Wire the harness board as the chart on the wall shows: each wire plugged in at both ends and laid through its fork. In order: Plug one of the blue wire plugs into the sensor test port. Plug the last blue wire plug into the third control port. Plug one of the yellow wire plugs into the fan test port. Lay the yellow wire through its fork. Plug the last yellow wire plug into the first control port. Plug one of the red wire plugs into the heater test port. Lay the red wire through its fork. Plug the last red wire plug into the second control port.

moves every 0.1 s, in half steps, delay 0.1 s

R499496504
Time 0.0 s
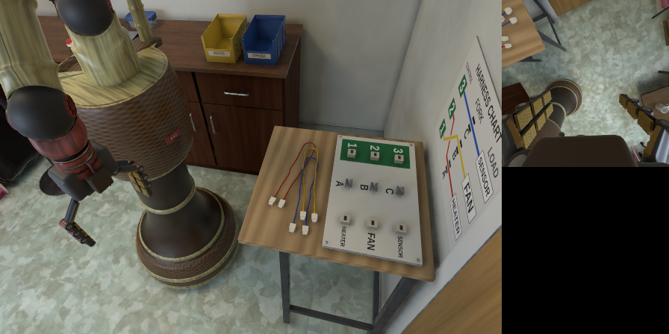C549 R421639345500600500443500418132e401493413

B503498500
B510492500
B520485500
B528479500
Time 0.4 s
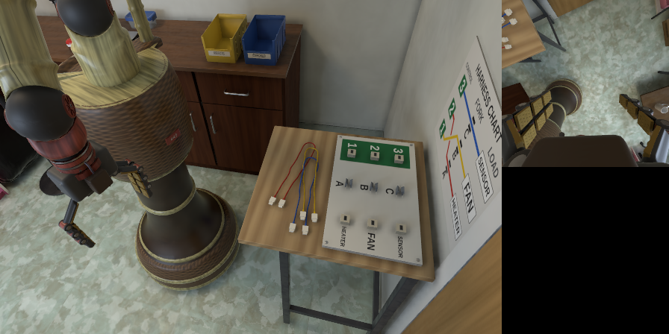C549 R421639343500600499443500418132e402493411

R502502494 B533476500
B533476501
B529479501
B521484500
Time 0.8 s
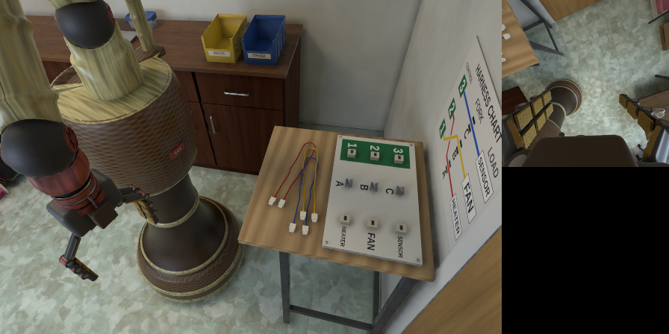C549 R427640328500600500443500418132e407493397

B511491500
hold
hold
hold
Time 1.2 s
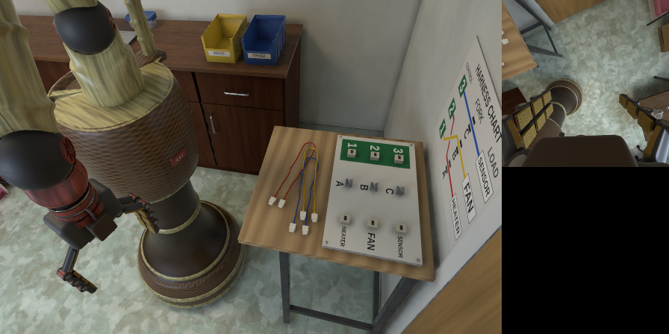C549 R428639323500600500443500418132e409492391

hold
hold
hold
R499496504
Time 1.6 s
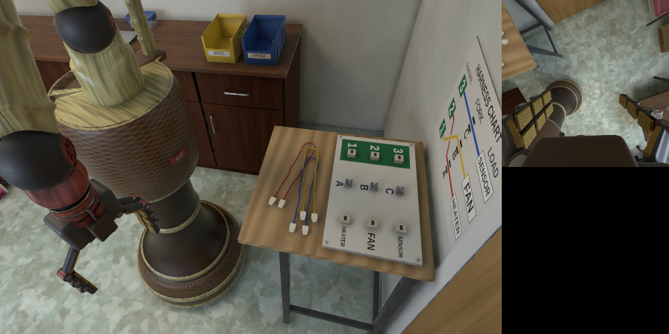C549 R429640322500600500443500418132e409493390

hold
hold
hold
R522484515501488503460
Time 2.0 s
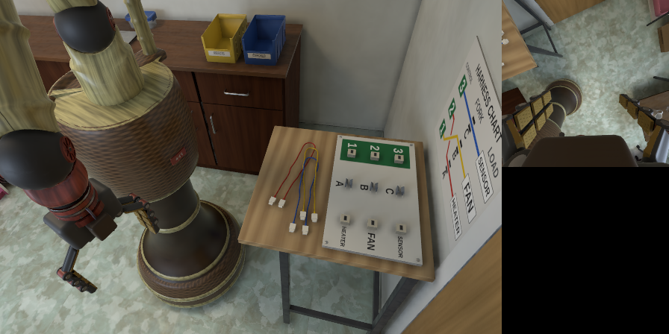C549 R429639322500600500443500418132e409493390

R547470532504474506460
R574456547504458510460
R587450557504450512500
R596446560504446512460
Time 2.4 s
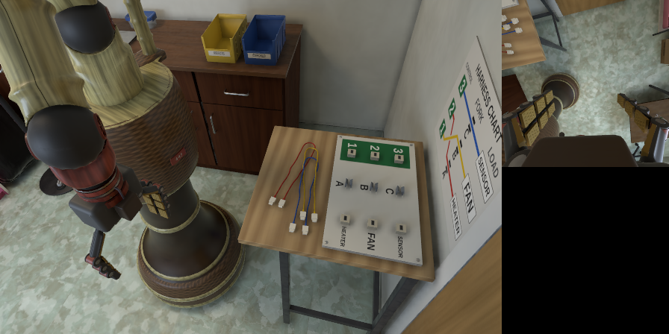C549 R439634328495600501462499407123e413491395

R596446560506448513460
R595444560504448512460
R595446560504446512460
R596446562501446513460
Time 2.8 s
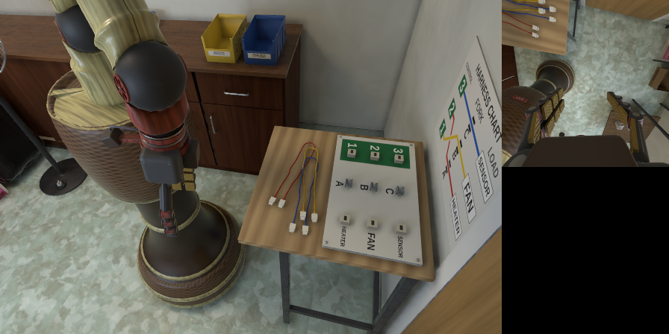C549 R459623340485599499499499400087e421487404

R598446563499446513460
R597448565497446512460
R596446562497446512462
R596446562496448511500
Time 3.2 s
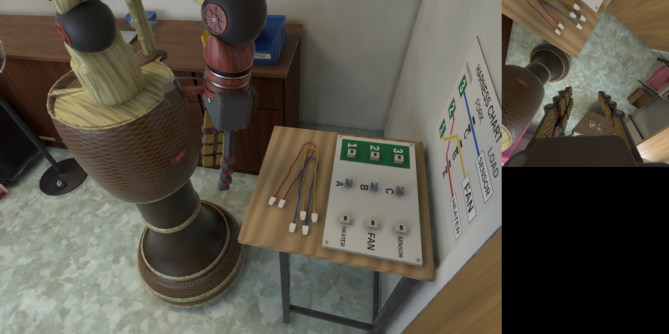C549 R479613353477597490537499407050e429485414

R596448562496448511500
R594448561494446510500
R591448563492446510500
R591446563491446507500
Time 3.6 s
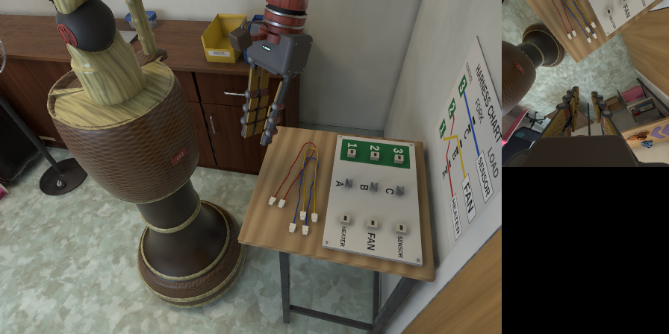C549 R499602366475594476569500428026e435484422

R591446563491446507500
R592448561489446506500
R588452559490450504500
R569460547492460503500
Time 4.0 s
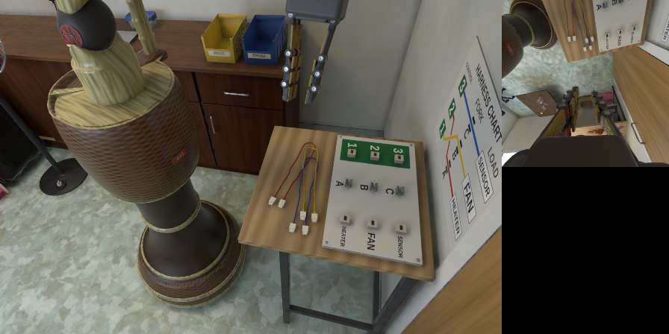C549 R519592379482590460591500459026e439484431

R544472531495472502500
R518486514498486499500
R503492503
hold
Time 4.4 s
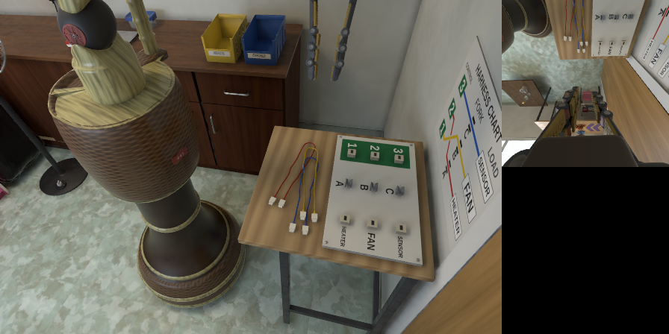C549 R528588385488588454597500475026e441484435

hold
hold
hold
R496496500
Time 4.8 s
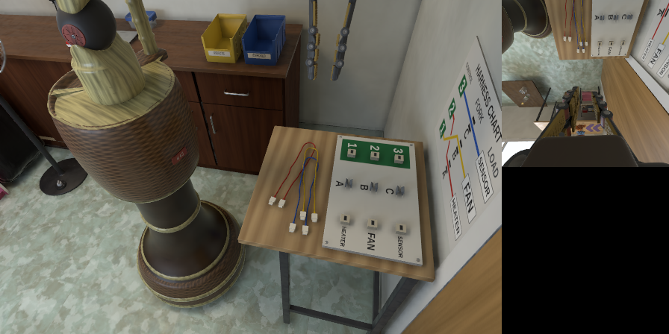C549 R528587385488588455597500475026e441484435

R494494500
hold
R494496498
hold
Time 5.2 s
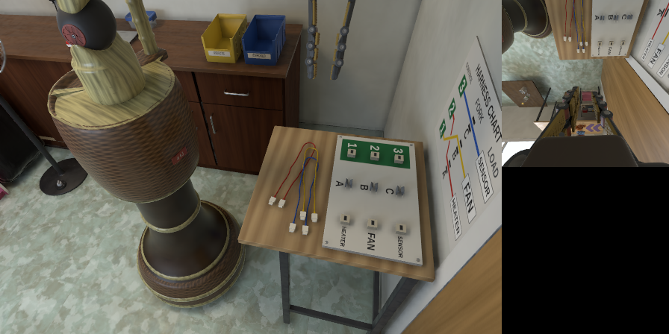C549 R527587385488588455597500475026e440483435

hold
R496498500
R496504500e510512497
R496512500e512520498
R496524499e512532498
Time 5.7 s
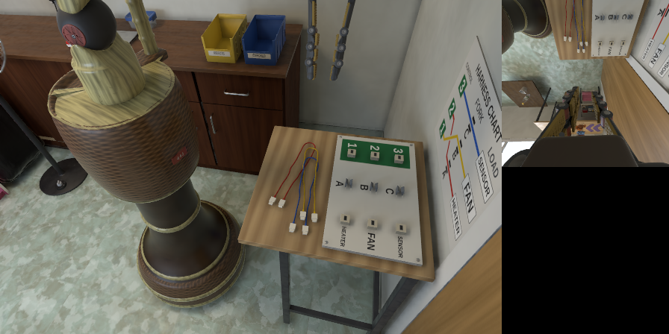C549 R527588385488588455597500475026e440484435

R498530499e510538497
R496540499e512544498
R496544499e512546498
R496548500e512548498
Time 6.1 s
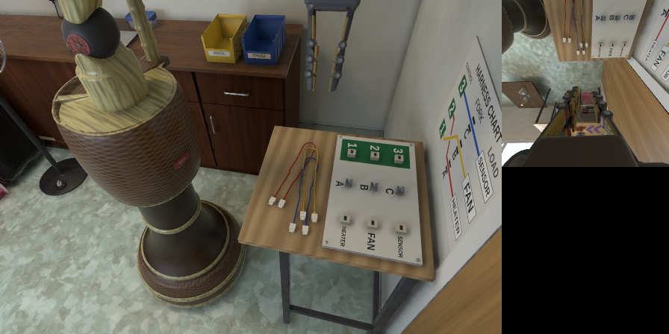C549 R527594385488588455597500475026e441490435

R496542500e512548498
R496536500e509546499
R496536499e509546499
R496540499e510546497
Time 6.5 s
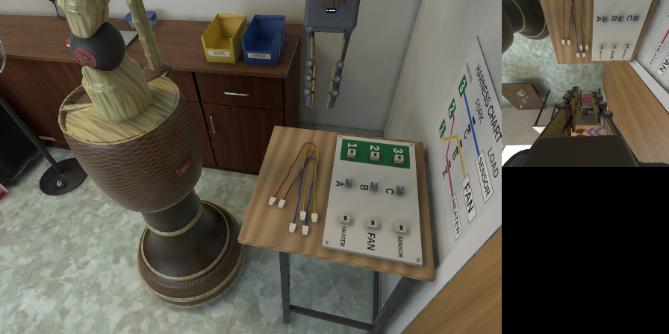C549 R527604385488588455597500475026e441499435

R498538499e512546498
R498536499e509544499
R496534499e509544499
R496536500e509544499
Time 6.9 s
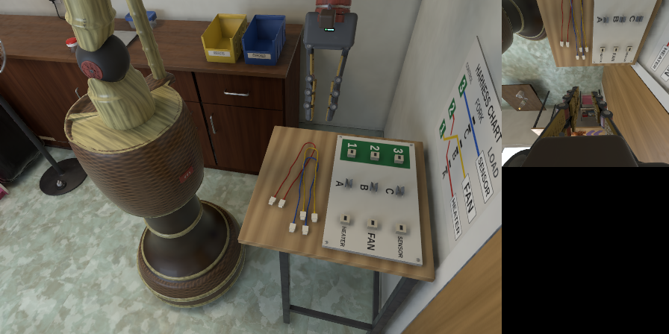C549 R527612385488588455597500475026e441507435

R496536500e509544499
R496538500e510544497
R496538499e510544497
R496538499e510544497
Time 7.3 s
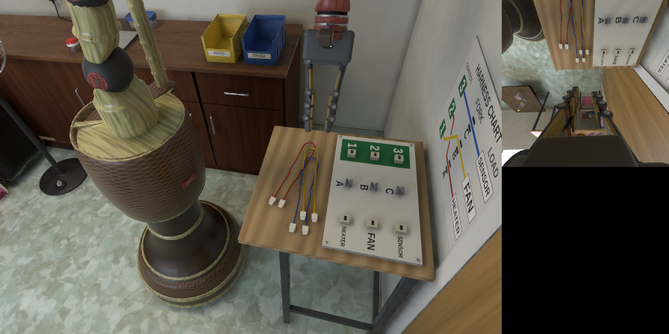C549 R527621385488588455597500475026e441515435

R498534499e509544499
R498532499e509544499
R498534499e509544499
R496536500e509544499
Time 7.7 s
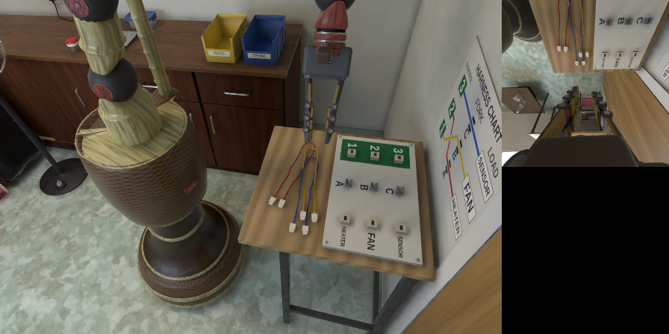C549 R527629385488588455597500475026e441524435

R496538500e509544499
R496536499e509544499
R496538499e510544497
R498536499e509544499
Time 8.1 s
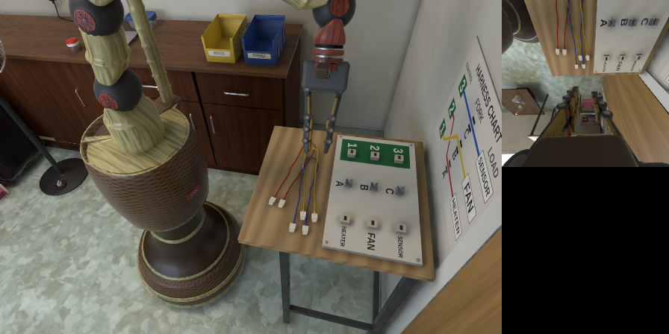C549 R527637385488588455597500475026e441532435

R497538501e509544499
R497534501e509544499
R496534499e507542499
R496532499e507542499
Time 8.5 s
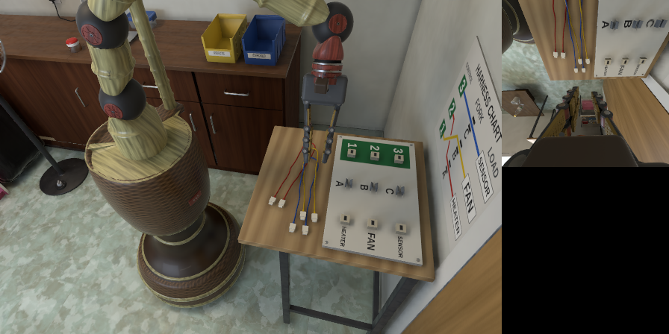C549 R527645385488588455597500475026e441540435

R496536499e509542499
R498536499e509542499
R498536499e509542499
R498534499e507542499
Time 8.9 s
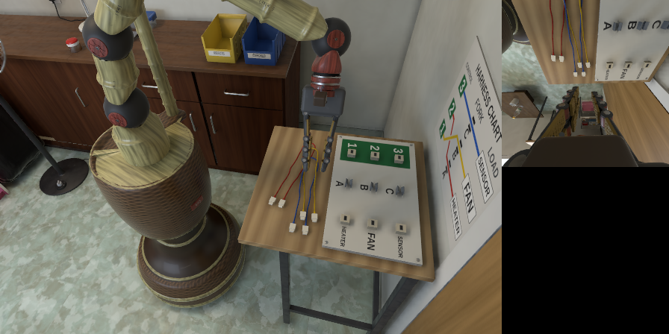C549 R527653385488588455597500475026e441548435

R496532500e507542499
R496524500e504540500
R496516500e504534500
R498508499e506524500
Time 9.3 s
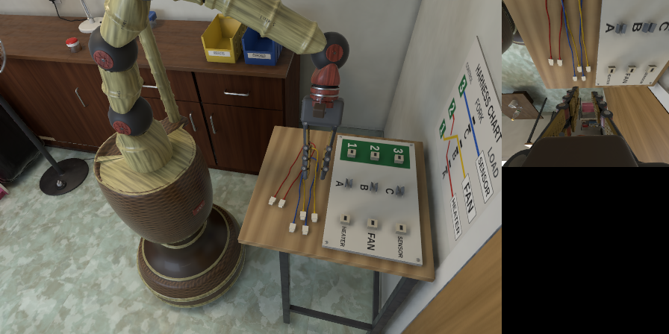C549 R527660385488588455597500475026e441555435

Re508512497
hold
hold
R491520484500498500500
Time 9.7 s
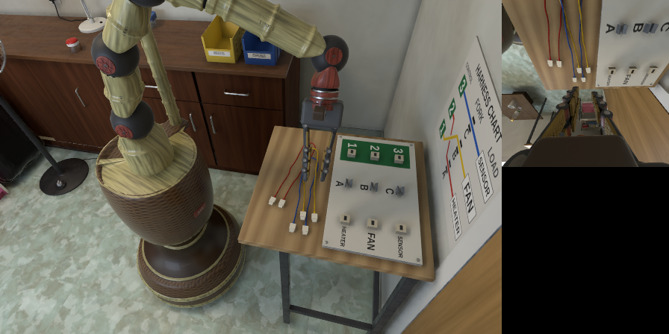C549 R527661385488588455597500475026e440558435

R485544468500496500500
R479568451500496500500
R477580444498494499500
R477592444
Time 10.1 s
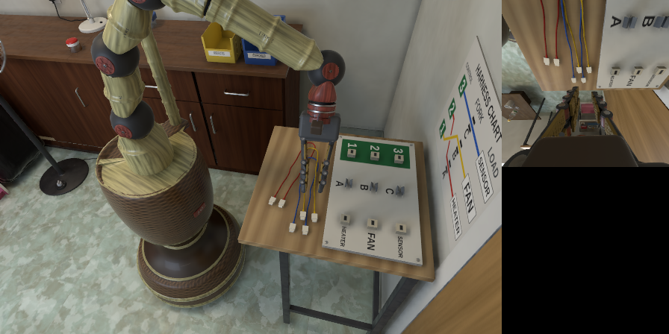C549 R525669379489588455597500477026e442559433

R480592453498496499500
R487576469500496500500
R491552484
R496524494
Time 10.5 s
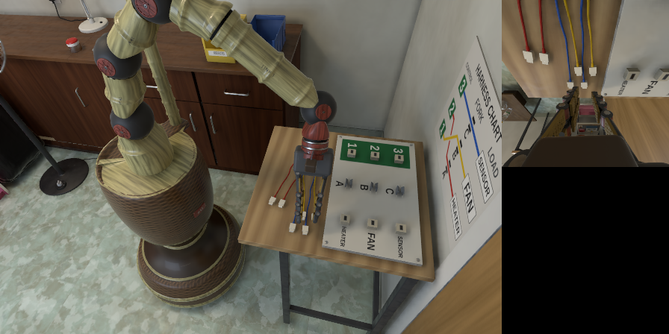C549 R522686370490588454598501479026e448564427

hold
hold
hold
R506502513500498500500
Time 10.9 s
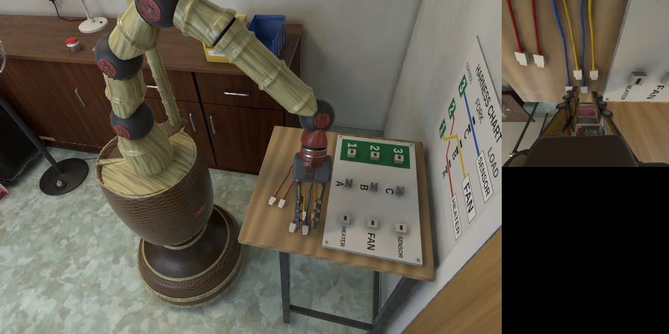C549 R521691369490588454598500480026e449566426

R511506526500496500500
R508512523
R501512507
R498510499
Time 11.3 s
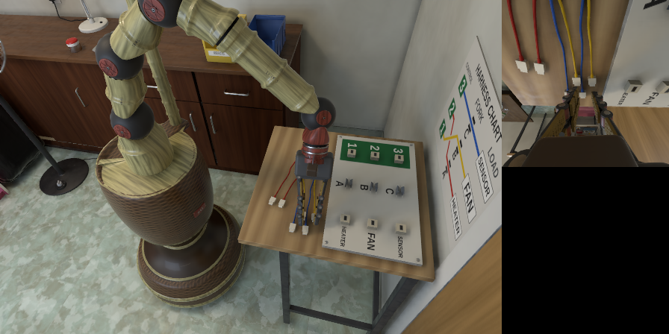C549 R523692373491588453598501482026e450566428

R496508500
R487508501
R477508504
R468508504
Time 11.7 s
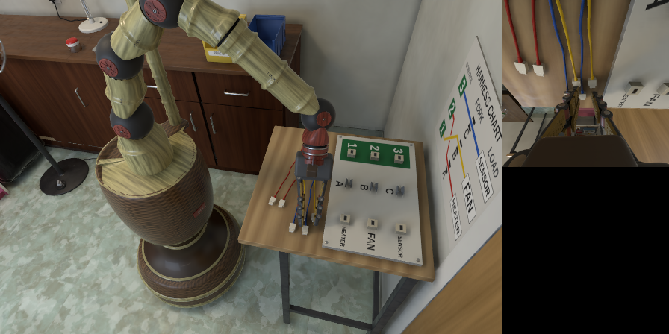C549 R523693372491588453598501482026e451567428

R468506504
R479502504
R490498503
R500488496
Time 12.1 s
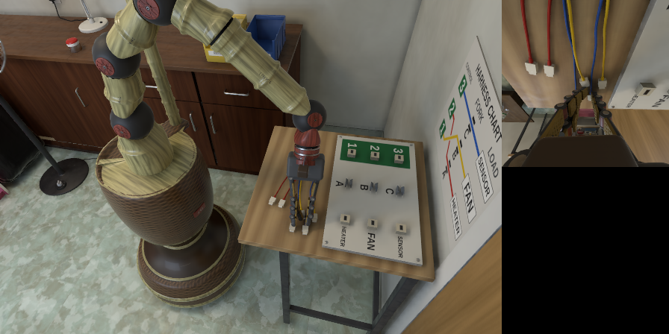C549 R518694373491588453598501482023e447565428

R505480487
R511478478
R512484475
R509492482
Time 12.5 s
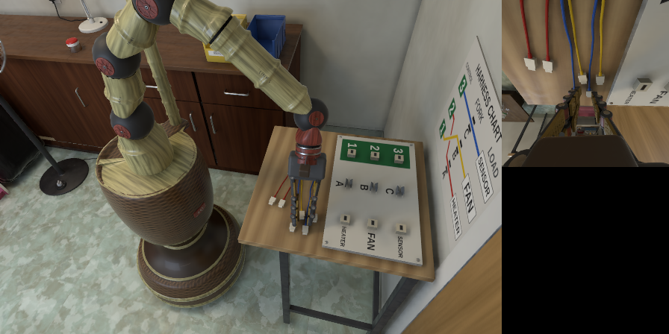C549 R519692371491588454598501482026e447565428

R503494493
hold
hold
hold
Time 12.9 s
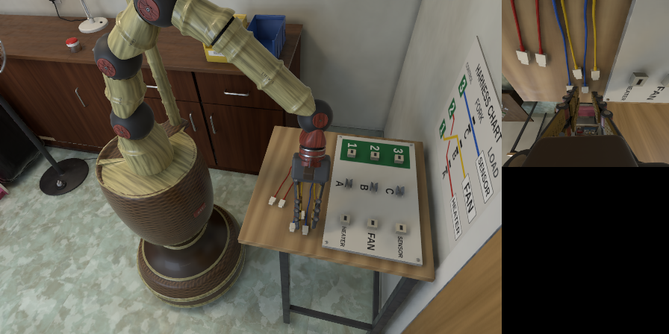C549 R521691369491588454598501482026e448565427

R501502498501498498500
R503504497501496498500
R503506497
R501508498
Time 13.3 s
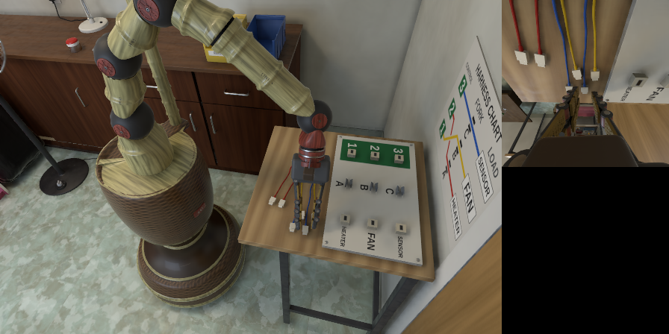C549 R521692369492588454599500483026e448565427

R498508499
R498506499
R498502499
R497502501
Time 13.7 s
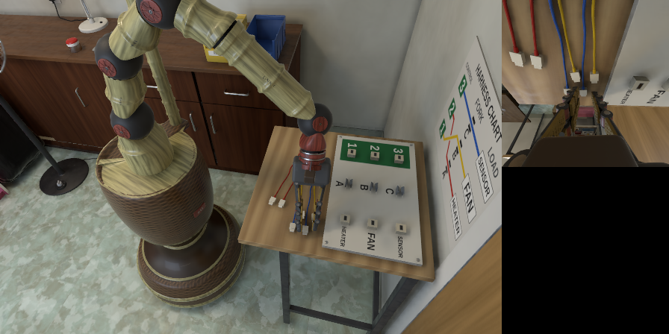C549 R522694369492588454599500483026e449566426

R497502501
R498502499
R498496499
hold
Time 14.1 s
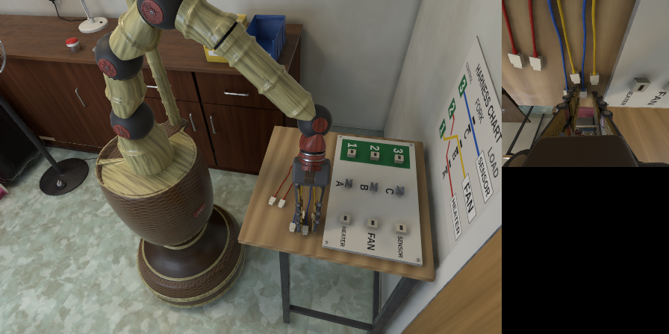C549 R522694369492588454599500483026e450567426

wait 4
R498498499500500500474
hold
R496500499
hold
hold
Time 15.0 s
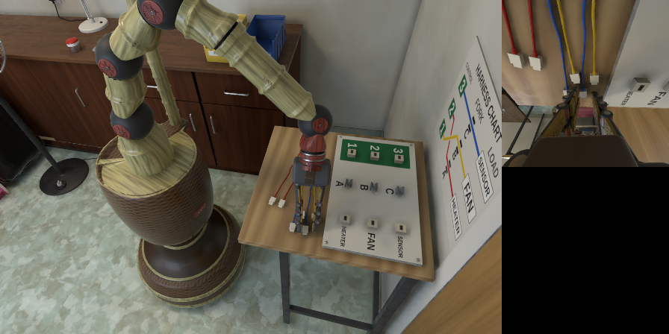C549 R522694369492588454599500483026e450567426

R498500499
hold
hold
hold
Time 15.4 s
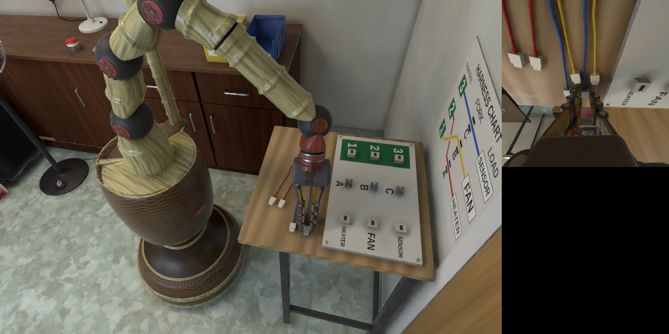C549 R522695369492588454599500483015e450567426

hold
R497470503
R494436510
R491400522501498498500
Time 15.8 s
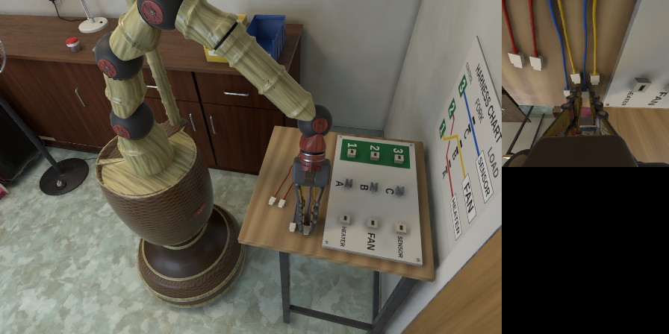C549 R522694369492588454599500483015e449566426

R488386536501496498500
R490380548500492500500
R490386552502492501500
R494410543501492503500
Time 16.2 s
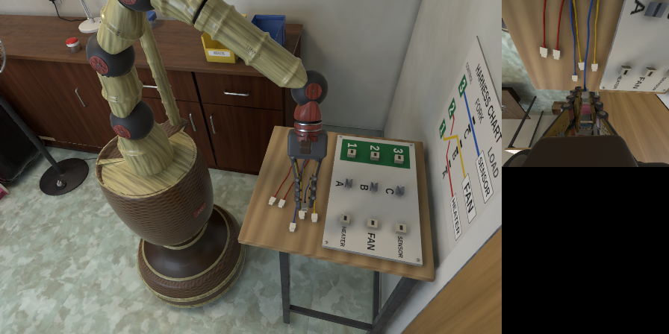C549 R520672375495588453599499487014e436557432

R495440528
R497472514501498503500
hold
hold
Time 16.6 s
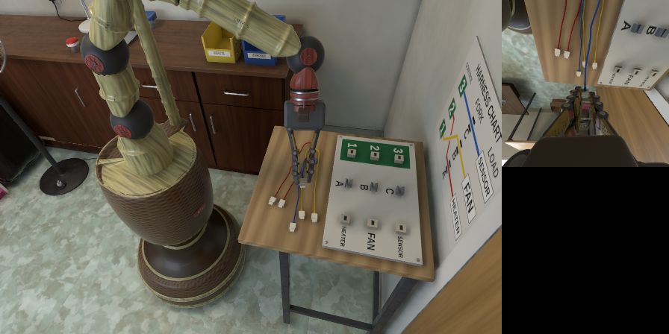C549 R519659382496588453600500491014e429554436

hold
R525494502499484497500
R557496503499466497500
R592498507500450500500
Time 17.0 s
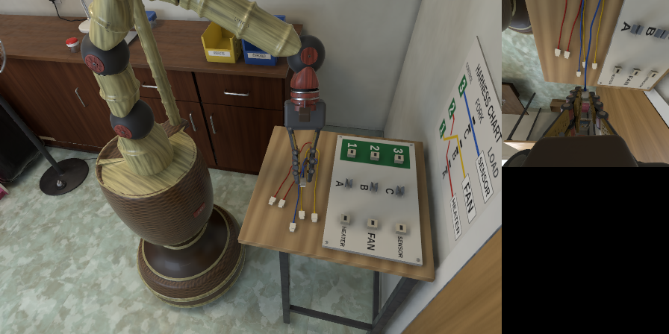C549 R521659382498588453600499494015e430554436

R615500509500442500500
R630498515500448500500
R631500523499458497500
R629500528499468497500
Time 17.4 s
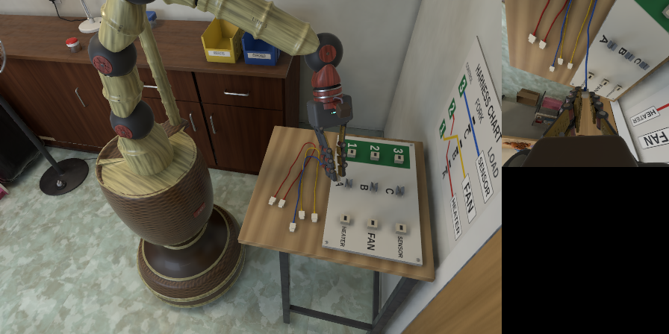C549 R543659384513589455596501529014e439557435

R628500530500476496500
R627500532501480496500
R628502530501482496500
R624508530500492496500
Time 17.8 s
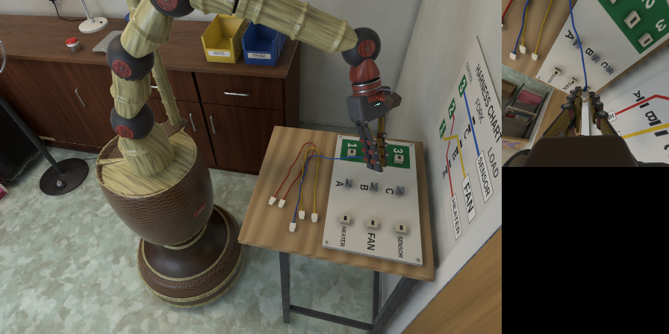C549 R570660390521588458589500546014e456565434

R612514526500508496500
R572526514499532493500
R527534502499552491500
R497536492498564488500
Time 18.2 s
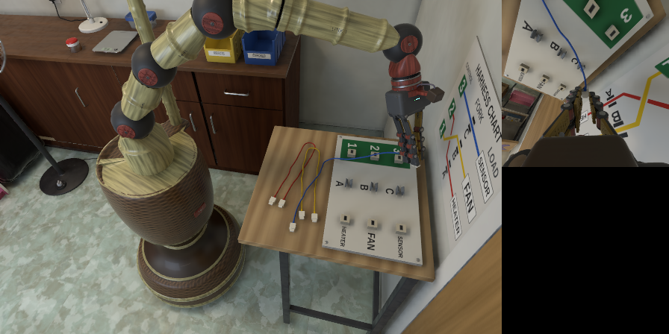C549 R592663395520588457591499541014e475580435

R487534490497566490500
R485538490496566494500
R484540487496566494500
R480536481496568494500
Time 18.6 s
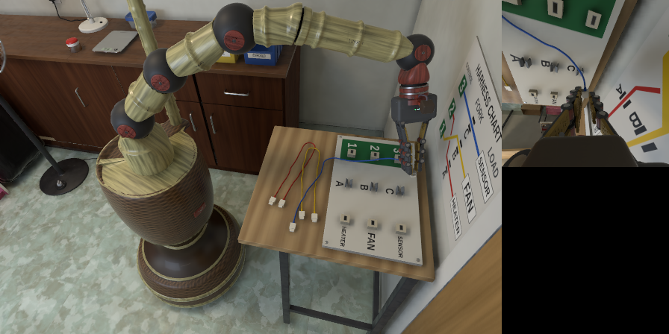C549 R591671394505587451600493497014e485591436

R472534474496568494500
R467534469497566492500
R465532469497562492500
R474524479497540497500
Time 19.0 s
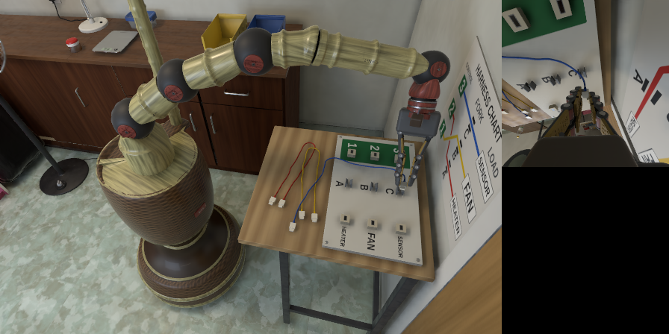C549 R587679389485586451587488452014e493605433

R488514493498516499500
R496506500
hold
R496500499
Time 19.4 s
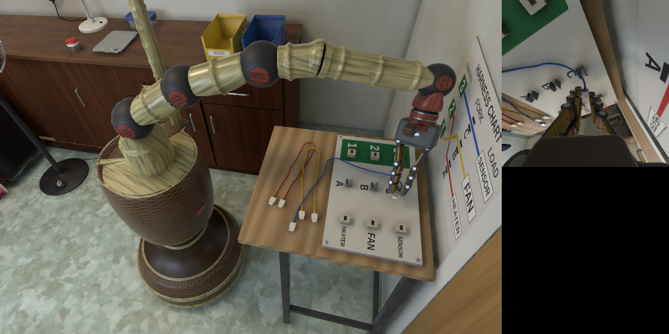C549 R584684386478586453577486437014e496610431

hold
hold
R496494500
R496496500
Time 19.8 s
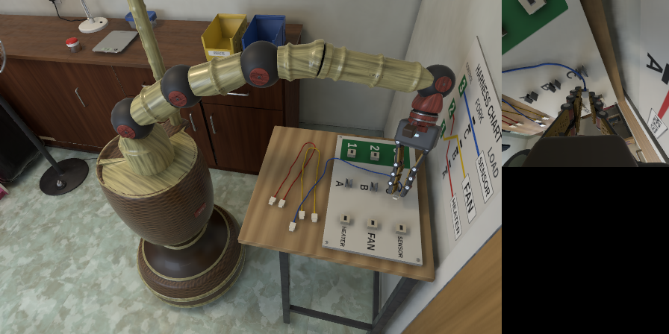C549 R585684386478586453577486437014e496610431

R496500499500498500500
R497506497501496503500
R498512495501496503500
R498516495502496501500
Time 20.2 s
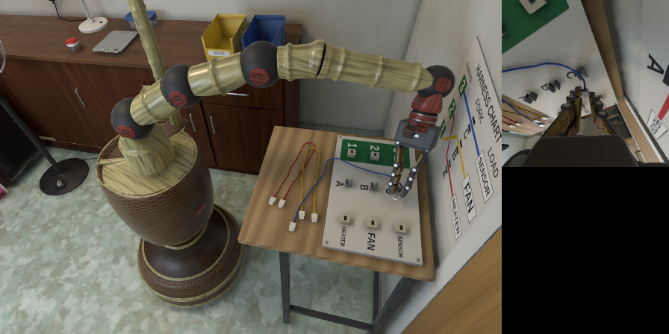C549 R585685386478586453578486438014e496611431

R495518496
R494516498
R496514499
R498510499
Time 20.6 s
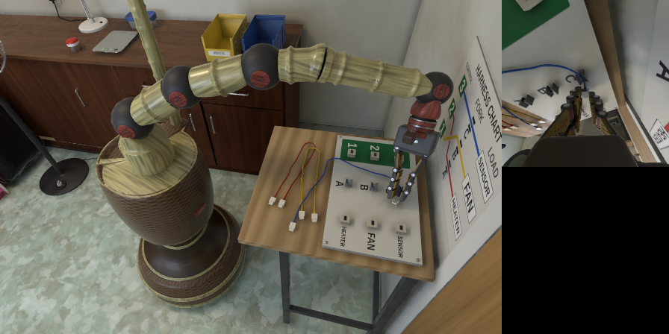C549 R585689385478586453579487440014e496612430

hold
R497498497502498501500
R499492480507494499500
R502490458511490494500
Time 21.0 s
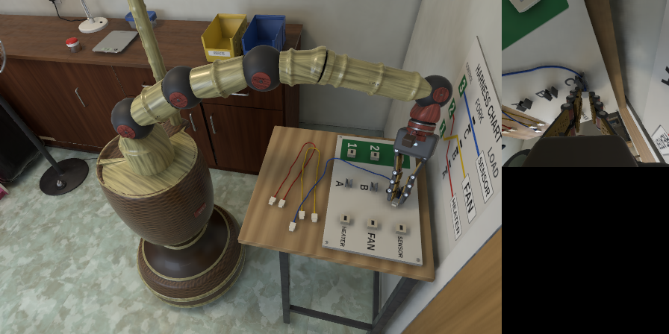C549 R585691385478586454579488440014e497613430

R502482436520502482500
R498478430526516474500
R494472439532528470500
R489474457535534471500
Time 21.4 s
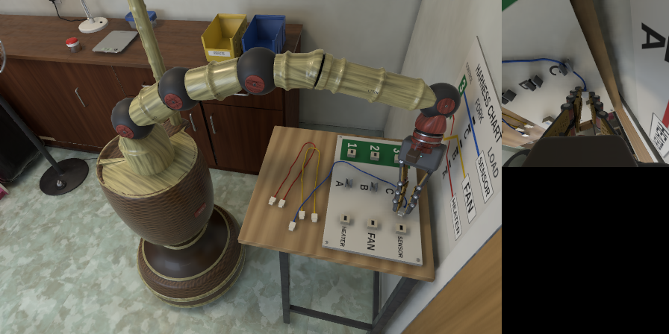C549 R586688374486593465577487437014e493609421

R487474469535536471500
R484476474536534469500
R483478478535534467500
R482478480533536466500
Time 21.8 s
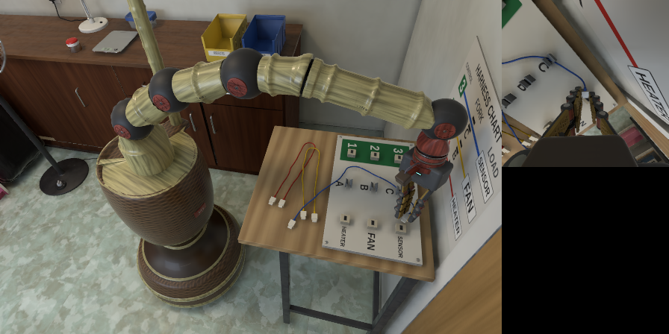C549 R584684366501599490557491418015e485601410

R483482483529536464500
R484484487526536463500
R483488493520538461500
R484490498515540458500
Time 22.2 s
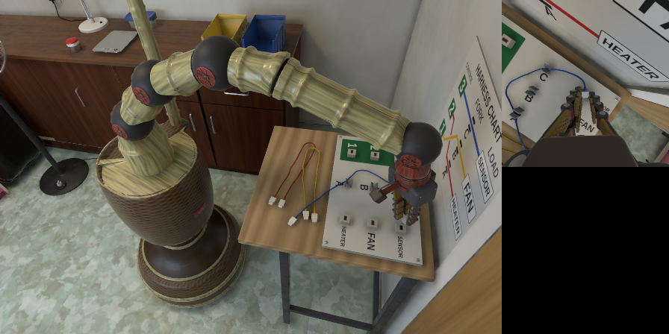C549 R581682363525597507534498406014e472589404

R485492500509540456500
R486492503505538457500
R486494503502538458500
R488496504501538460500
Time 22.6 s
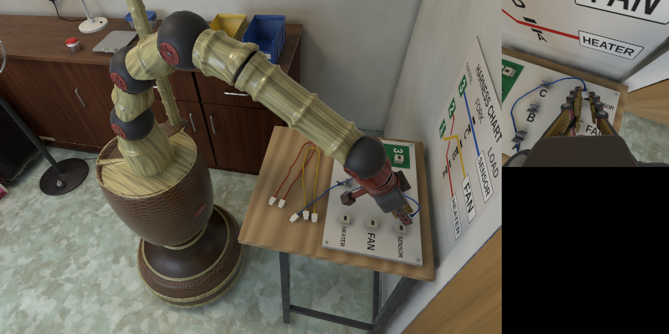C549 R579680362554584503507500400015e458578407

R488504502499532465500
R491510501496526473500
R493514501495524474500
R493514501496520479500
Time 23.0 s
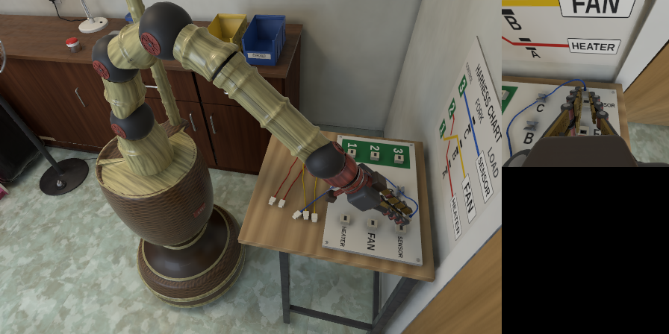C549 R577682362572569488484500401015e450577413

R490512503496512488500
R495508502
R498506499
R500504500
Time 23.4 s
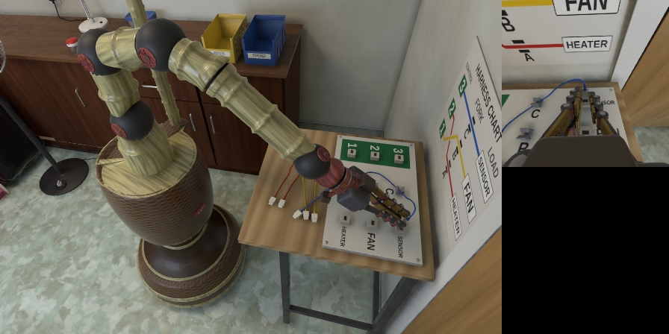C549 R576685363576561479474500403015e444586418

hold
hold
R496496500
hold
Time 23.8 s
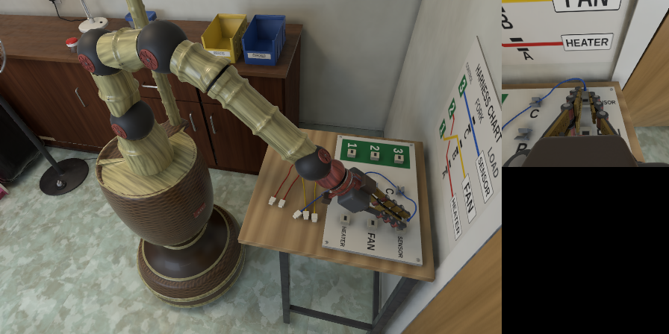C549 R576685363576561480474500403015e444587418

R496500500497500501500
R494506504488500504500
R493512506485500505500
R496512505488500502500
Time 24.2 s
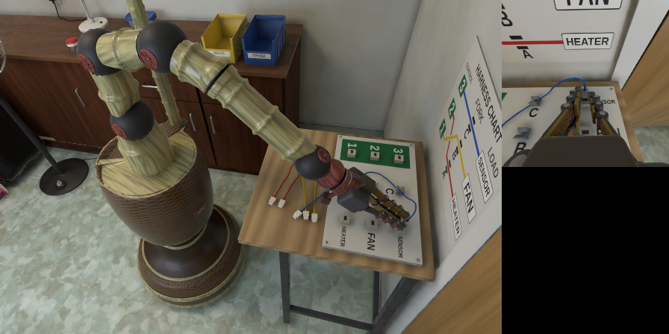C549 R576686363576562478475497403015e444588419

R499506502
R497504501
R500502500
hold
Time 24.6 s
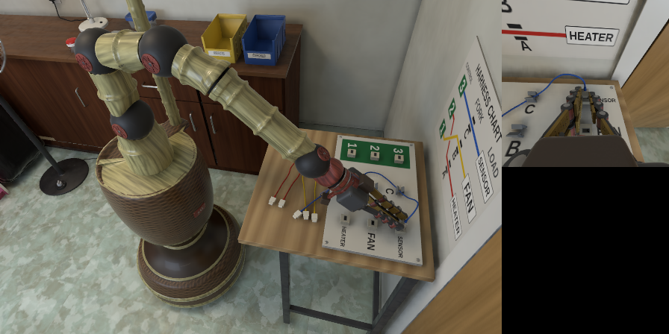C549 R576689363575561475475491404015e444591420

R501500503502500501500
R500502500507500503500
R496502499510500506500
R494504500513500510500
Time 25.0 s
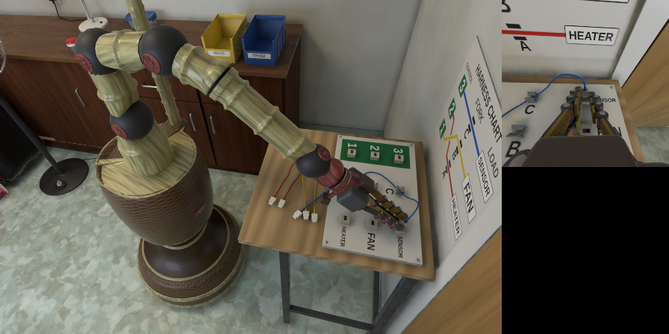C549 R576689363575561475474492404015e445589419

R491504501514500514500
R487506501512498518500
R484508502510494517500
R486510503506492511500
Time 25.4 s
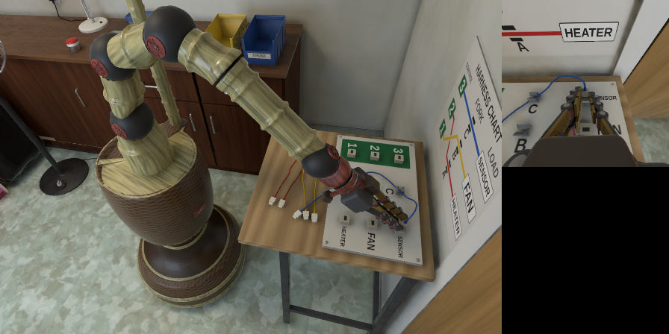C549 R576688363569570481475499403015e452578414

R490512503
R492512503501502503500
R494514504501508503500
R496516505501512503500
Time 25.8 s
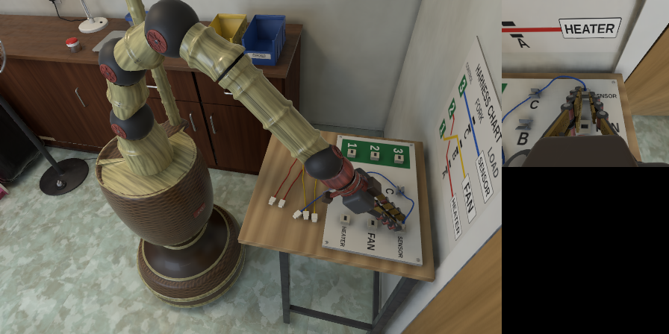C549 R575688363567572485478500403014e454575412

R497518503
R497520503501500503500
R496524500503494503500
R497528501
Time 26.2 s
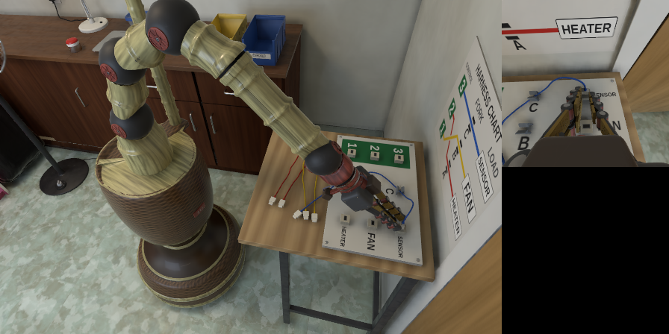C549 R575688363567572481473500404014e455575413

R497528501
R497524503
R495512502
R495502502
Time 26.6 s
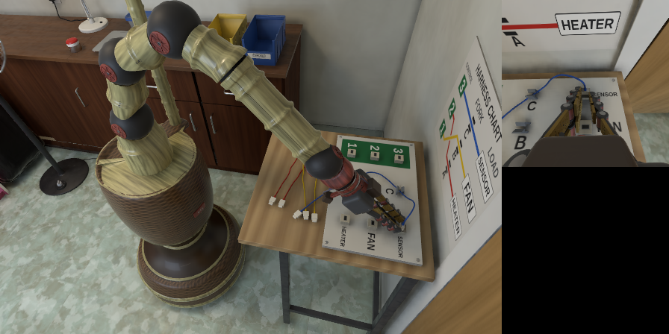C549 R575690363567572483475500403015e455576413

R497496503
hold
hold
R496496500
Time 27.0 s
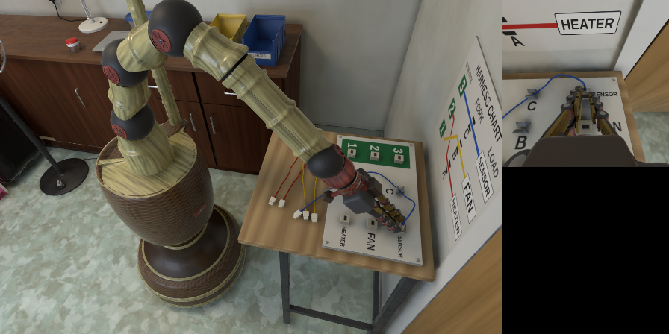C549 R575690363566573483475500403014e455575413

hold
hold
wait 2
R496496500501500498519
hold
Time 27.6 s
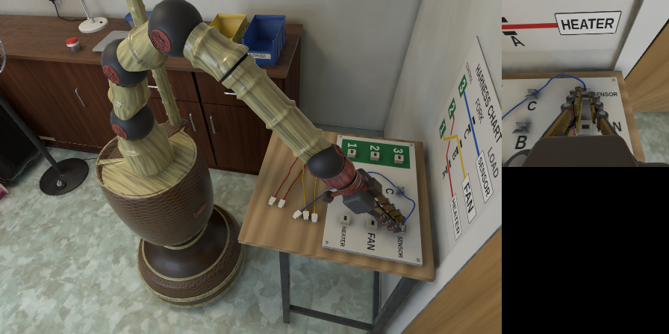C549 R575690363566573483475500403014e455575413

hold
hold
hold
hold
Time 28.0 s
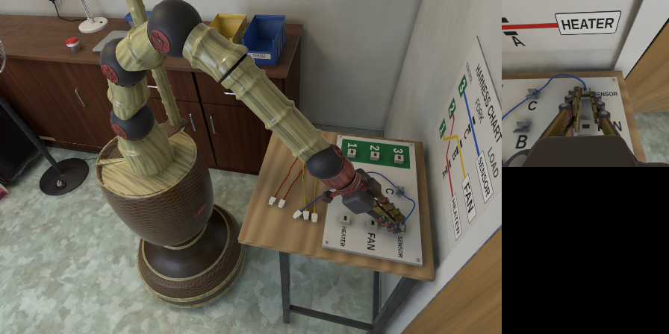C549 R575690363566573483475500403023e455575413

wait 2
R497496501
hold
R490484509500500504500
R477464521503500510500
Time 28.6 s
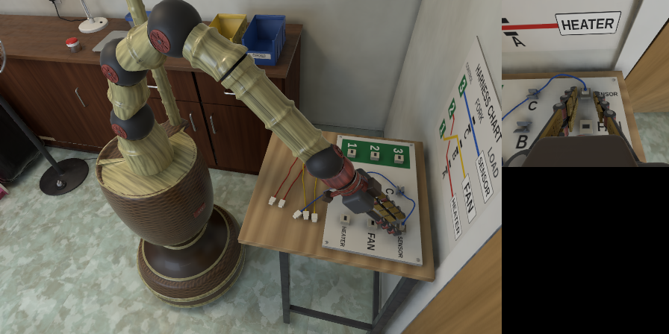C549 R575690363566573483475500403034e455575413

R477452532505500515500
R488464534505500519500
R504480532506502524500
R512488529506502524500
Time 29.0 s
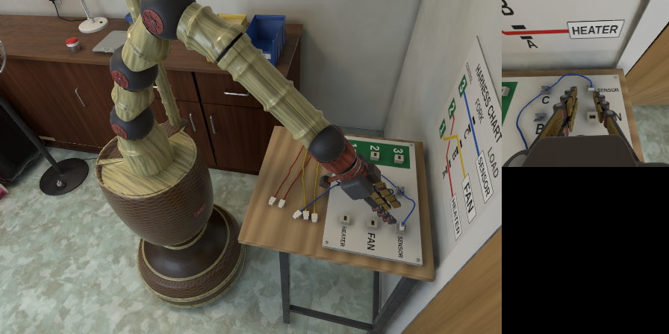C549 R572683369560579485475501403034e454566415

R512482529506502522500
R516480536507500526500
R532482554510500539500
R546492564513500548500
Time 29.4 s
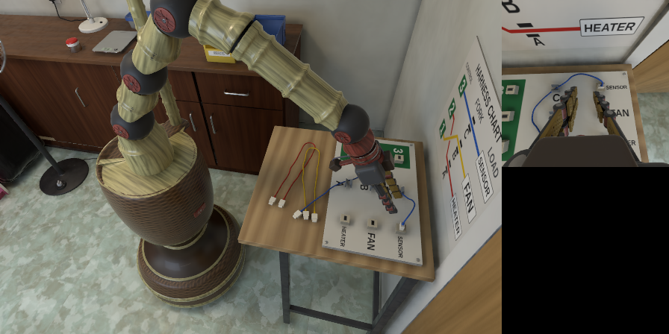C549 R576680375545588489474501403034e459568418

R553506562512500550500
R547516554512500546500
R539518544511502537500
R526514532508500527500
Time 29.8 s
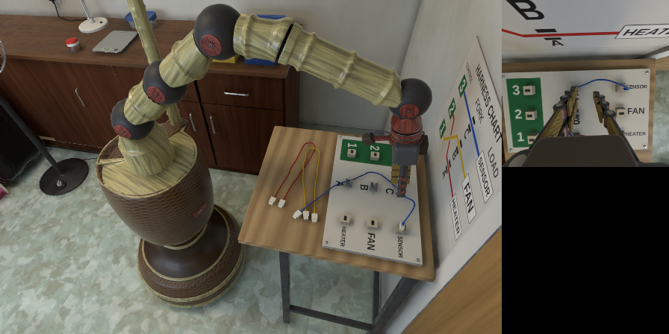C549 R586681387513599496474500403034e478585419

R513508520507500516500
hold
hold
hold
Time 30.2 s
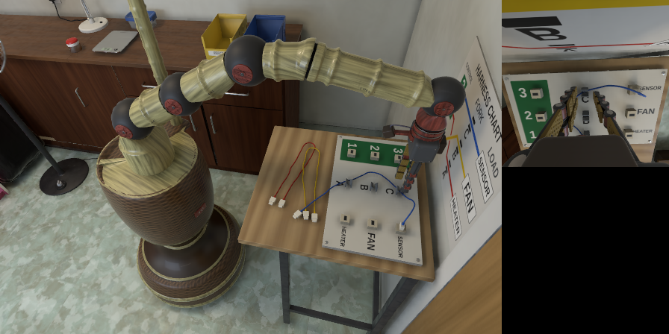C549 R590684392500600500473500404034e489600418

R501510503
R507522505500500500500
R505532504
R499530502
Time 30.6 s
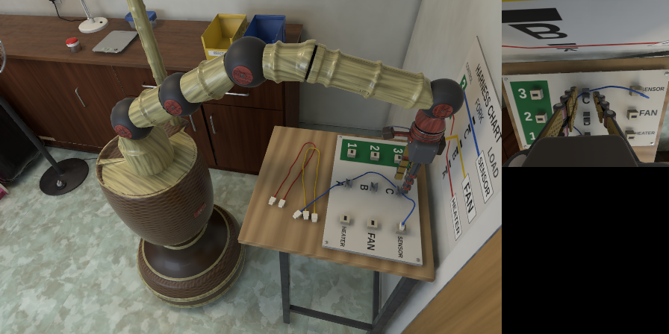C549 R591686392500600501474500404034e490601418

R494524500
R496516500
R496510500
R497508501
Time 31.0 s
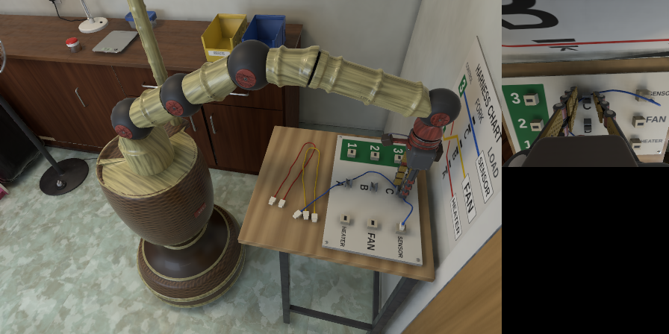C549 R591691392500600500474500404034e490603418

hold
hold
R498488499
R496474499
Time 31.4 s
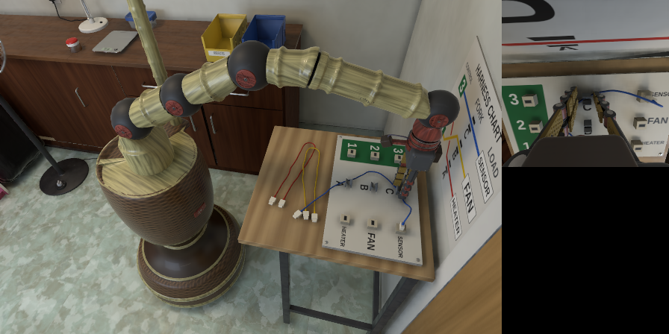C549 R591692392500600500473500404034e491603418

R496454500
R496444500
R496458500
hold
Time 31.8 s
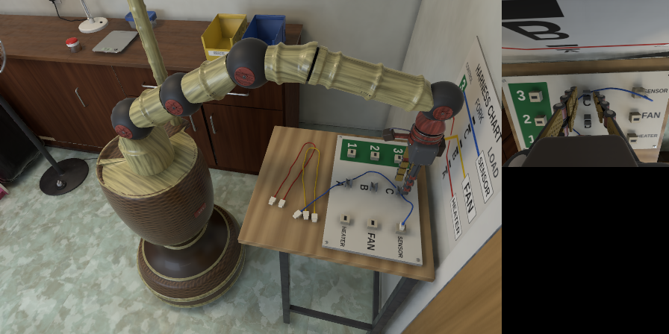C549 R591685392500600500474500404034e489601418

hold
hold
R468488500500490504493
R433482501502478512500
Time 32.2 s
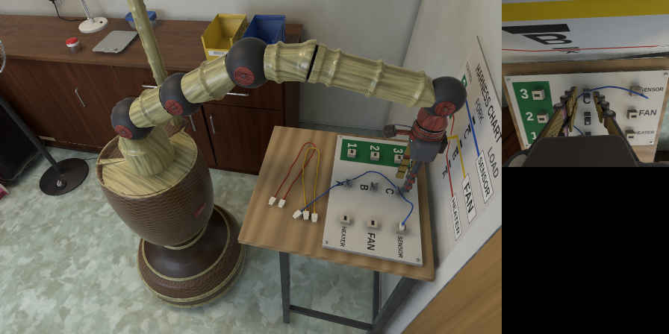C549 R591684392500600500474500404034e489601418

R399474500504466517500
R381474502504458521500
R373472501501454524500
R370474502498454527500
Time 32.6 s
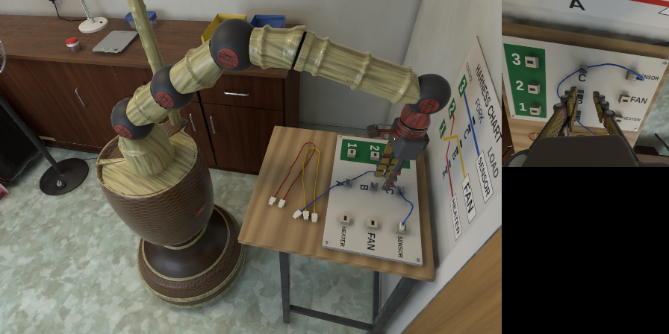C549 R574680392490599501495501400031e481588419

R371478500495454528500
R371484493495454528500
R372496481493454527500
R375512467491454527500
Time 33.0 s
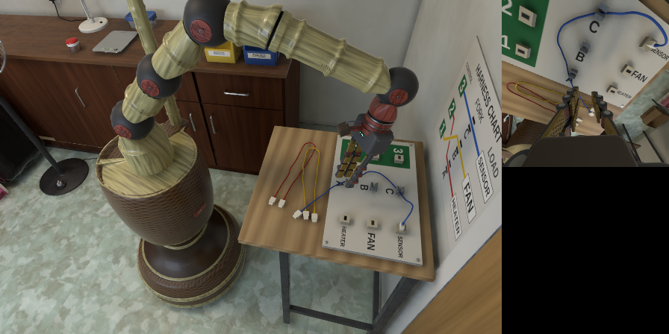C549 R548677392474596492527500404027e470575423

R385534460490454524500
R397548461489460522500
R427550473492472514500
R459542484494484509500
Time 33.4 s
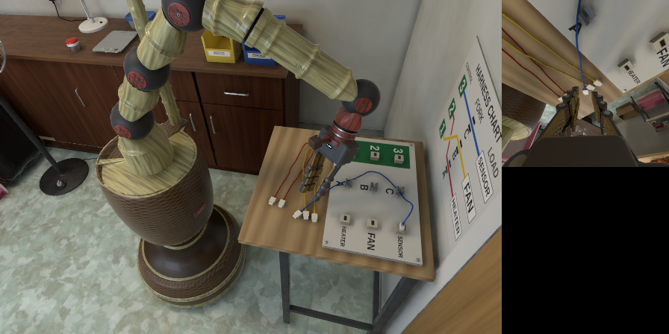C549 R525683385464590477555500416027e461568425

R483524493
hold
hold
hold
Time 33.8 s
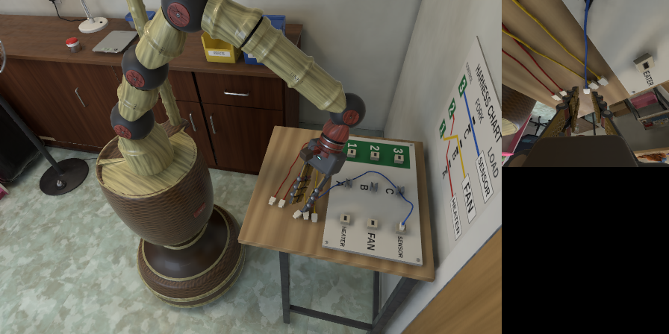C549 R520689383463588472561501420027e461569425

hold
R490504494506496490500
R480512485515494478500
R471514480522494472500
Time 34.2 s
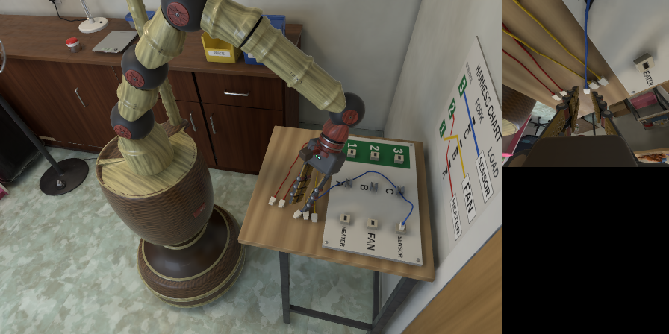C549 R520690383465590473561500421027e460568425

R475514481521496474500
R485514490513498484500
R494512498
R499508502501500498500
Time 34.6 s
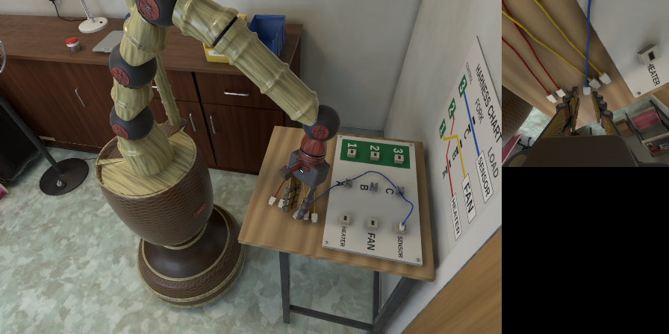C549 R515693379480597484564500423027e451563421

R497506501
R492502503
R488498508
R484498513
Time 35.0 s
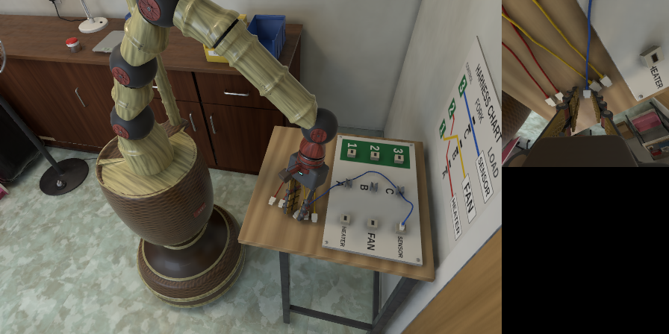C549 R515695380481597484564500423026e451563421

R486498514
hold
hold
R498492499
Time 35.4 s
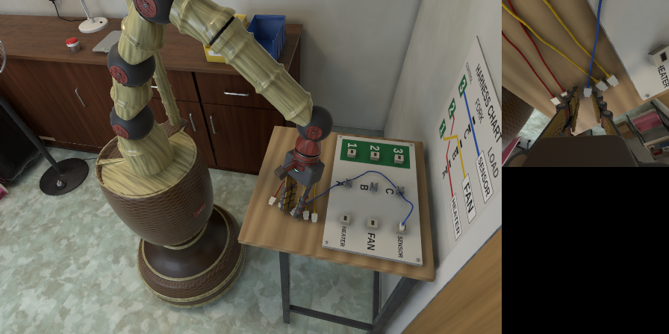C549 R513695382481597484564500423026e450562423

R498486499499500502500
R504482501492500510500
R509486506484500519500
R511488509479500526500
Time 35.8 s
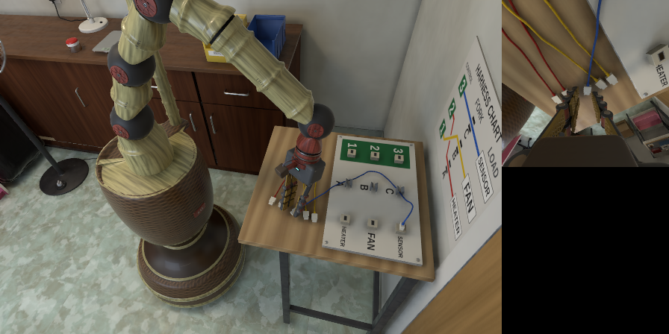C549 R513693382479596483564500423027e450562423

R510490508479500526500
R505490504487500516500
R500494500493500506500
hold
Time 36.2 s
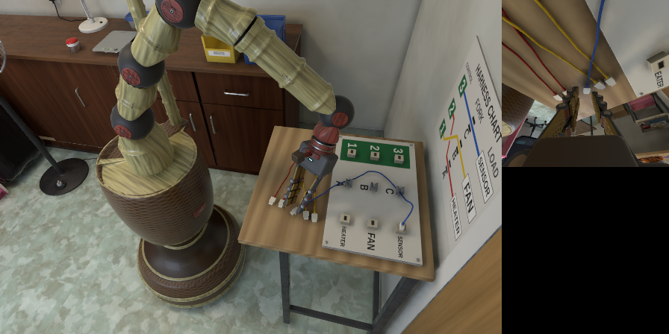C549 R516692384464589471564500423027e459567426

hold
R498498499500502500500
R502500501500512500500
R504500501500522500500
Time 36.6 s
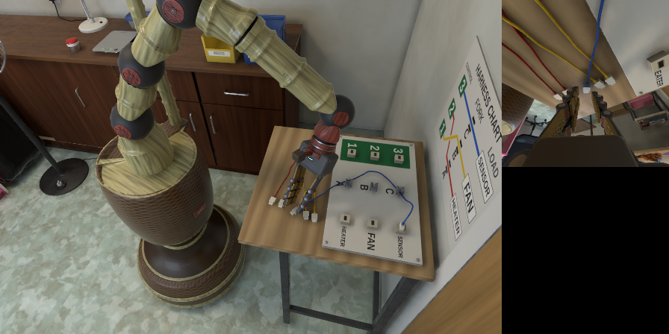C549 R516692383464588470563500423027e459567426

R502504501500518500500
R498506499
R496506499501502498500
R496504500
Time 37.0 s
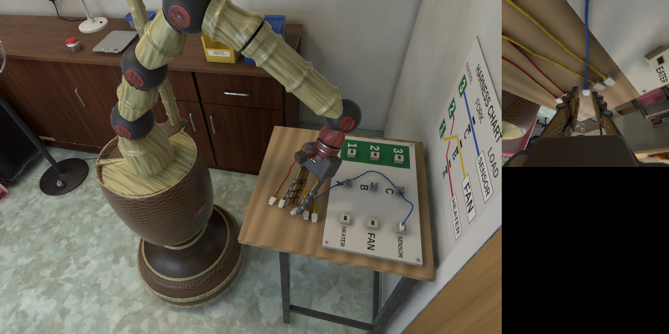C549 R516693384460588474555500416027e462569425

R497504501
R498504499
R498504499
R498496499
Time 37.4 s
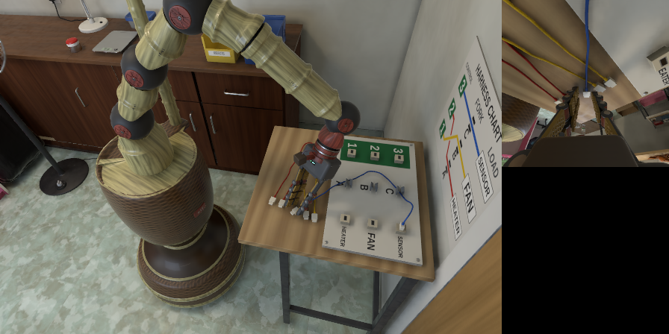C549 R516694384461588474554500416027e462570424

hold
hold
hold
hold
hold
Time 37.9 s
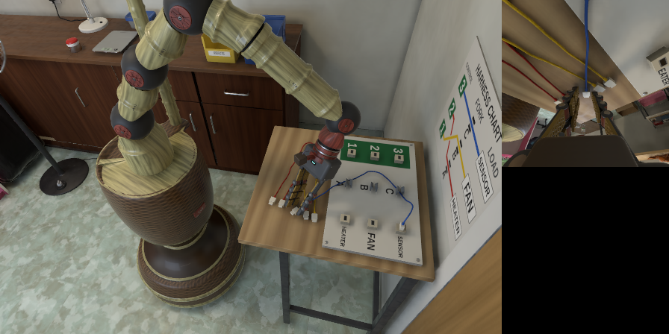C549 R516694384461588474554500416027e462570424

R496500499500500500473
hold
hold
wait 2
R498500499
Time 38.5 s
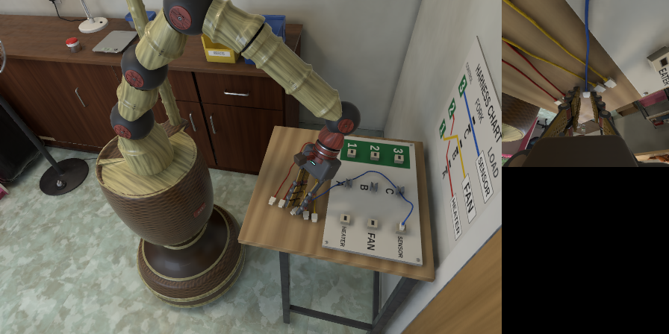C549 R516694384461588475554500416018e462570424

hold
R498498499500500500500
hold
hold
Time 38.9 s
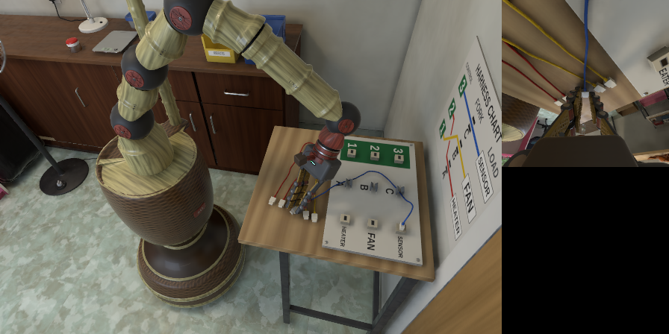C549 R516695384461588475554500416015e463570424

R509468506502508494500
R522436511506518490500
R546408521511534478500
R563406530514548471500
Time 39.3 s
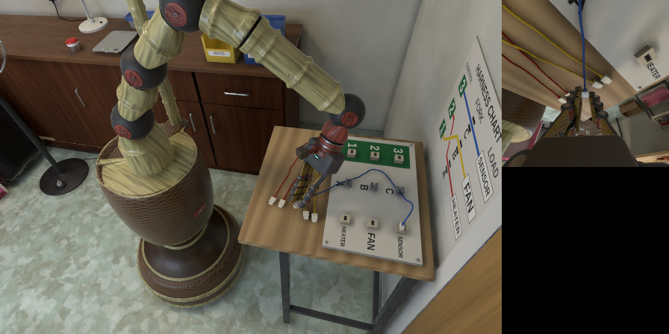C549 R520687385463591480547500412015e460568425

R579418538512556466500
R588440544510556463500
R596466551505556461500
R602482556501558460500
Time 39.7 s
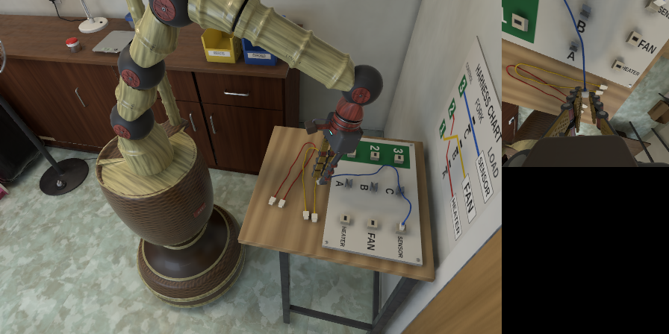C549 R536672393481598497511499401015e456565424

R608494559497558458500
R610498559496556457500
R611502562490552455500
R611504562483544450500
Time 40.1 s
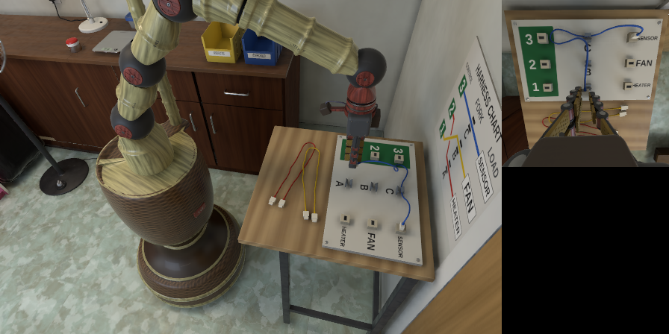C549 R559672405508600497471499404015e457564429

R599508555477522444500
R581510545474502440500
R558508534480490447500
R540504525487486458500
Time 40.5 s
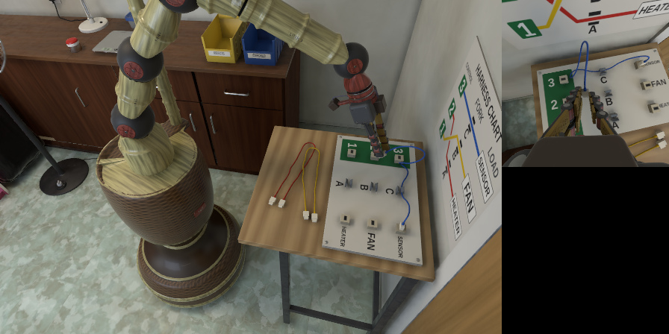C549 R578674415542588479459499409015e457564437

R532504517489486468500
R530508516489488470500
R531516519490488472500
R535526520493490475500
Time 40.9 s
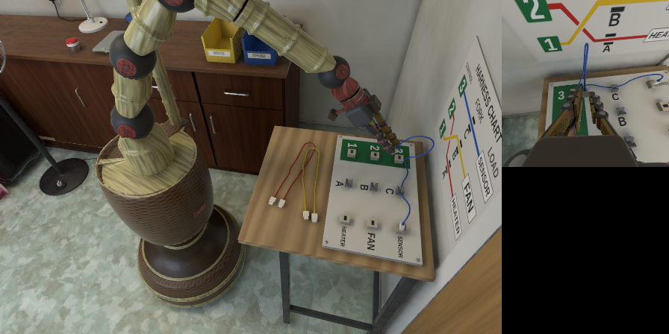C549 R585676419563575478467500406015e455564440

R537532521494490478500
R537534521494490478500
R526528517496492483500
R510518508497496490500
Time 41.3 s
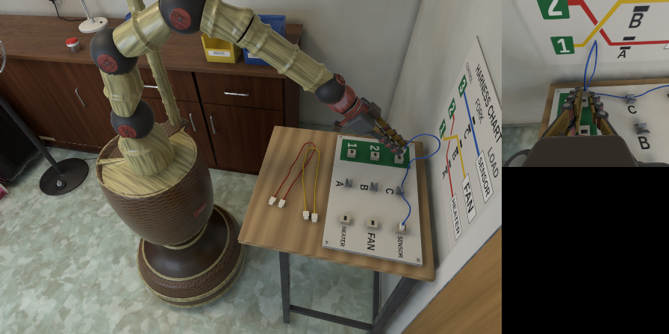C549 R593684423574564479473500404015e455577441

R499508502
R496504499
R496502499
hold
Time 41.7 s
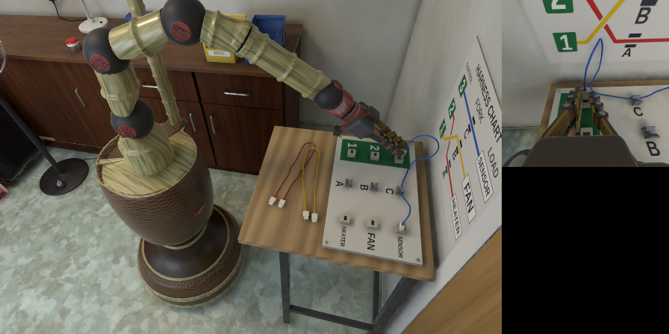C549 R593686424576562479474500403015e453585442

hold
hold
R492502503491498501500
R489510506484498502500
R490512504487498501500
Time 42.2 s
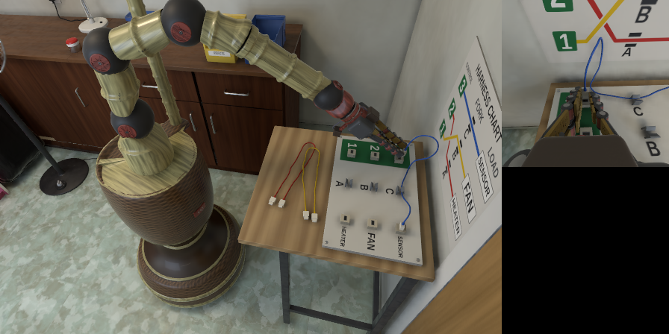C549 R593687424575562478474498403015e453585442

R495506502
R498502499
R499502502
R501504503
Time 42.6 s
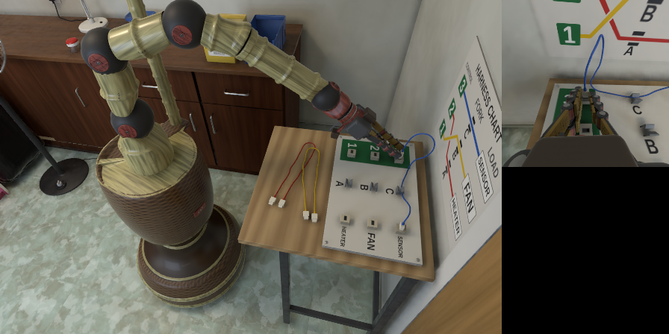C549 R592689424575561475475492403015e453587443

hold
R500504500506500502500
R498504499509500504500
R494506498513500510500
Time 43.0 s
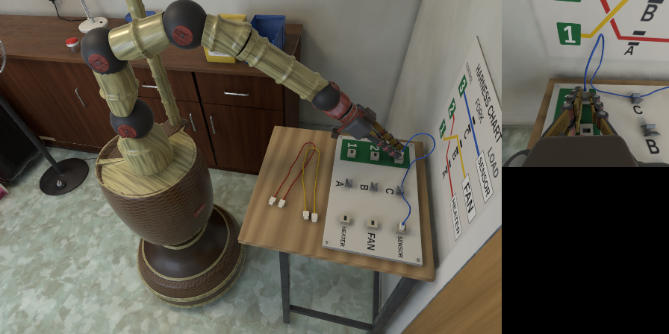C549 R592689424575561476475493404014e454587443

R492506499514500514500
R490508498512498518500
R485510500510496517500
R485512500506494513500
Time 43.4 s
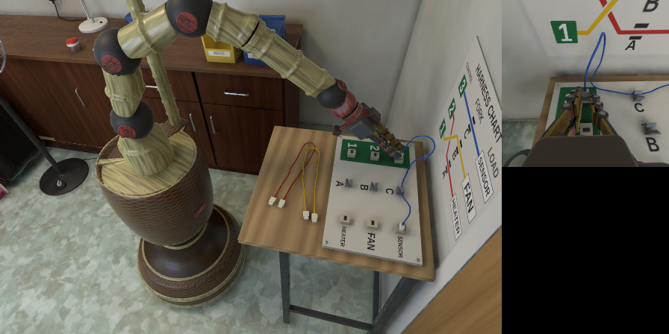C549 R592689424570569482475499403015e460578441

R488514502503494508500
R490514503501498503500
R493514501501506503500
R495514502501510503500
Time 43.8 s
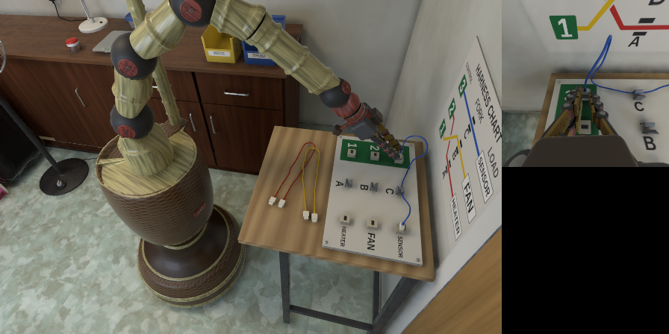C549 R592689424568572486478501402014e463573439

R497514503501512503500
R495518502501504503500
R496520500501496503500
R496524499
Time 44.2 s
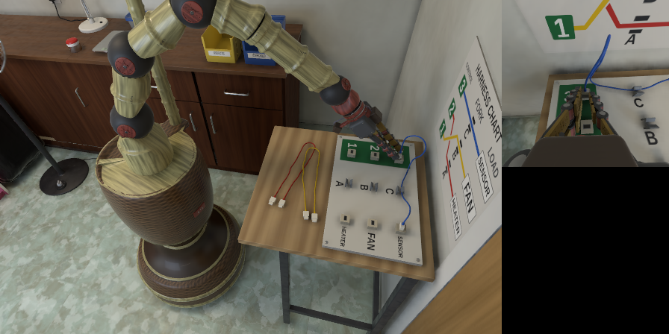C549 R592689424567572481473500404014e463575441

R496526500501496503500
R496524500
R495516502501500503500
R496508500
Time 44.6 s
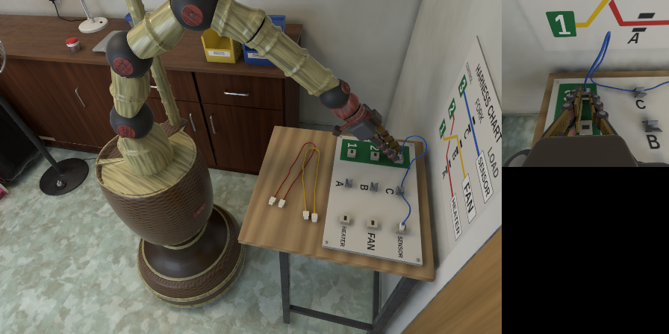C549 R592691424568572483475500403014e463576440

R496500500
R496498500
hold
hold
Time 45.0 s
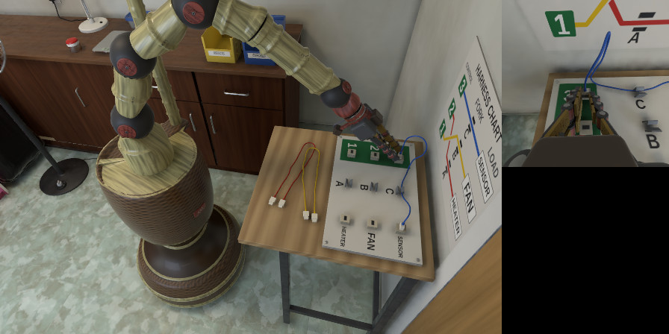C549 R592690424567573483475500403014e463574440

R496496500
R497494501
hold
hold
hold
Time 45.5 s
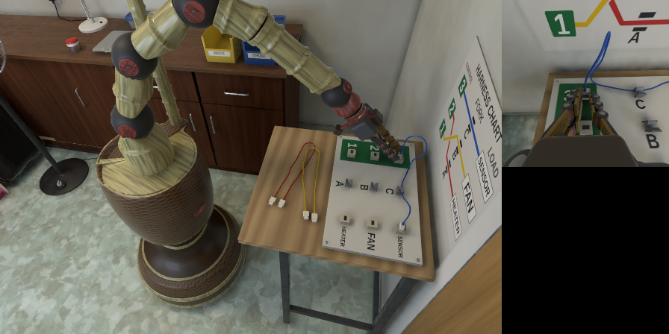C549 R592690424566573483475500403014e464574440

R497494501500500500512
hold
hold
R496496500
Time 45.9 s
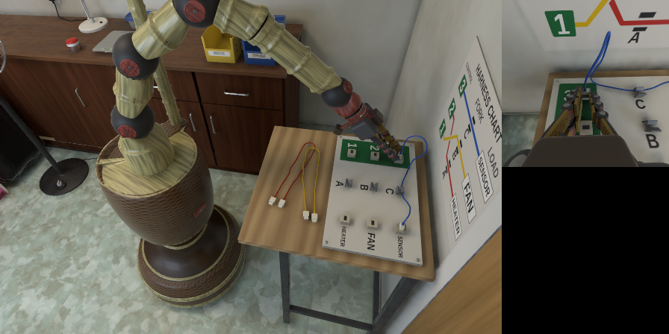C549 R592690424566573483475500403016e464574440

hold
hold
hold
hold
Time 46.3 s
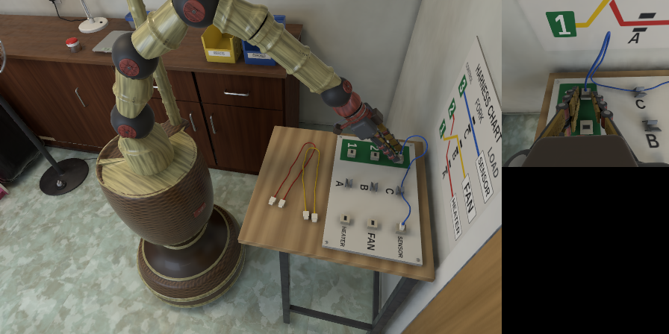C549 R592690424566573483475500403027e464574440

R482484501501502503500
R459462505503504508500e481466503
R447452503505506515500
R451462498506508522500
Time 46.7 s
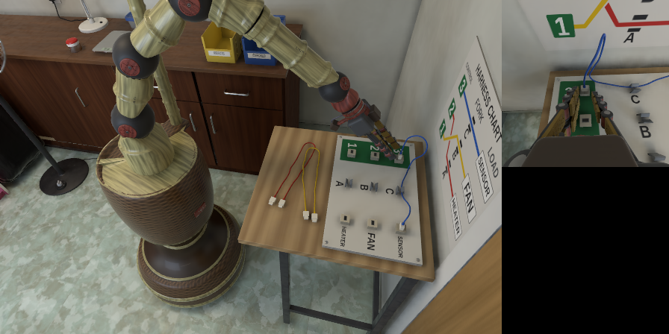C549 R587686425563575483473501404027e461570440

R463482496508510527500
R469488496508510527500
R466482493510508528500
R455476484515508538500
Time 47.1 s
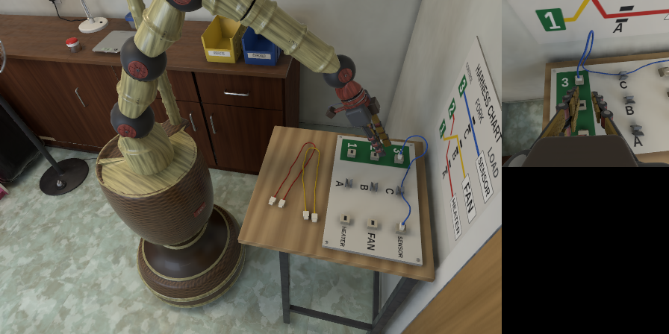C549 R580682423549586483467500406027e459564440

R444474478519504549500
R437474470516486547500
R431476468512464539500
R429474467507450531500
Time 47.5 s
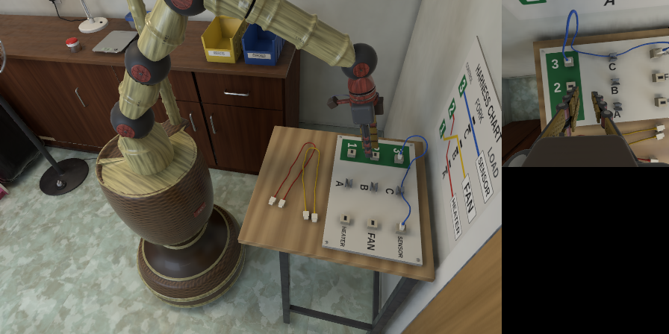C549 R570678418521597493471500404027e460565436

R431476468505444526500
R433480469501444524500
R435482468499444523500
R439486465497444523500
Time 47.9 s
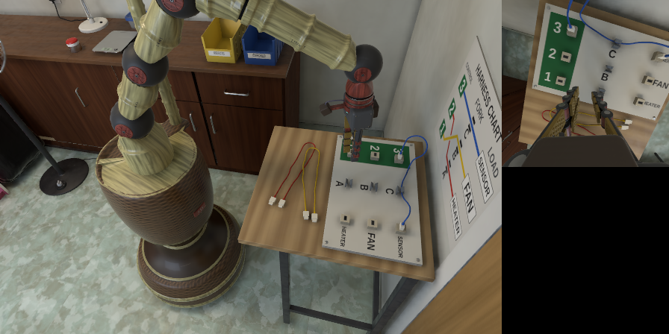C549 R556674412505600500509500400027e458564431

R445492461493442523500
R450502454491442522500
R456510448489442522500
R458516444488444519500
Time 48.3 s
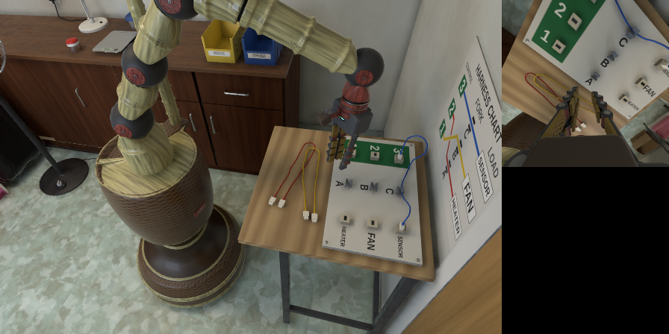C549 R546674404491599495547500412027e457564430

R460516445484444517500
R459518447483444517500
R459518447481442516500
R457518446480442513500
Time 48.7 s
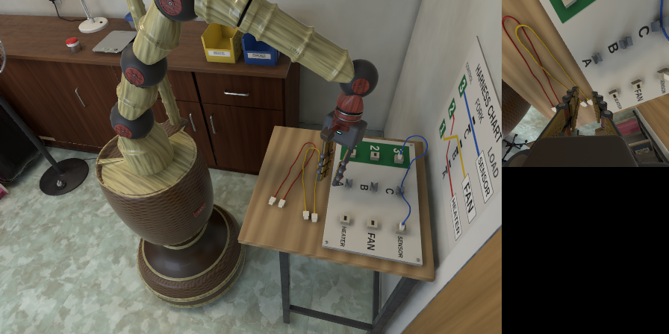C549 R538678393484597480578500437027e458564429

R457520446478442511500
R456528448477444508500
R459538451478448506500
R468548466485460505500
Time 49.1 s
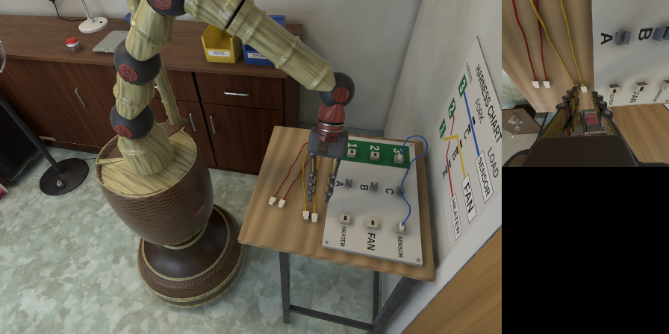C549 R530684383489591460596500472027e454562430

R482546480491476501500
R492528493496490500500
R494508498
hold
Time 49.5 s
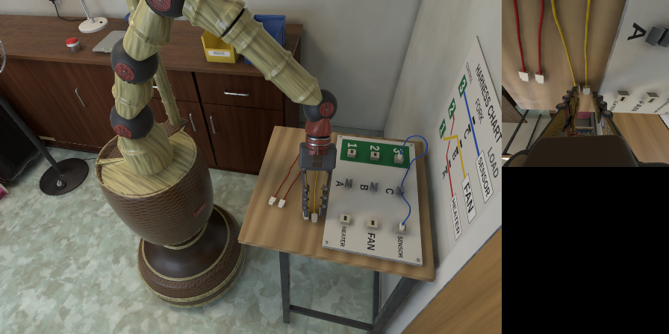C549 R527692379494589454599500487027e453562430

hold
hold
hold
R501496498
hold
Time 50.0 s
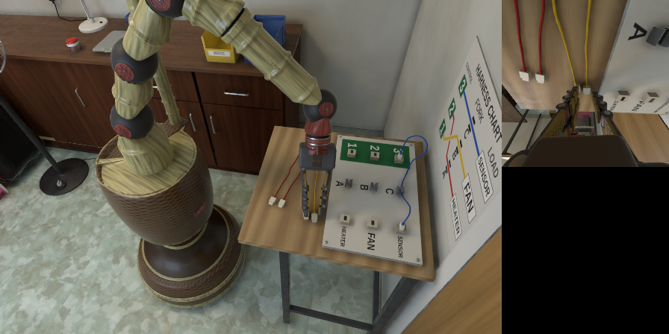C549 R527691379494589454599500487027e453562430

hold
hold
R508500512500498500500
R517502522500496500500
R514508519
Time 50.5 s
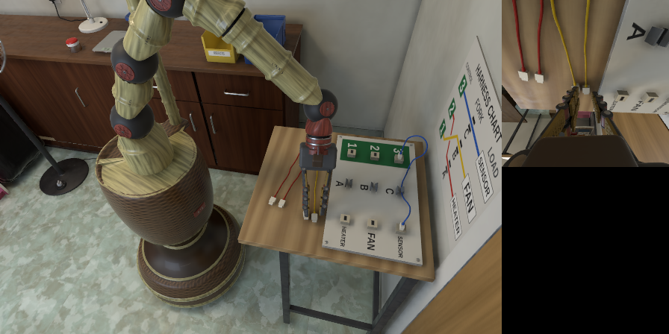C549 R528691379494589454599500487027e454562430

R504512506
R498510499
R496504499
R487500501
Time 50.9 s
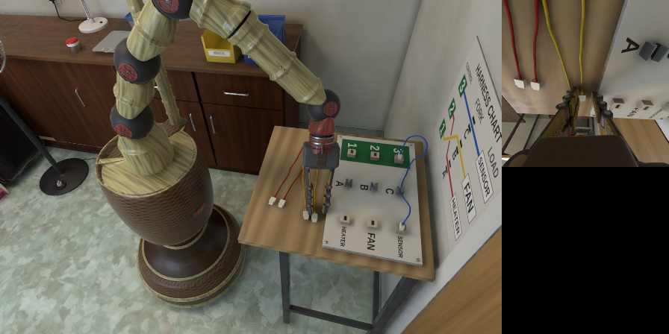C549 R530694382494588454599500489027e456564431

R478498502
R471498503
R471498503
R482496501
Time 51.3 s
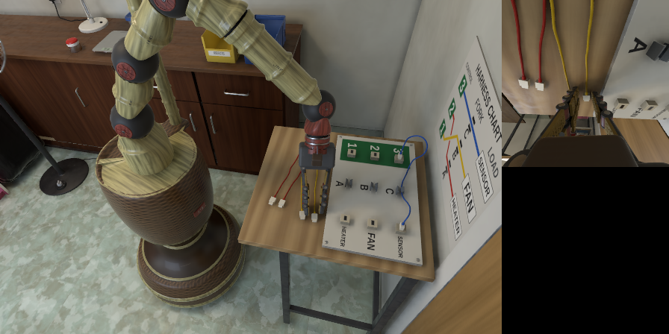C549 R527694382495588454599500489027e454563431

R492494499
R503486493
R509478489
R514478482
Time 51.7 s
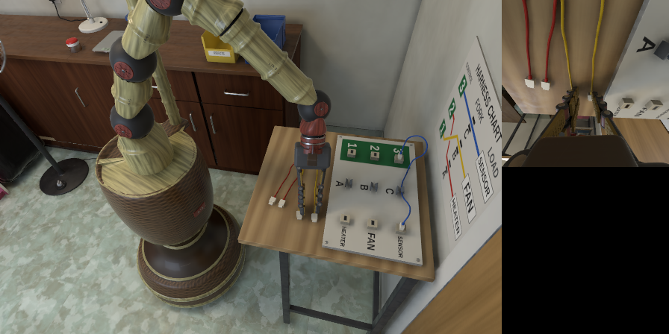C549 R525694382495589454599500489027e453562431

R513486477
R509492482
hold
hold
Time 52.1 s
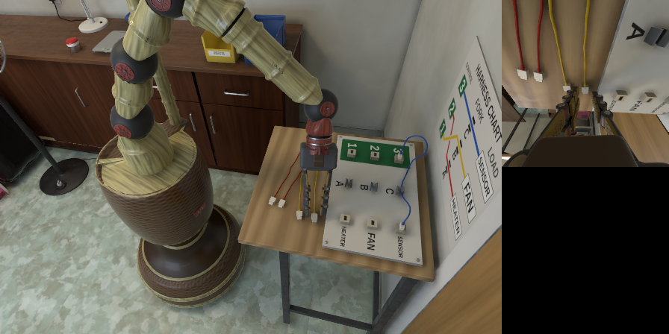C549 R528691378495589454599500489027e453562429

hold
hold
R505500519498502499500
R512504535498506499500
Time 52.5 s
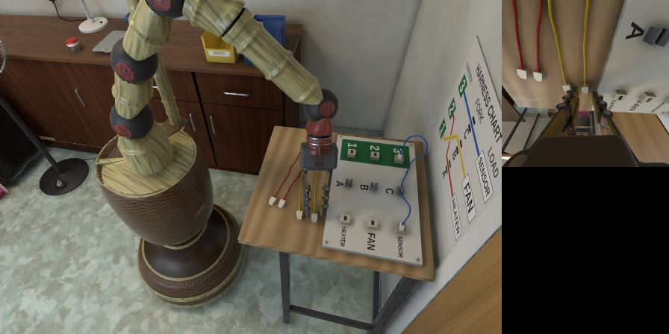C549 R528691378495589454599500489027e453562429

R511510530
R504514512
R498512499
R494506498
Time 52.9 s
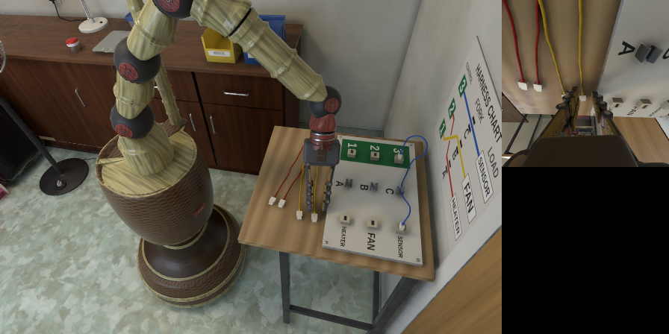C549 R531693383493588453599500486027e456564432

R487500501
R477498504
R471498503
R471496501
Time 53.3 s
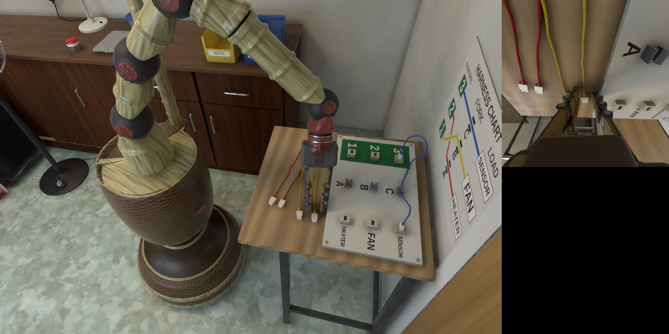C549 R529694384494588453599500486026e455563432

R480496501
R494494500
R502486494
R508478486
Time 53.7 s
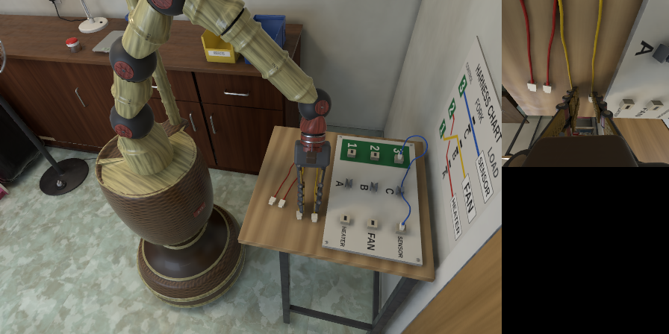C549 R525694384494588453599500486027e453562432

R512478475
R513486468
R507492477
hold
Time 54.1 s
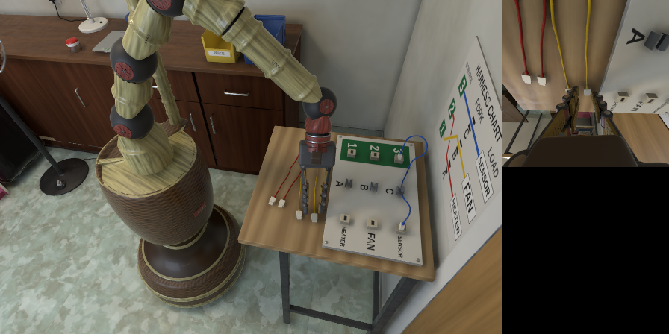C549 R528691380494588453599500486027e453562430

hold
R497496501
hold
hold
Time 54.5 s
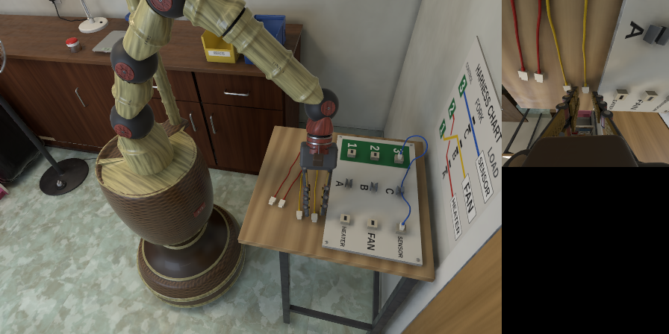C549 R528691379494588453599500486027e453562430

R498500499
R498504499502498501500
R498506499502496501500
R498508499
R497508501
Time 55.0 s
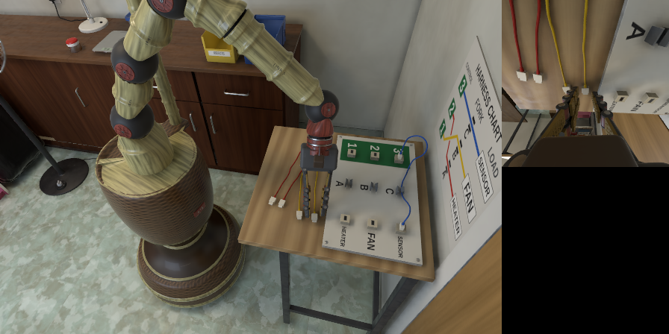C549 R528692378494588454599500487027e454563429

R497506501
R498504499
R498502499
R498502499
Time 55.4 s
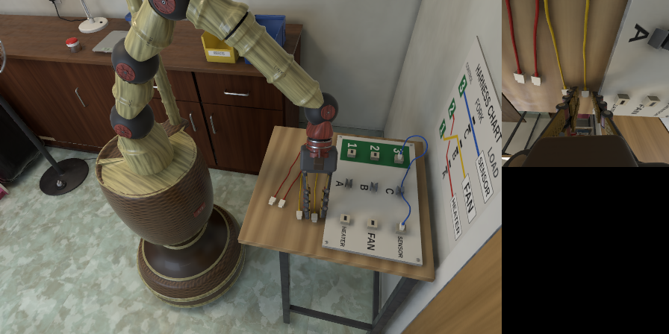C549 R528694379494588454599500488027e455563429

R497502501
R498496499
hold
hold
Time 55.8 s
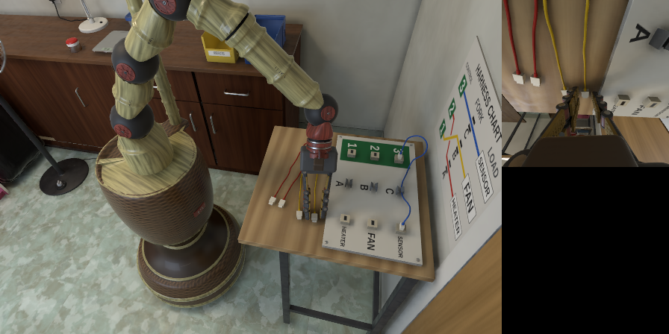C549 R528694378494588454599500488027e455564429

hold
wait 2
R497498501501500498473
R497500501
R496500500500500500500
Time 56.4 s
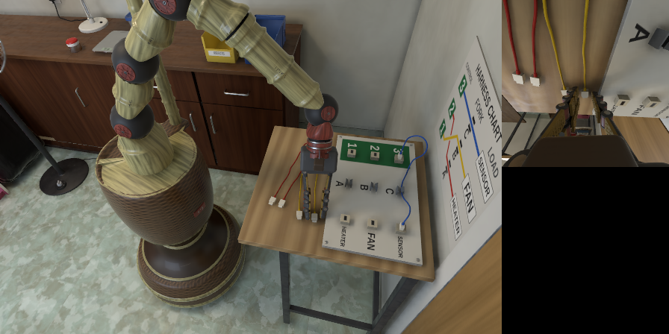C549 R528694378494589454599500488027e455564429

hold
hold
hold
hold
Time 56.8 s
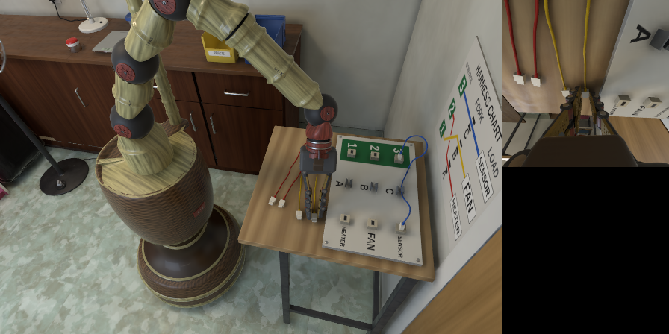C549 R528695379494589454599500488015e455564429

hold
hold
R512466503501496498500
R529434509501492498500
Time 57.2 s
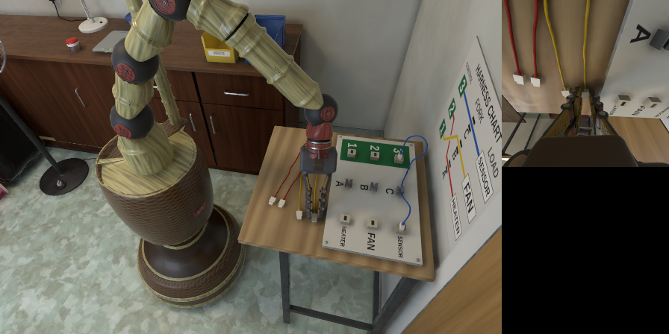C549 R528695379494589454599500488015e455564429

R561408520500488500500
R587412531500488500500
R615432540
R628458545498502499500
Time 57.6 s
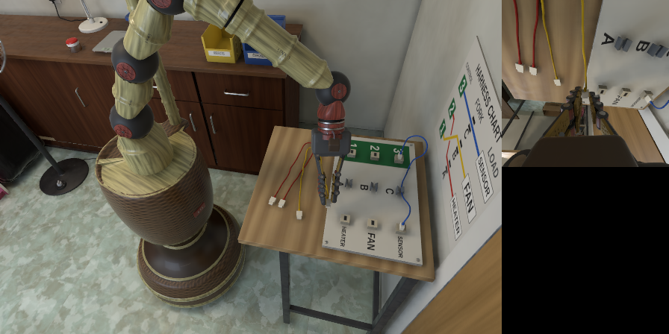C549 R539680382498589454600500495015e454562432

R630480546498514499500
R621492542498528499500
R576512524501548498500
R526532504501564498500
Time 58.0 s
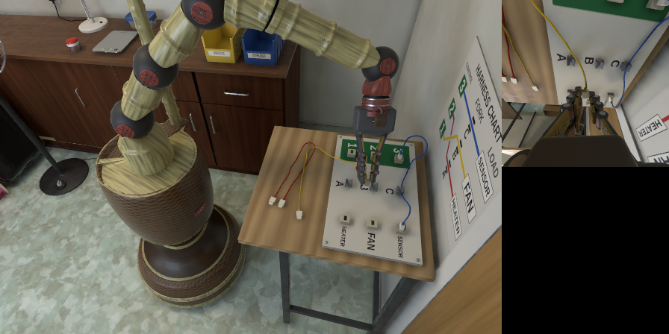C549 R566674391493588454599501486015e472575435

R490542487499572497500
R481540484498568499500
R486530492500544500500
R493520497
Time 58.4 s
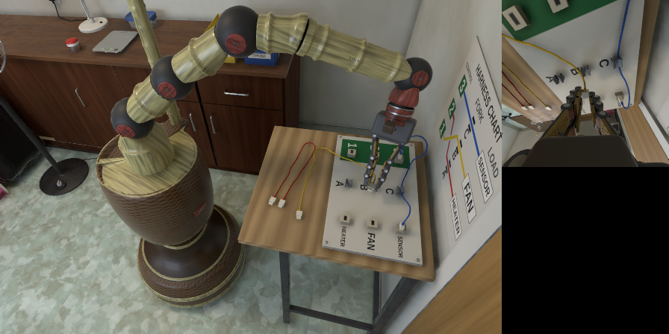C549 R568681391474588461582500443015e486591431

R496506500
R496502500
hold
hold
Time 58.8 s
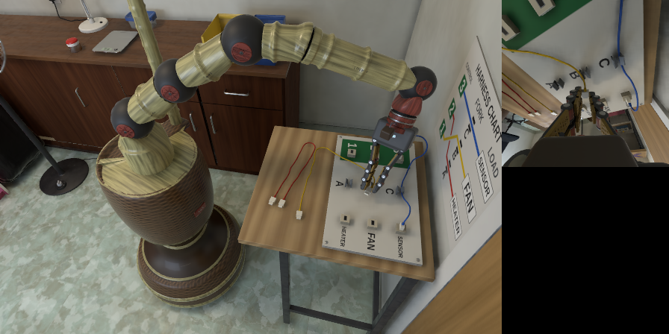C549 R568685391471588464578500437015e487594430

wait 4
R496496500
hold
hold
hold
R499498497500492500500
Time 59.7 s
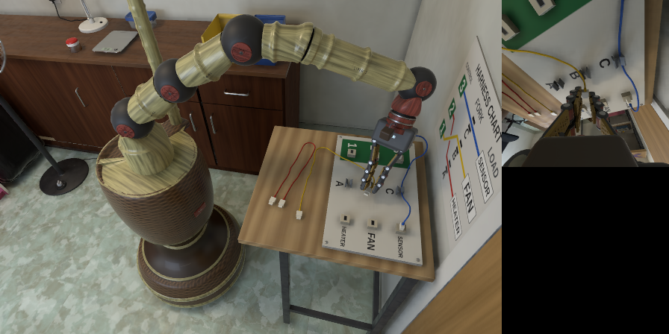C549 R568685391471588464578500437015e487594430

R502502494500484500500
R506508491500478500500
R506512491501476498500
R502520494501482498500
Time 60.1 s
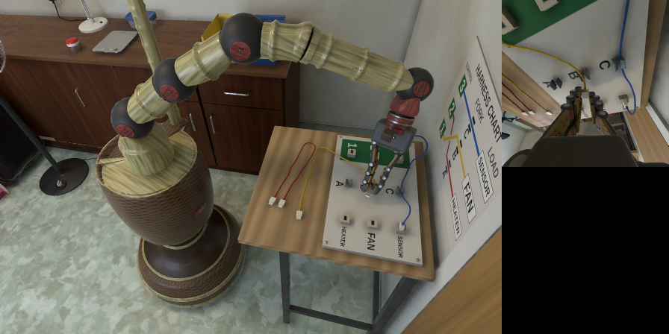C549 R568686390473588462582500443015e487593430

R499520497
R498516499
R498510499
hold
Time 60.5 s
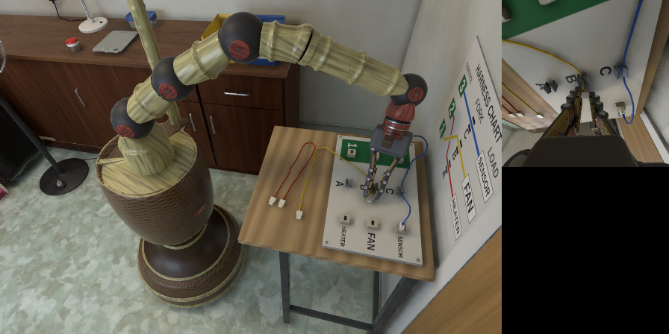C549 R569690389477589460587500451015e487593431

R495498496
R498492478503506497500
R500488457507516494500
R499480437517528490500
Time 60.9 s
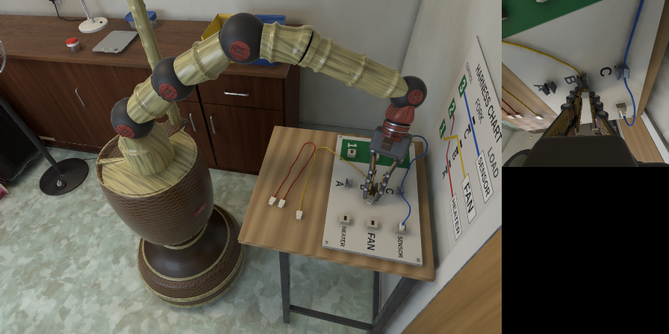C549 R569691388477589460587500450015e487593430

R495476433525536482500
R489472442529538475500
R485472457530540469500
R484474470529540466500
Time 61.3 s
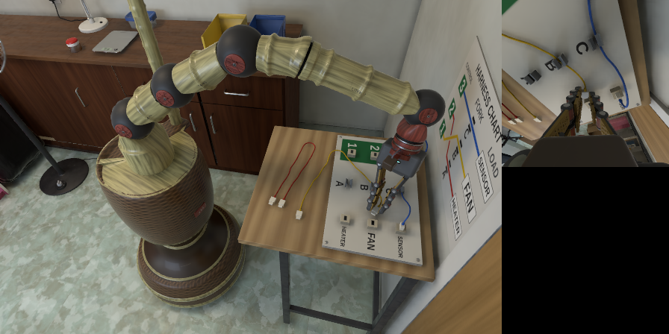C549 R569688375480596479573500432015e484593418

R484478476528538464500
R482480480526536463500
R481482482525538460500
R483482484521538459500
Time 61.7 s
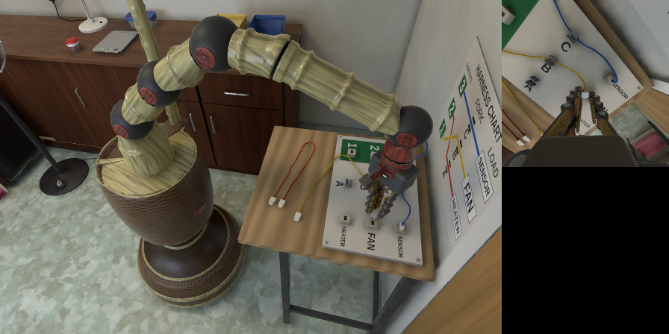C549 R566684370502600501552500415015e472583410

R483486489519538458500
R483488493515538458500
R484492496511540457500
R485492500508540458500
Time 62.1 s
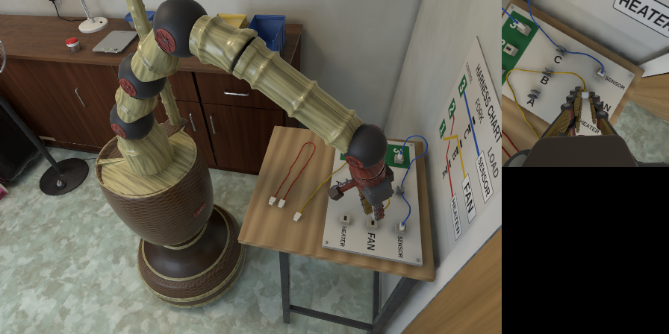C549 R563681367532594509527500404015e458571408

R486494503506538457500
R488494502502534462500
R489496500498532467500
R490496503497528471500
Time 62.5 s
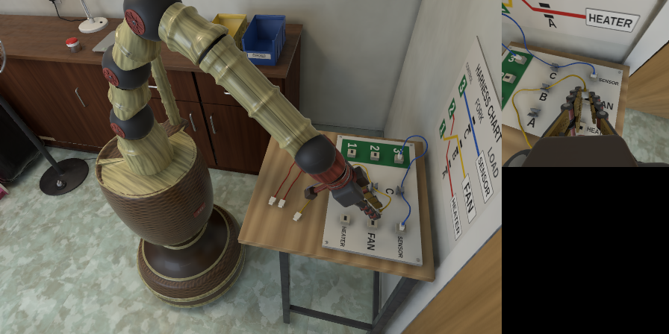C549 R561680367559581501500501400015e447564412

R490504503498524473500
R491508501496522477500
R491512501496522477500
R492514503495518481500
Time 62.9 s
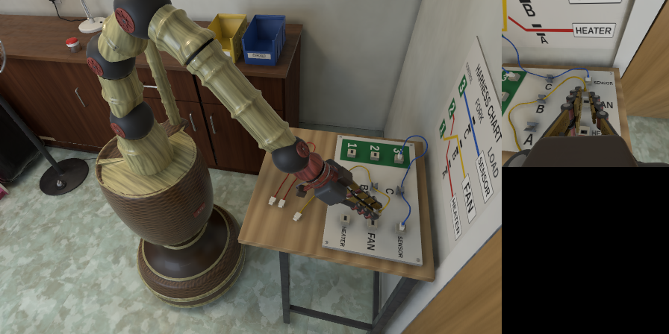C549 R560681367572568487482501402015e441567417

R492514503496510488500
R497510503
R497506501
R499504502
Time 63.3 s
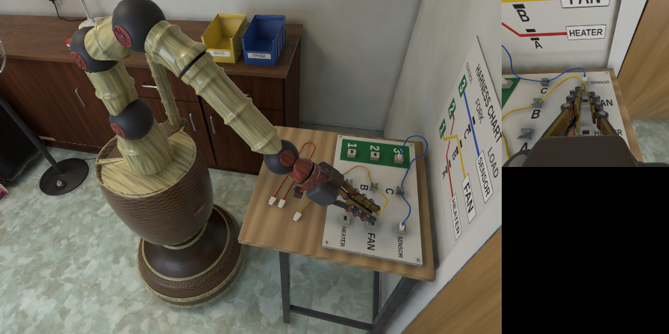C549 R559685367576561480474501403015e435576421

hold
hold
hold
R497504501490500503500
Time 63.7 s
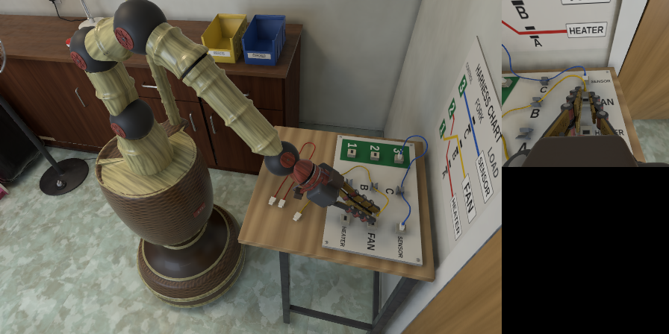C549 R559686368576561480474501403015e435577421

R497514503483500504500
R496514505486500503500
R497508503
R498504499
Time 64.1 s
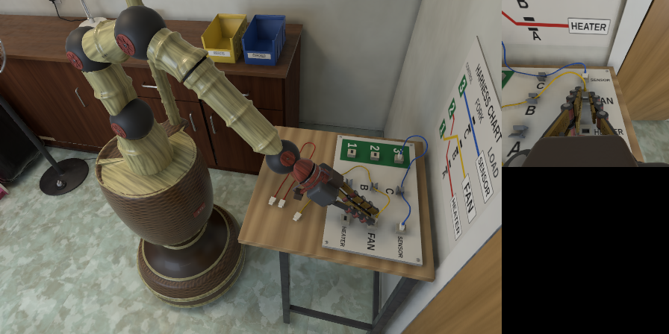C549 R559688368575561475474493404015e433582424

R500504500
R502502501
R503502503
R502504501504500501500e509504495
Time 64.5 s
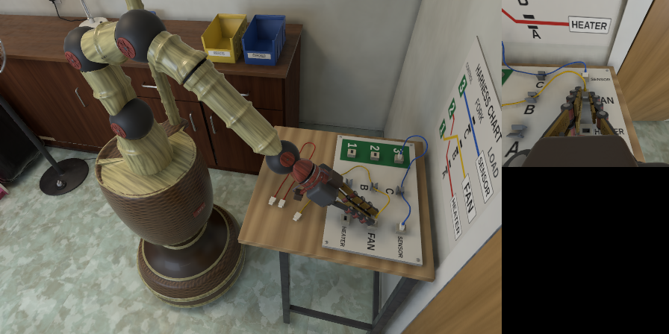C549 R559689368575561475474492404015e433583424

R497504501509500504500
R494504500513500510500
R491506501516500515500
R489506500512498518500
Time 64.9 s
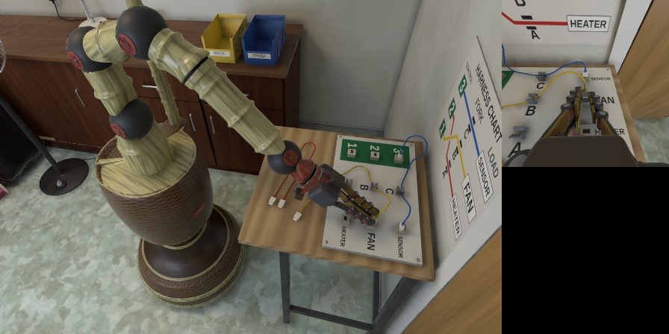C549 R559689368574564478474496404015e436579422

R486510503510496517500
R486512503506494511500
R488512502503494508500
R492512503502500505500
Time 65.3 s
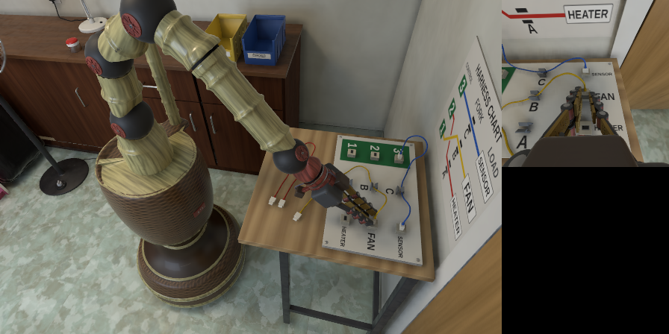C549 R558688368568572484477500403015e443568417

R497512503501506503500
R499514504502510501500
R499514504501510503500
R499518502501504503500
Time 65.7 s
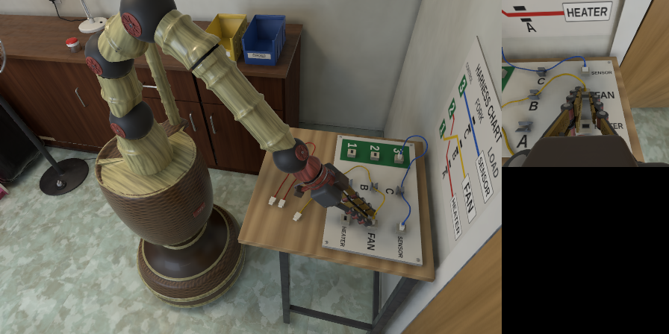C549 R558689368567572482474500403015e443569417

R497520501501498503500
R497524501503494503500
R497522501
hold
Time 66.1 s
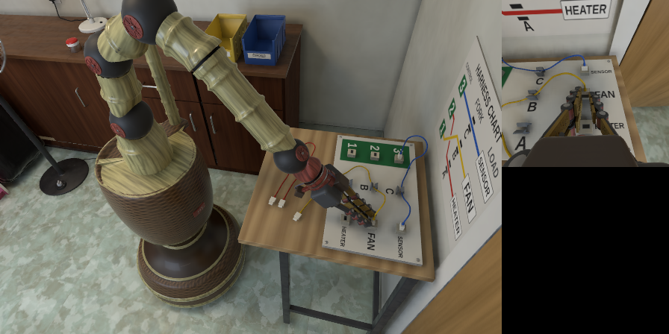C549 R558690368567572482473500404015e444570417

R497516503
R497508501501502503500
R499500502
hold
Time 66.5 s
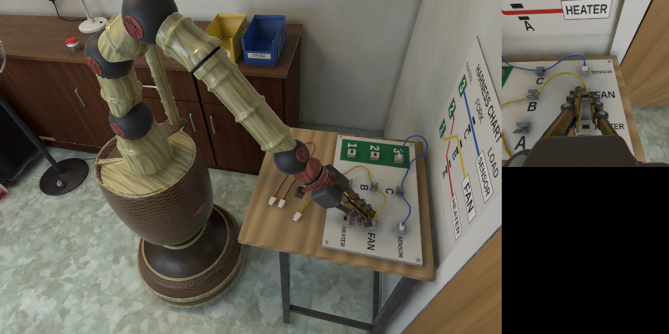C549 R558690368567572482474500403014e444570417

hold
R497500501
hold
hold
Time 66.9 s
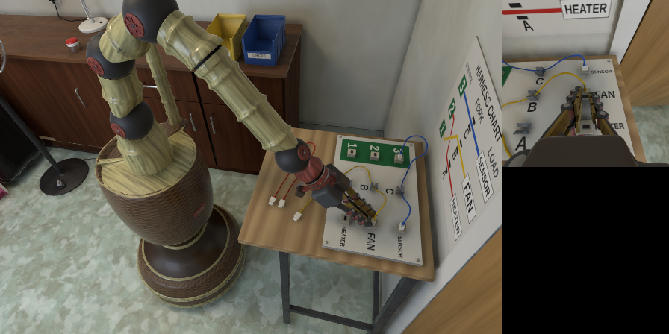C549 R558690368566573482473500404014e444569417

R497496501
hold
R496494500
hold
hold
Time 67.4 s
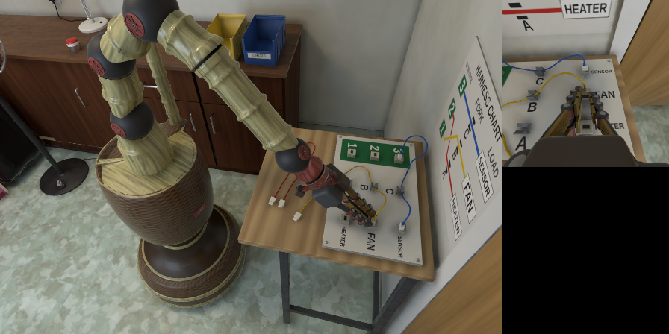C549 R558690368566573482474500404014e444568417

R497494501500500500519
hold
hold
R496496500
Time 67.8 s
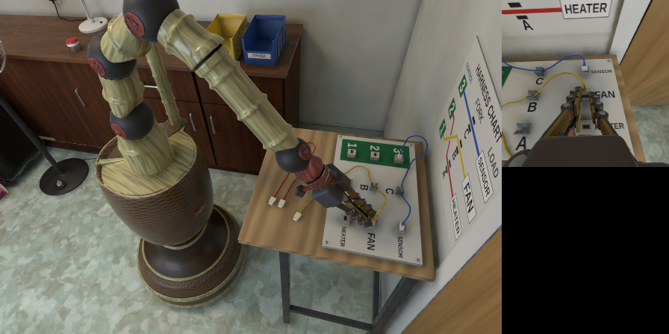C549 R558690368566573482473500404015e444568417

hold
hold
hold
hold
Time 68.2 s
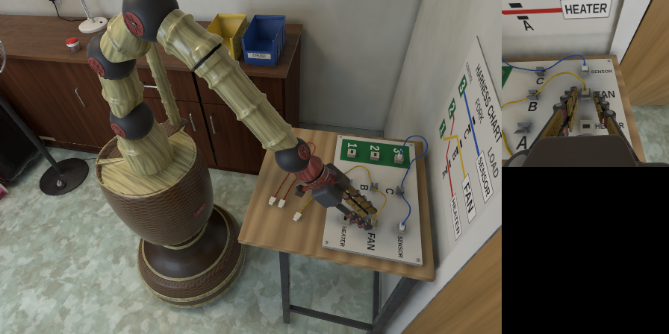C549 R558690368566573482474500404034e444568417

R497496501
hold
R491486507501500503500
R481470516503500508500
R475458524504500512500
R484468528504498512500
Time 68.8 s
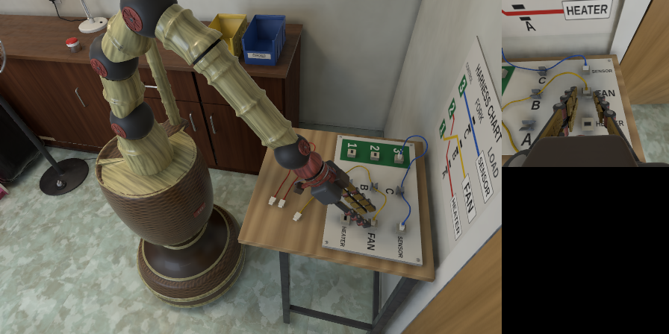C549 R557687369564575483474500404034e444564418

R495484524503500514500
R504494521505500515500
R506492517505500515500
R506490517504500512500
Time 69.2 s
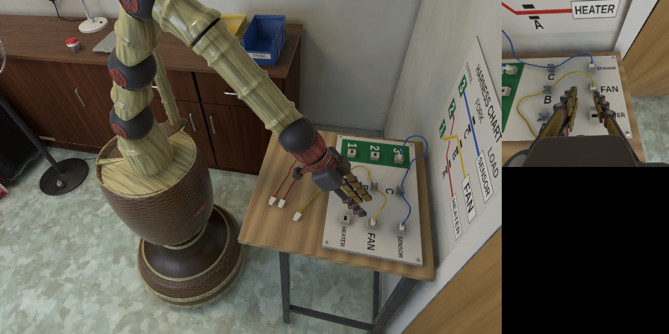C549 R556682374557580485474500403034e444558420

R504488517504502512500
R506488517503502514500
R506488517503500514500
R516490530506500522500
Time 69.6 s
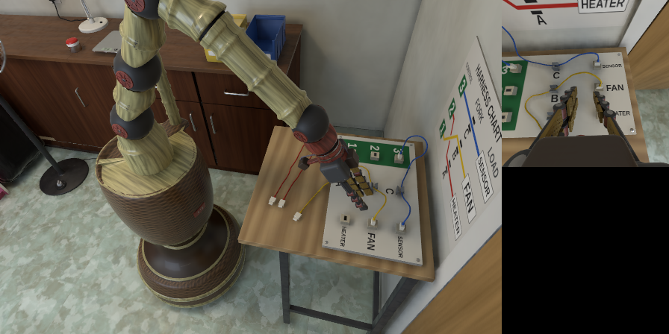C549 R558681378549586487474500404034e446558421

R534490550511500537500
R552498564514500551500
R559512567514502555500
R550520557513502548500
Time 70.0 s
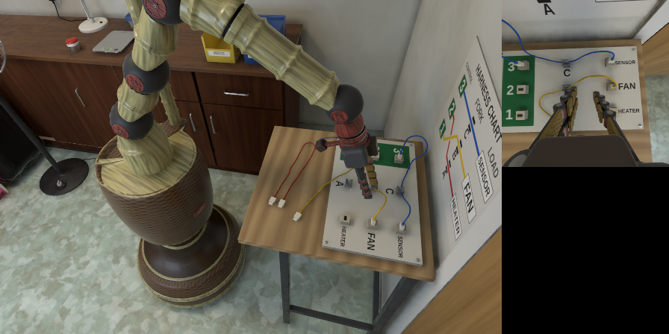C549 R564680387528596493474500404034e457564422

R536518540512500535500
R518510525507500520500
R504502512503500508500
hold
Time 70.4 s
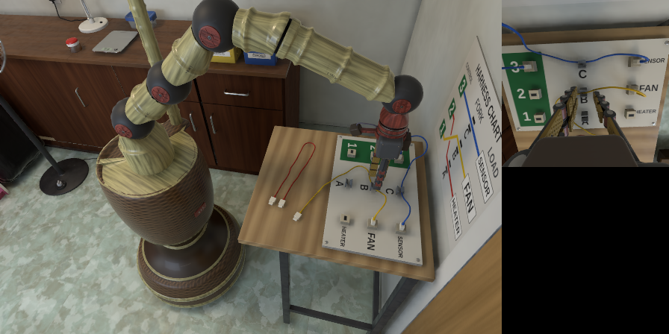C549 R573684396501600499473500404034e475580422

hold
R498498499
hold
R500498500
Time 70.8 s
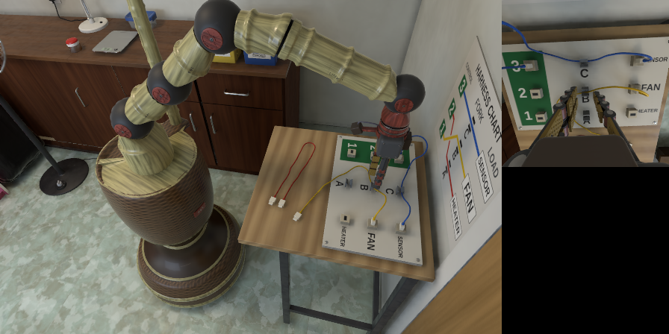C549 R573684396500600500473500404034e476581422

R501498498
hold
hold
hold
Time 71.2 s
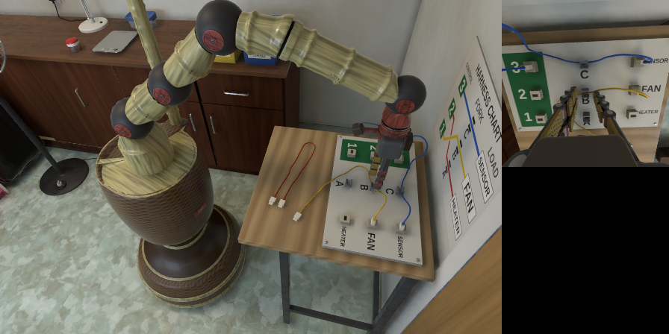C549 R573684396500600500473500404034e476581422

R500506500
R500516500502498501500
R500528500
R498528499
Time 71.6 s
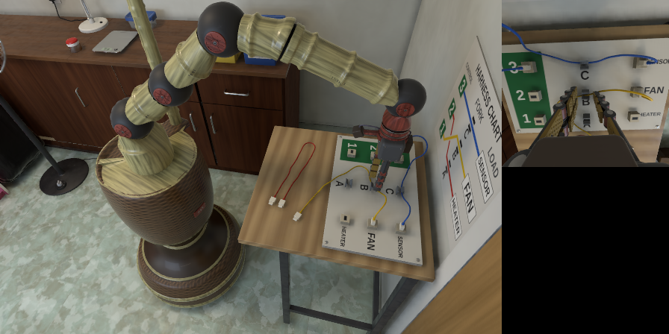C549 R574687396500600501474501404034e477582422

R496524499
R496516500
R496512500
R497508501
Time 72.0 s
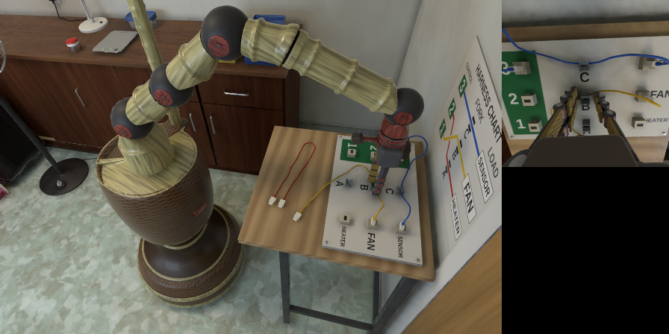C549 R574692396500600501474501404034e479584421

hold
R498502499
R498492499
R498476499
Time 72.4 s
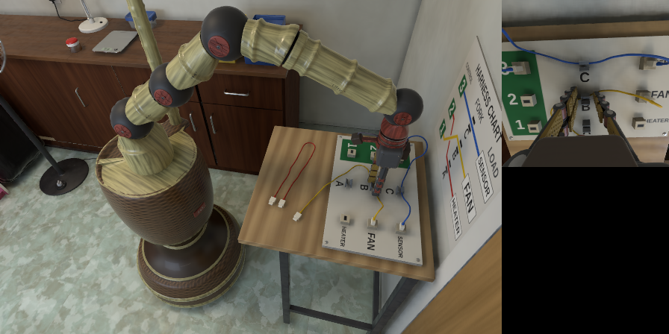C549 R574692396500600500474500404034e479585421

R498456499
R496444500
R496458500
hold
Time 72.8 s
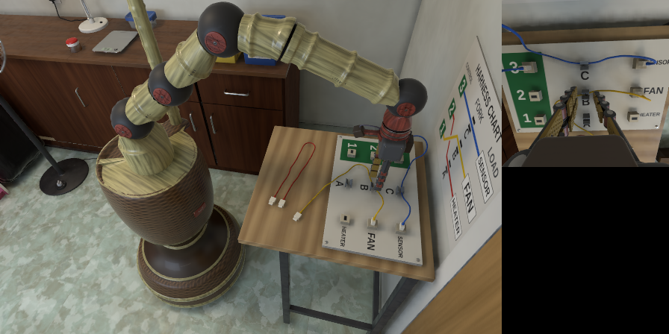C549 R574685396500600501474501404034e477582421

R498498499500500500500
hold
R492494499500498500492
R475488498500488504500
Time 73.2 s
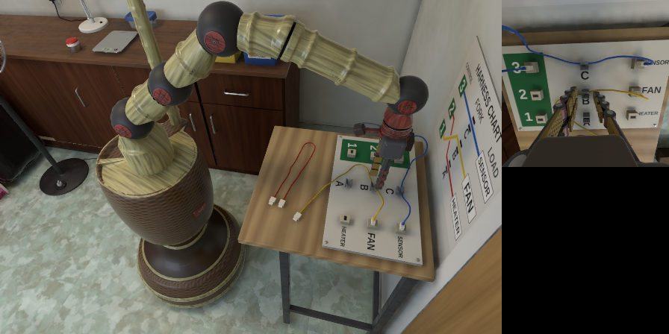C549 R574684396500600501474501404034e477582422

R455484495501476509500
R434480493503462514500
R418476491503452519500
R411474490501448520500
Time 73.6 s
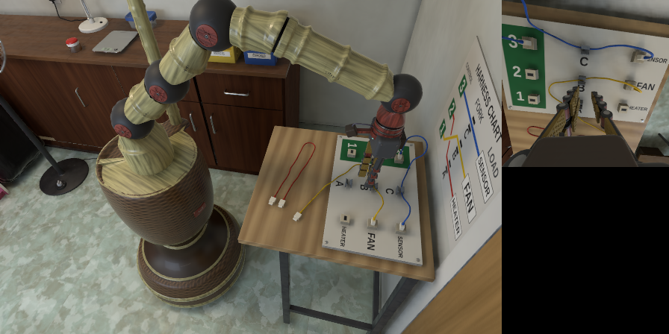C549 R564681395493600501493500400026e473578422

R411474492498448521500
R411476492496448522500
R412482488494448521500
R416492479492448520500
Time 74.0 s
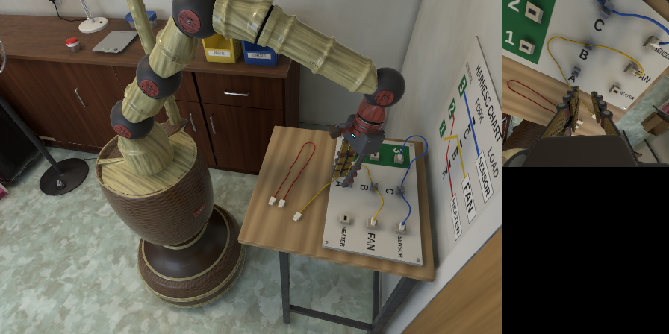C549 R546677393480598494530500405026e466571423

R419504472490448520500
R422514464488448519500
R423522460486448518500
R424532459485448516500
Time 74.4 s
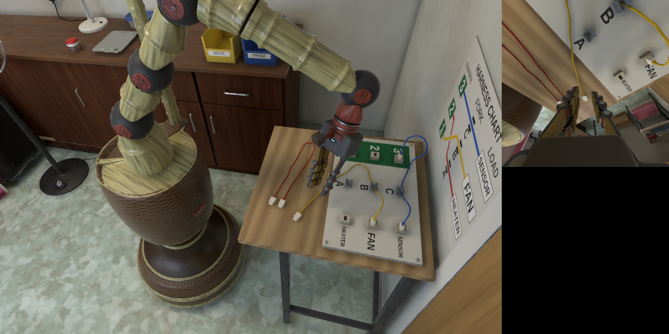C549 R530679387473594478562500422026e460565426

R428544460486450514500
R445548471489464511500
R467546485493480506500
R488528493495492502500
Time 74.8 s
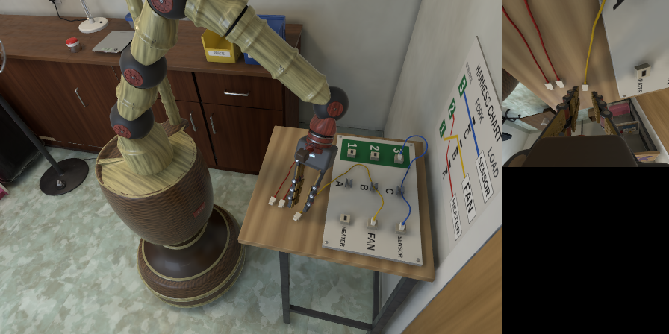C549 R518688380474589463582500443026e455562428

hold
hold
R497496501
hold
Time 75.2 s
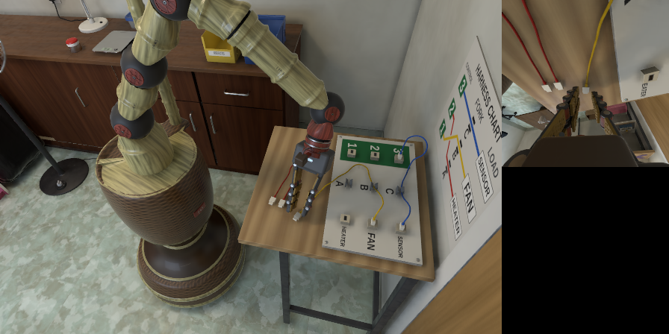C549 R517691380474588461583500445026e456563428

R498498499
R499500497500504500500
R497504497500514500500
R499508497500518500500
R499508497
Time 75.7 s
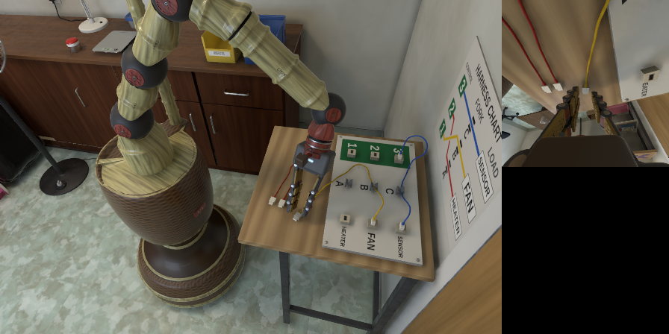C549 R517691380473588462581500442026e457564427

R498506499
R496504500
R496504500
R498504499
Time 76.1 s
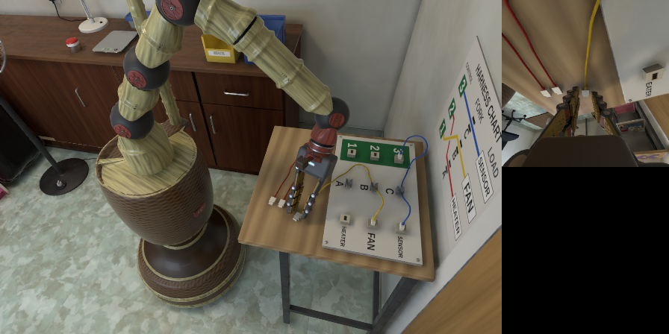C549 R517693379471588463578500438026e459565426

R498504499
R498504499
R498496499
hold
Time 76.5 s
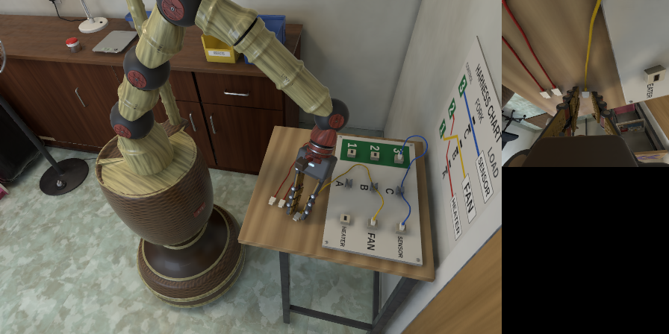C549 R517694379471588463578500438026e460566426

hold
hold
hold
hold
R498500499500500500474
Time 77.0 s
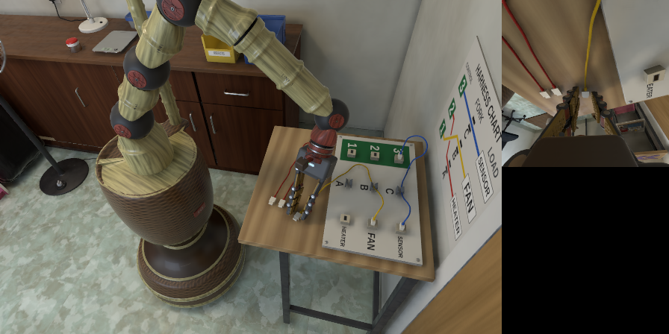C549 R517694379471588463578500438026e459566426

hold
hold
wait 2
R498500499
hold
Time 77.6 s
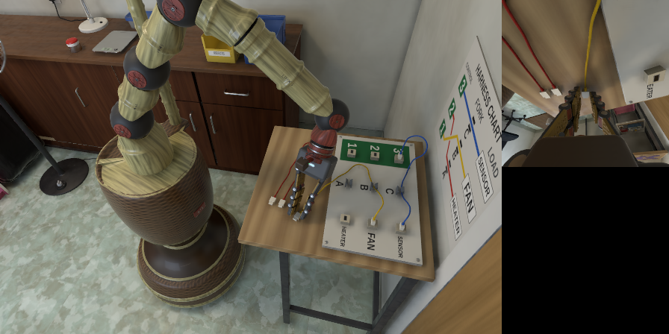C549 R518694379471588463578500438016e460566426

hold
hold
hold
R502468505504512495500
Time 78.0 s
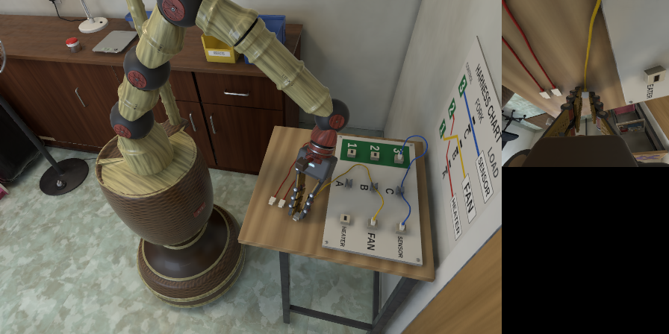C549 R517695379471588463578500438015e460566426

R510438513510524491500
R519416523515540484500
R526418532519552480500
R530428538519560475500
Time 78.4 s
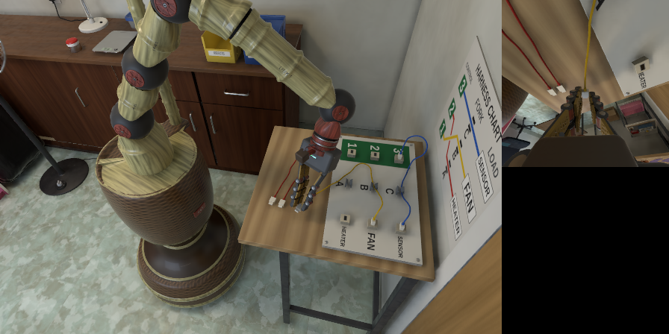C549 R520685382471592473568499427015e456563426

R533440541518560473500
R537456547514560471500
R541470553510562470500
R547486560508562469500
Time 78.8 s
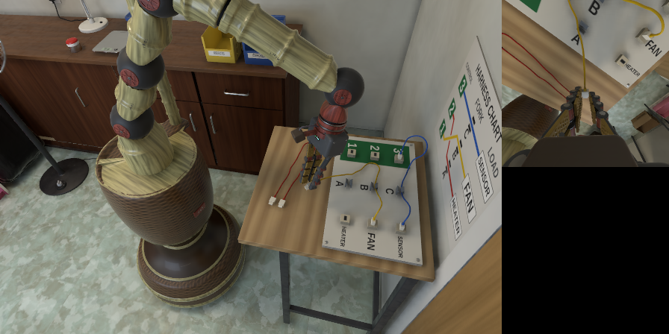C549 R527673390482598493532499405015e450559425

R549494565505560467500
R550498568500560468500
R550496570496560466500
R553498571492558462500
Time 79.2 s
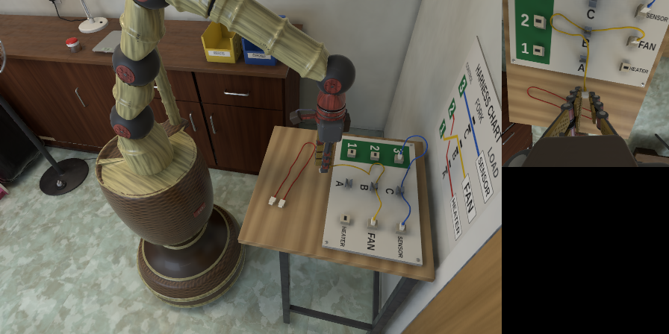C549 R537672403502600499490499401015e445556430

R551502570489550459500
R546506564484528453500
R537508552480508449500
R527506539482496454500
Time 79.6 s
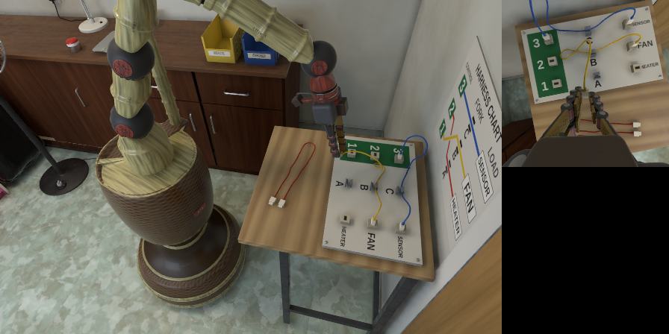C549 R548673416527595486458499409015e440553438

R519502529488492465500
R513502520491490475500
R511502515491490479500
R509502516491490479500
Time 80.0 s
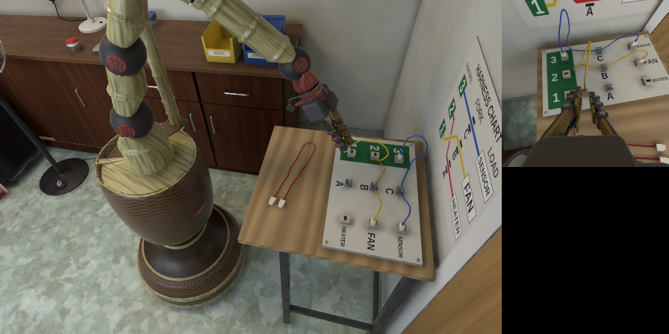C549 R553675423551583479461500408015e435551442

R509500516494492478500
R510508519494492478500
R515518521493492480500
R518526525493492480500
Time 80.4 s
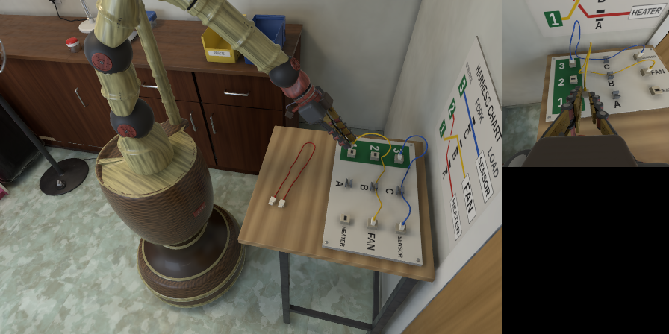C549 R555676426564574478467501406015e433555443

R519526523494492478500
R517526522496492479500
R509520516497492486500e489558500
R503512508499496493500
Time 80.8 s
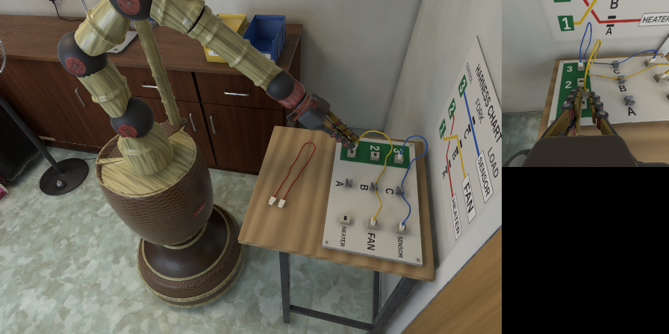C549 R559683431574564479472500404015e428571445

R500506500
hold
R496500499
hold
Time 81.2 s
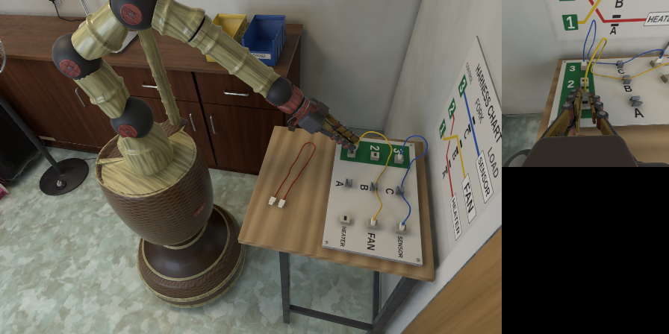C549 R560686432576562480474501403015e428574445

hold
hold
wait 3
R496496500
hold
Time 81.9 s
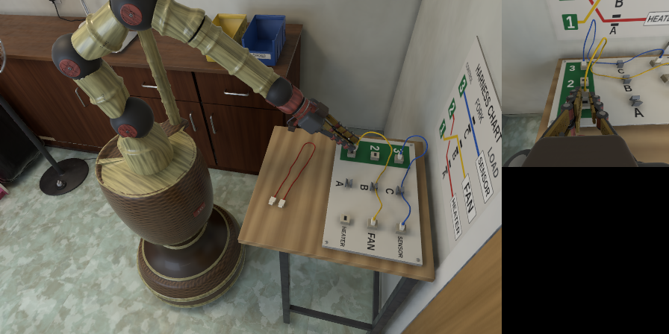C549 R560686432576562480474500404015e428574445

hold
R496496499
hold
R496498500496500500500
R491506505487498501500
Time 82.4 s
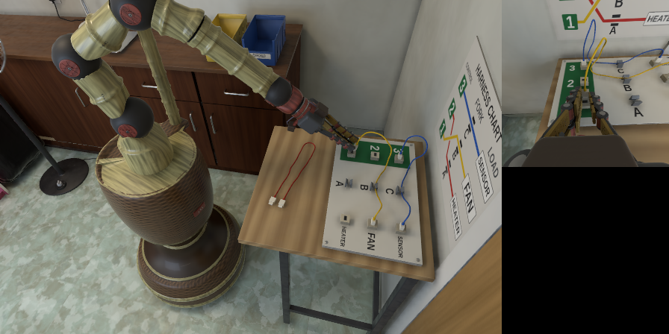C549 R560686432576562480474500404015e427574445

R488512508483498504500
R491510507488500502500
R497504503
R498504499
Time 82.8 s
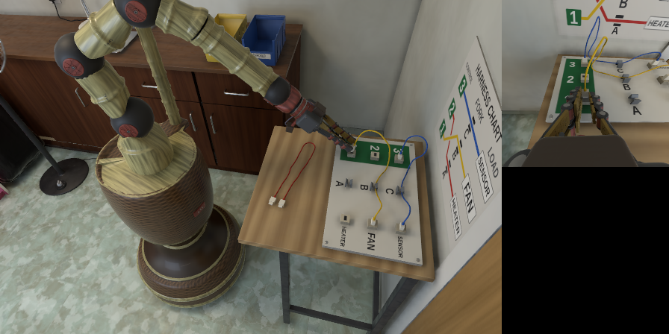C549 R558688433575561475475491404015e430574446

R500500500
R499502502
R500500500502500501500
R498500499506500502500
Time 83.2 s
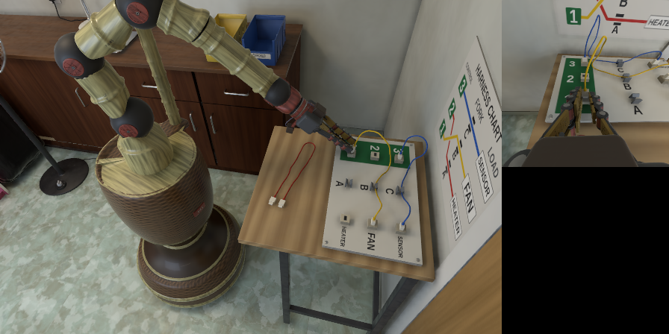C549 R559689433575561474474491404015e431575447

R496502499510500506500
R493502497513500510500
R488502497513500516500
R486504498512498518500
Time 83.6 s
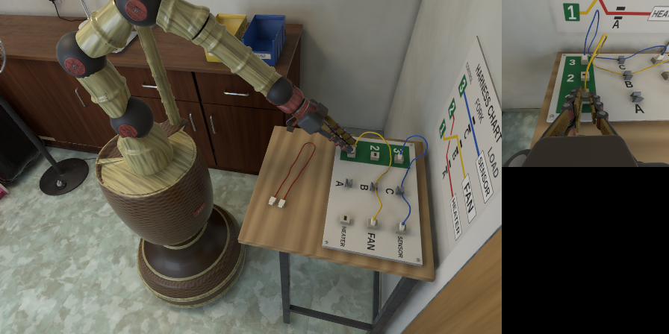C549 R558689433572566479475497403015e431573446

R487506499509496516500
R492508499504492510500
hold
R494510500501502503500
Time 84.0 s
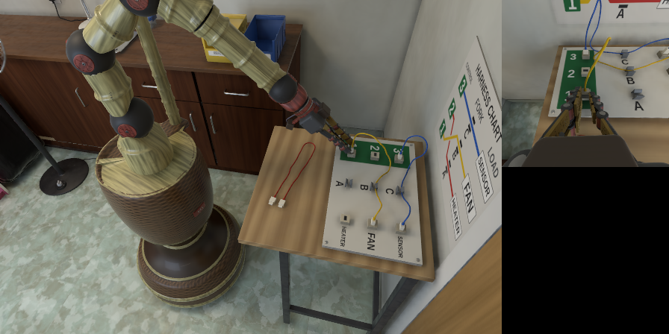C549 R557689433568572485479500402014e434566444

R496510500501510503500
R497512501501512503500
R498514499501508503500
R499516497501500503500
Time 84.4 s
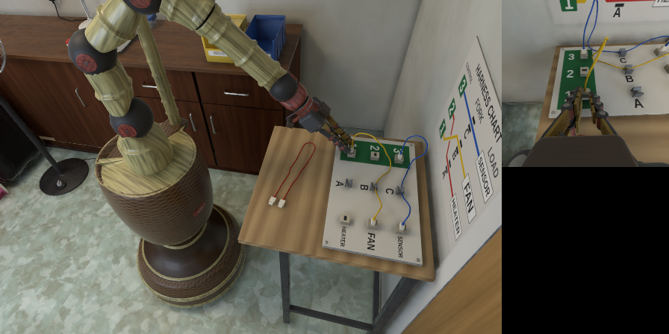C549 R557689433567572481473500404015e436566445

R499520497501496503500
R497522497501496503500
R496520499
hold
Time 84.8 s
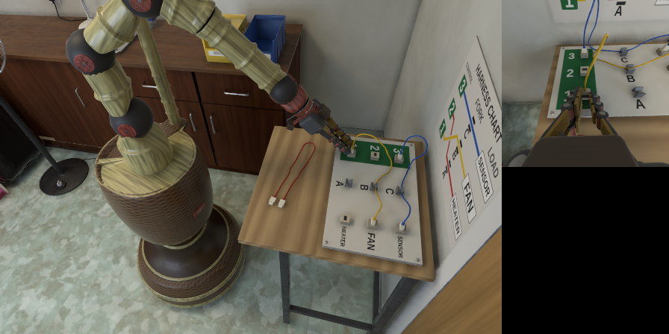C549 R558690433568572483475500403015e436568445

R496512499
R496502499
R498496499
hold
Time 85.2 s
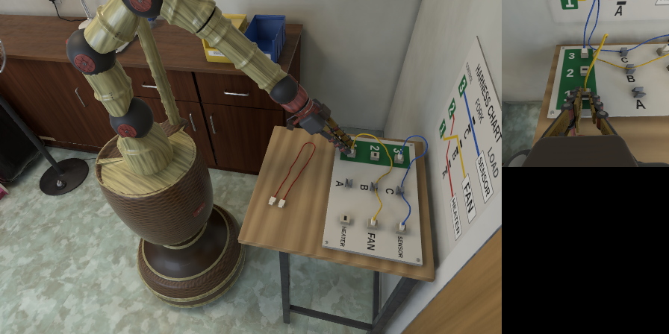C549 R558690433567572483475500403014e436568445

hold
R496496499
R496494499
hold
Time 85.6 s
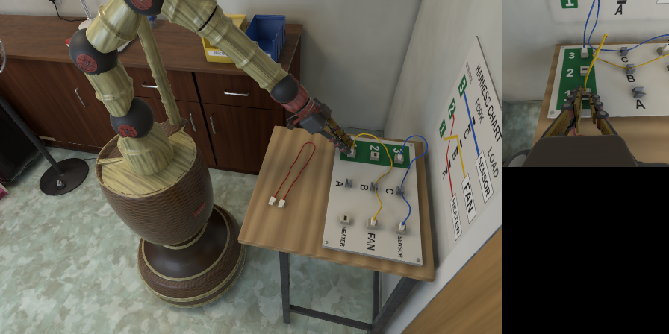C549 R558690433566573483475500403014e436567444

hold
hold
R496494499500502500511
hold
hold
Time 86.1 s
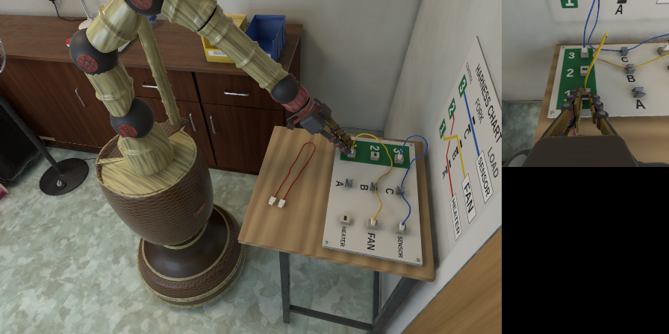C549 R558690433566573483475500403014e436566444

hold
hold
R497496501
R499498502
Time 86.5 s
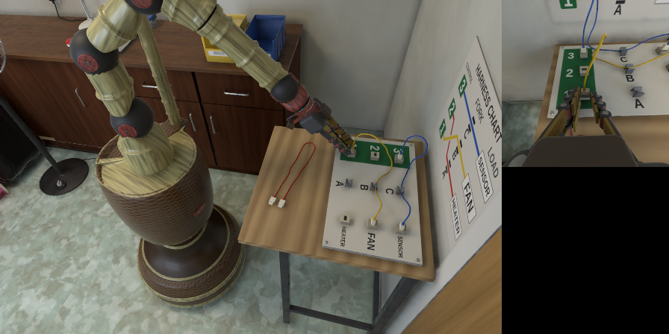C549 R557690433566573482474500403026e436566444

hold
hold
hold
R485484500501500503500
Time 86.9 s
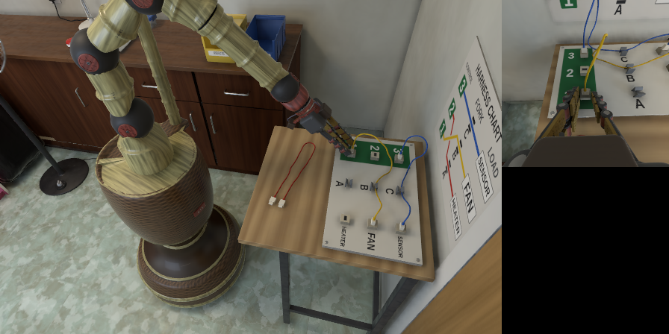C549 R558690433566573482474500403026e437566445

R464462505503502508500
R457452504504506512500
R467464502504506517500
R480484496503506519500
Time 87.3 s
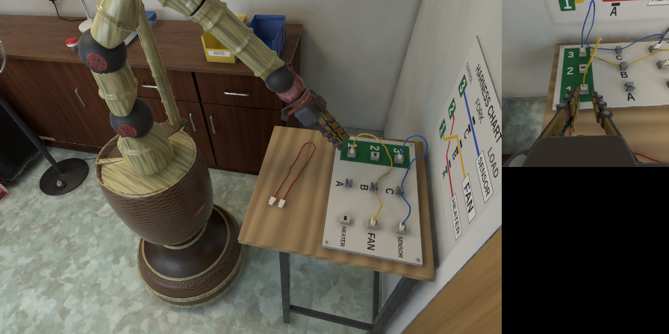C549 R552683434562577482472500404026e434557445

R488492493504506517500
R484490496507506516500
R484486498507506516500
R483486500506506517500
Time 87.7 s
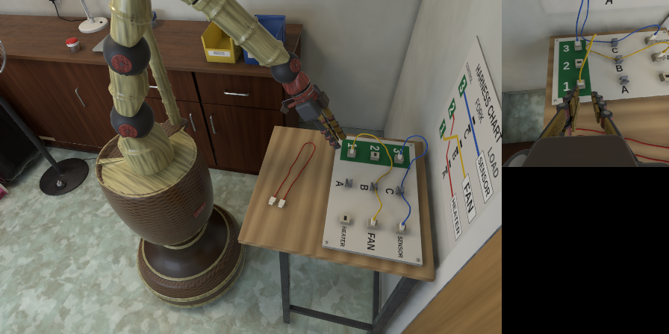C549 R549681433552584483468500405026e436551444

R483484495508508523500
R478478489513508533500
R472474484516504541500
R462470476515486543500
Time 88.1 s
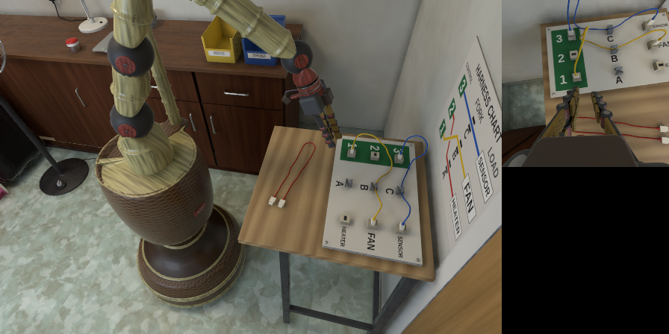C549 R546677431534593486463500407026e436551443

R453472466512468539500
R449482456511456532500
R448494451506450528500
R450504448502448527500
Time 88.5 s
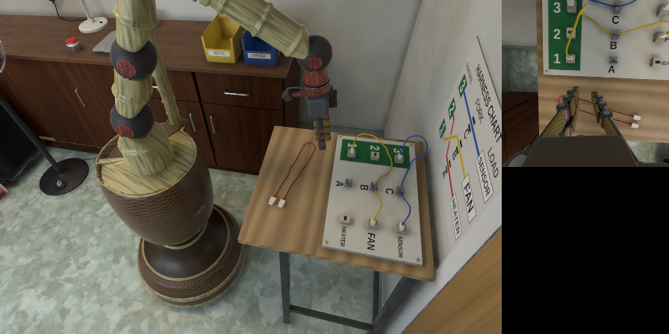C549 R537674424511599499486501401026e438552439

R451510446498446527500
R453512445496446526500
R453512446492446525500
R453512446490446524500
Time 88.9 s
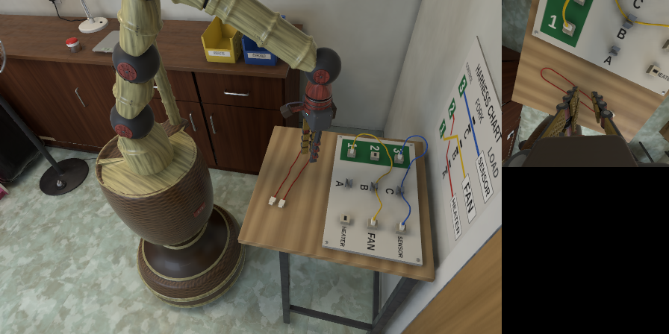C549 R528676414494600499523501403026e442554434

R452512448488446523500
R452514448485448522500
R450514448483448521500
R451512450481446520500
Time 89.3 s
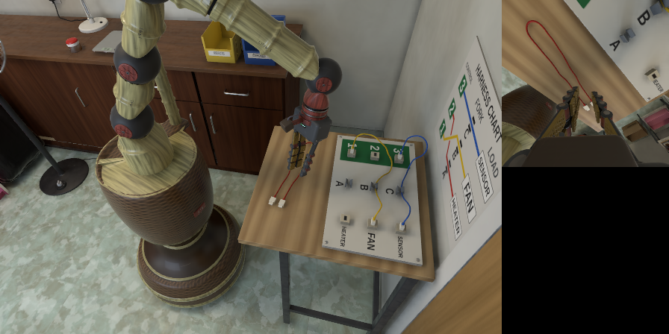C549 R519679404481597487557500418026e445556433

R451514450479446520500
R450524452478446517500
R453534455478450513500
R466542467484462509500
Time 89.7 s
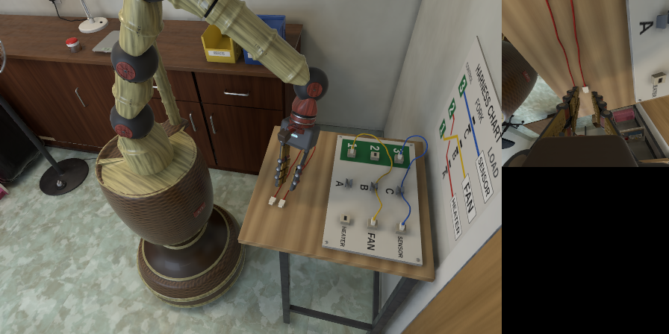C549 R509684395478592467584500445026e444555434

R480542479490478504500
R491528490495490502500
hold
hold
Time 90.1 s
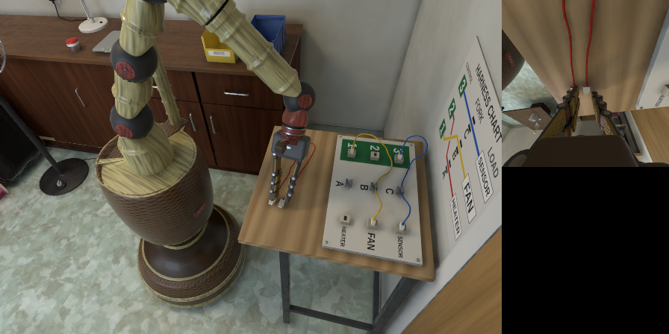C549 R506691391480589458590500457026e446556434

hold
R513500510498502499500
R526504517
R523510513
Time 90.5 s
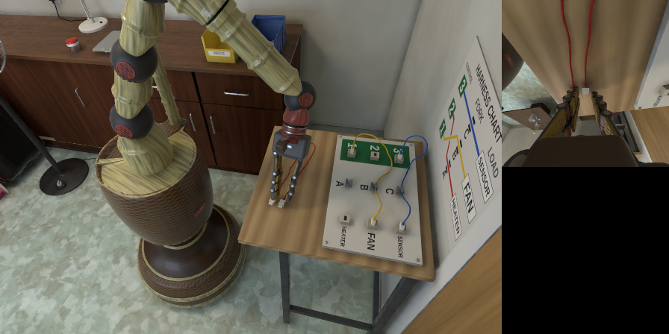C549 R508691393480588458590500457026e447557435

R507512505
R498510499
R494504500
R488500504
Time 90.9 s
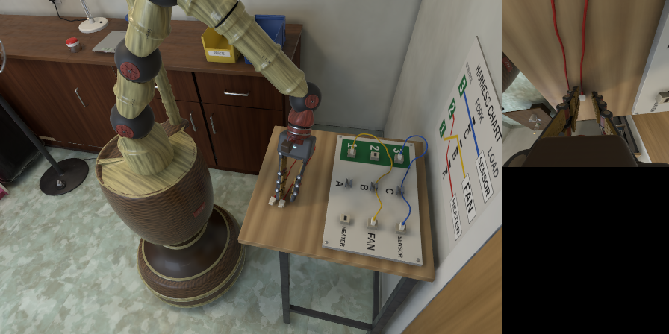C549 R510694394480588457590500457026e450559435

R479498509
R474496511
R474496511
R484496507
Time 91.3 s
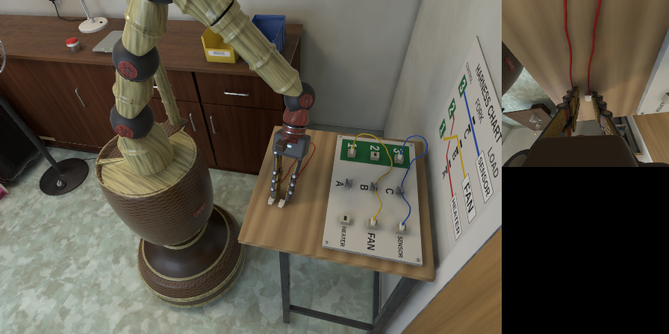C549 R506694396480588457590499457026e448557436

R493494501
R501486492
R504478484
R505478476
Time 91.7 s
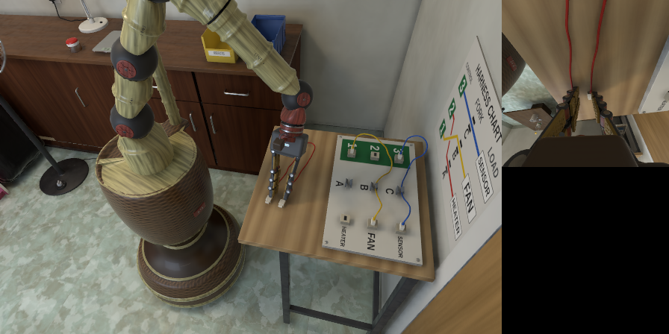C549 R505693395480588457590500457026e447557436

R506486474
R504494480
hold
hold
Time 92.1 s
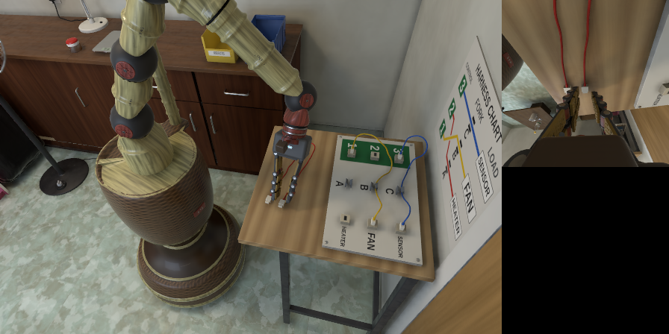C549 R507691391480588458590500457026e446557434

hold
hold
hold
R497500501
R497504503500502500500
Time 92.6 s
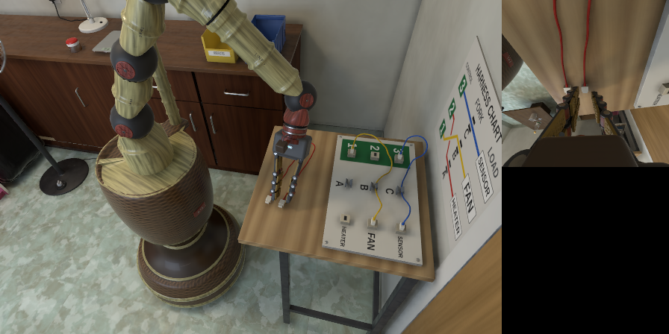C549 R507691391480588457590500457026e446557434

R497508503
R497508501
R496506499
R496504499
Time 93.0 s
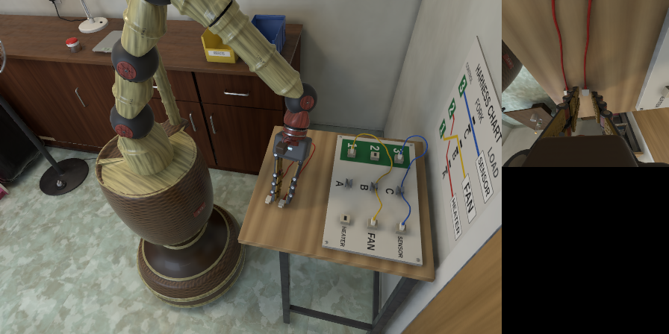C549 R507693392479588458590500456026e448557434

R498504499
R498504499
R498504499
R498502499
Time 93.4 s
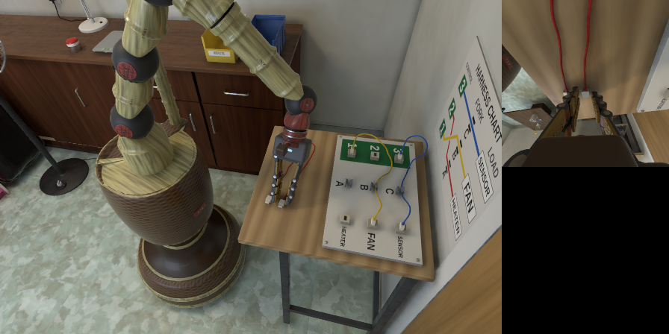C549 R507694392479588458590500456026e449558434

R498496499
hold
hold
hold
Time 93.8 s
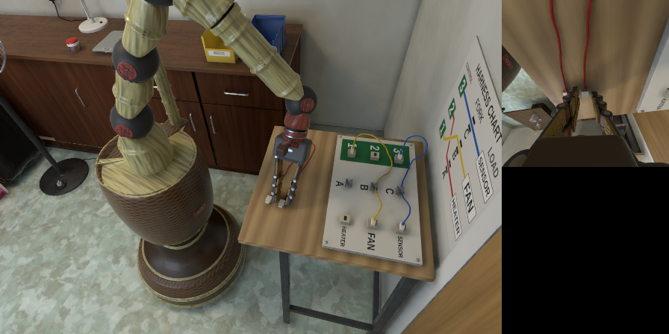C549 R507694392479588458590500456026e449558434

hold
hold
R497500501500500500474
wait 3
R498500499
hold
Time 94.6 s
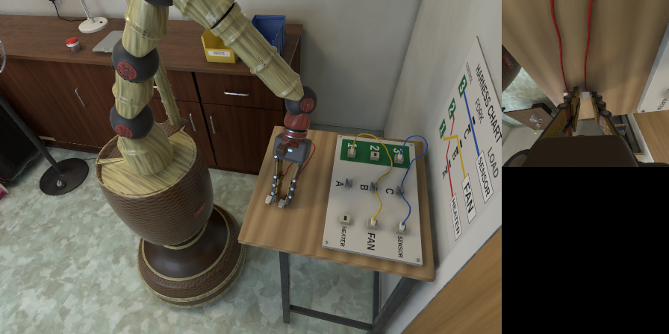C549 R507694392479588458590500456020e449558434

hold
hold
hold
R511468500499502497500
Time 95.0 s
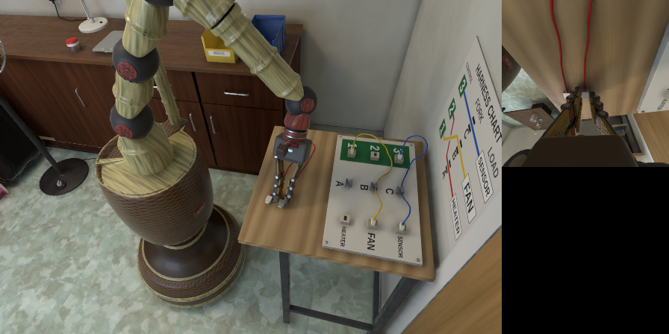C549 R507695392479588458590500456015e449558434

R532436502501506498500
R567412505500514500500
R596418508500520500500
R626444510500524500500
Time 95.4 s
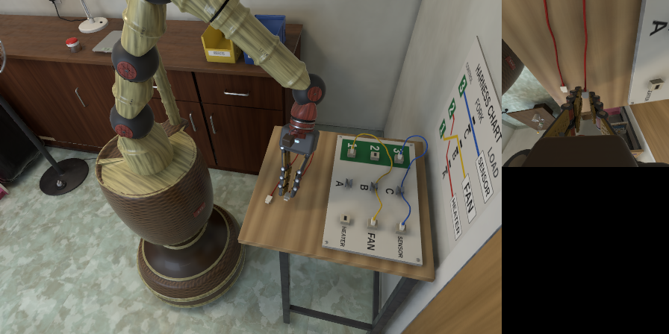C549 R513684392478588459588499452015e448557435

R636476510500522500500
R636516510500518500500
R622542508500512500500
R573540506499508497500
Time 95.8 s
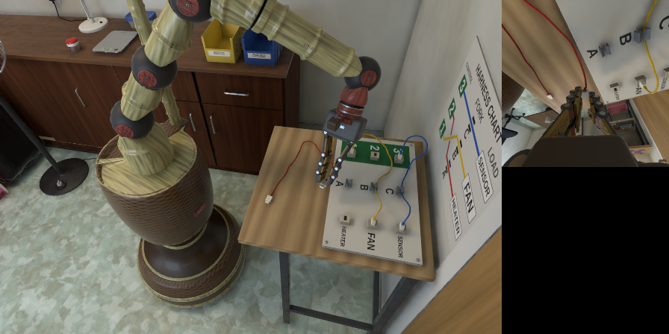C549 R540678394471588463579500439015e467570433

R527522502499502497500
R498504499
R494500498
hold
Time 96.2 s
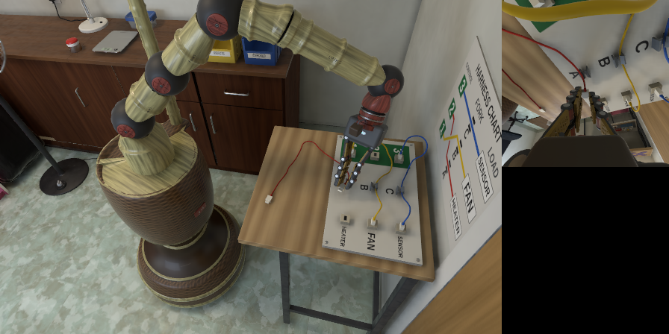C549 R550684395470588463578500437015e476578433

hold
hold
hold
hold
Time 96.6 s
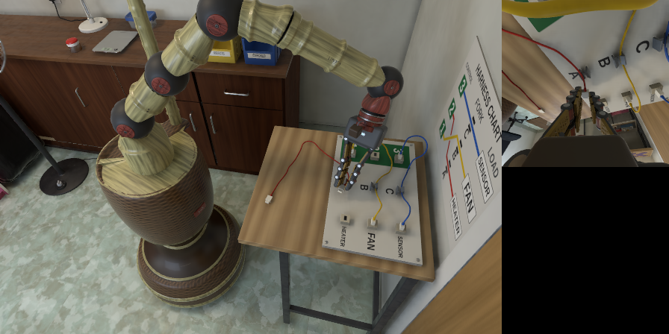C549 R550685395470588463578500437015e476579433

hold
R501500498500492500500
R505502498500482500500
R506506496500476500500
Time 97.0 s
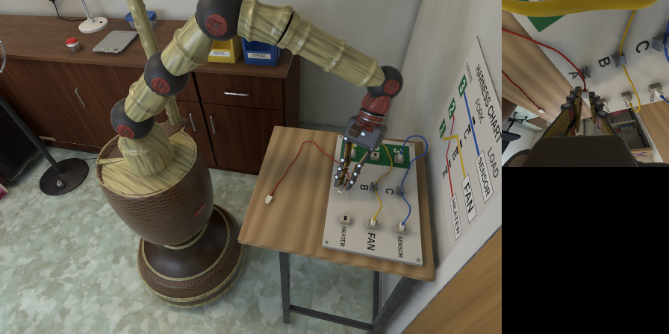C549 R551685395471588463579500438015e476579433

R506512496501476498500
R504520495501482498500
R501520498
R498516499
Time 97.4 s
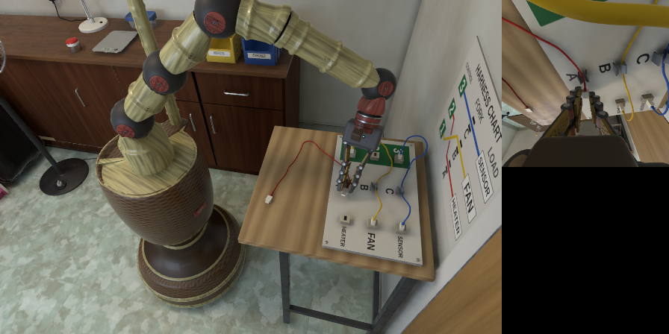C549 R552688394477588459587500451015e475578434

R498510499
hold
R497498497
R499494480503506497500
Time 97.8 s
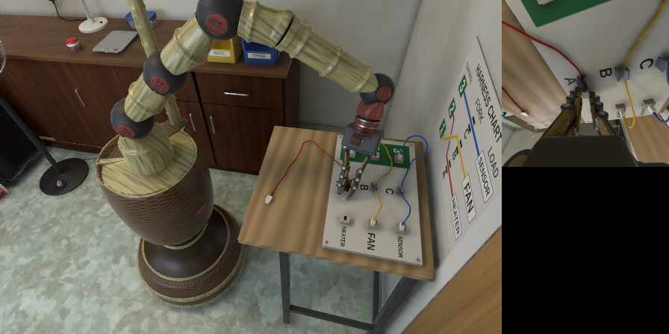C549 R552691394478588459588500452015e476579434

R500488457509516495500
R499480437517528490500
R497476432525536482500
R491472442528540474500
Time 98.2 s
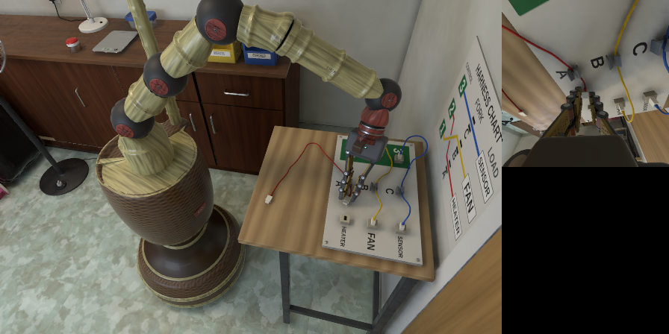C549 R553690387477591466582500443015e476580428

R487472458530540469500
R484476470529538466500
R484478476528538464500
R482480480526538463500
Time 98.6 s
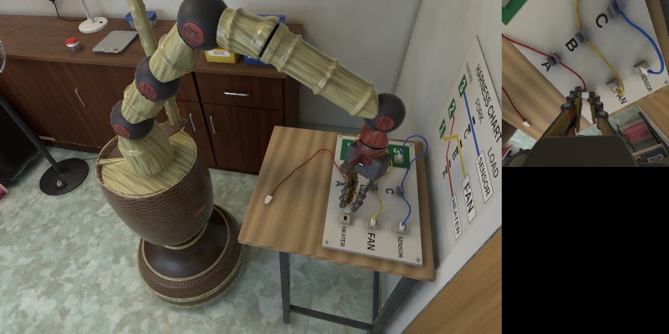C549 R552686378487598488566499425015e467574417

R484480481524538462500
R483482484521538459500
R484486487519538458500
R481488493515538458500
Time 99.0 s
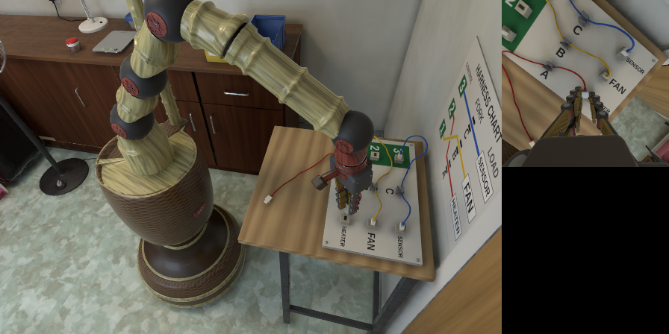C549 R549682373517598507540499408015e454566412

R484490496511538457500
R485494500508536458500
R487494501505536461500
R488496502503532467500
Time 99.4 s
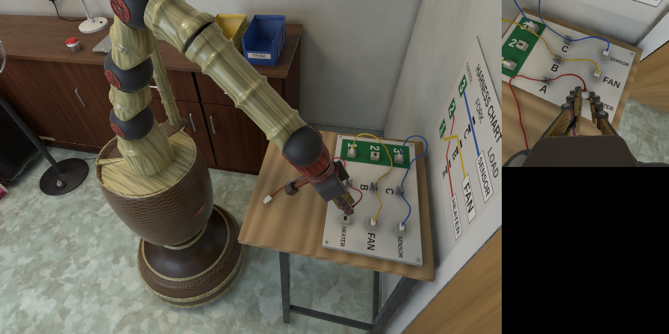C549 R546681372547588506514500401015e441559414

R490496503501526470500
R492496503498524473500
R493498501497524475500
R492504503497522475500
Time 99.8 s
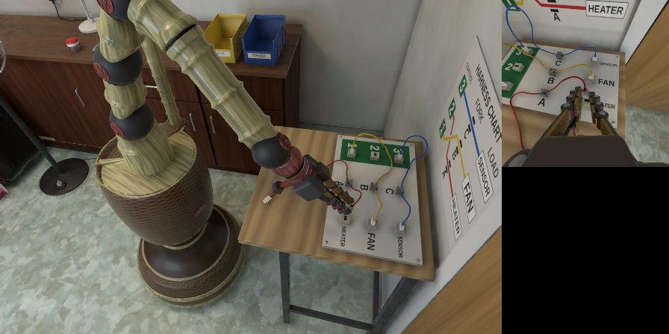C549 R544680372565576496493500400015e435556417

R493510501496520477500
R491512501494520476500
R493512501494518483500
R495512502497510490500
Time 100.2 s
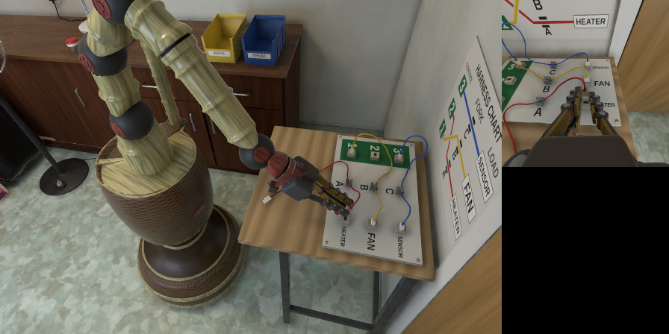C549 R543683372575565483478500402015e431561421

R499508502
R498506499
hold
hold
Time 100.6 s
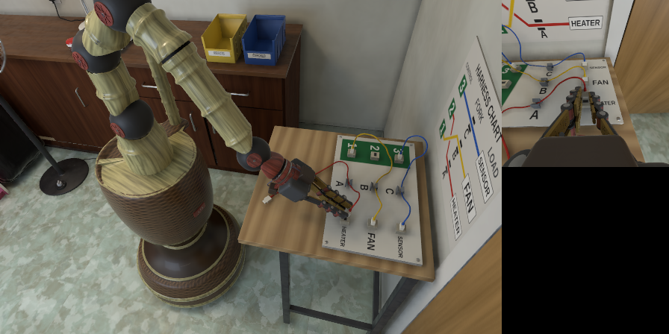C549 R543685372576561479474500403015e430565423

R497496501
hold
hold
hold
R497504503490500503500
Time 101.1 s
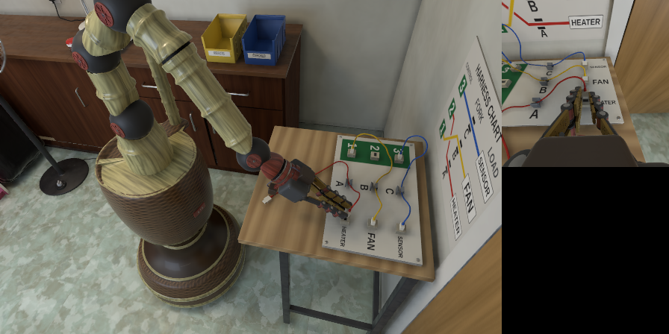C549 R542686372576561480474500403015e430565423

R494510504483500504500
R494512504486500503500
R497508503493500501500
R499506502
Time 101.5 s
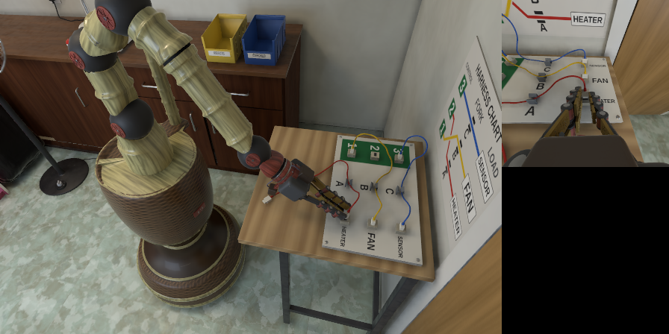C549 R542688373575561475474492404015e429568425

R500502500
R499502502
R502502501
R500502500506500502500
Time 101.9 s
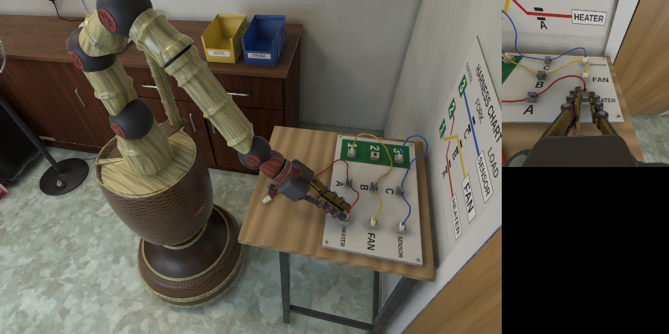C549 R542689373575561474474491404015e429569425

R498504499511500504500
R494504500513500510500
R491504501514500514500e511490489
R488506502513498516500
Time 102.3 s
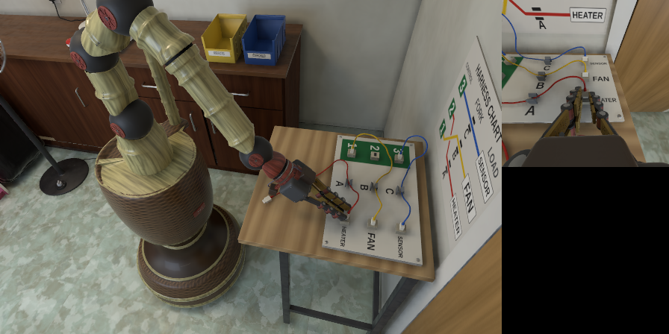C549 R542689373574563477474495404015e431566423

R486508503510496517500
R488510502506494511500
R493512501504494506500
R495512502501500503500
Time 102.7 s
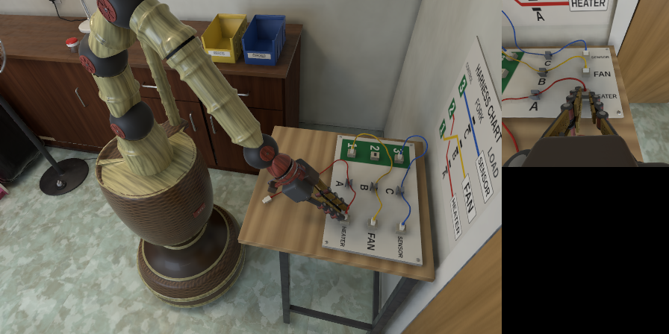C549 R541688372567572484477499403015e433562421

R497512503501506503500
R499510504501512503500
R499512502501512503500
R499516502501504503500
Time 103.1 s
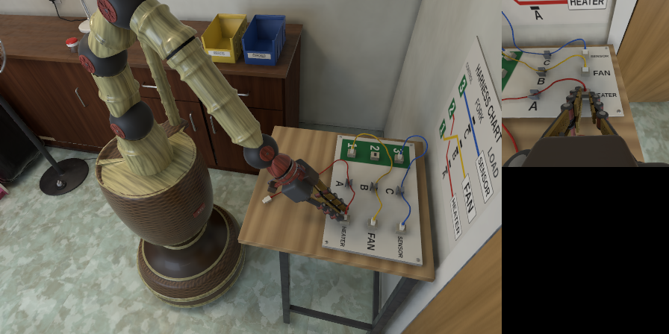C549 R541689373567572482474499403015e433563421

R497520501501496503500
R497522501503494503500
R497522501
hold
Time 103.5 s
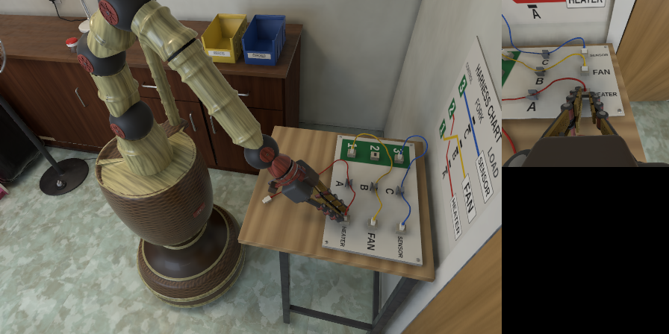C549 R541690372567572481474499404015e434564421

R497514503
R499506504
R499498502
R499496502
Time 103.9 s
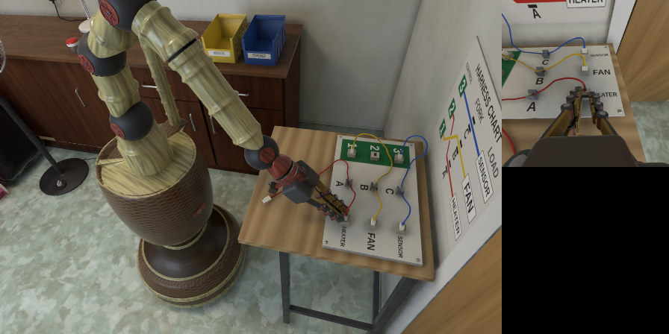C549 R541690372567572482474500403014e434563421

hold
hold
R497494501
hold
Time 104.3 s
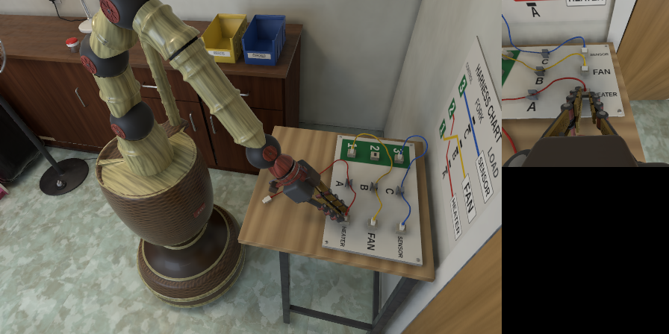C549 R541690372566573482474499403014e434562421

R497492501501500498500
hold
hold
R497496501500500500500
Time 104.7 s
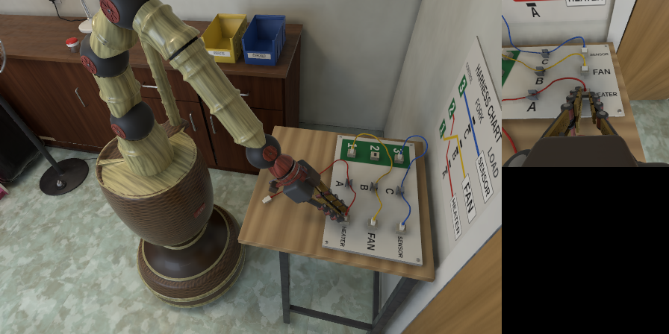C549 R541690372566573482474500403014e434562421

hold
hold
hold
R498496499500500500500
hold
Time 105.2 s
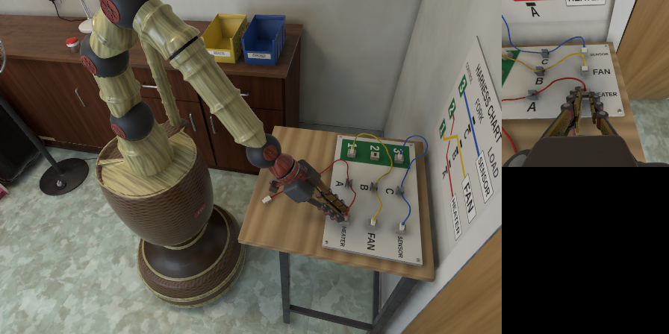C549 R541690372565573482474500404014e434562421

hold
hold
R497498501501500498519
hold
hold
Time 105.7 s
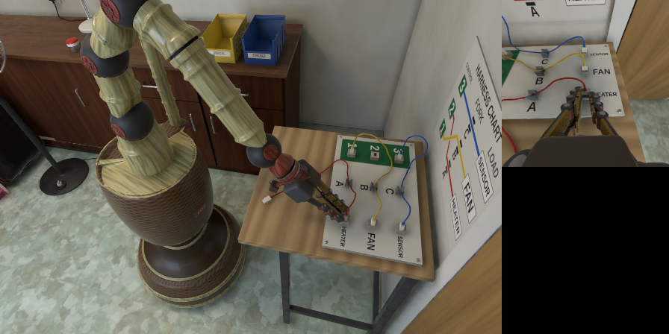C549 R541690372565574482474500404014e434562421

hold
hold
hold
R496496499
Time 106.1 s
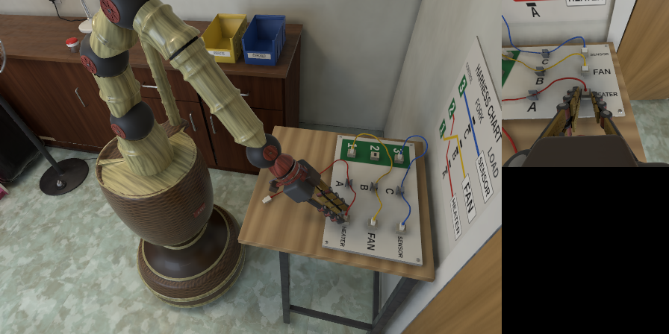C549 R541690373566573482474500404029e434562421

hold
hold
hold
hold
R491484507501500503500
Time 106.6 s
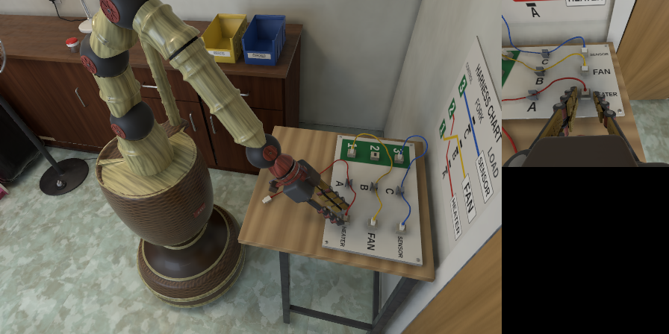C549 R541690372566573482474500404034e434562421

R479466520503500508500
R475454529504500512500
R484466528504498512500
R496484520504500512500
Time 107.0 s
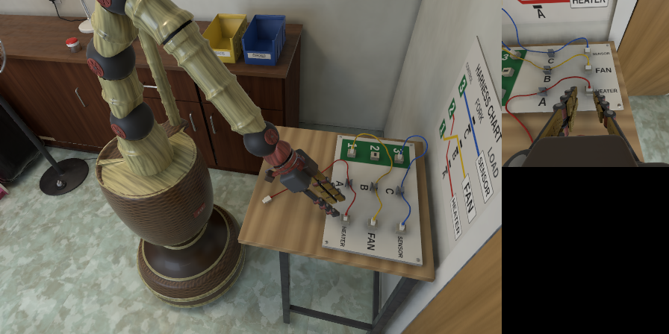C549 R538683376561577483474500403034e432556423

R504496517504500510500
R506494517504500510500
R504492517504500512500
R503490514504500512500
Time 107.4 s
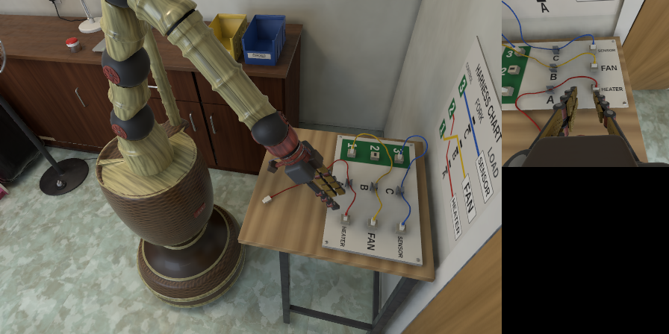C549 R540682380556582486474500403034e433553424

R503492514502500512500
R503490514503500510500
R503490514503502510500
R508490518503502514500
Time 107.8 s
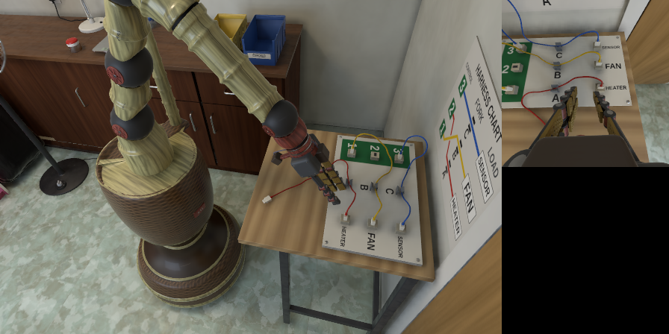C549 R541681383549586487474500403034e434553426

R526492538508500529500
R542492556513500544500
R556504565515502554500
R556516564514502555500
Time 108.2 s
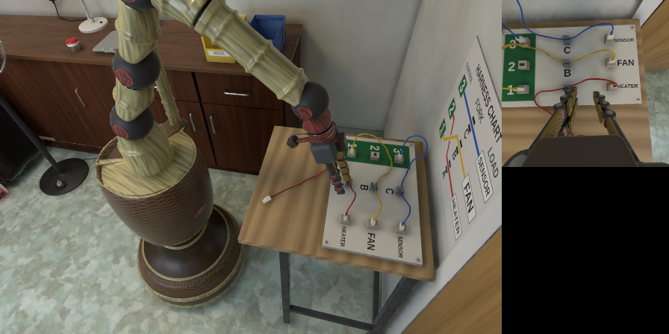C549 R547680392528596492474500404034e442556427

R545522548513500544500
R528516533508500527500
R510506517506500513500
hold
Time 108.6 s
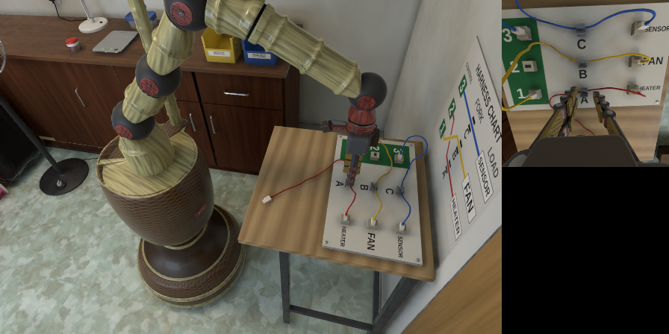C549 R556684401501600499473499404034e462568426

hold
hold
hold
hold
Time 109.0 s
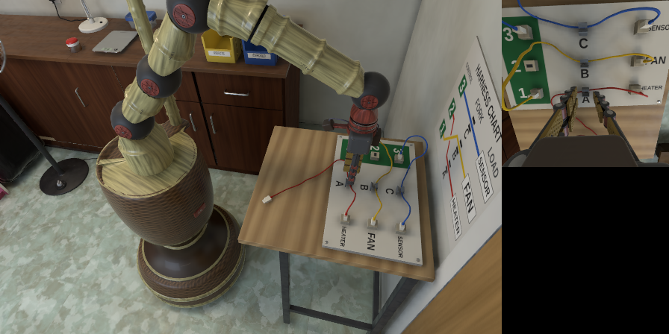C549 R556684401500600500473500404034e464569426

hold
R498498499
hold
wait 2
R503506499
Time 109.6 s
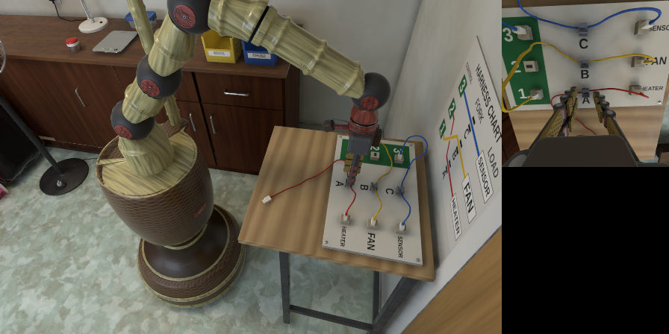C549 R556684401500600500473500404034e464570425

R506518496
R505528498
R501528498
R498524499
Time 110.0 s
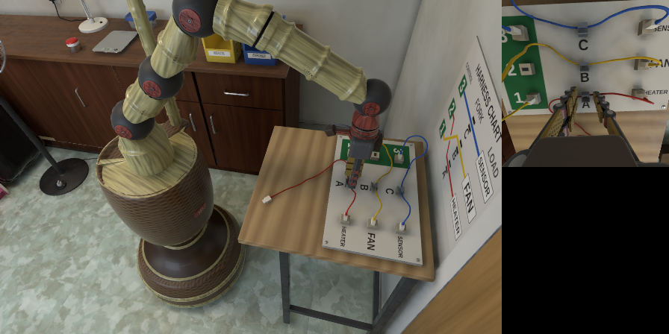C549 R558689401500600500473500404034e466572425

R496518499
R498510499
R498506499
hold
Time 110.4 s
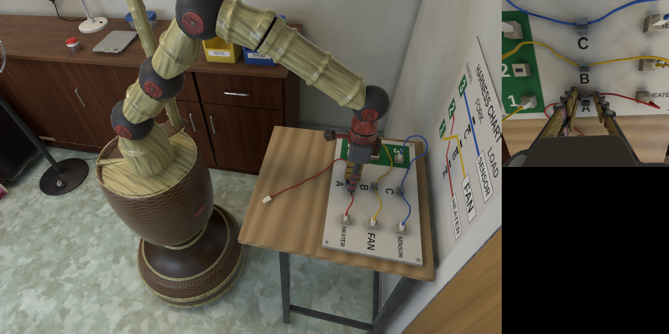C549 R558692401500600500473500404034e468573424

hold
R498492499
R497478501
R497456501
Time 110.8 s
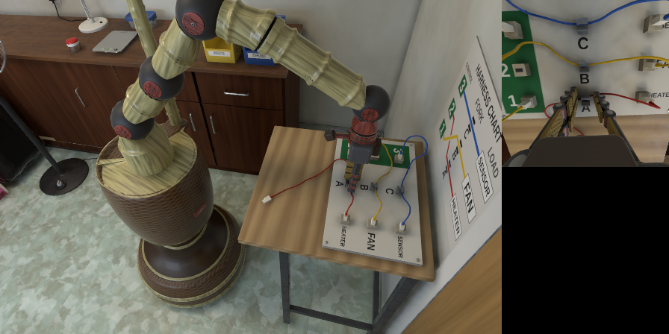C549 R558692401500600500473500404034e468573424

R496444500
R496458499
R496482499
hold
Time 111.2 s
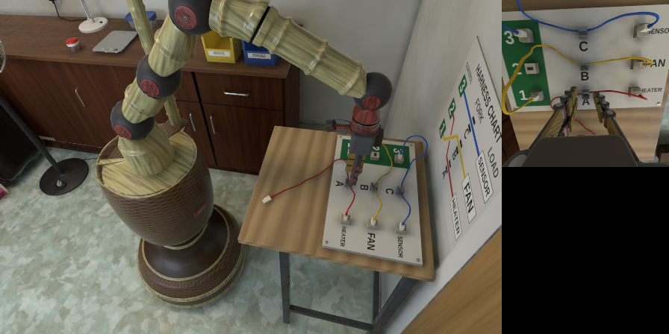C549 R557684401500600500473500404034e465570425

hold
R474484500502488505492
R448470501503474510500
R422458501502460516500
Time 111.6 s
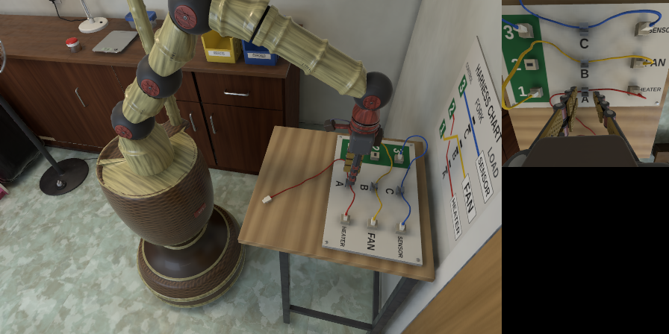C549 R555683401498600501478500402034e464570425

R409458500502452522500
R400470496500446526500
R397488493498446527500
R394504490494446526500
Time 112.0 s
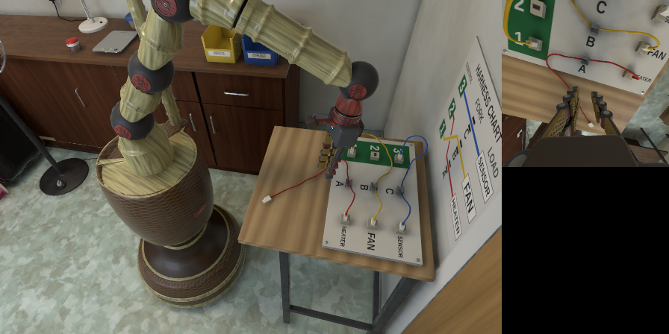C549 R537676400484599498512500401026e456564427

R393512487492446525500
R391518486490446524500
R389522486488446523500
R391532486487448523500
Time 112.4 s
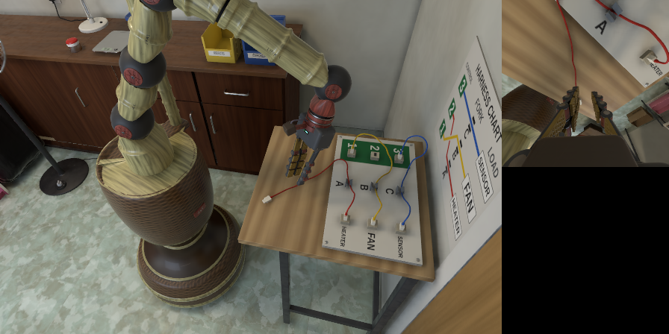C549 R515679398472595484548499412026e449559430

R397540489485450520500
R426548492488462514500
R457544495493478508500
R484528498
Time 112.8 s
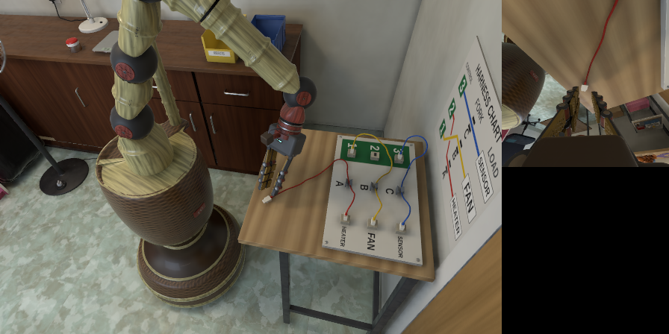C549 R498688396469589467572499431026e443555434

R492510499499498502500
hold
hold
hold
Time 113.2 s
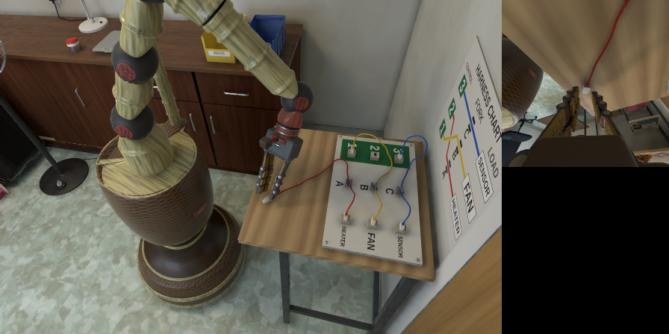C549 R497691396468588465574500432026e445556434

hold
R499498497500508500500
R500500496500522500500
R500502494500534500500
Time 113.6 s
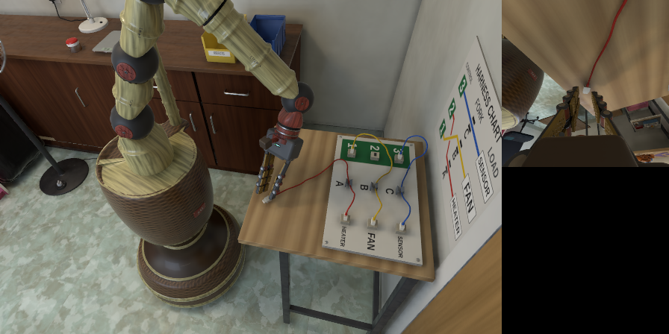C549 R497691396467588466571500430026e445556434

R500504496500538500500
R499504497500530500500
R498506499
R498506499
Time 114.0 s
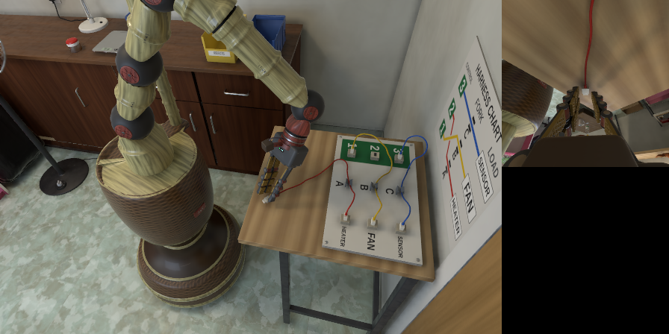C549 R497692395460588475553500415026e450559431

R498506499
R496504499
R496504499
R498502499
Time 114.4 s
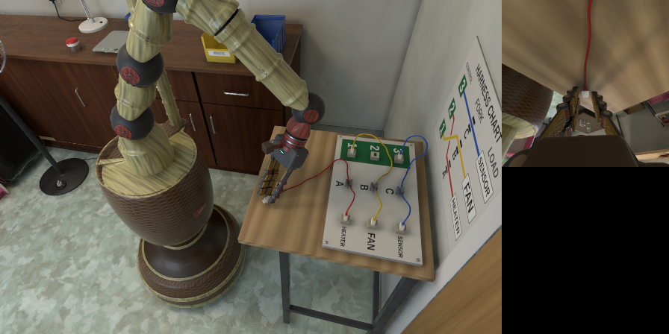C549 R497694395460588475553500415026e451560430

R497502501
R498498499
hold
hold
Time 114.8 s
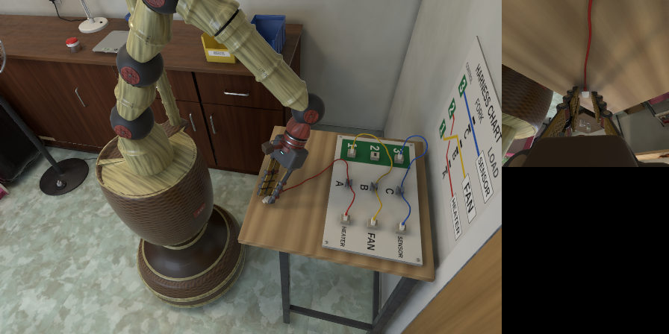C549 R497694395460588475553500415026e451560430

hold
hold
hold
R497498501500500500474
R497500501
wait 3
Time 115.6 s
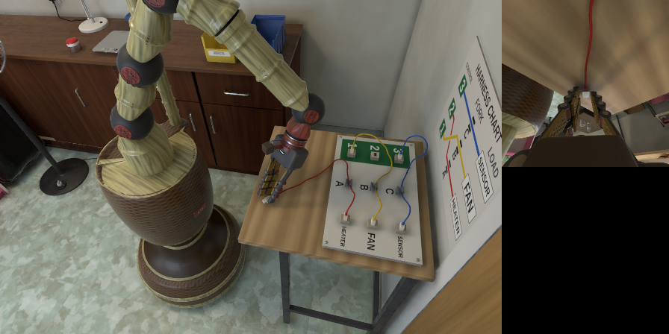C549 R497694395460588475553500416019e451560430

hold
hold
hold
R506468500502508494500
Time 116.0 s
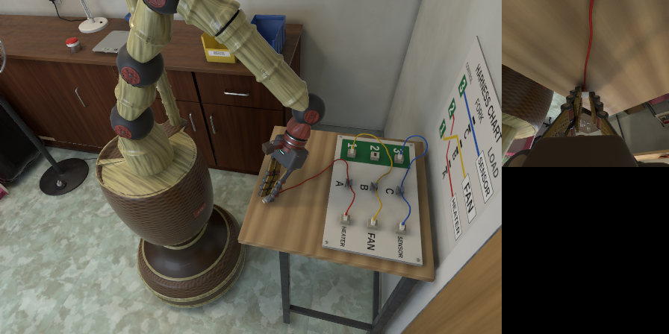C549 R497694395460588475553500415015e451560430

R519436506504516489500
R538402513508532480500
R554392522511544472500
R569394528513552467500
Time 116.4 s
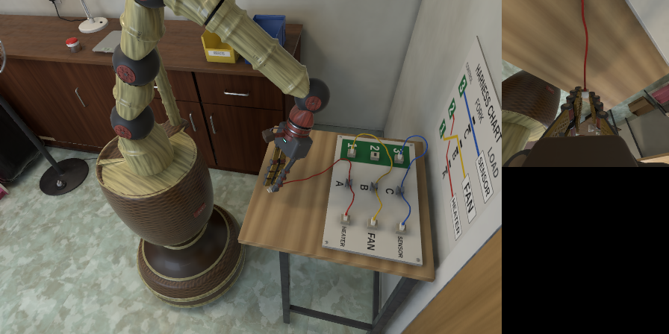C549 R503681397466593484540499408015e445557431

R580410532510554463500
R593432537507556462500
R604452542503556460500
R611468547499556459500
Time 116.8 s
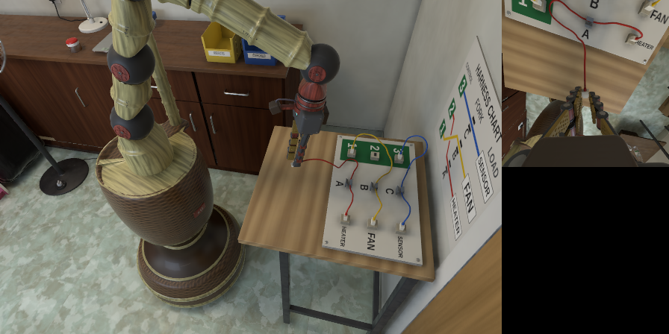C549 R520665404487599499502499400015e437553432

R615474551495556459500
R619478552492552456500
R619482552486546454500
R610490548481526445500
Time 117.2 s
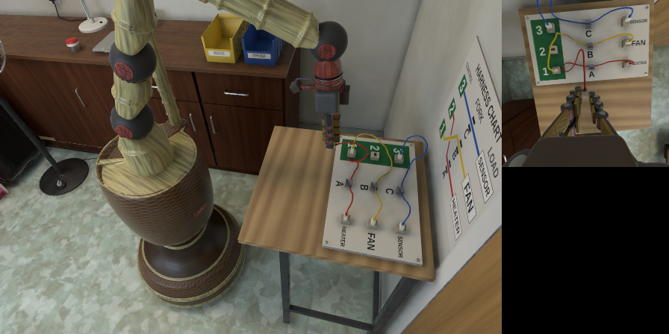C549 R544660414514599494465499406015e438553435

R597496543476506441500
R571500533479494446500
R549502522485488457500
R539504516486486464500
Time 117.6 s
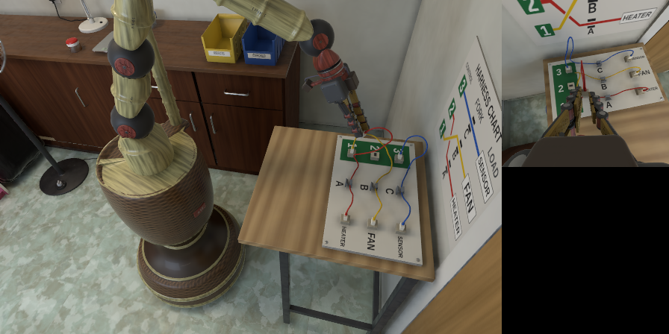C549 R562660422547586479460500408015e437552441

R535506514487488469500
R530512516491490475500
R526516515493492480500
R525516512494492483500
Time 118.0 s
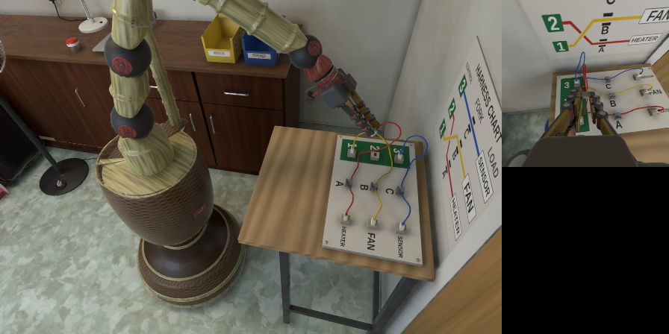C549 R569662424564573477467500406015e437553443

R524516514496492483500
R524518514496492483500
R522522515495492485500
R519544516496494488500
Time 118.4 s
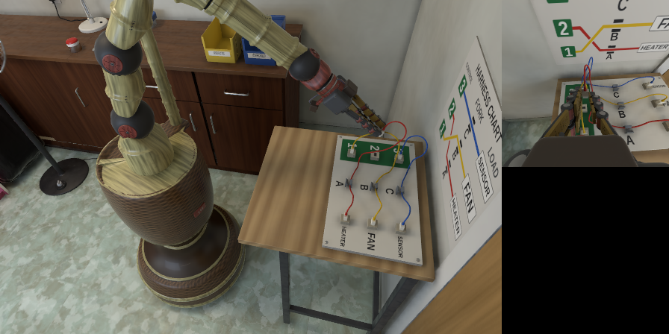C549 R575667427573565478471500404015e441557443

R515568517
R511582515500498496500
R502560505
R490534494499498497500
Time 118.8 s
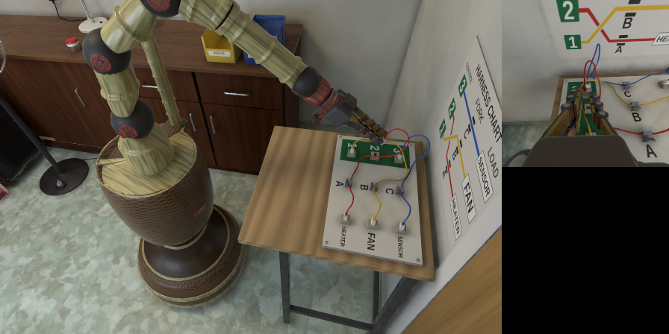C549 R579680430576562479473500404015e445568444

R484512487
R484510485
R492506488
hold
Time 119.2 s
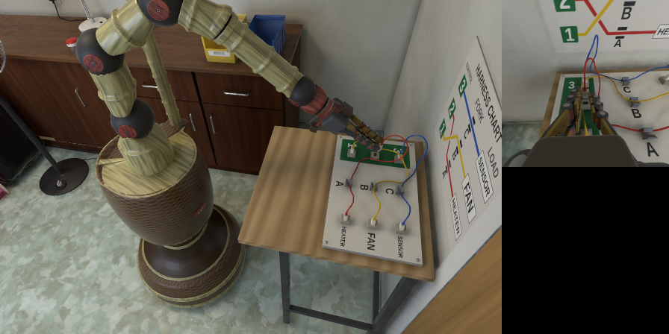C549 R576684428576561479474500404015e444573443

R497498497
R496498499
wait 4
R496496500
hold
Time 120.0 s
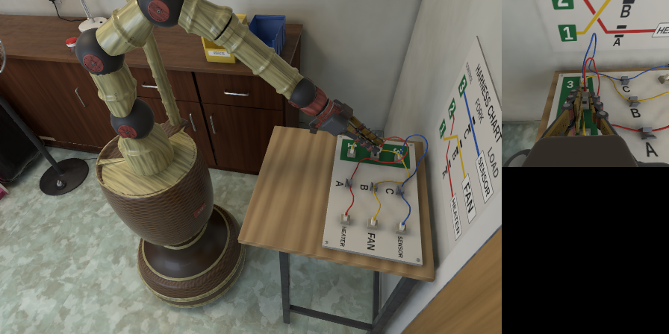C549 R576685427576561479474500404015e444573443

hold
hold
hold
hold
R496494490
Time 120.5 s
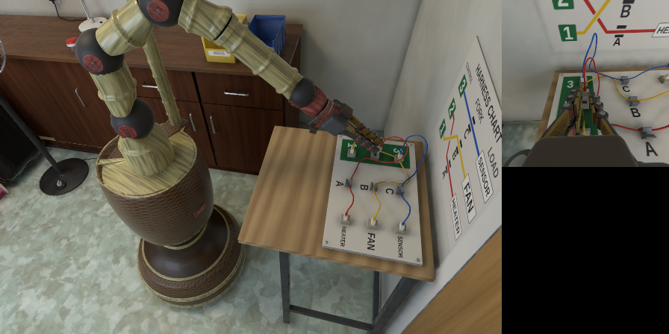C549 R576685427576561479474500404015e444573443

R494494478502498501500
R494494465
R495492459
R494492465
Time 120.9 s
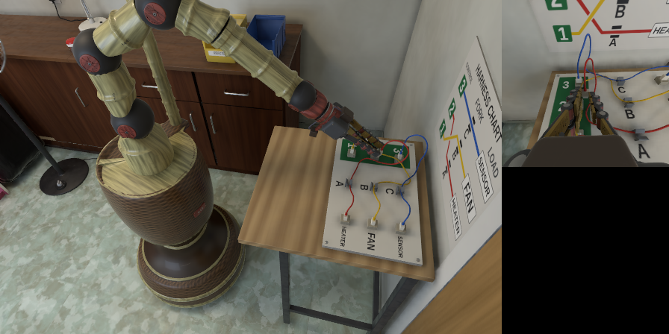C549 R576684422576562480475500403015e443574441

R496494477
hold
R497496497
hold
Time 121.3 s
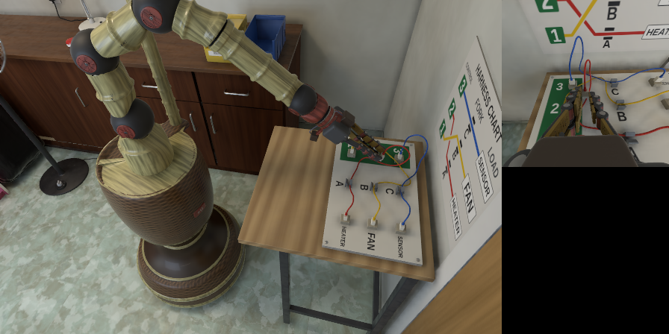C549 R575684418576562480475500403015e441575440

hold
R500504500
R503512503
R505516509
R506510513
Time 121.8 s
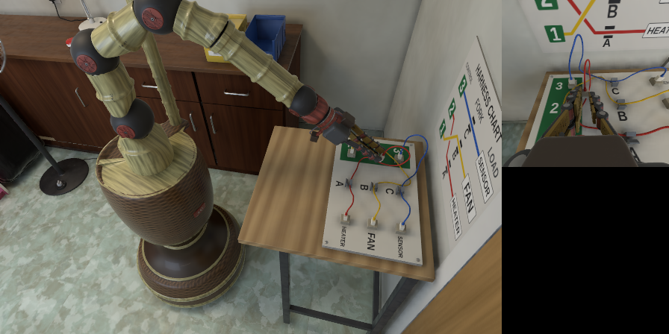C549 R576685419576562480474500403015e442576440

R503504519
R500500522
R497498523
R495496524
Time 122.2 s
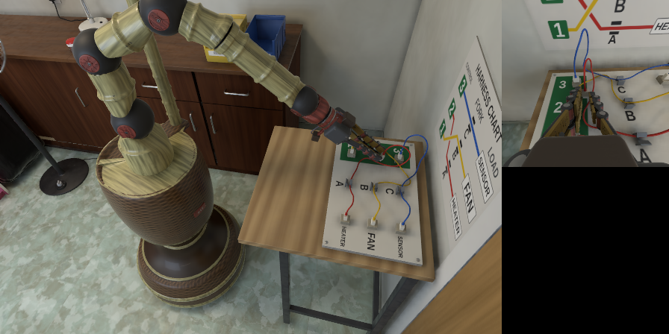C549 R577687422576562480474500403015e444577441

R493496523
R492494520
R492494514
R492494510
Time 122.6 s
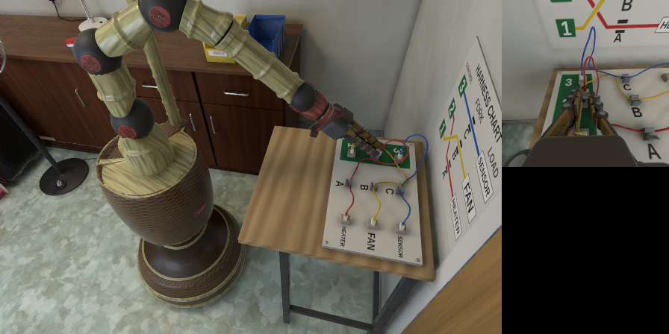C549 R576687427576562480474500403015e444576443

R493496506
hold
hold
hold
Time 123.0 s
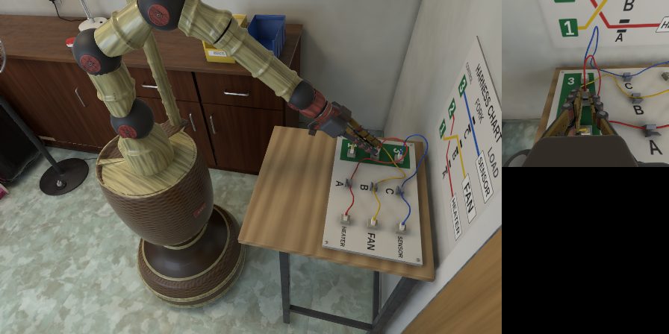C549 R575687428576562480475500403015e443575443

R497498503490500503500e510502506
R493500506483500504500
R493504506486500503500
R497506503
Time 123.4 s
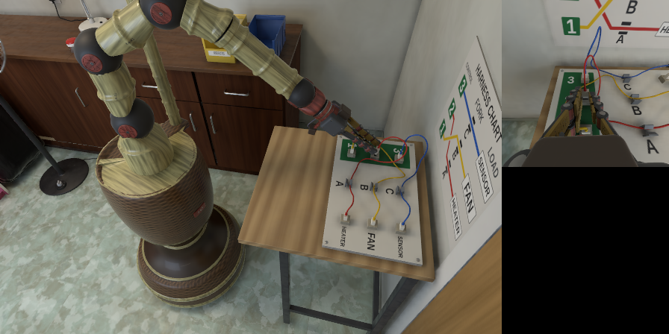C549 R575688429575561476475493403015e444575444

R498504499
R498502499
R500502500
R501502503
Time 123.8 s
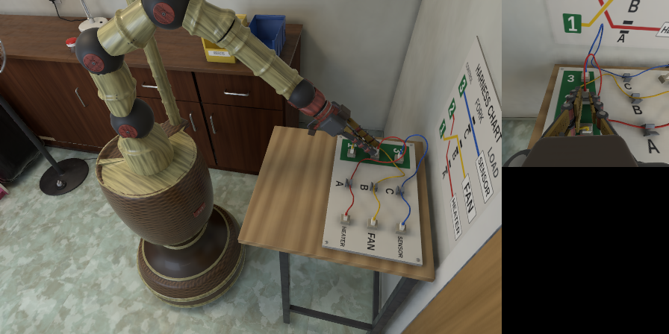C549 R575689429575561475475492404015e445575445

R500502500504500501500
R498502499509500504500
R494504498513500510500
R490504498514500514500
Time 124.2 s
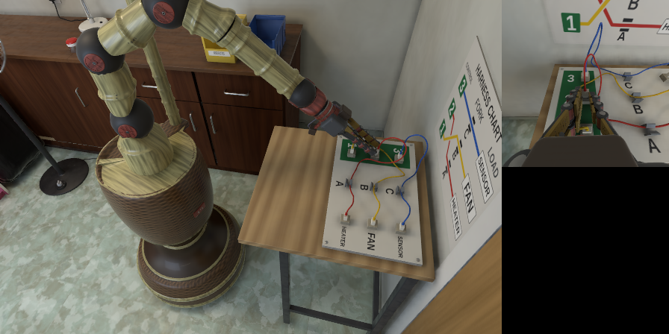C549 R575689429574563477475495403015e446575444

R487506499512498518500
R487508499510496517500
R489510500506494511500
R491512501502492505500
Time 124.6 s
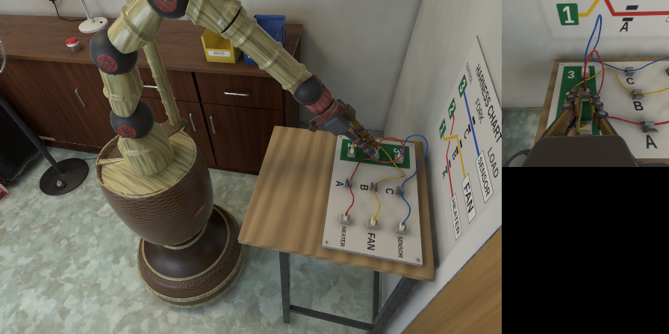C549 R575688429568572484477500403015e450568442

R493512501501498503500
R495514502501506503500
R495516502501510503500
R495516502503510503500
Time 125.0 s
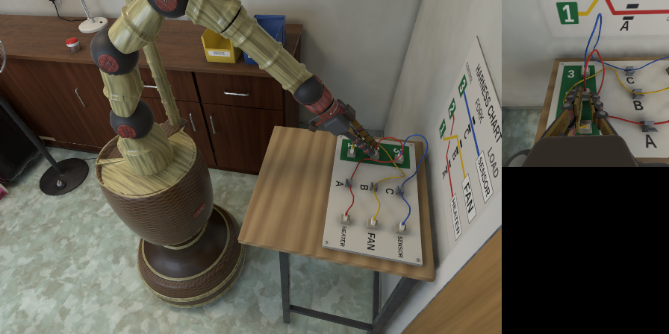C549 R574688429568572483475500403014e450568442

R496520500503504503500
R496522500502496505500
R496526499500494504500
R496530500
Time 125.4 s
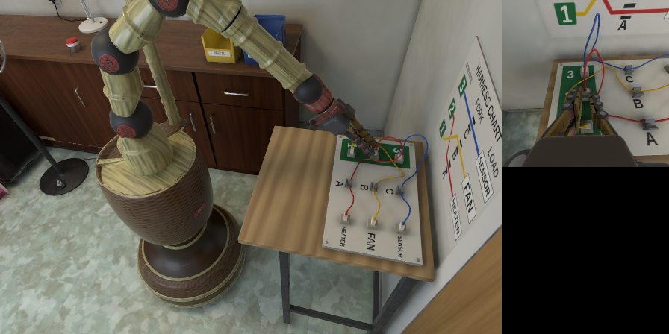C549 R574689429568572483474501403015e451568443

hold
R497522501
R497506501
R497496501
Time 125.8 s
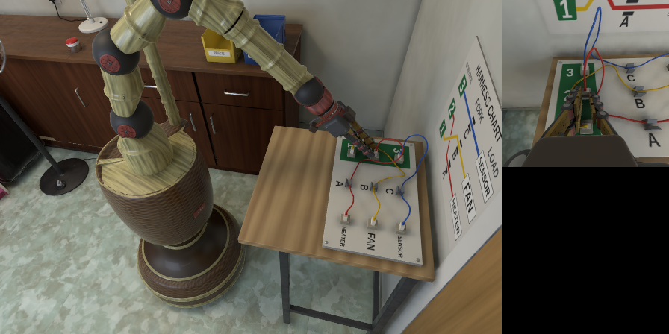C549 R574691429567572482474500403015e452569443

R497494501
hold
hold
hold
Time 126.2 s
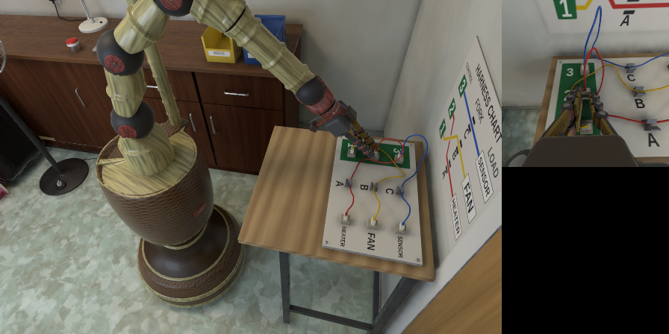C549 R575690429566573483474500403014e452567443

R496494499
hold
hold
hold
R496494500501500498525
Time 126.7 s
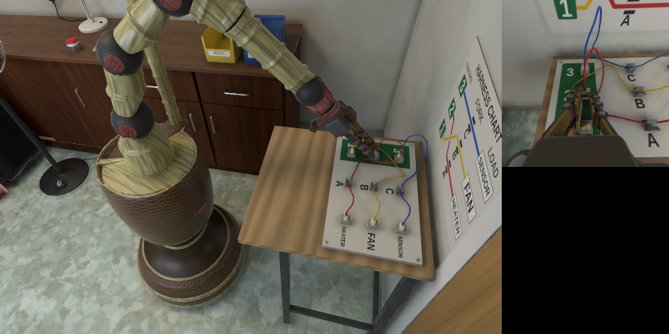C549 R575690429566573483475500403014e452567442

hold
hold
hold
hold
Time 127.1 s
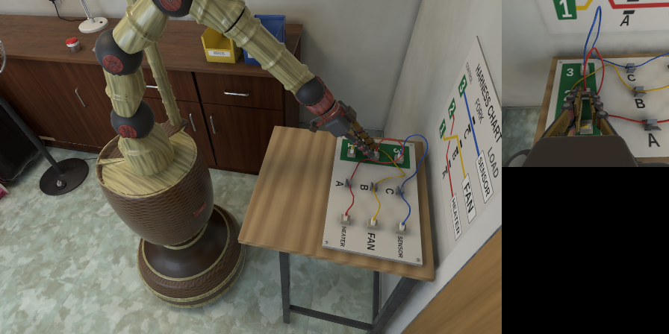C549 R575690429566573483475500403015e452568442

R498496499
hold
hold
hold
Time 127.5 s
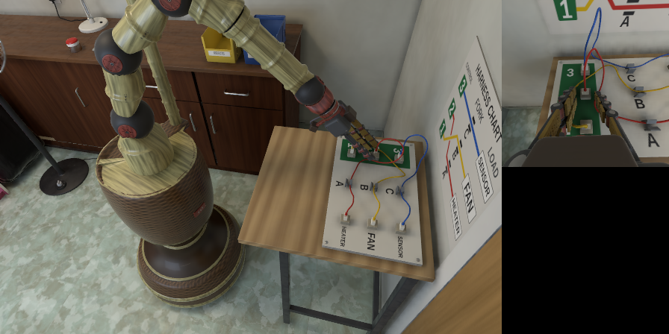C549 R575690429566573483475501403040e452568442

hold
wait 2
R484484502499500502500
R465458506501500503500
R457440506502500505500
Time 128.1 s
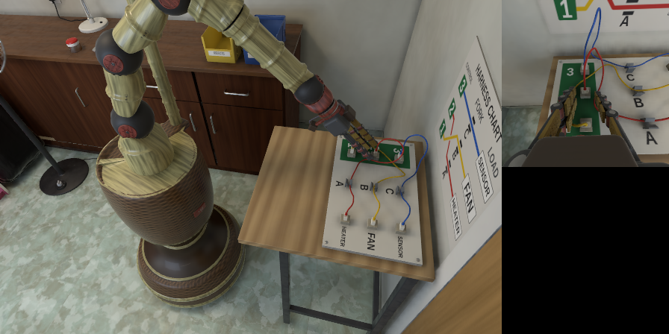C549 R573689429566574483475500403040e451567443

R461444501501500507500
R467460497501500509500
R471466497503500510500
R471462497503500508500
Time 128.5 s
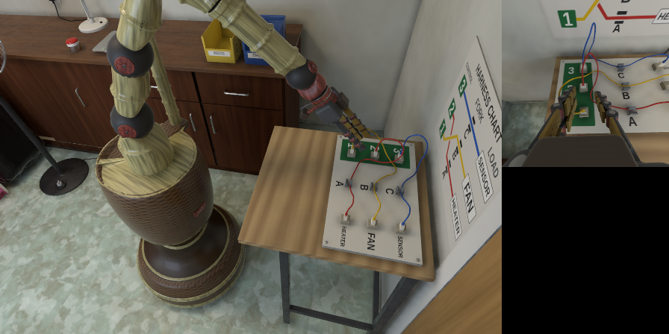C549 R566678429562576484475500403040e445556443

R470458499503500508500
R459460490502500512500
R444464473504502517500
R430468459505502519500
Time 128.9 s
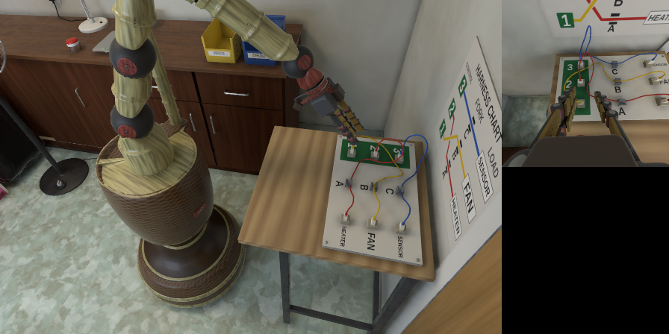C549 R559671428557581485475500403040e437552442

R423478445508500523500
R415494423509500525500
R418510413507500526500
R437516425504500521500
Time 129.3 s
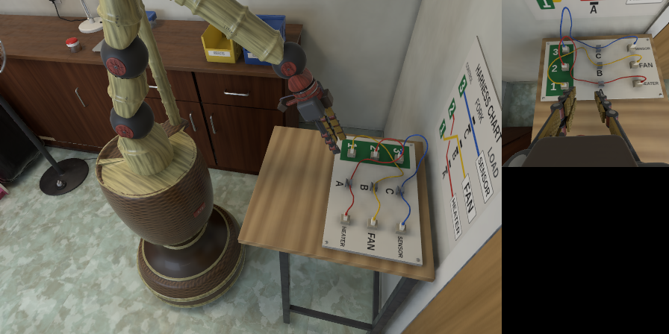C549 R544668415544589489474501403040e428549439

R463510453503500514500
R483502478
hold
hold
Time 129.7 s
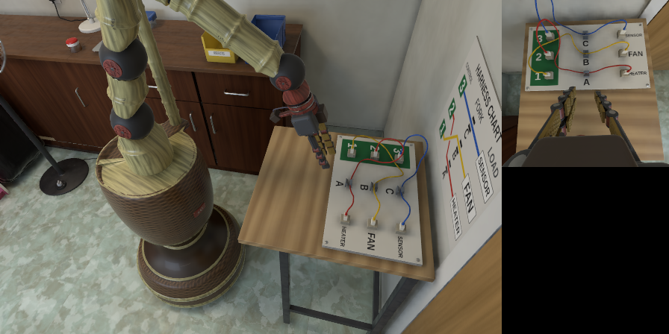C549 R537670407536593491475501403040e427549436

hold
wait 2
R497498497
hold
hold
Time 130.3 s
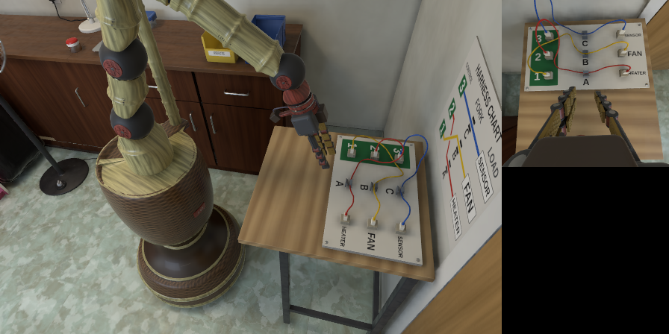C549 R537670406536593491474500403040e427549436

hold
hold
hold
hold
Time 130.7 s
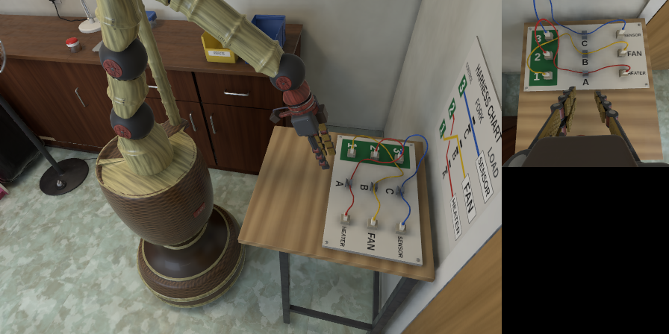C549 R537671406536593491474500403040e427549436

hold
hold
hold
hold
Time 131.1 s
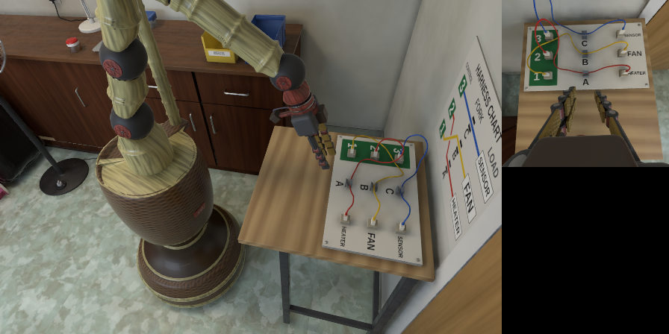C549 R537671406536593491474500403040e427549436

done
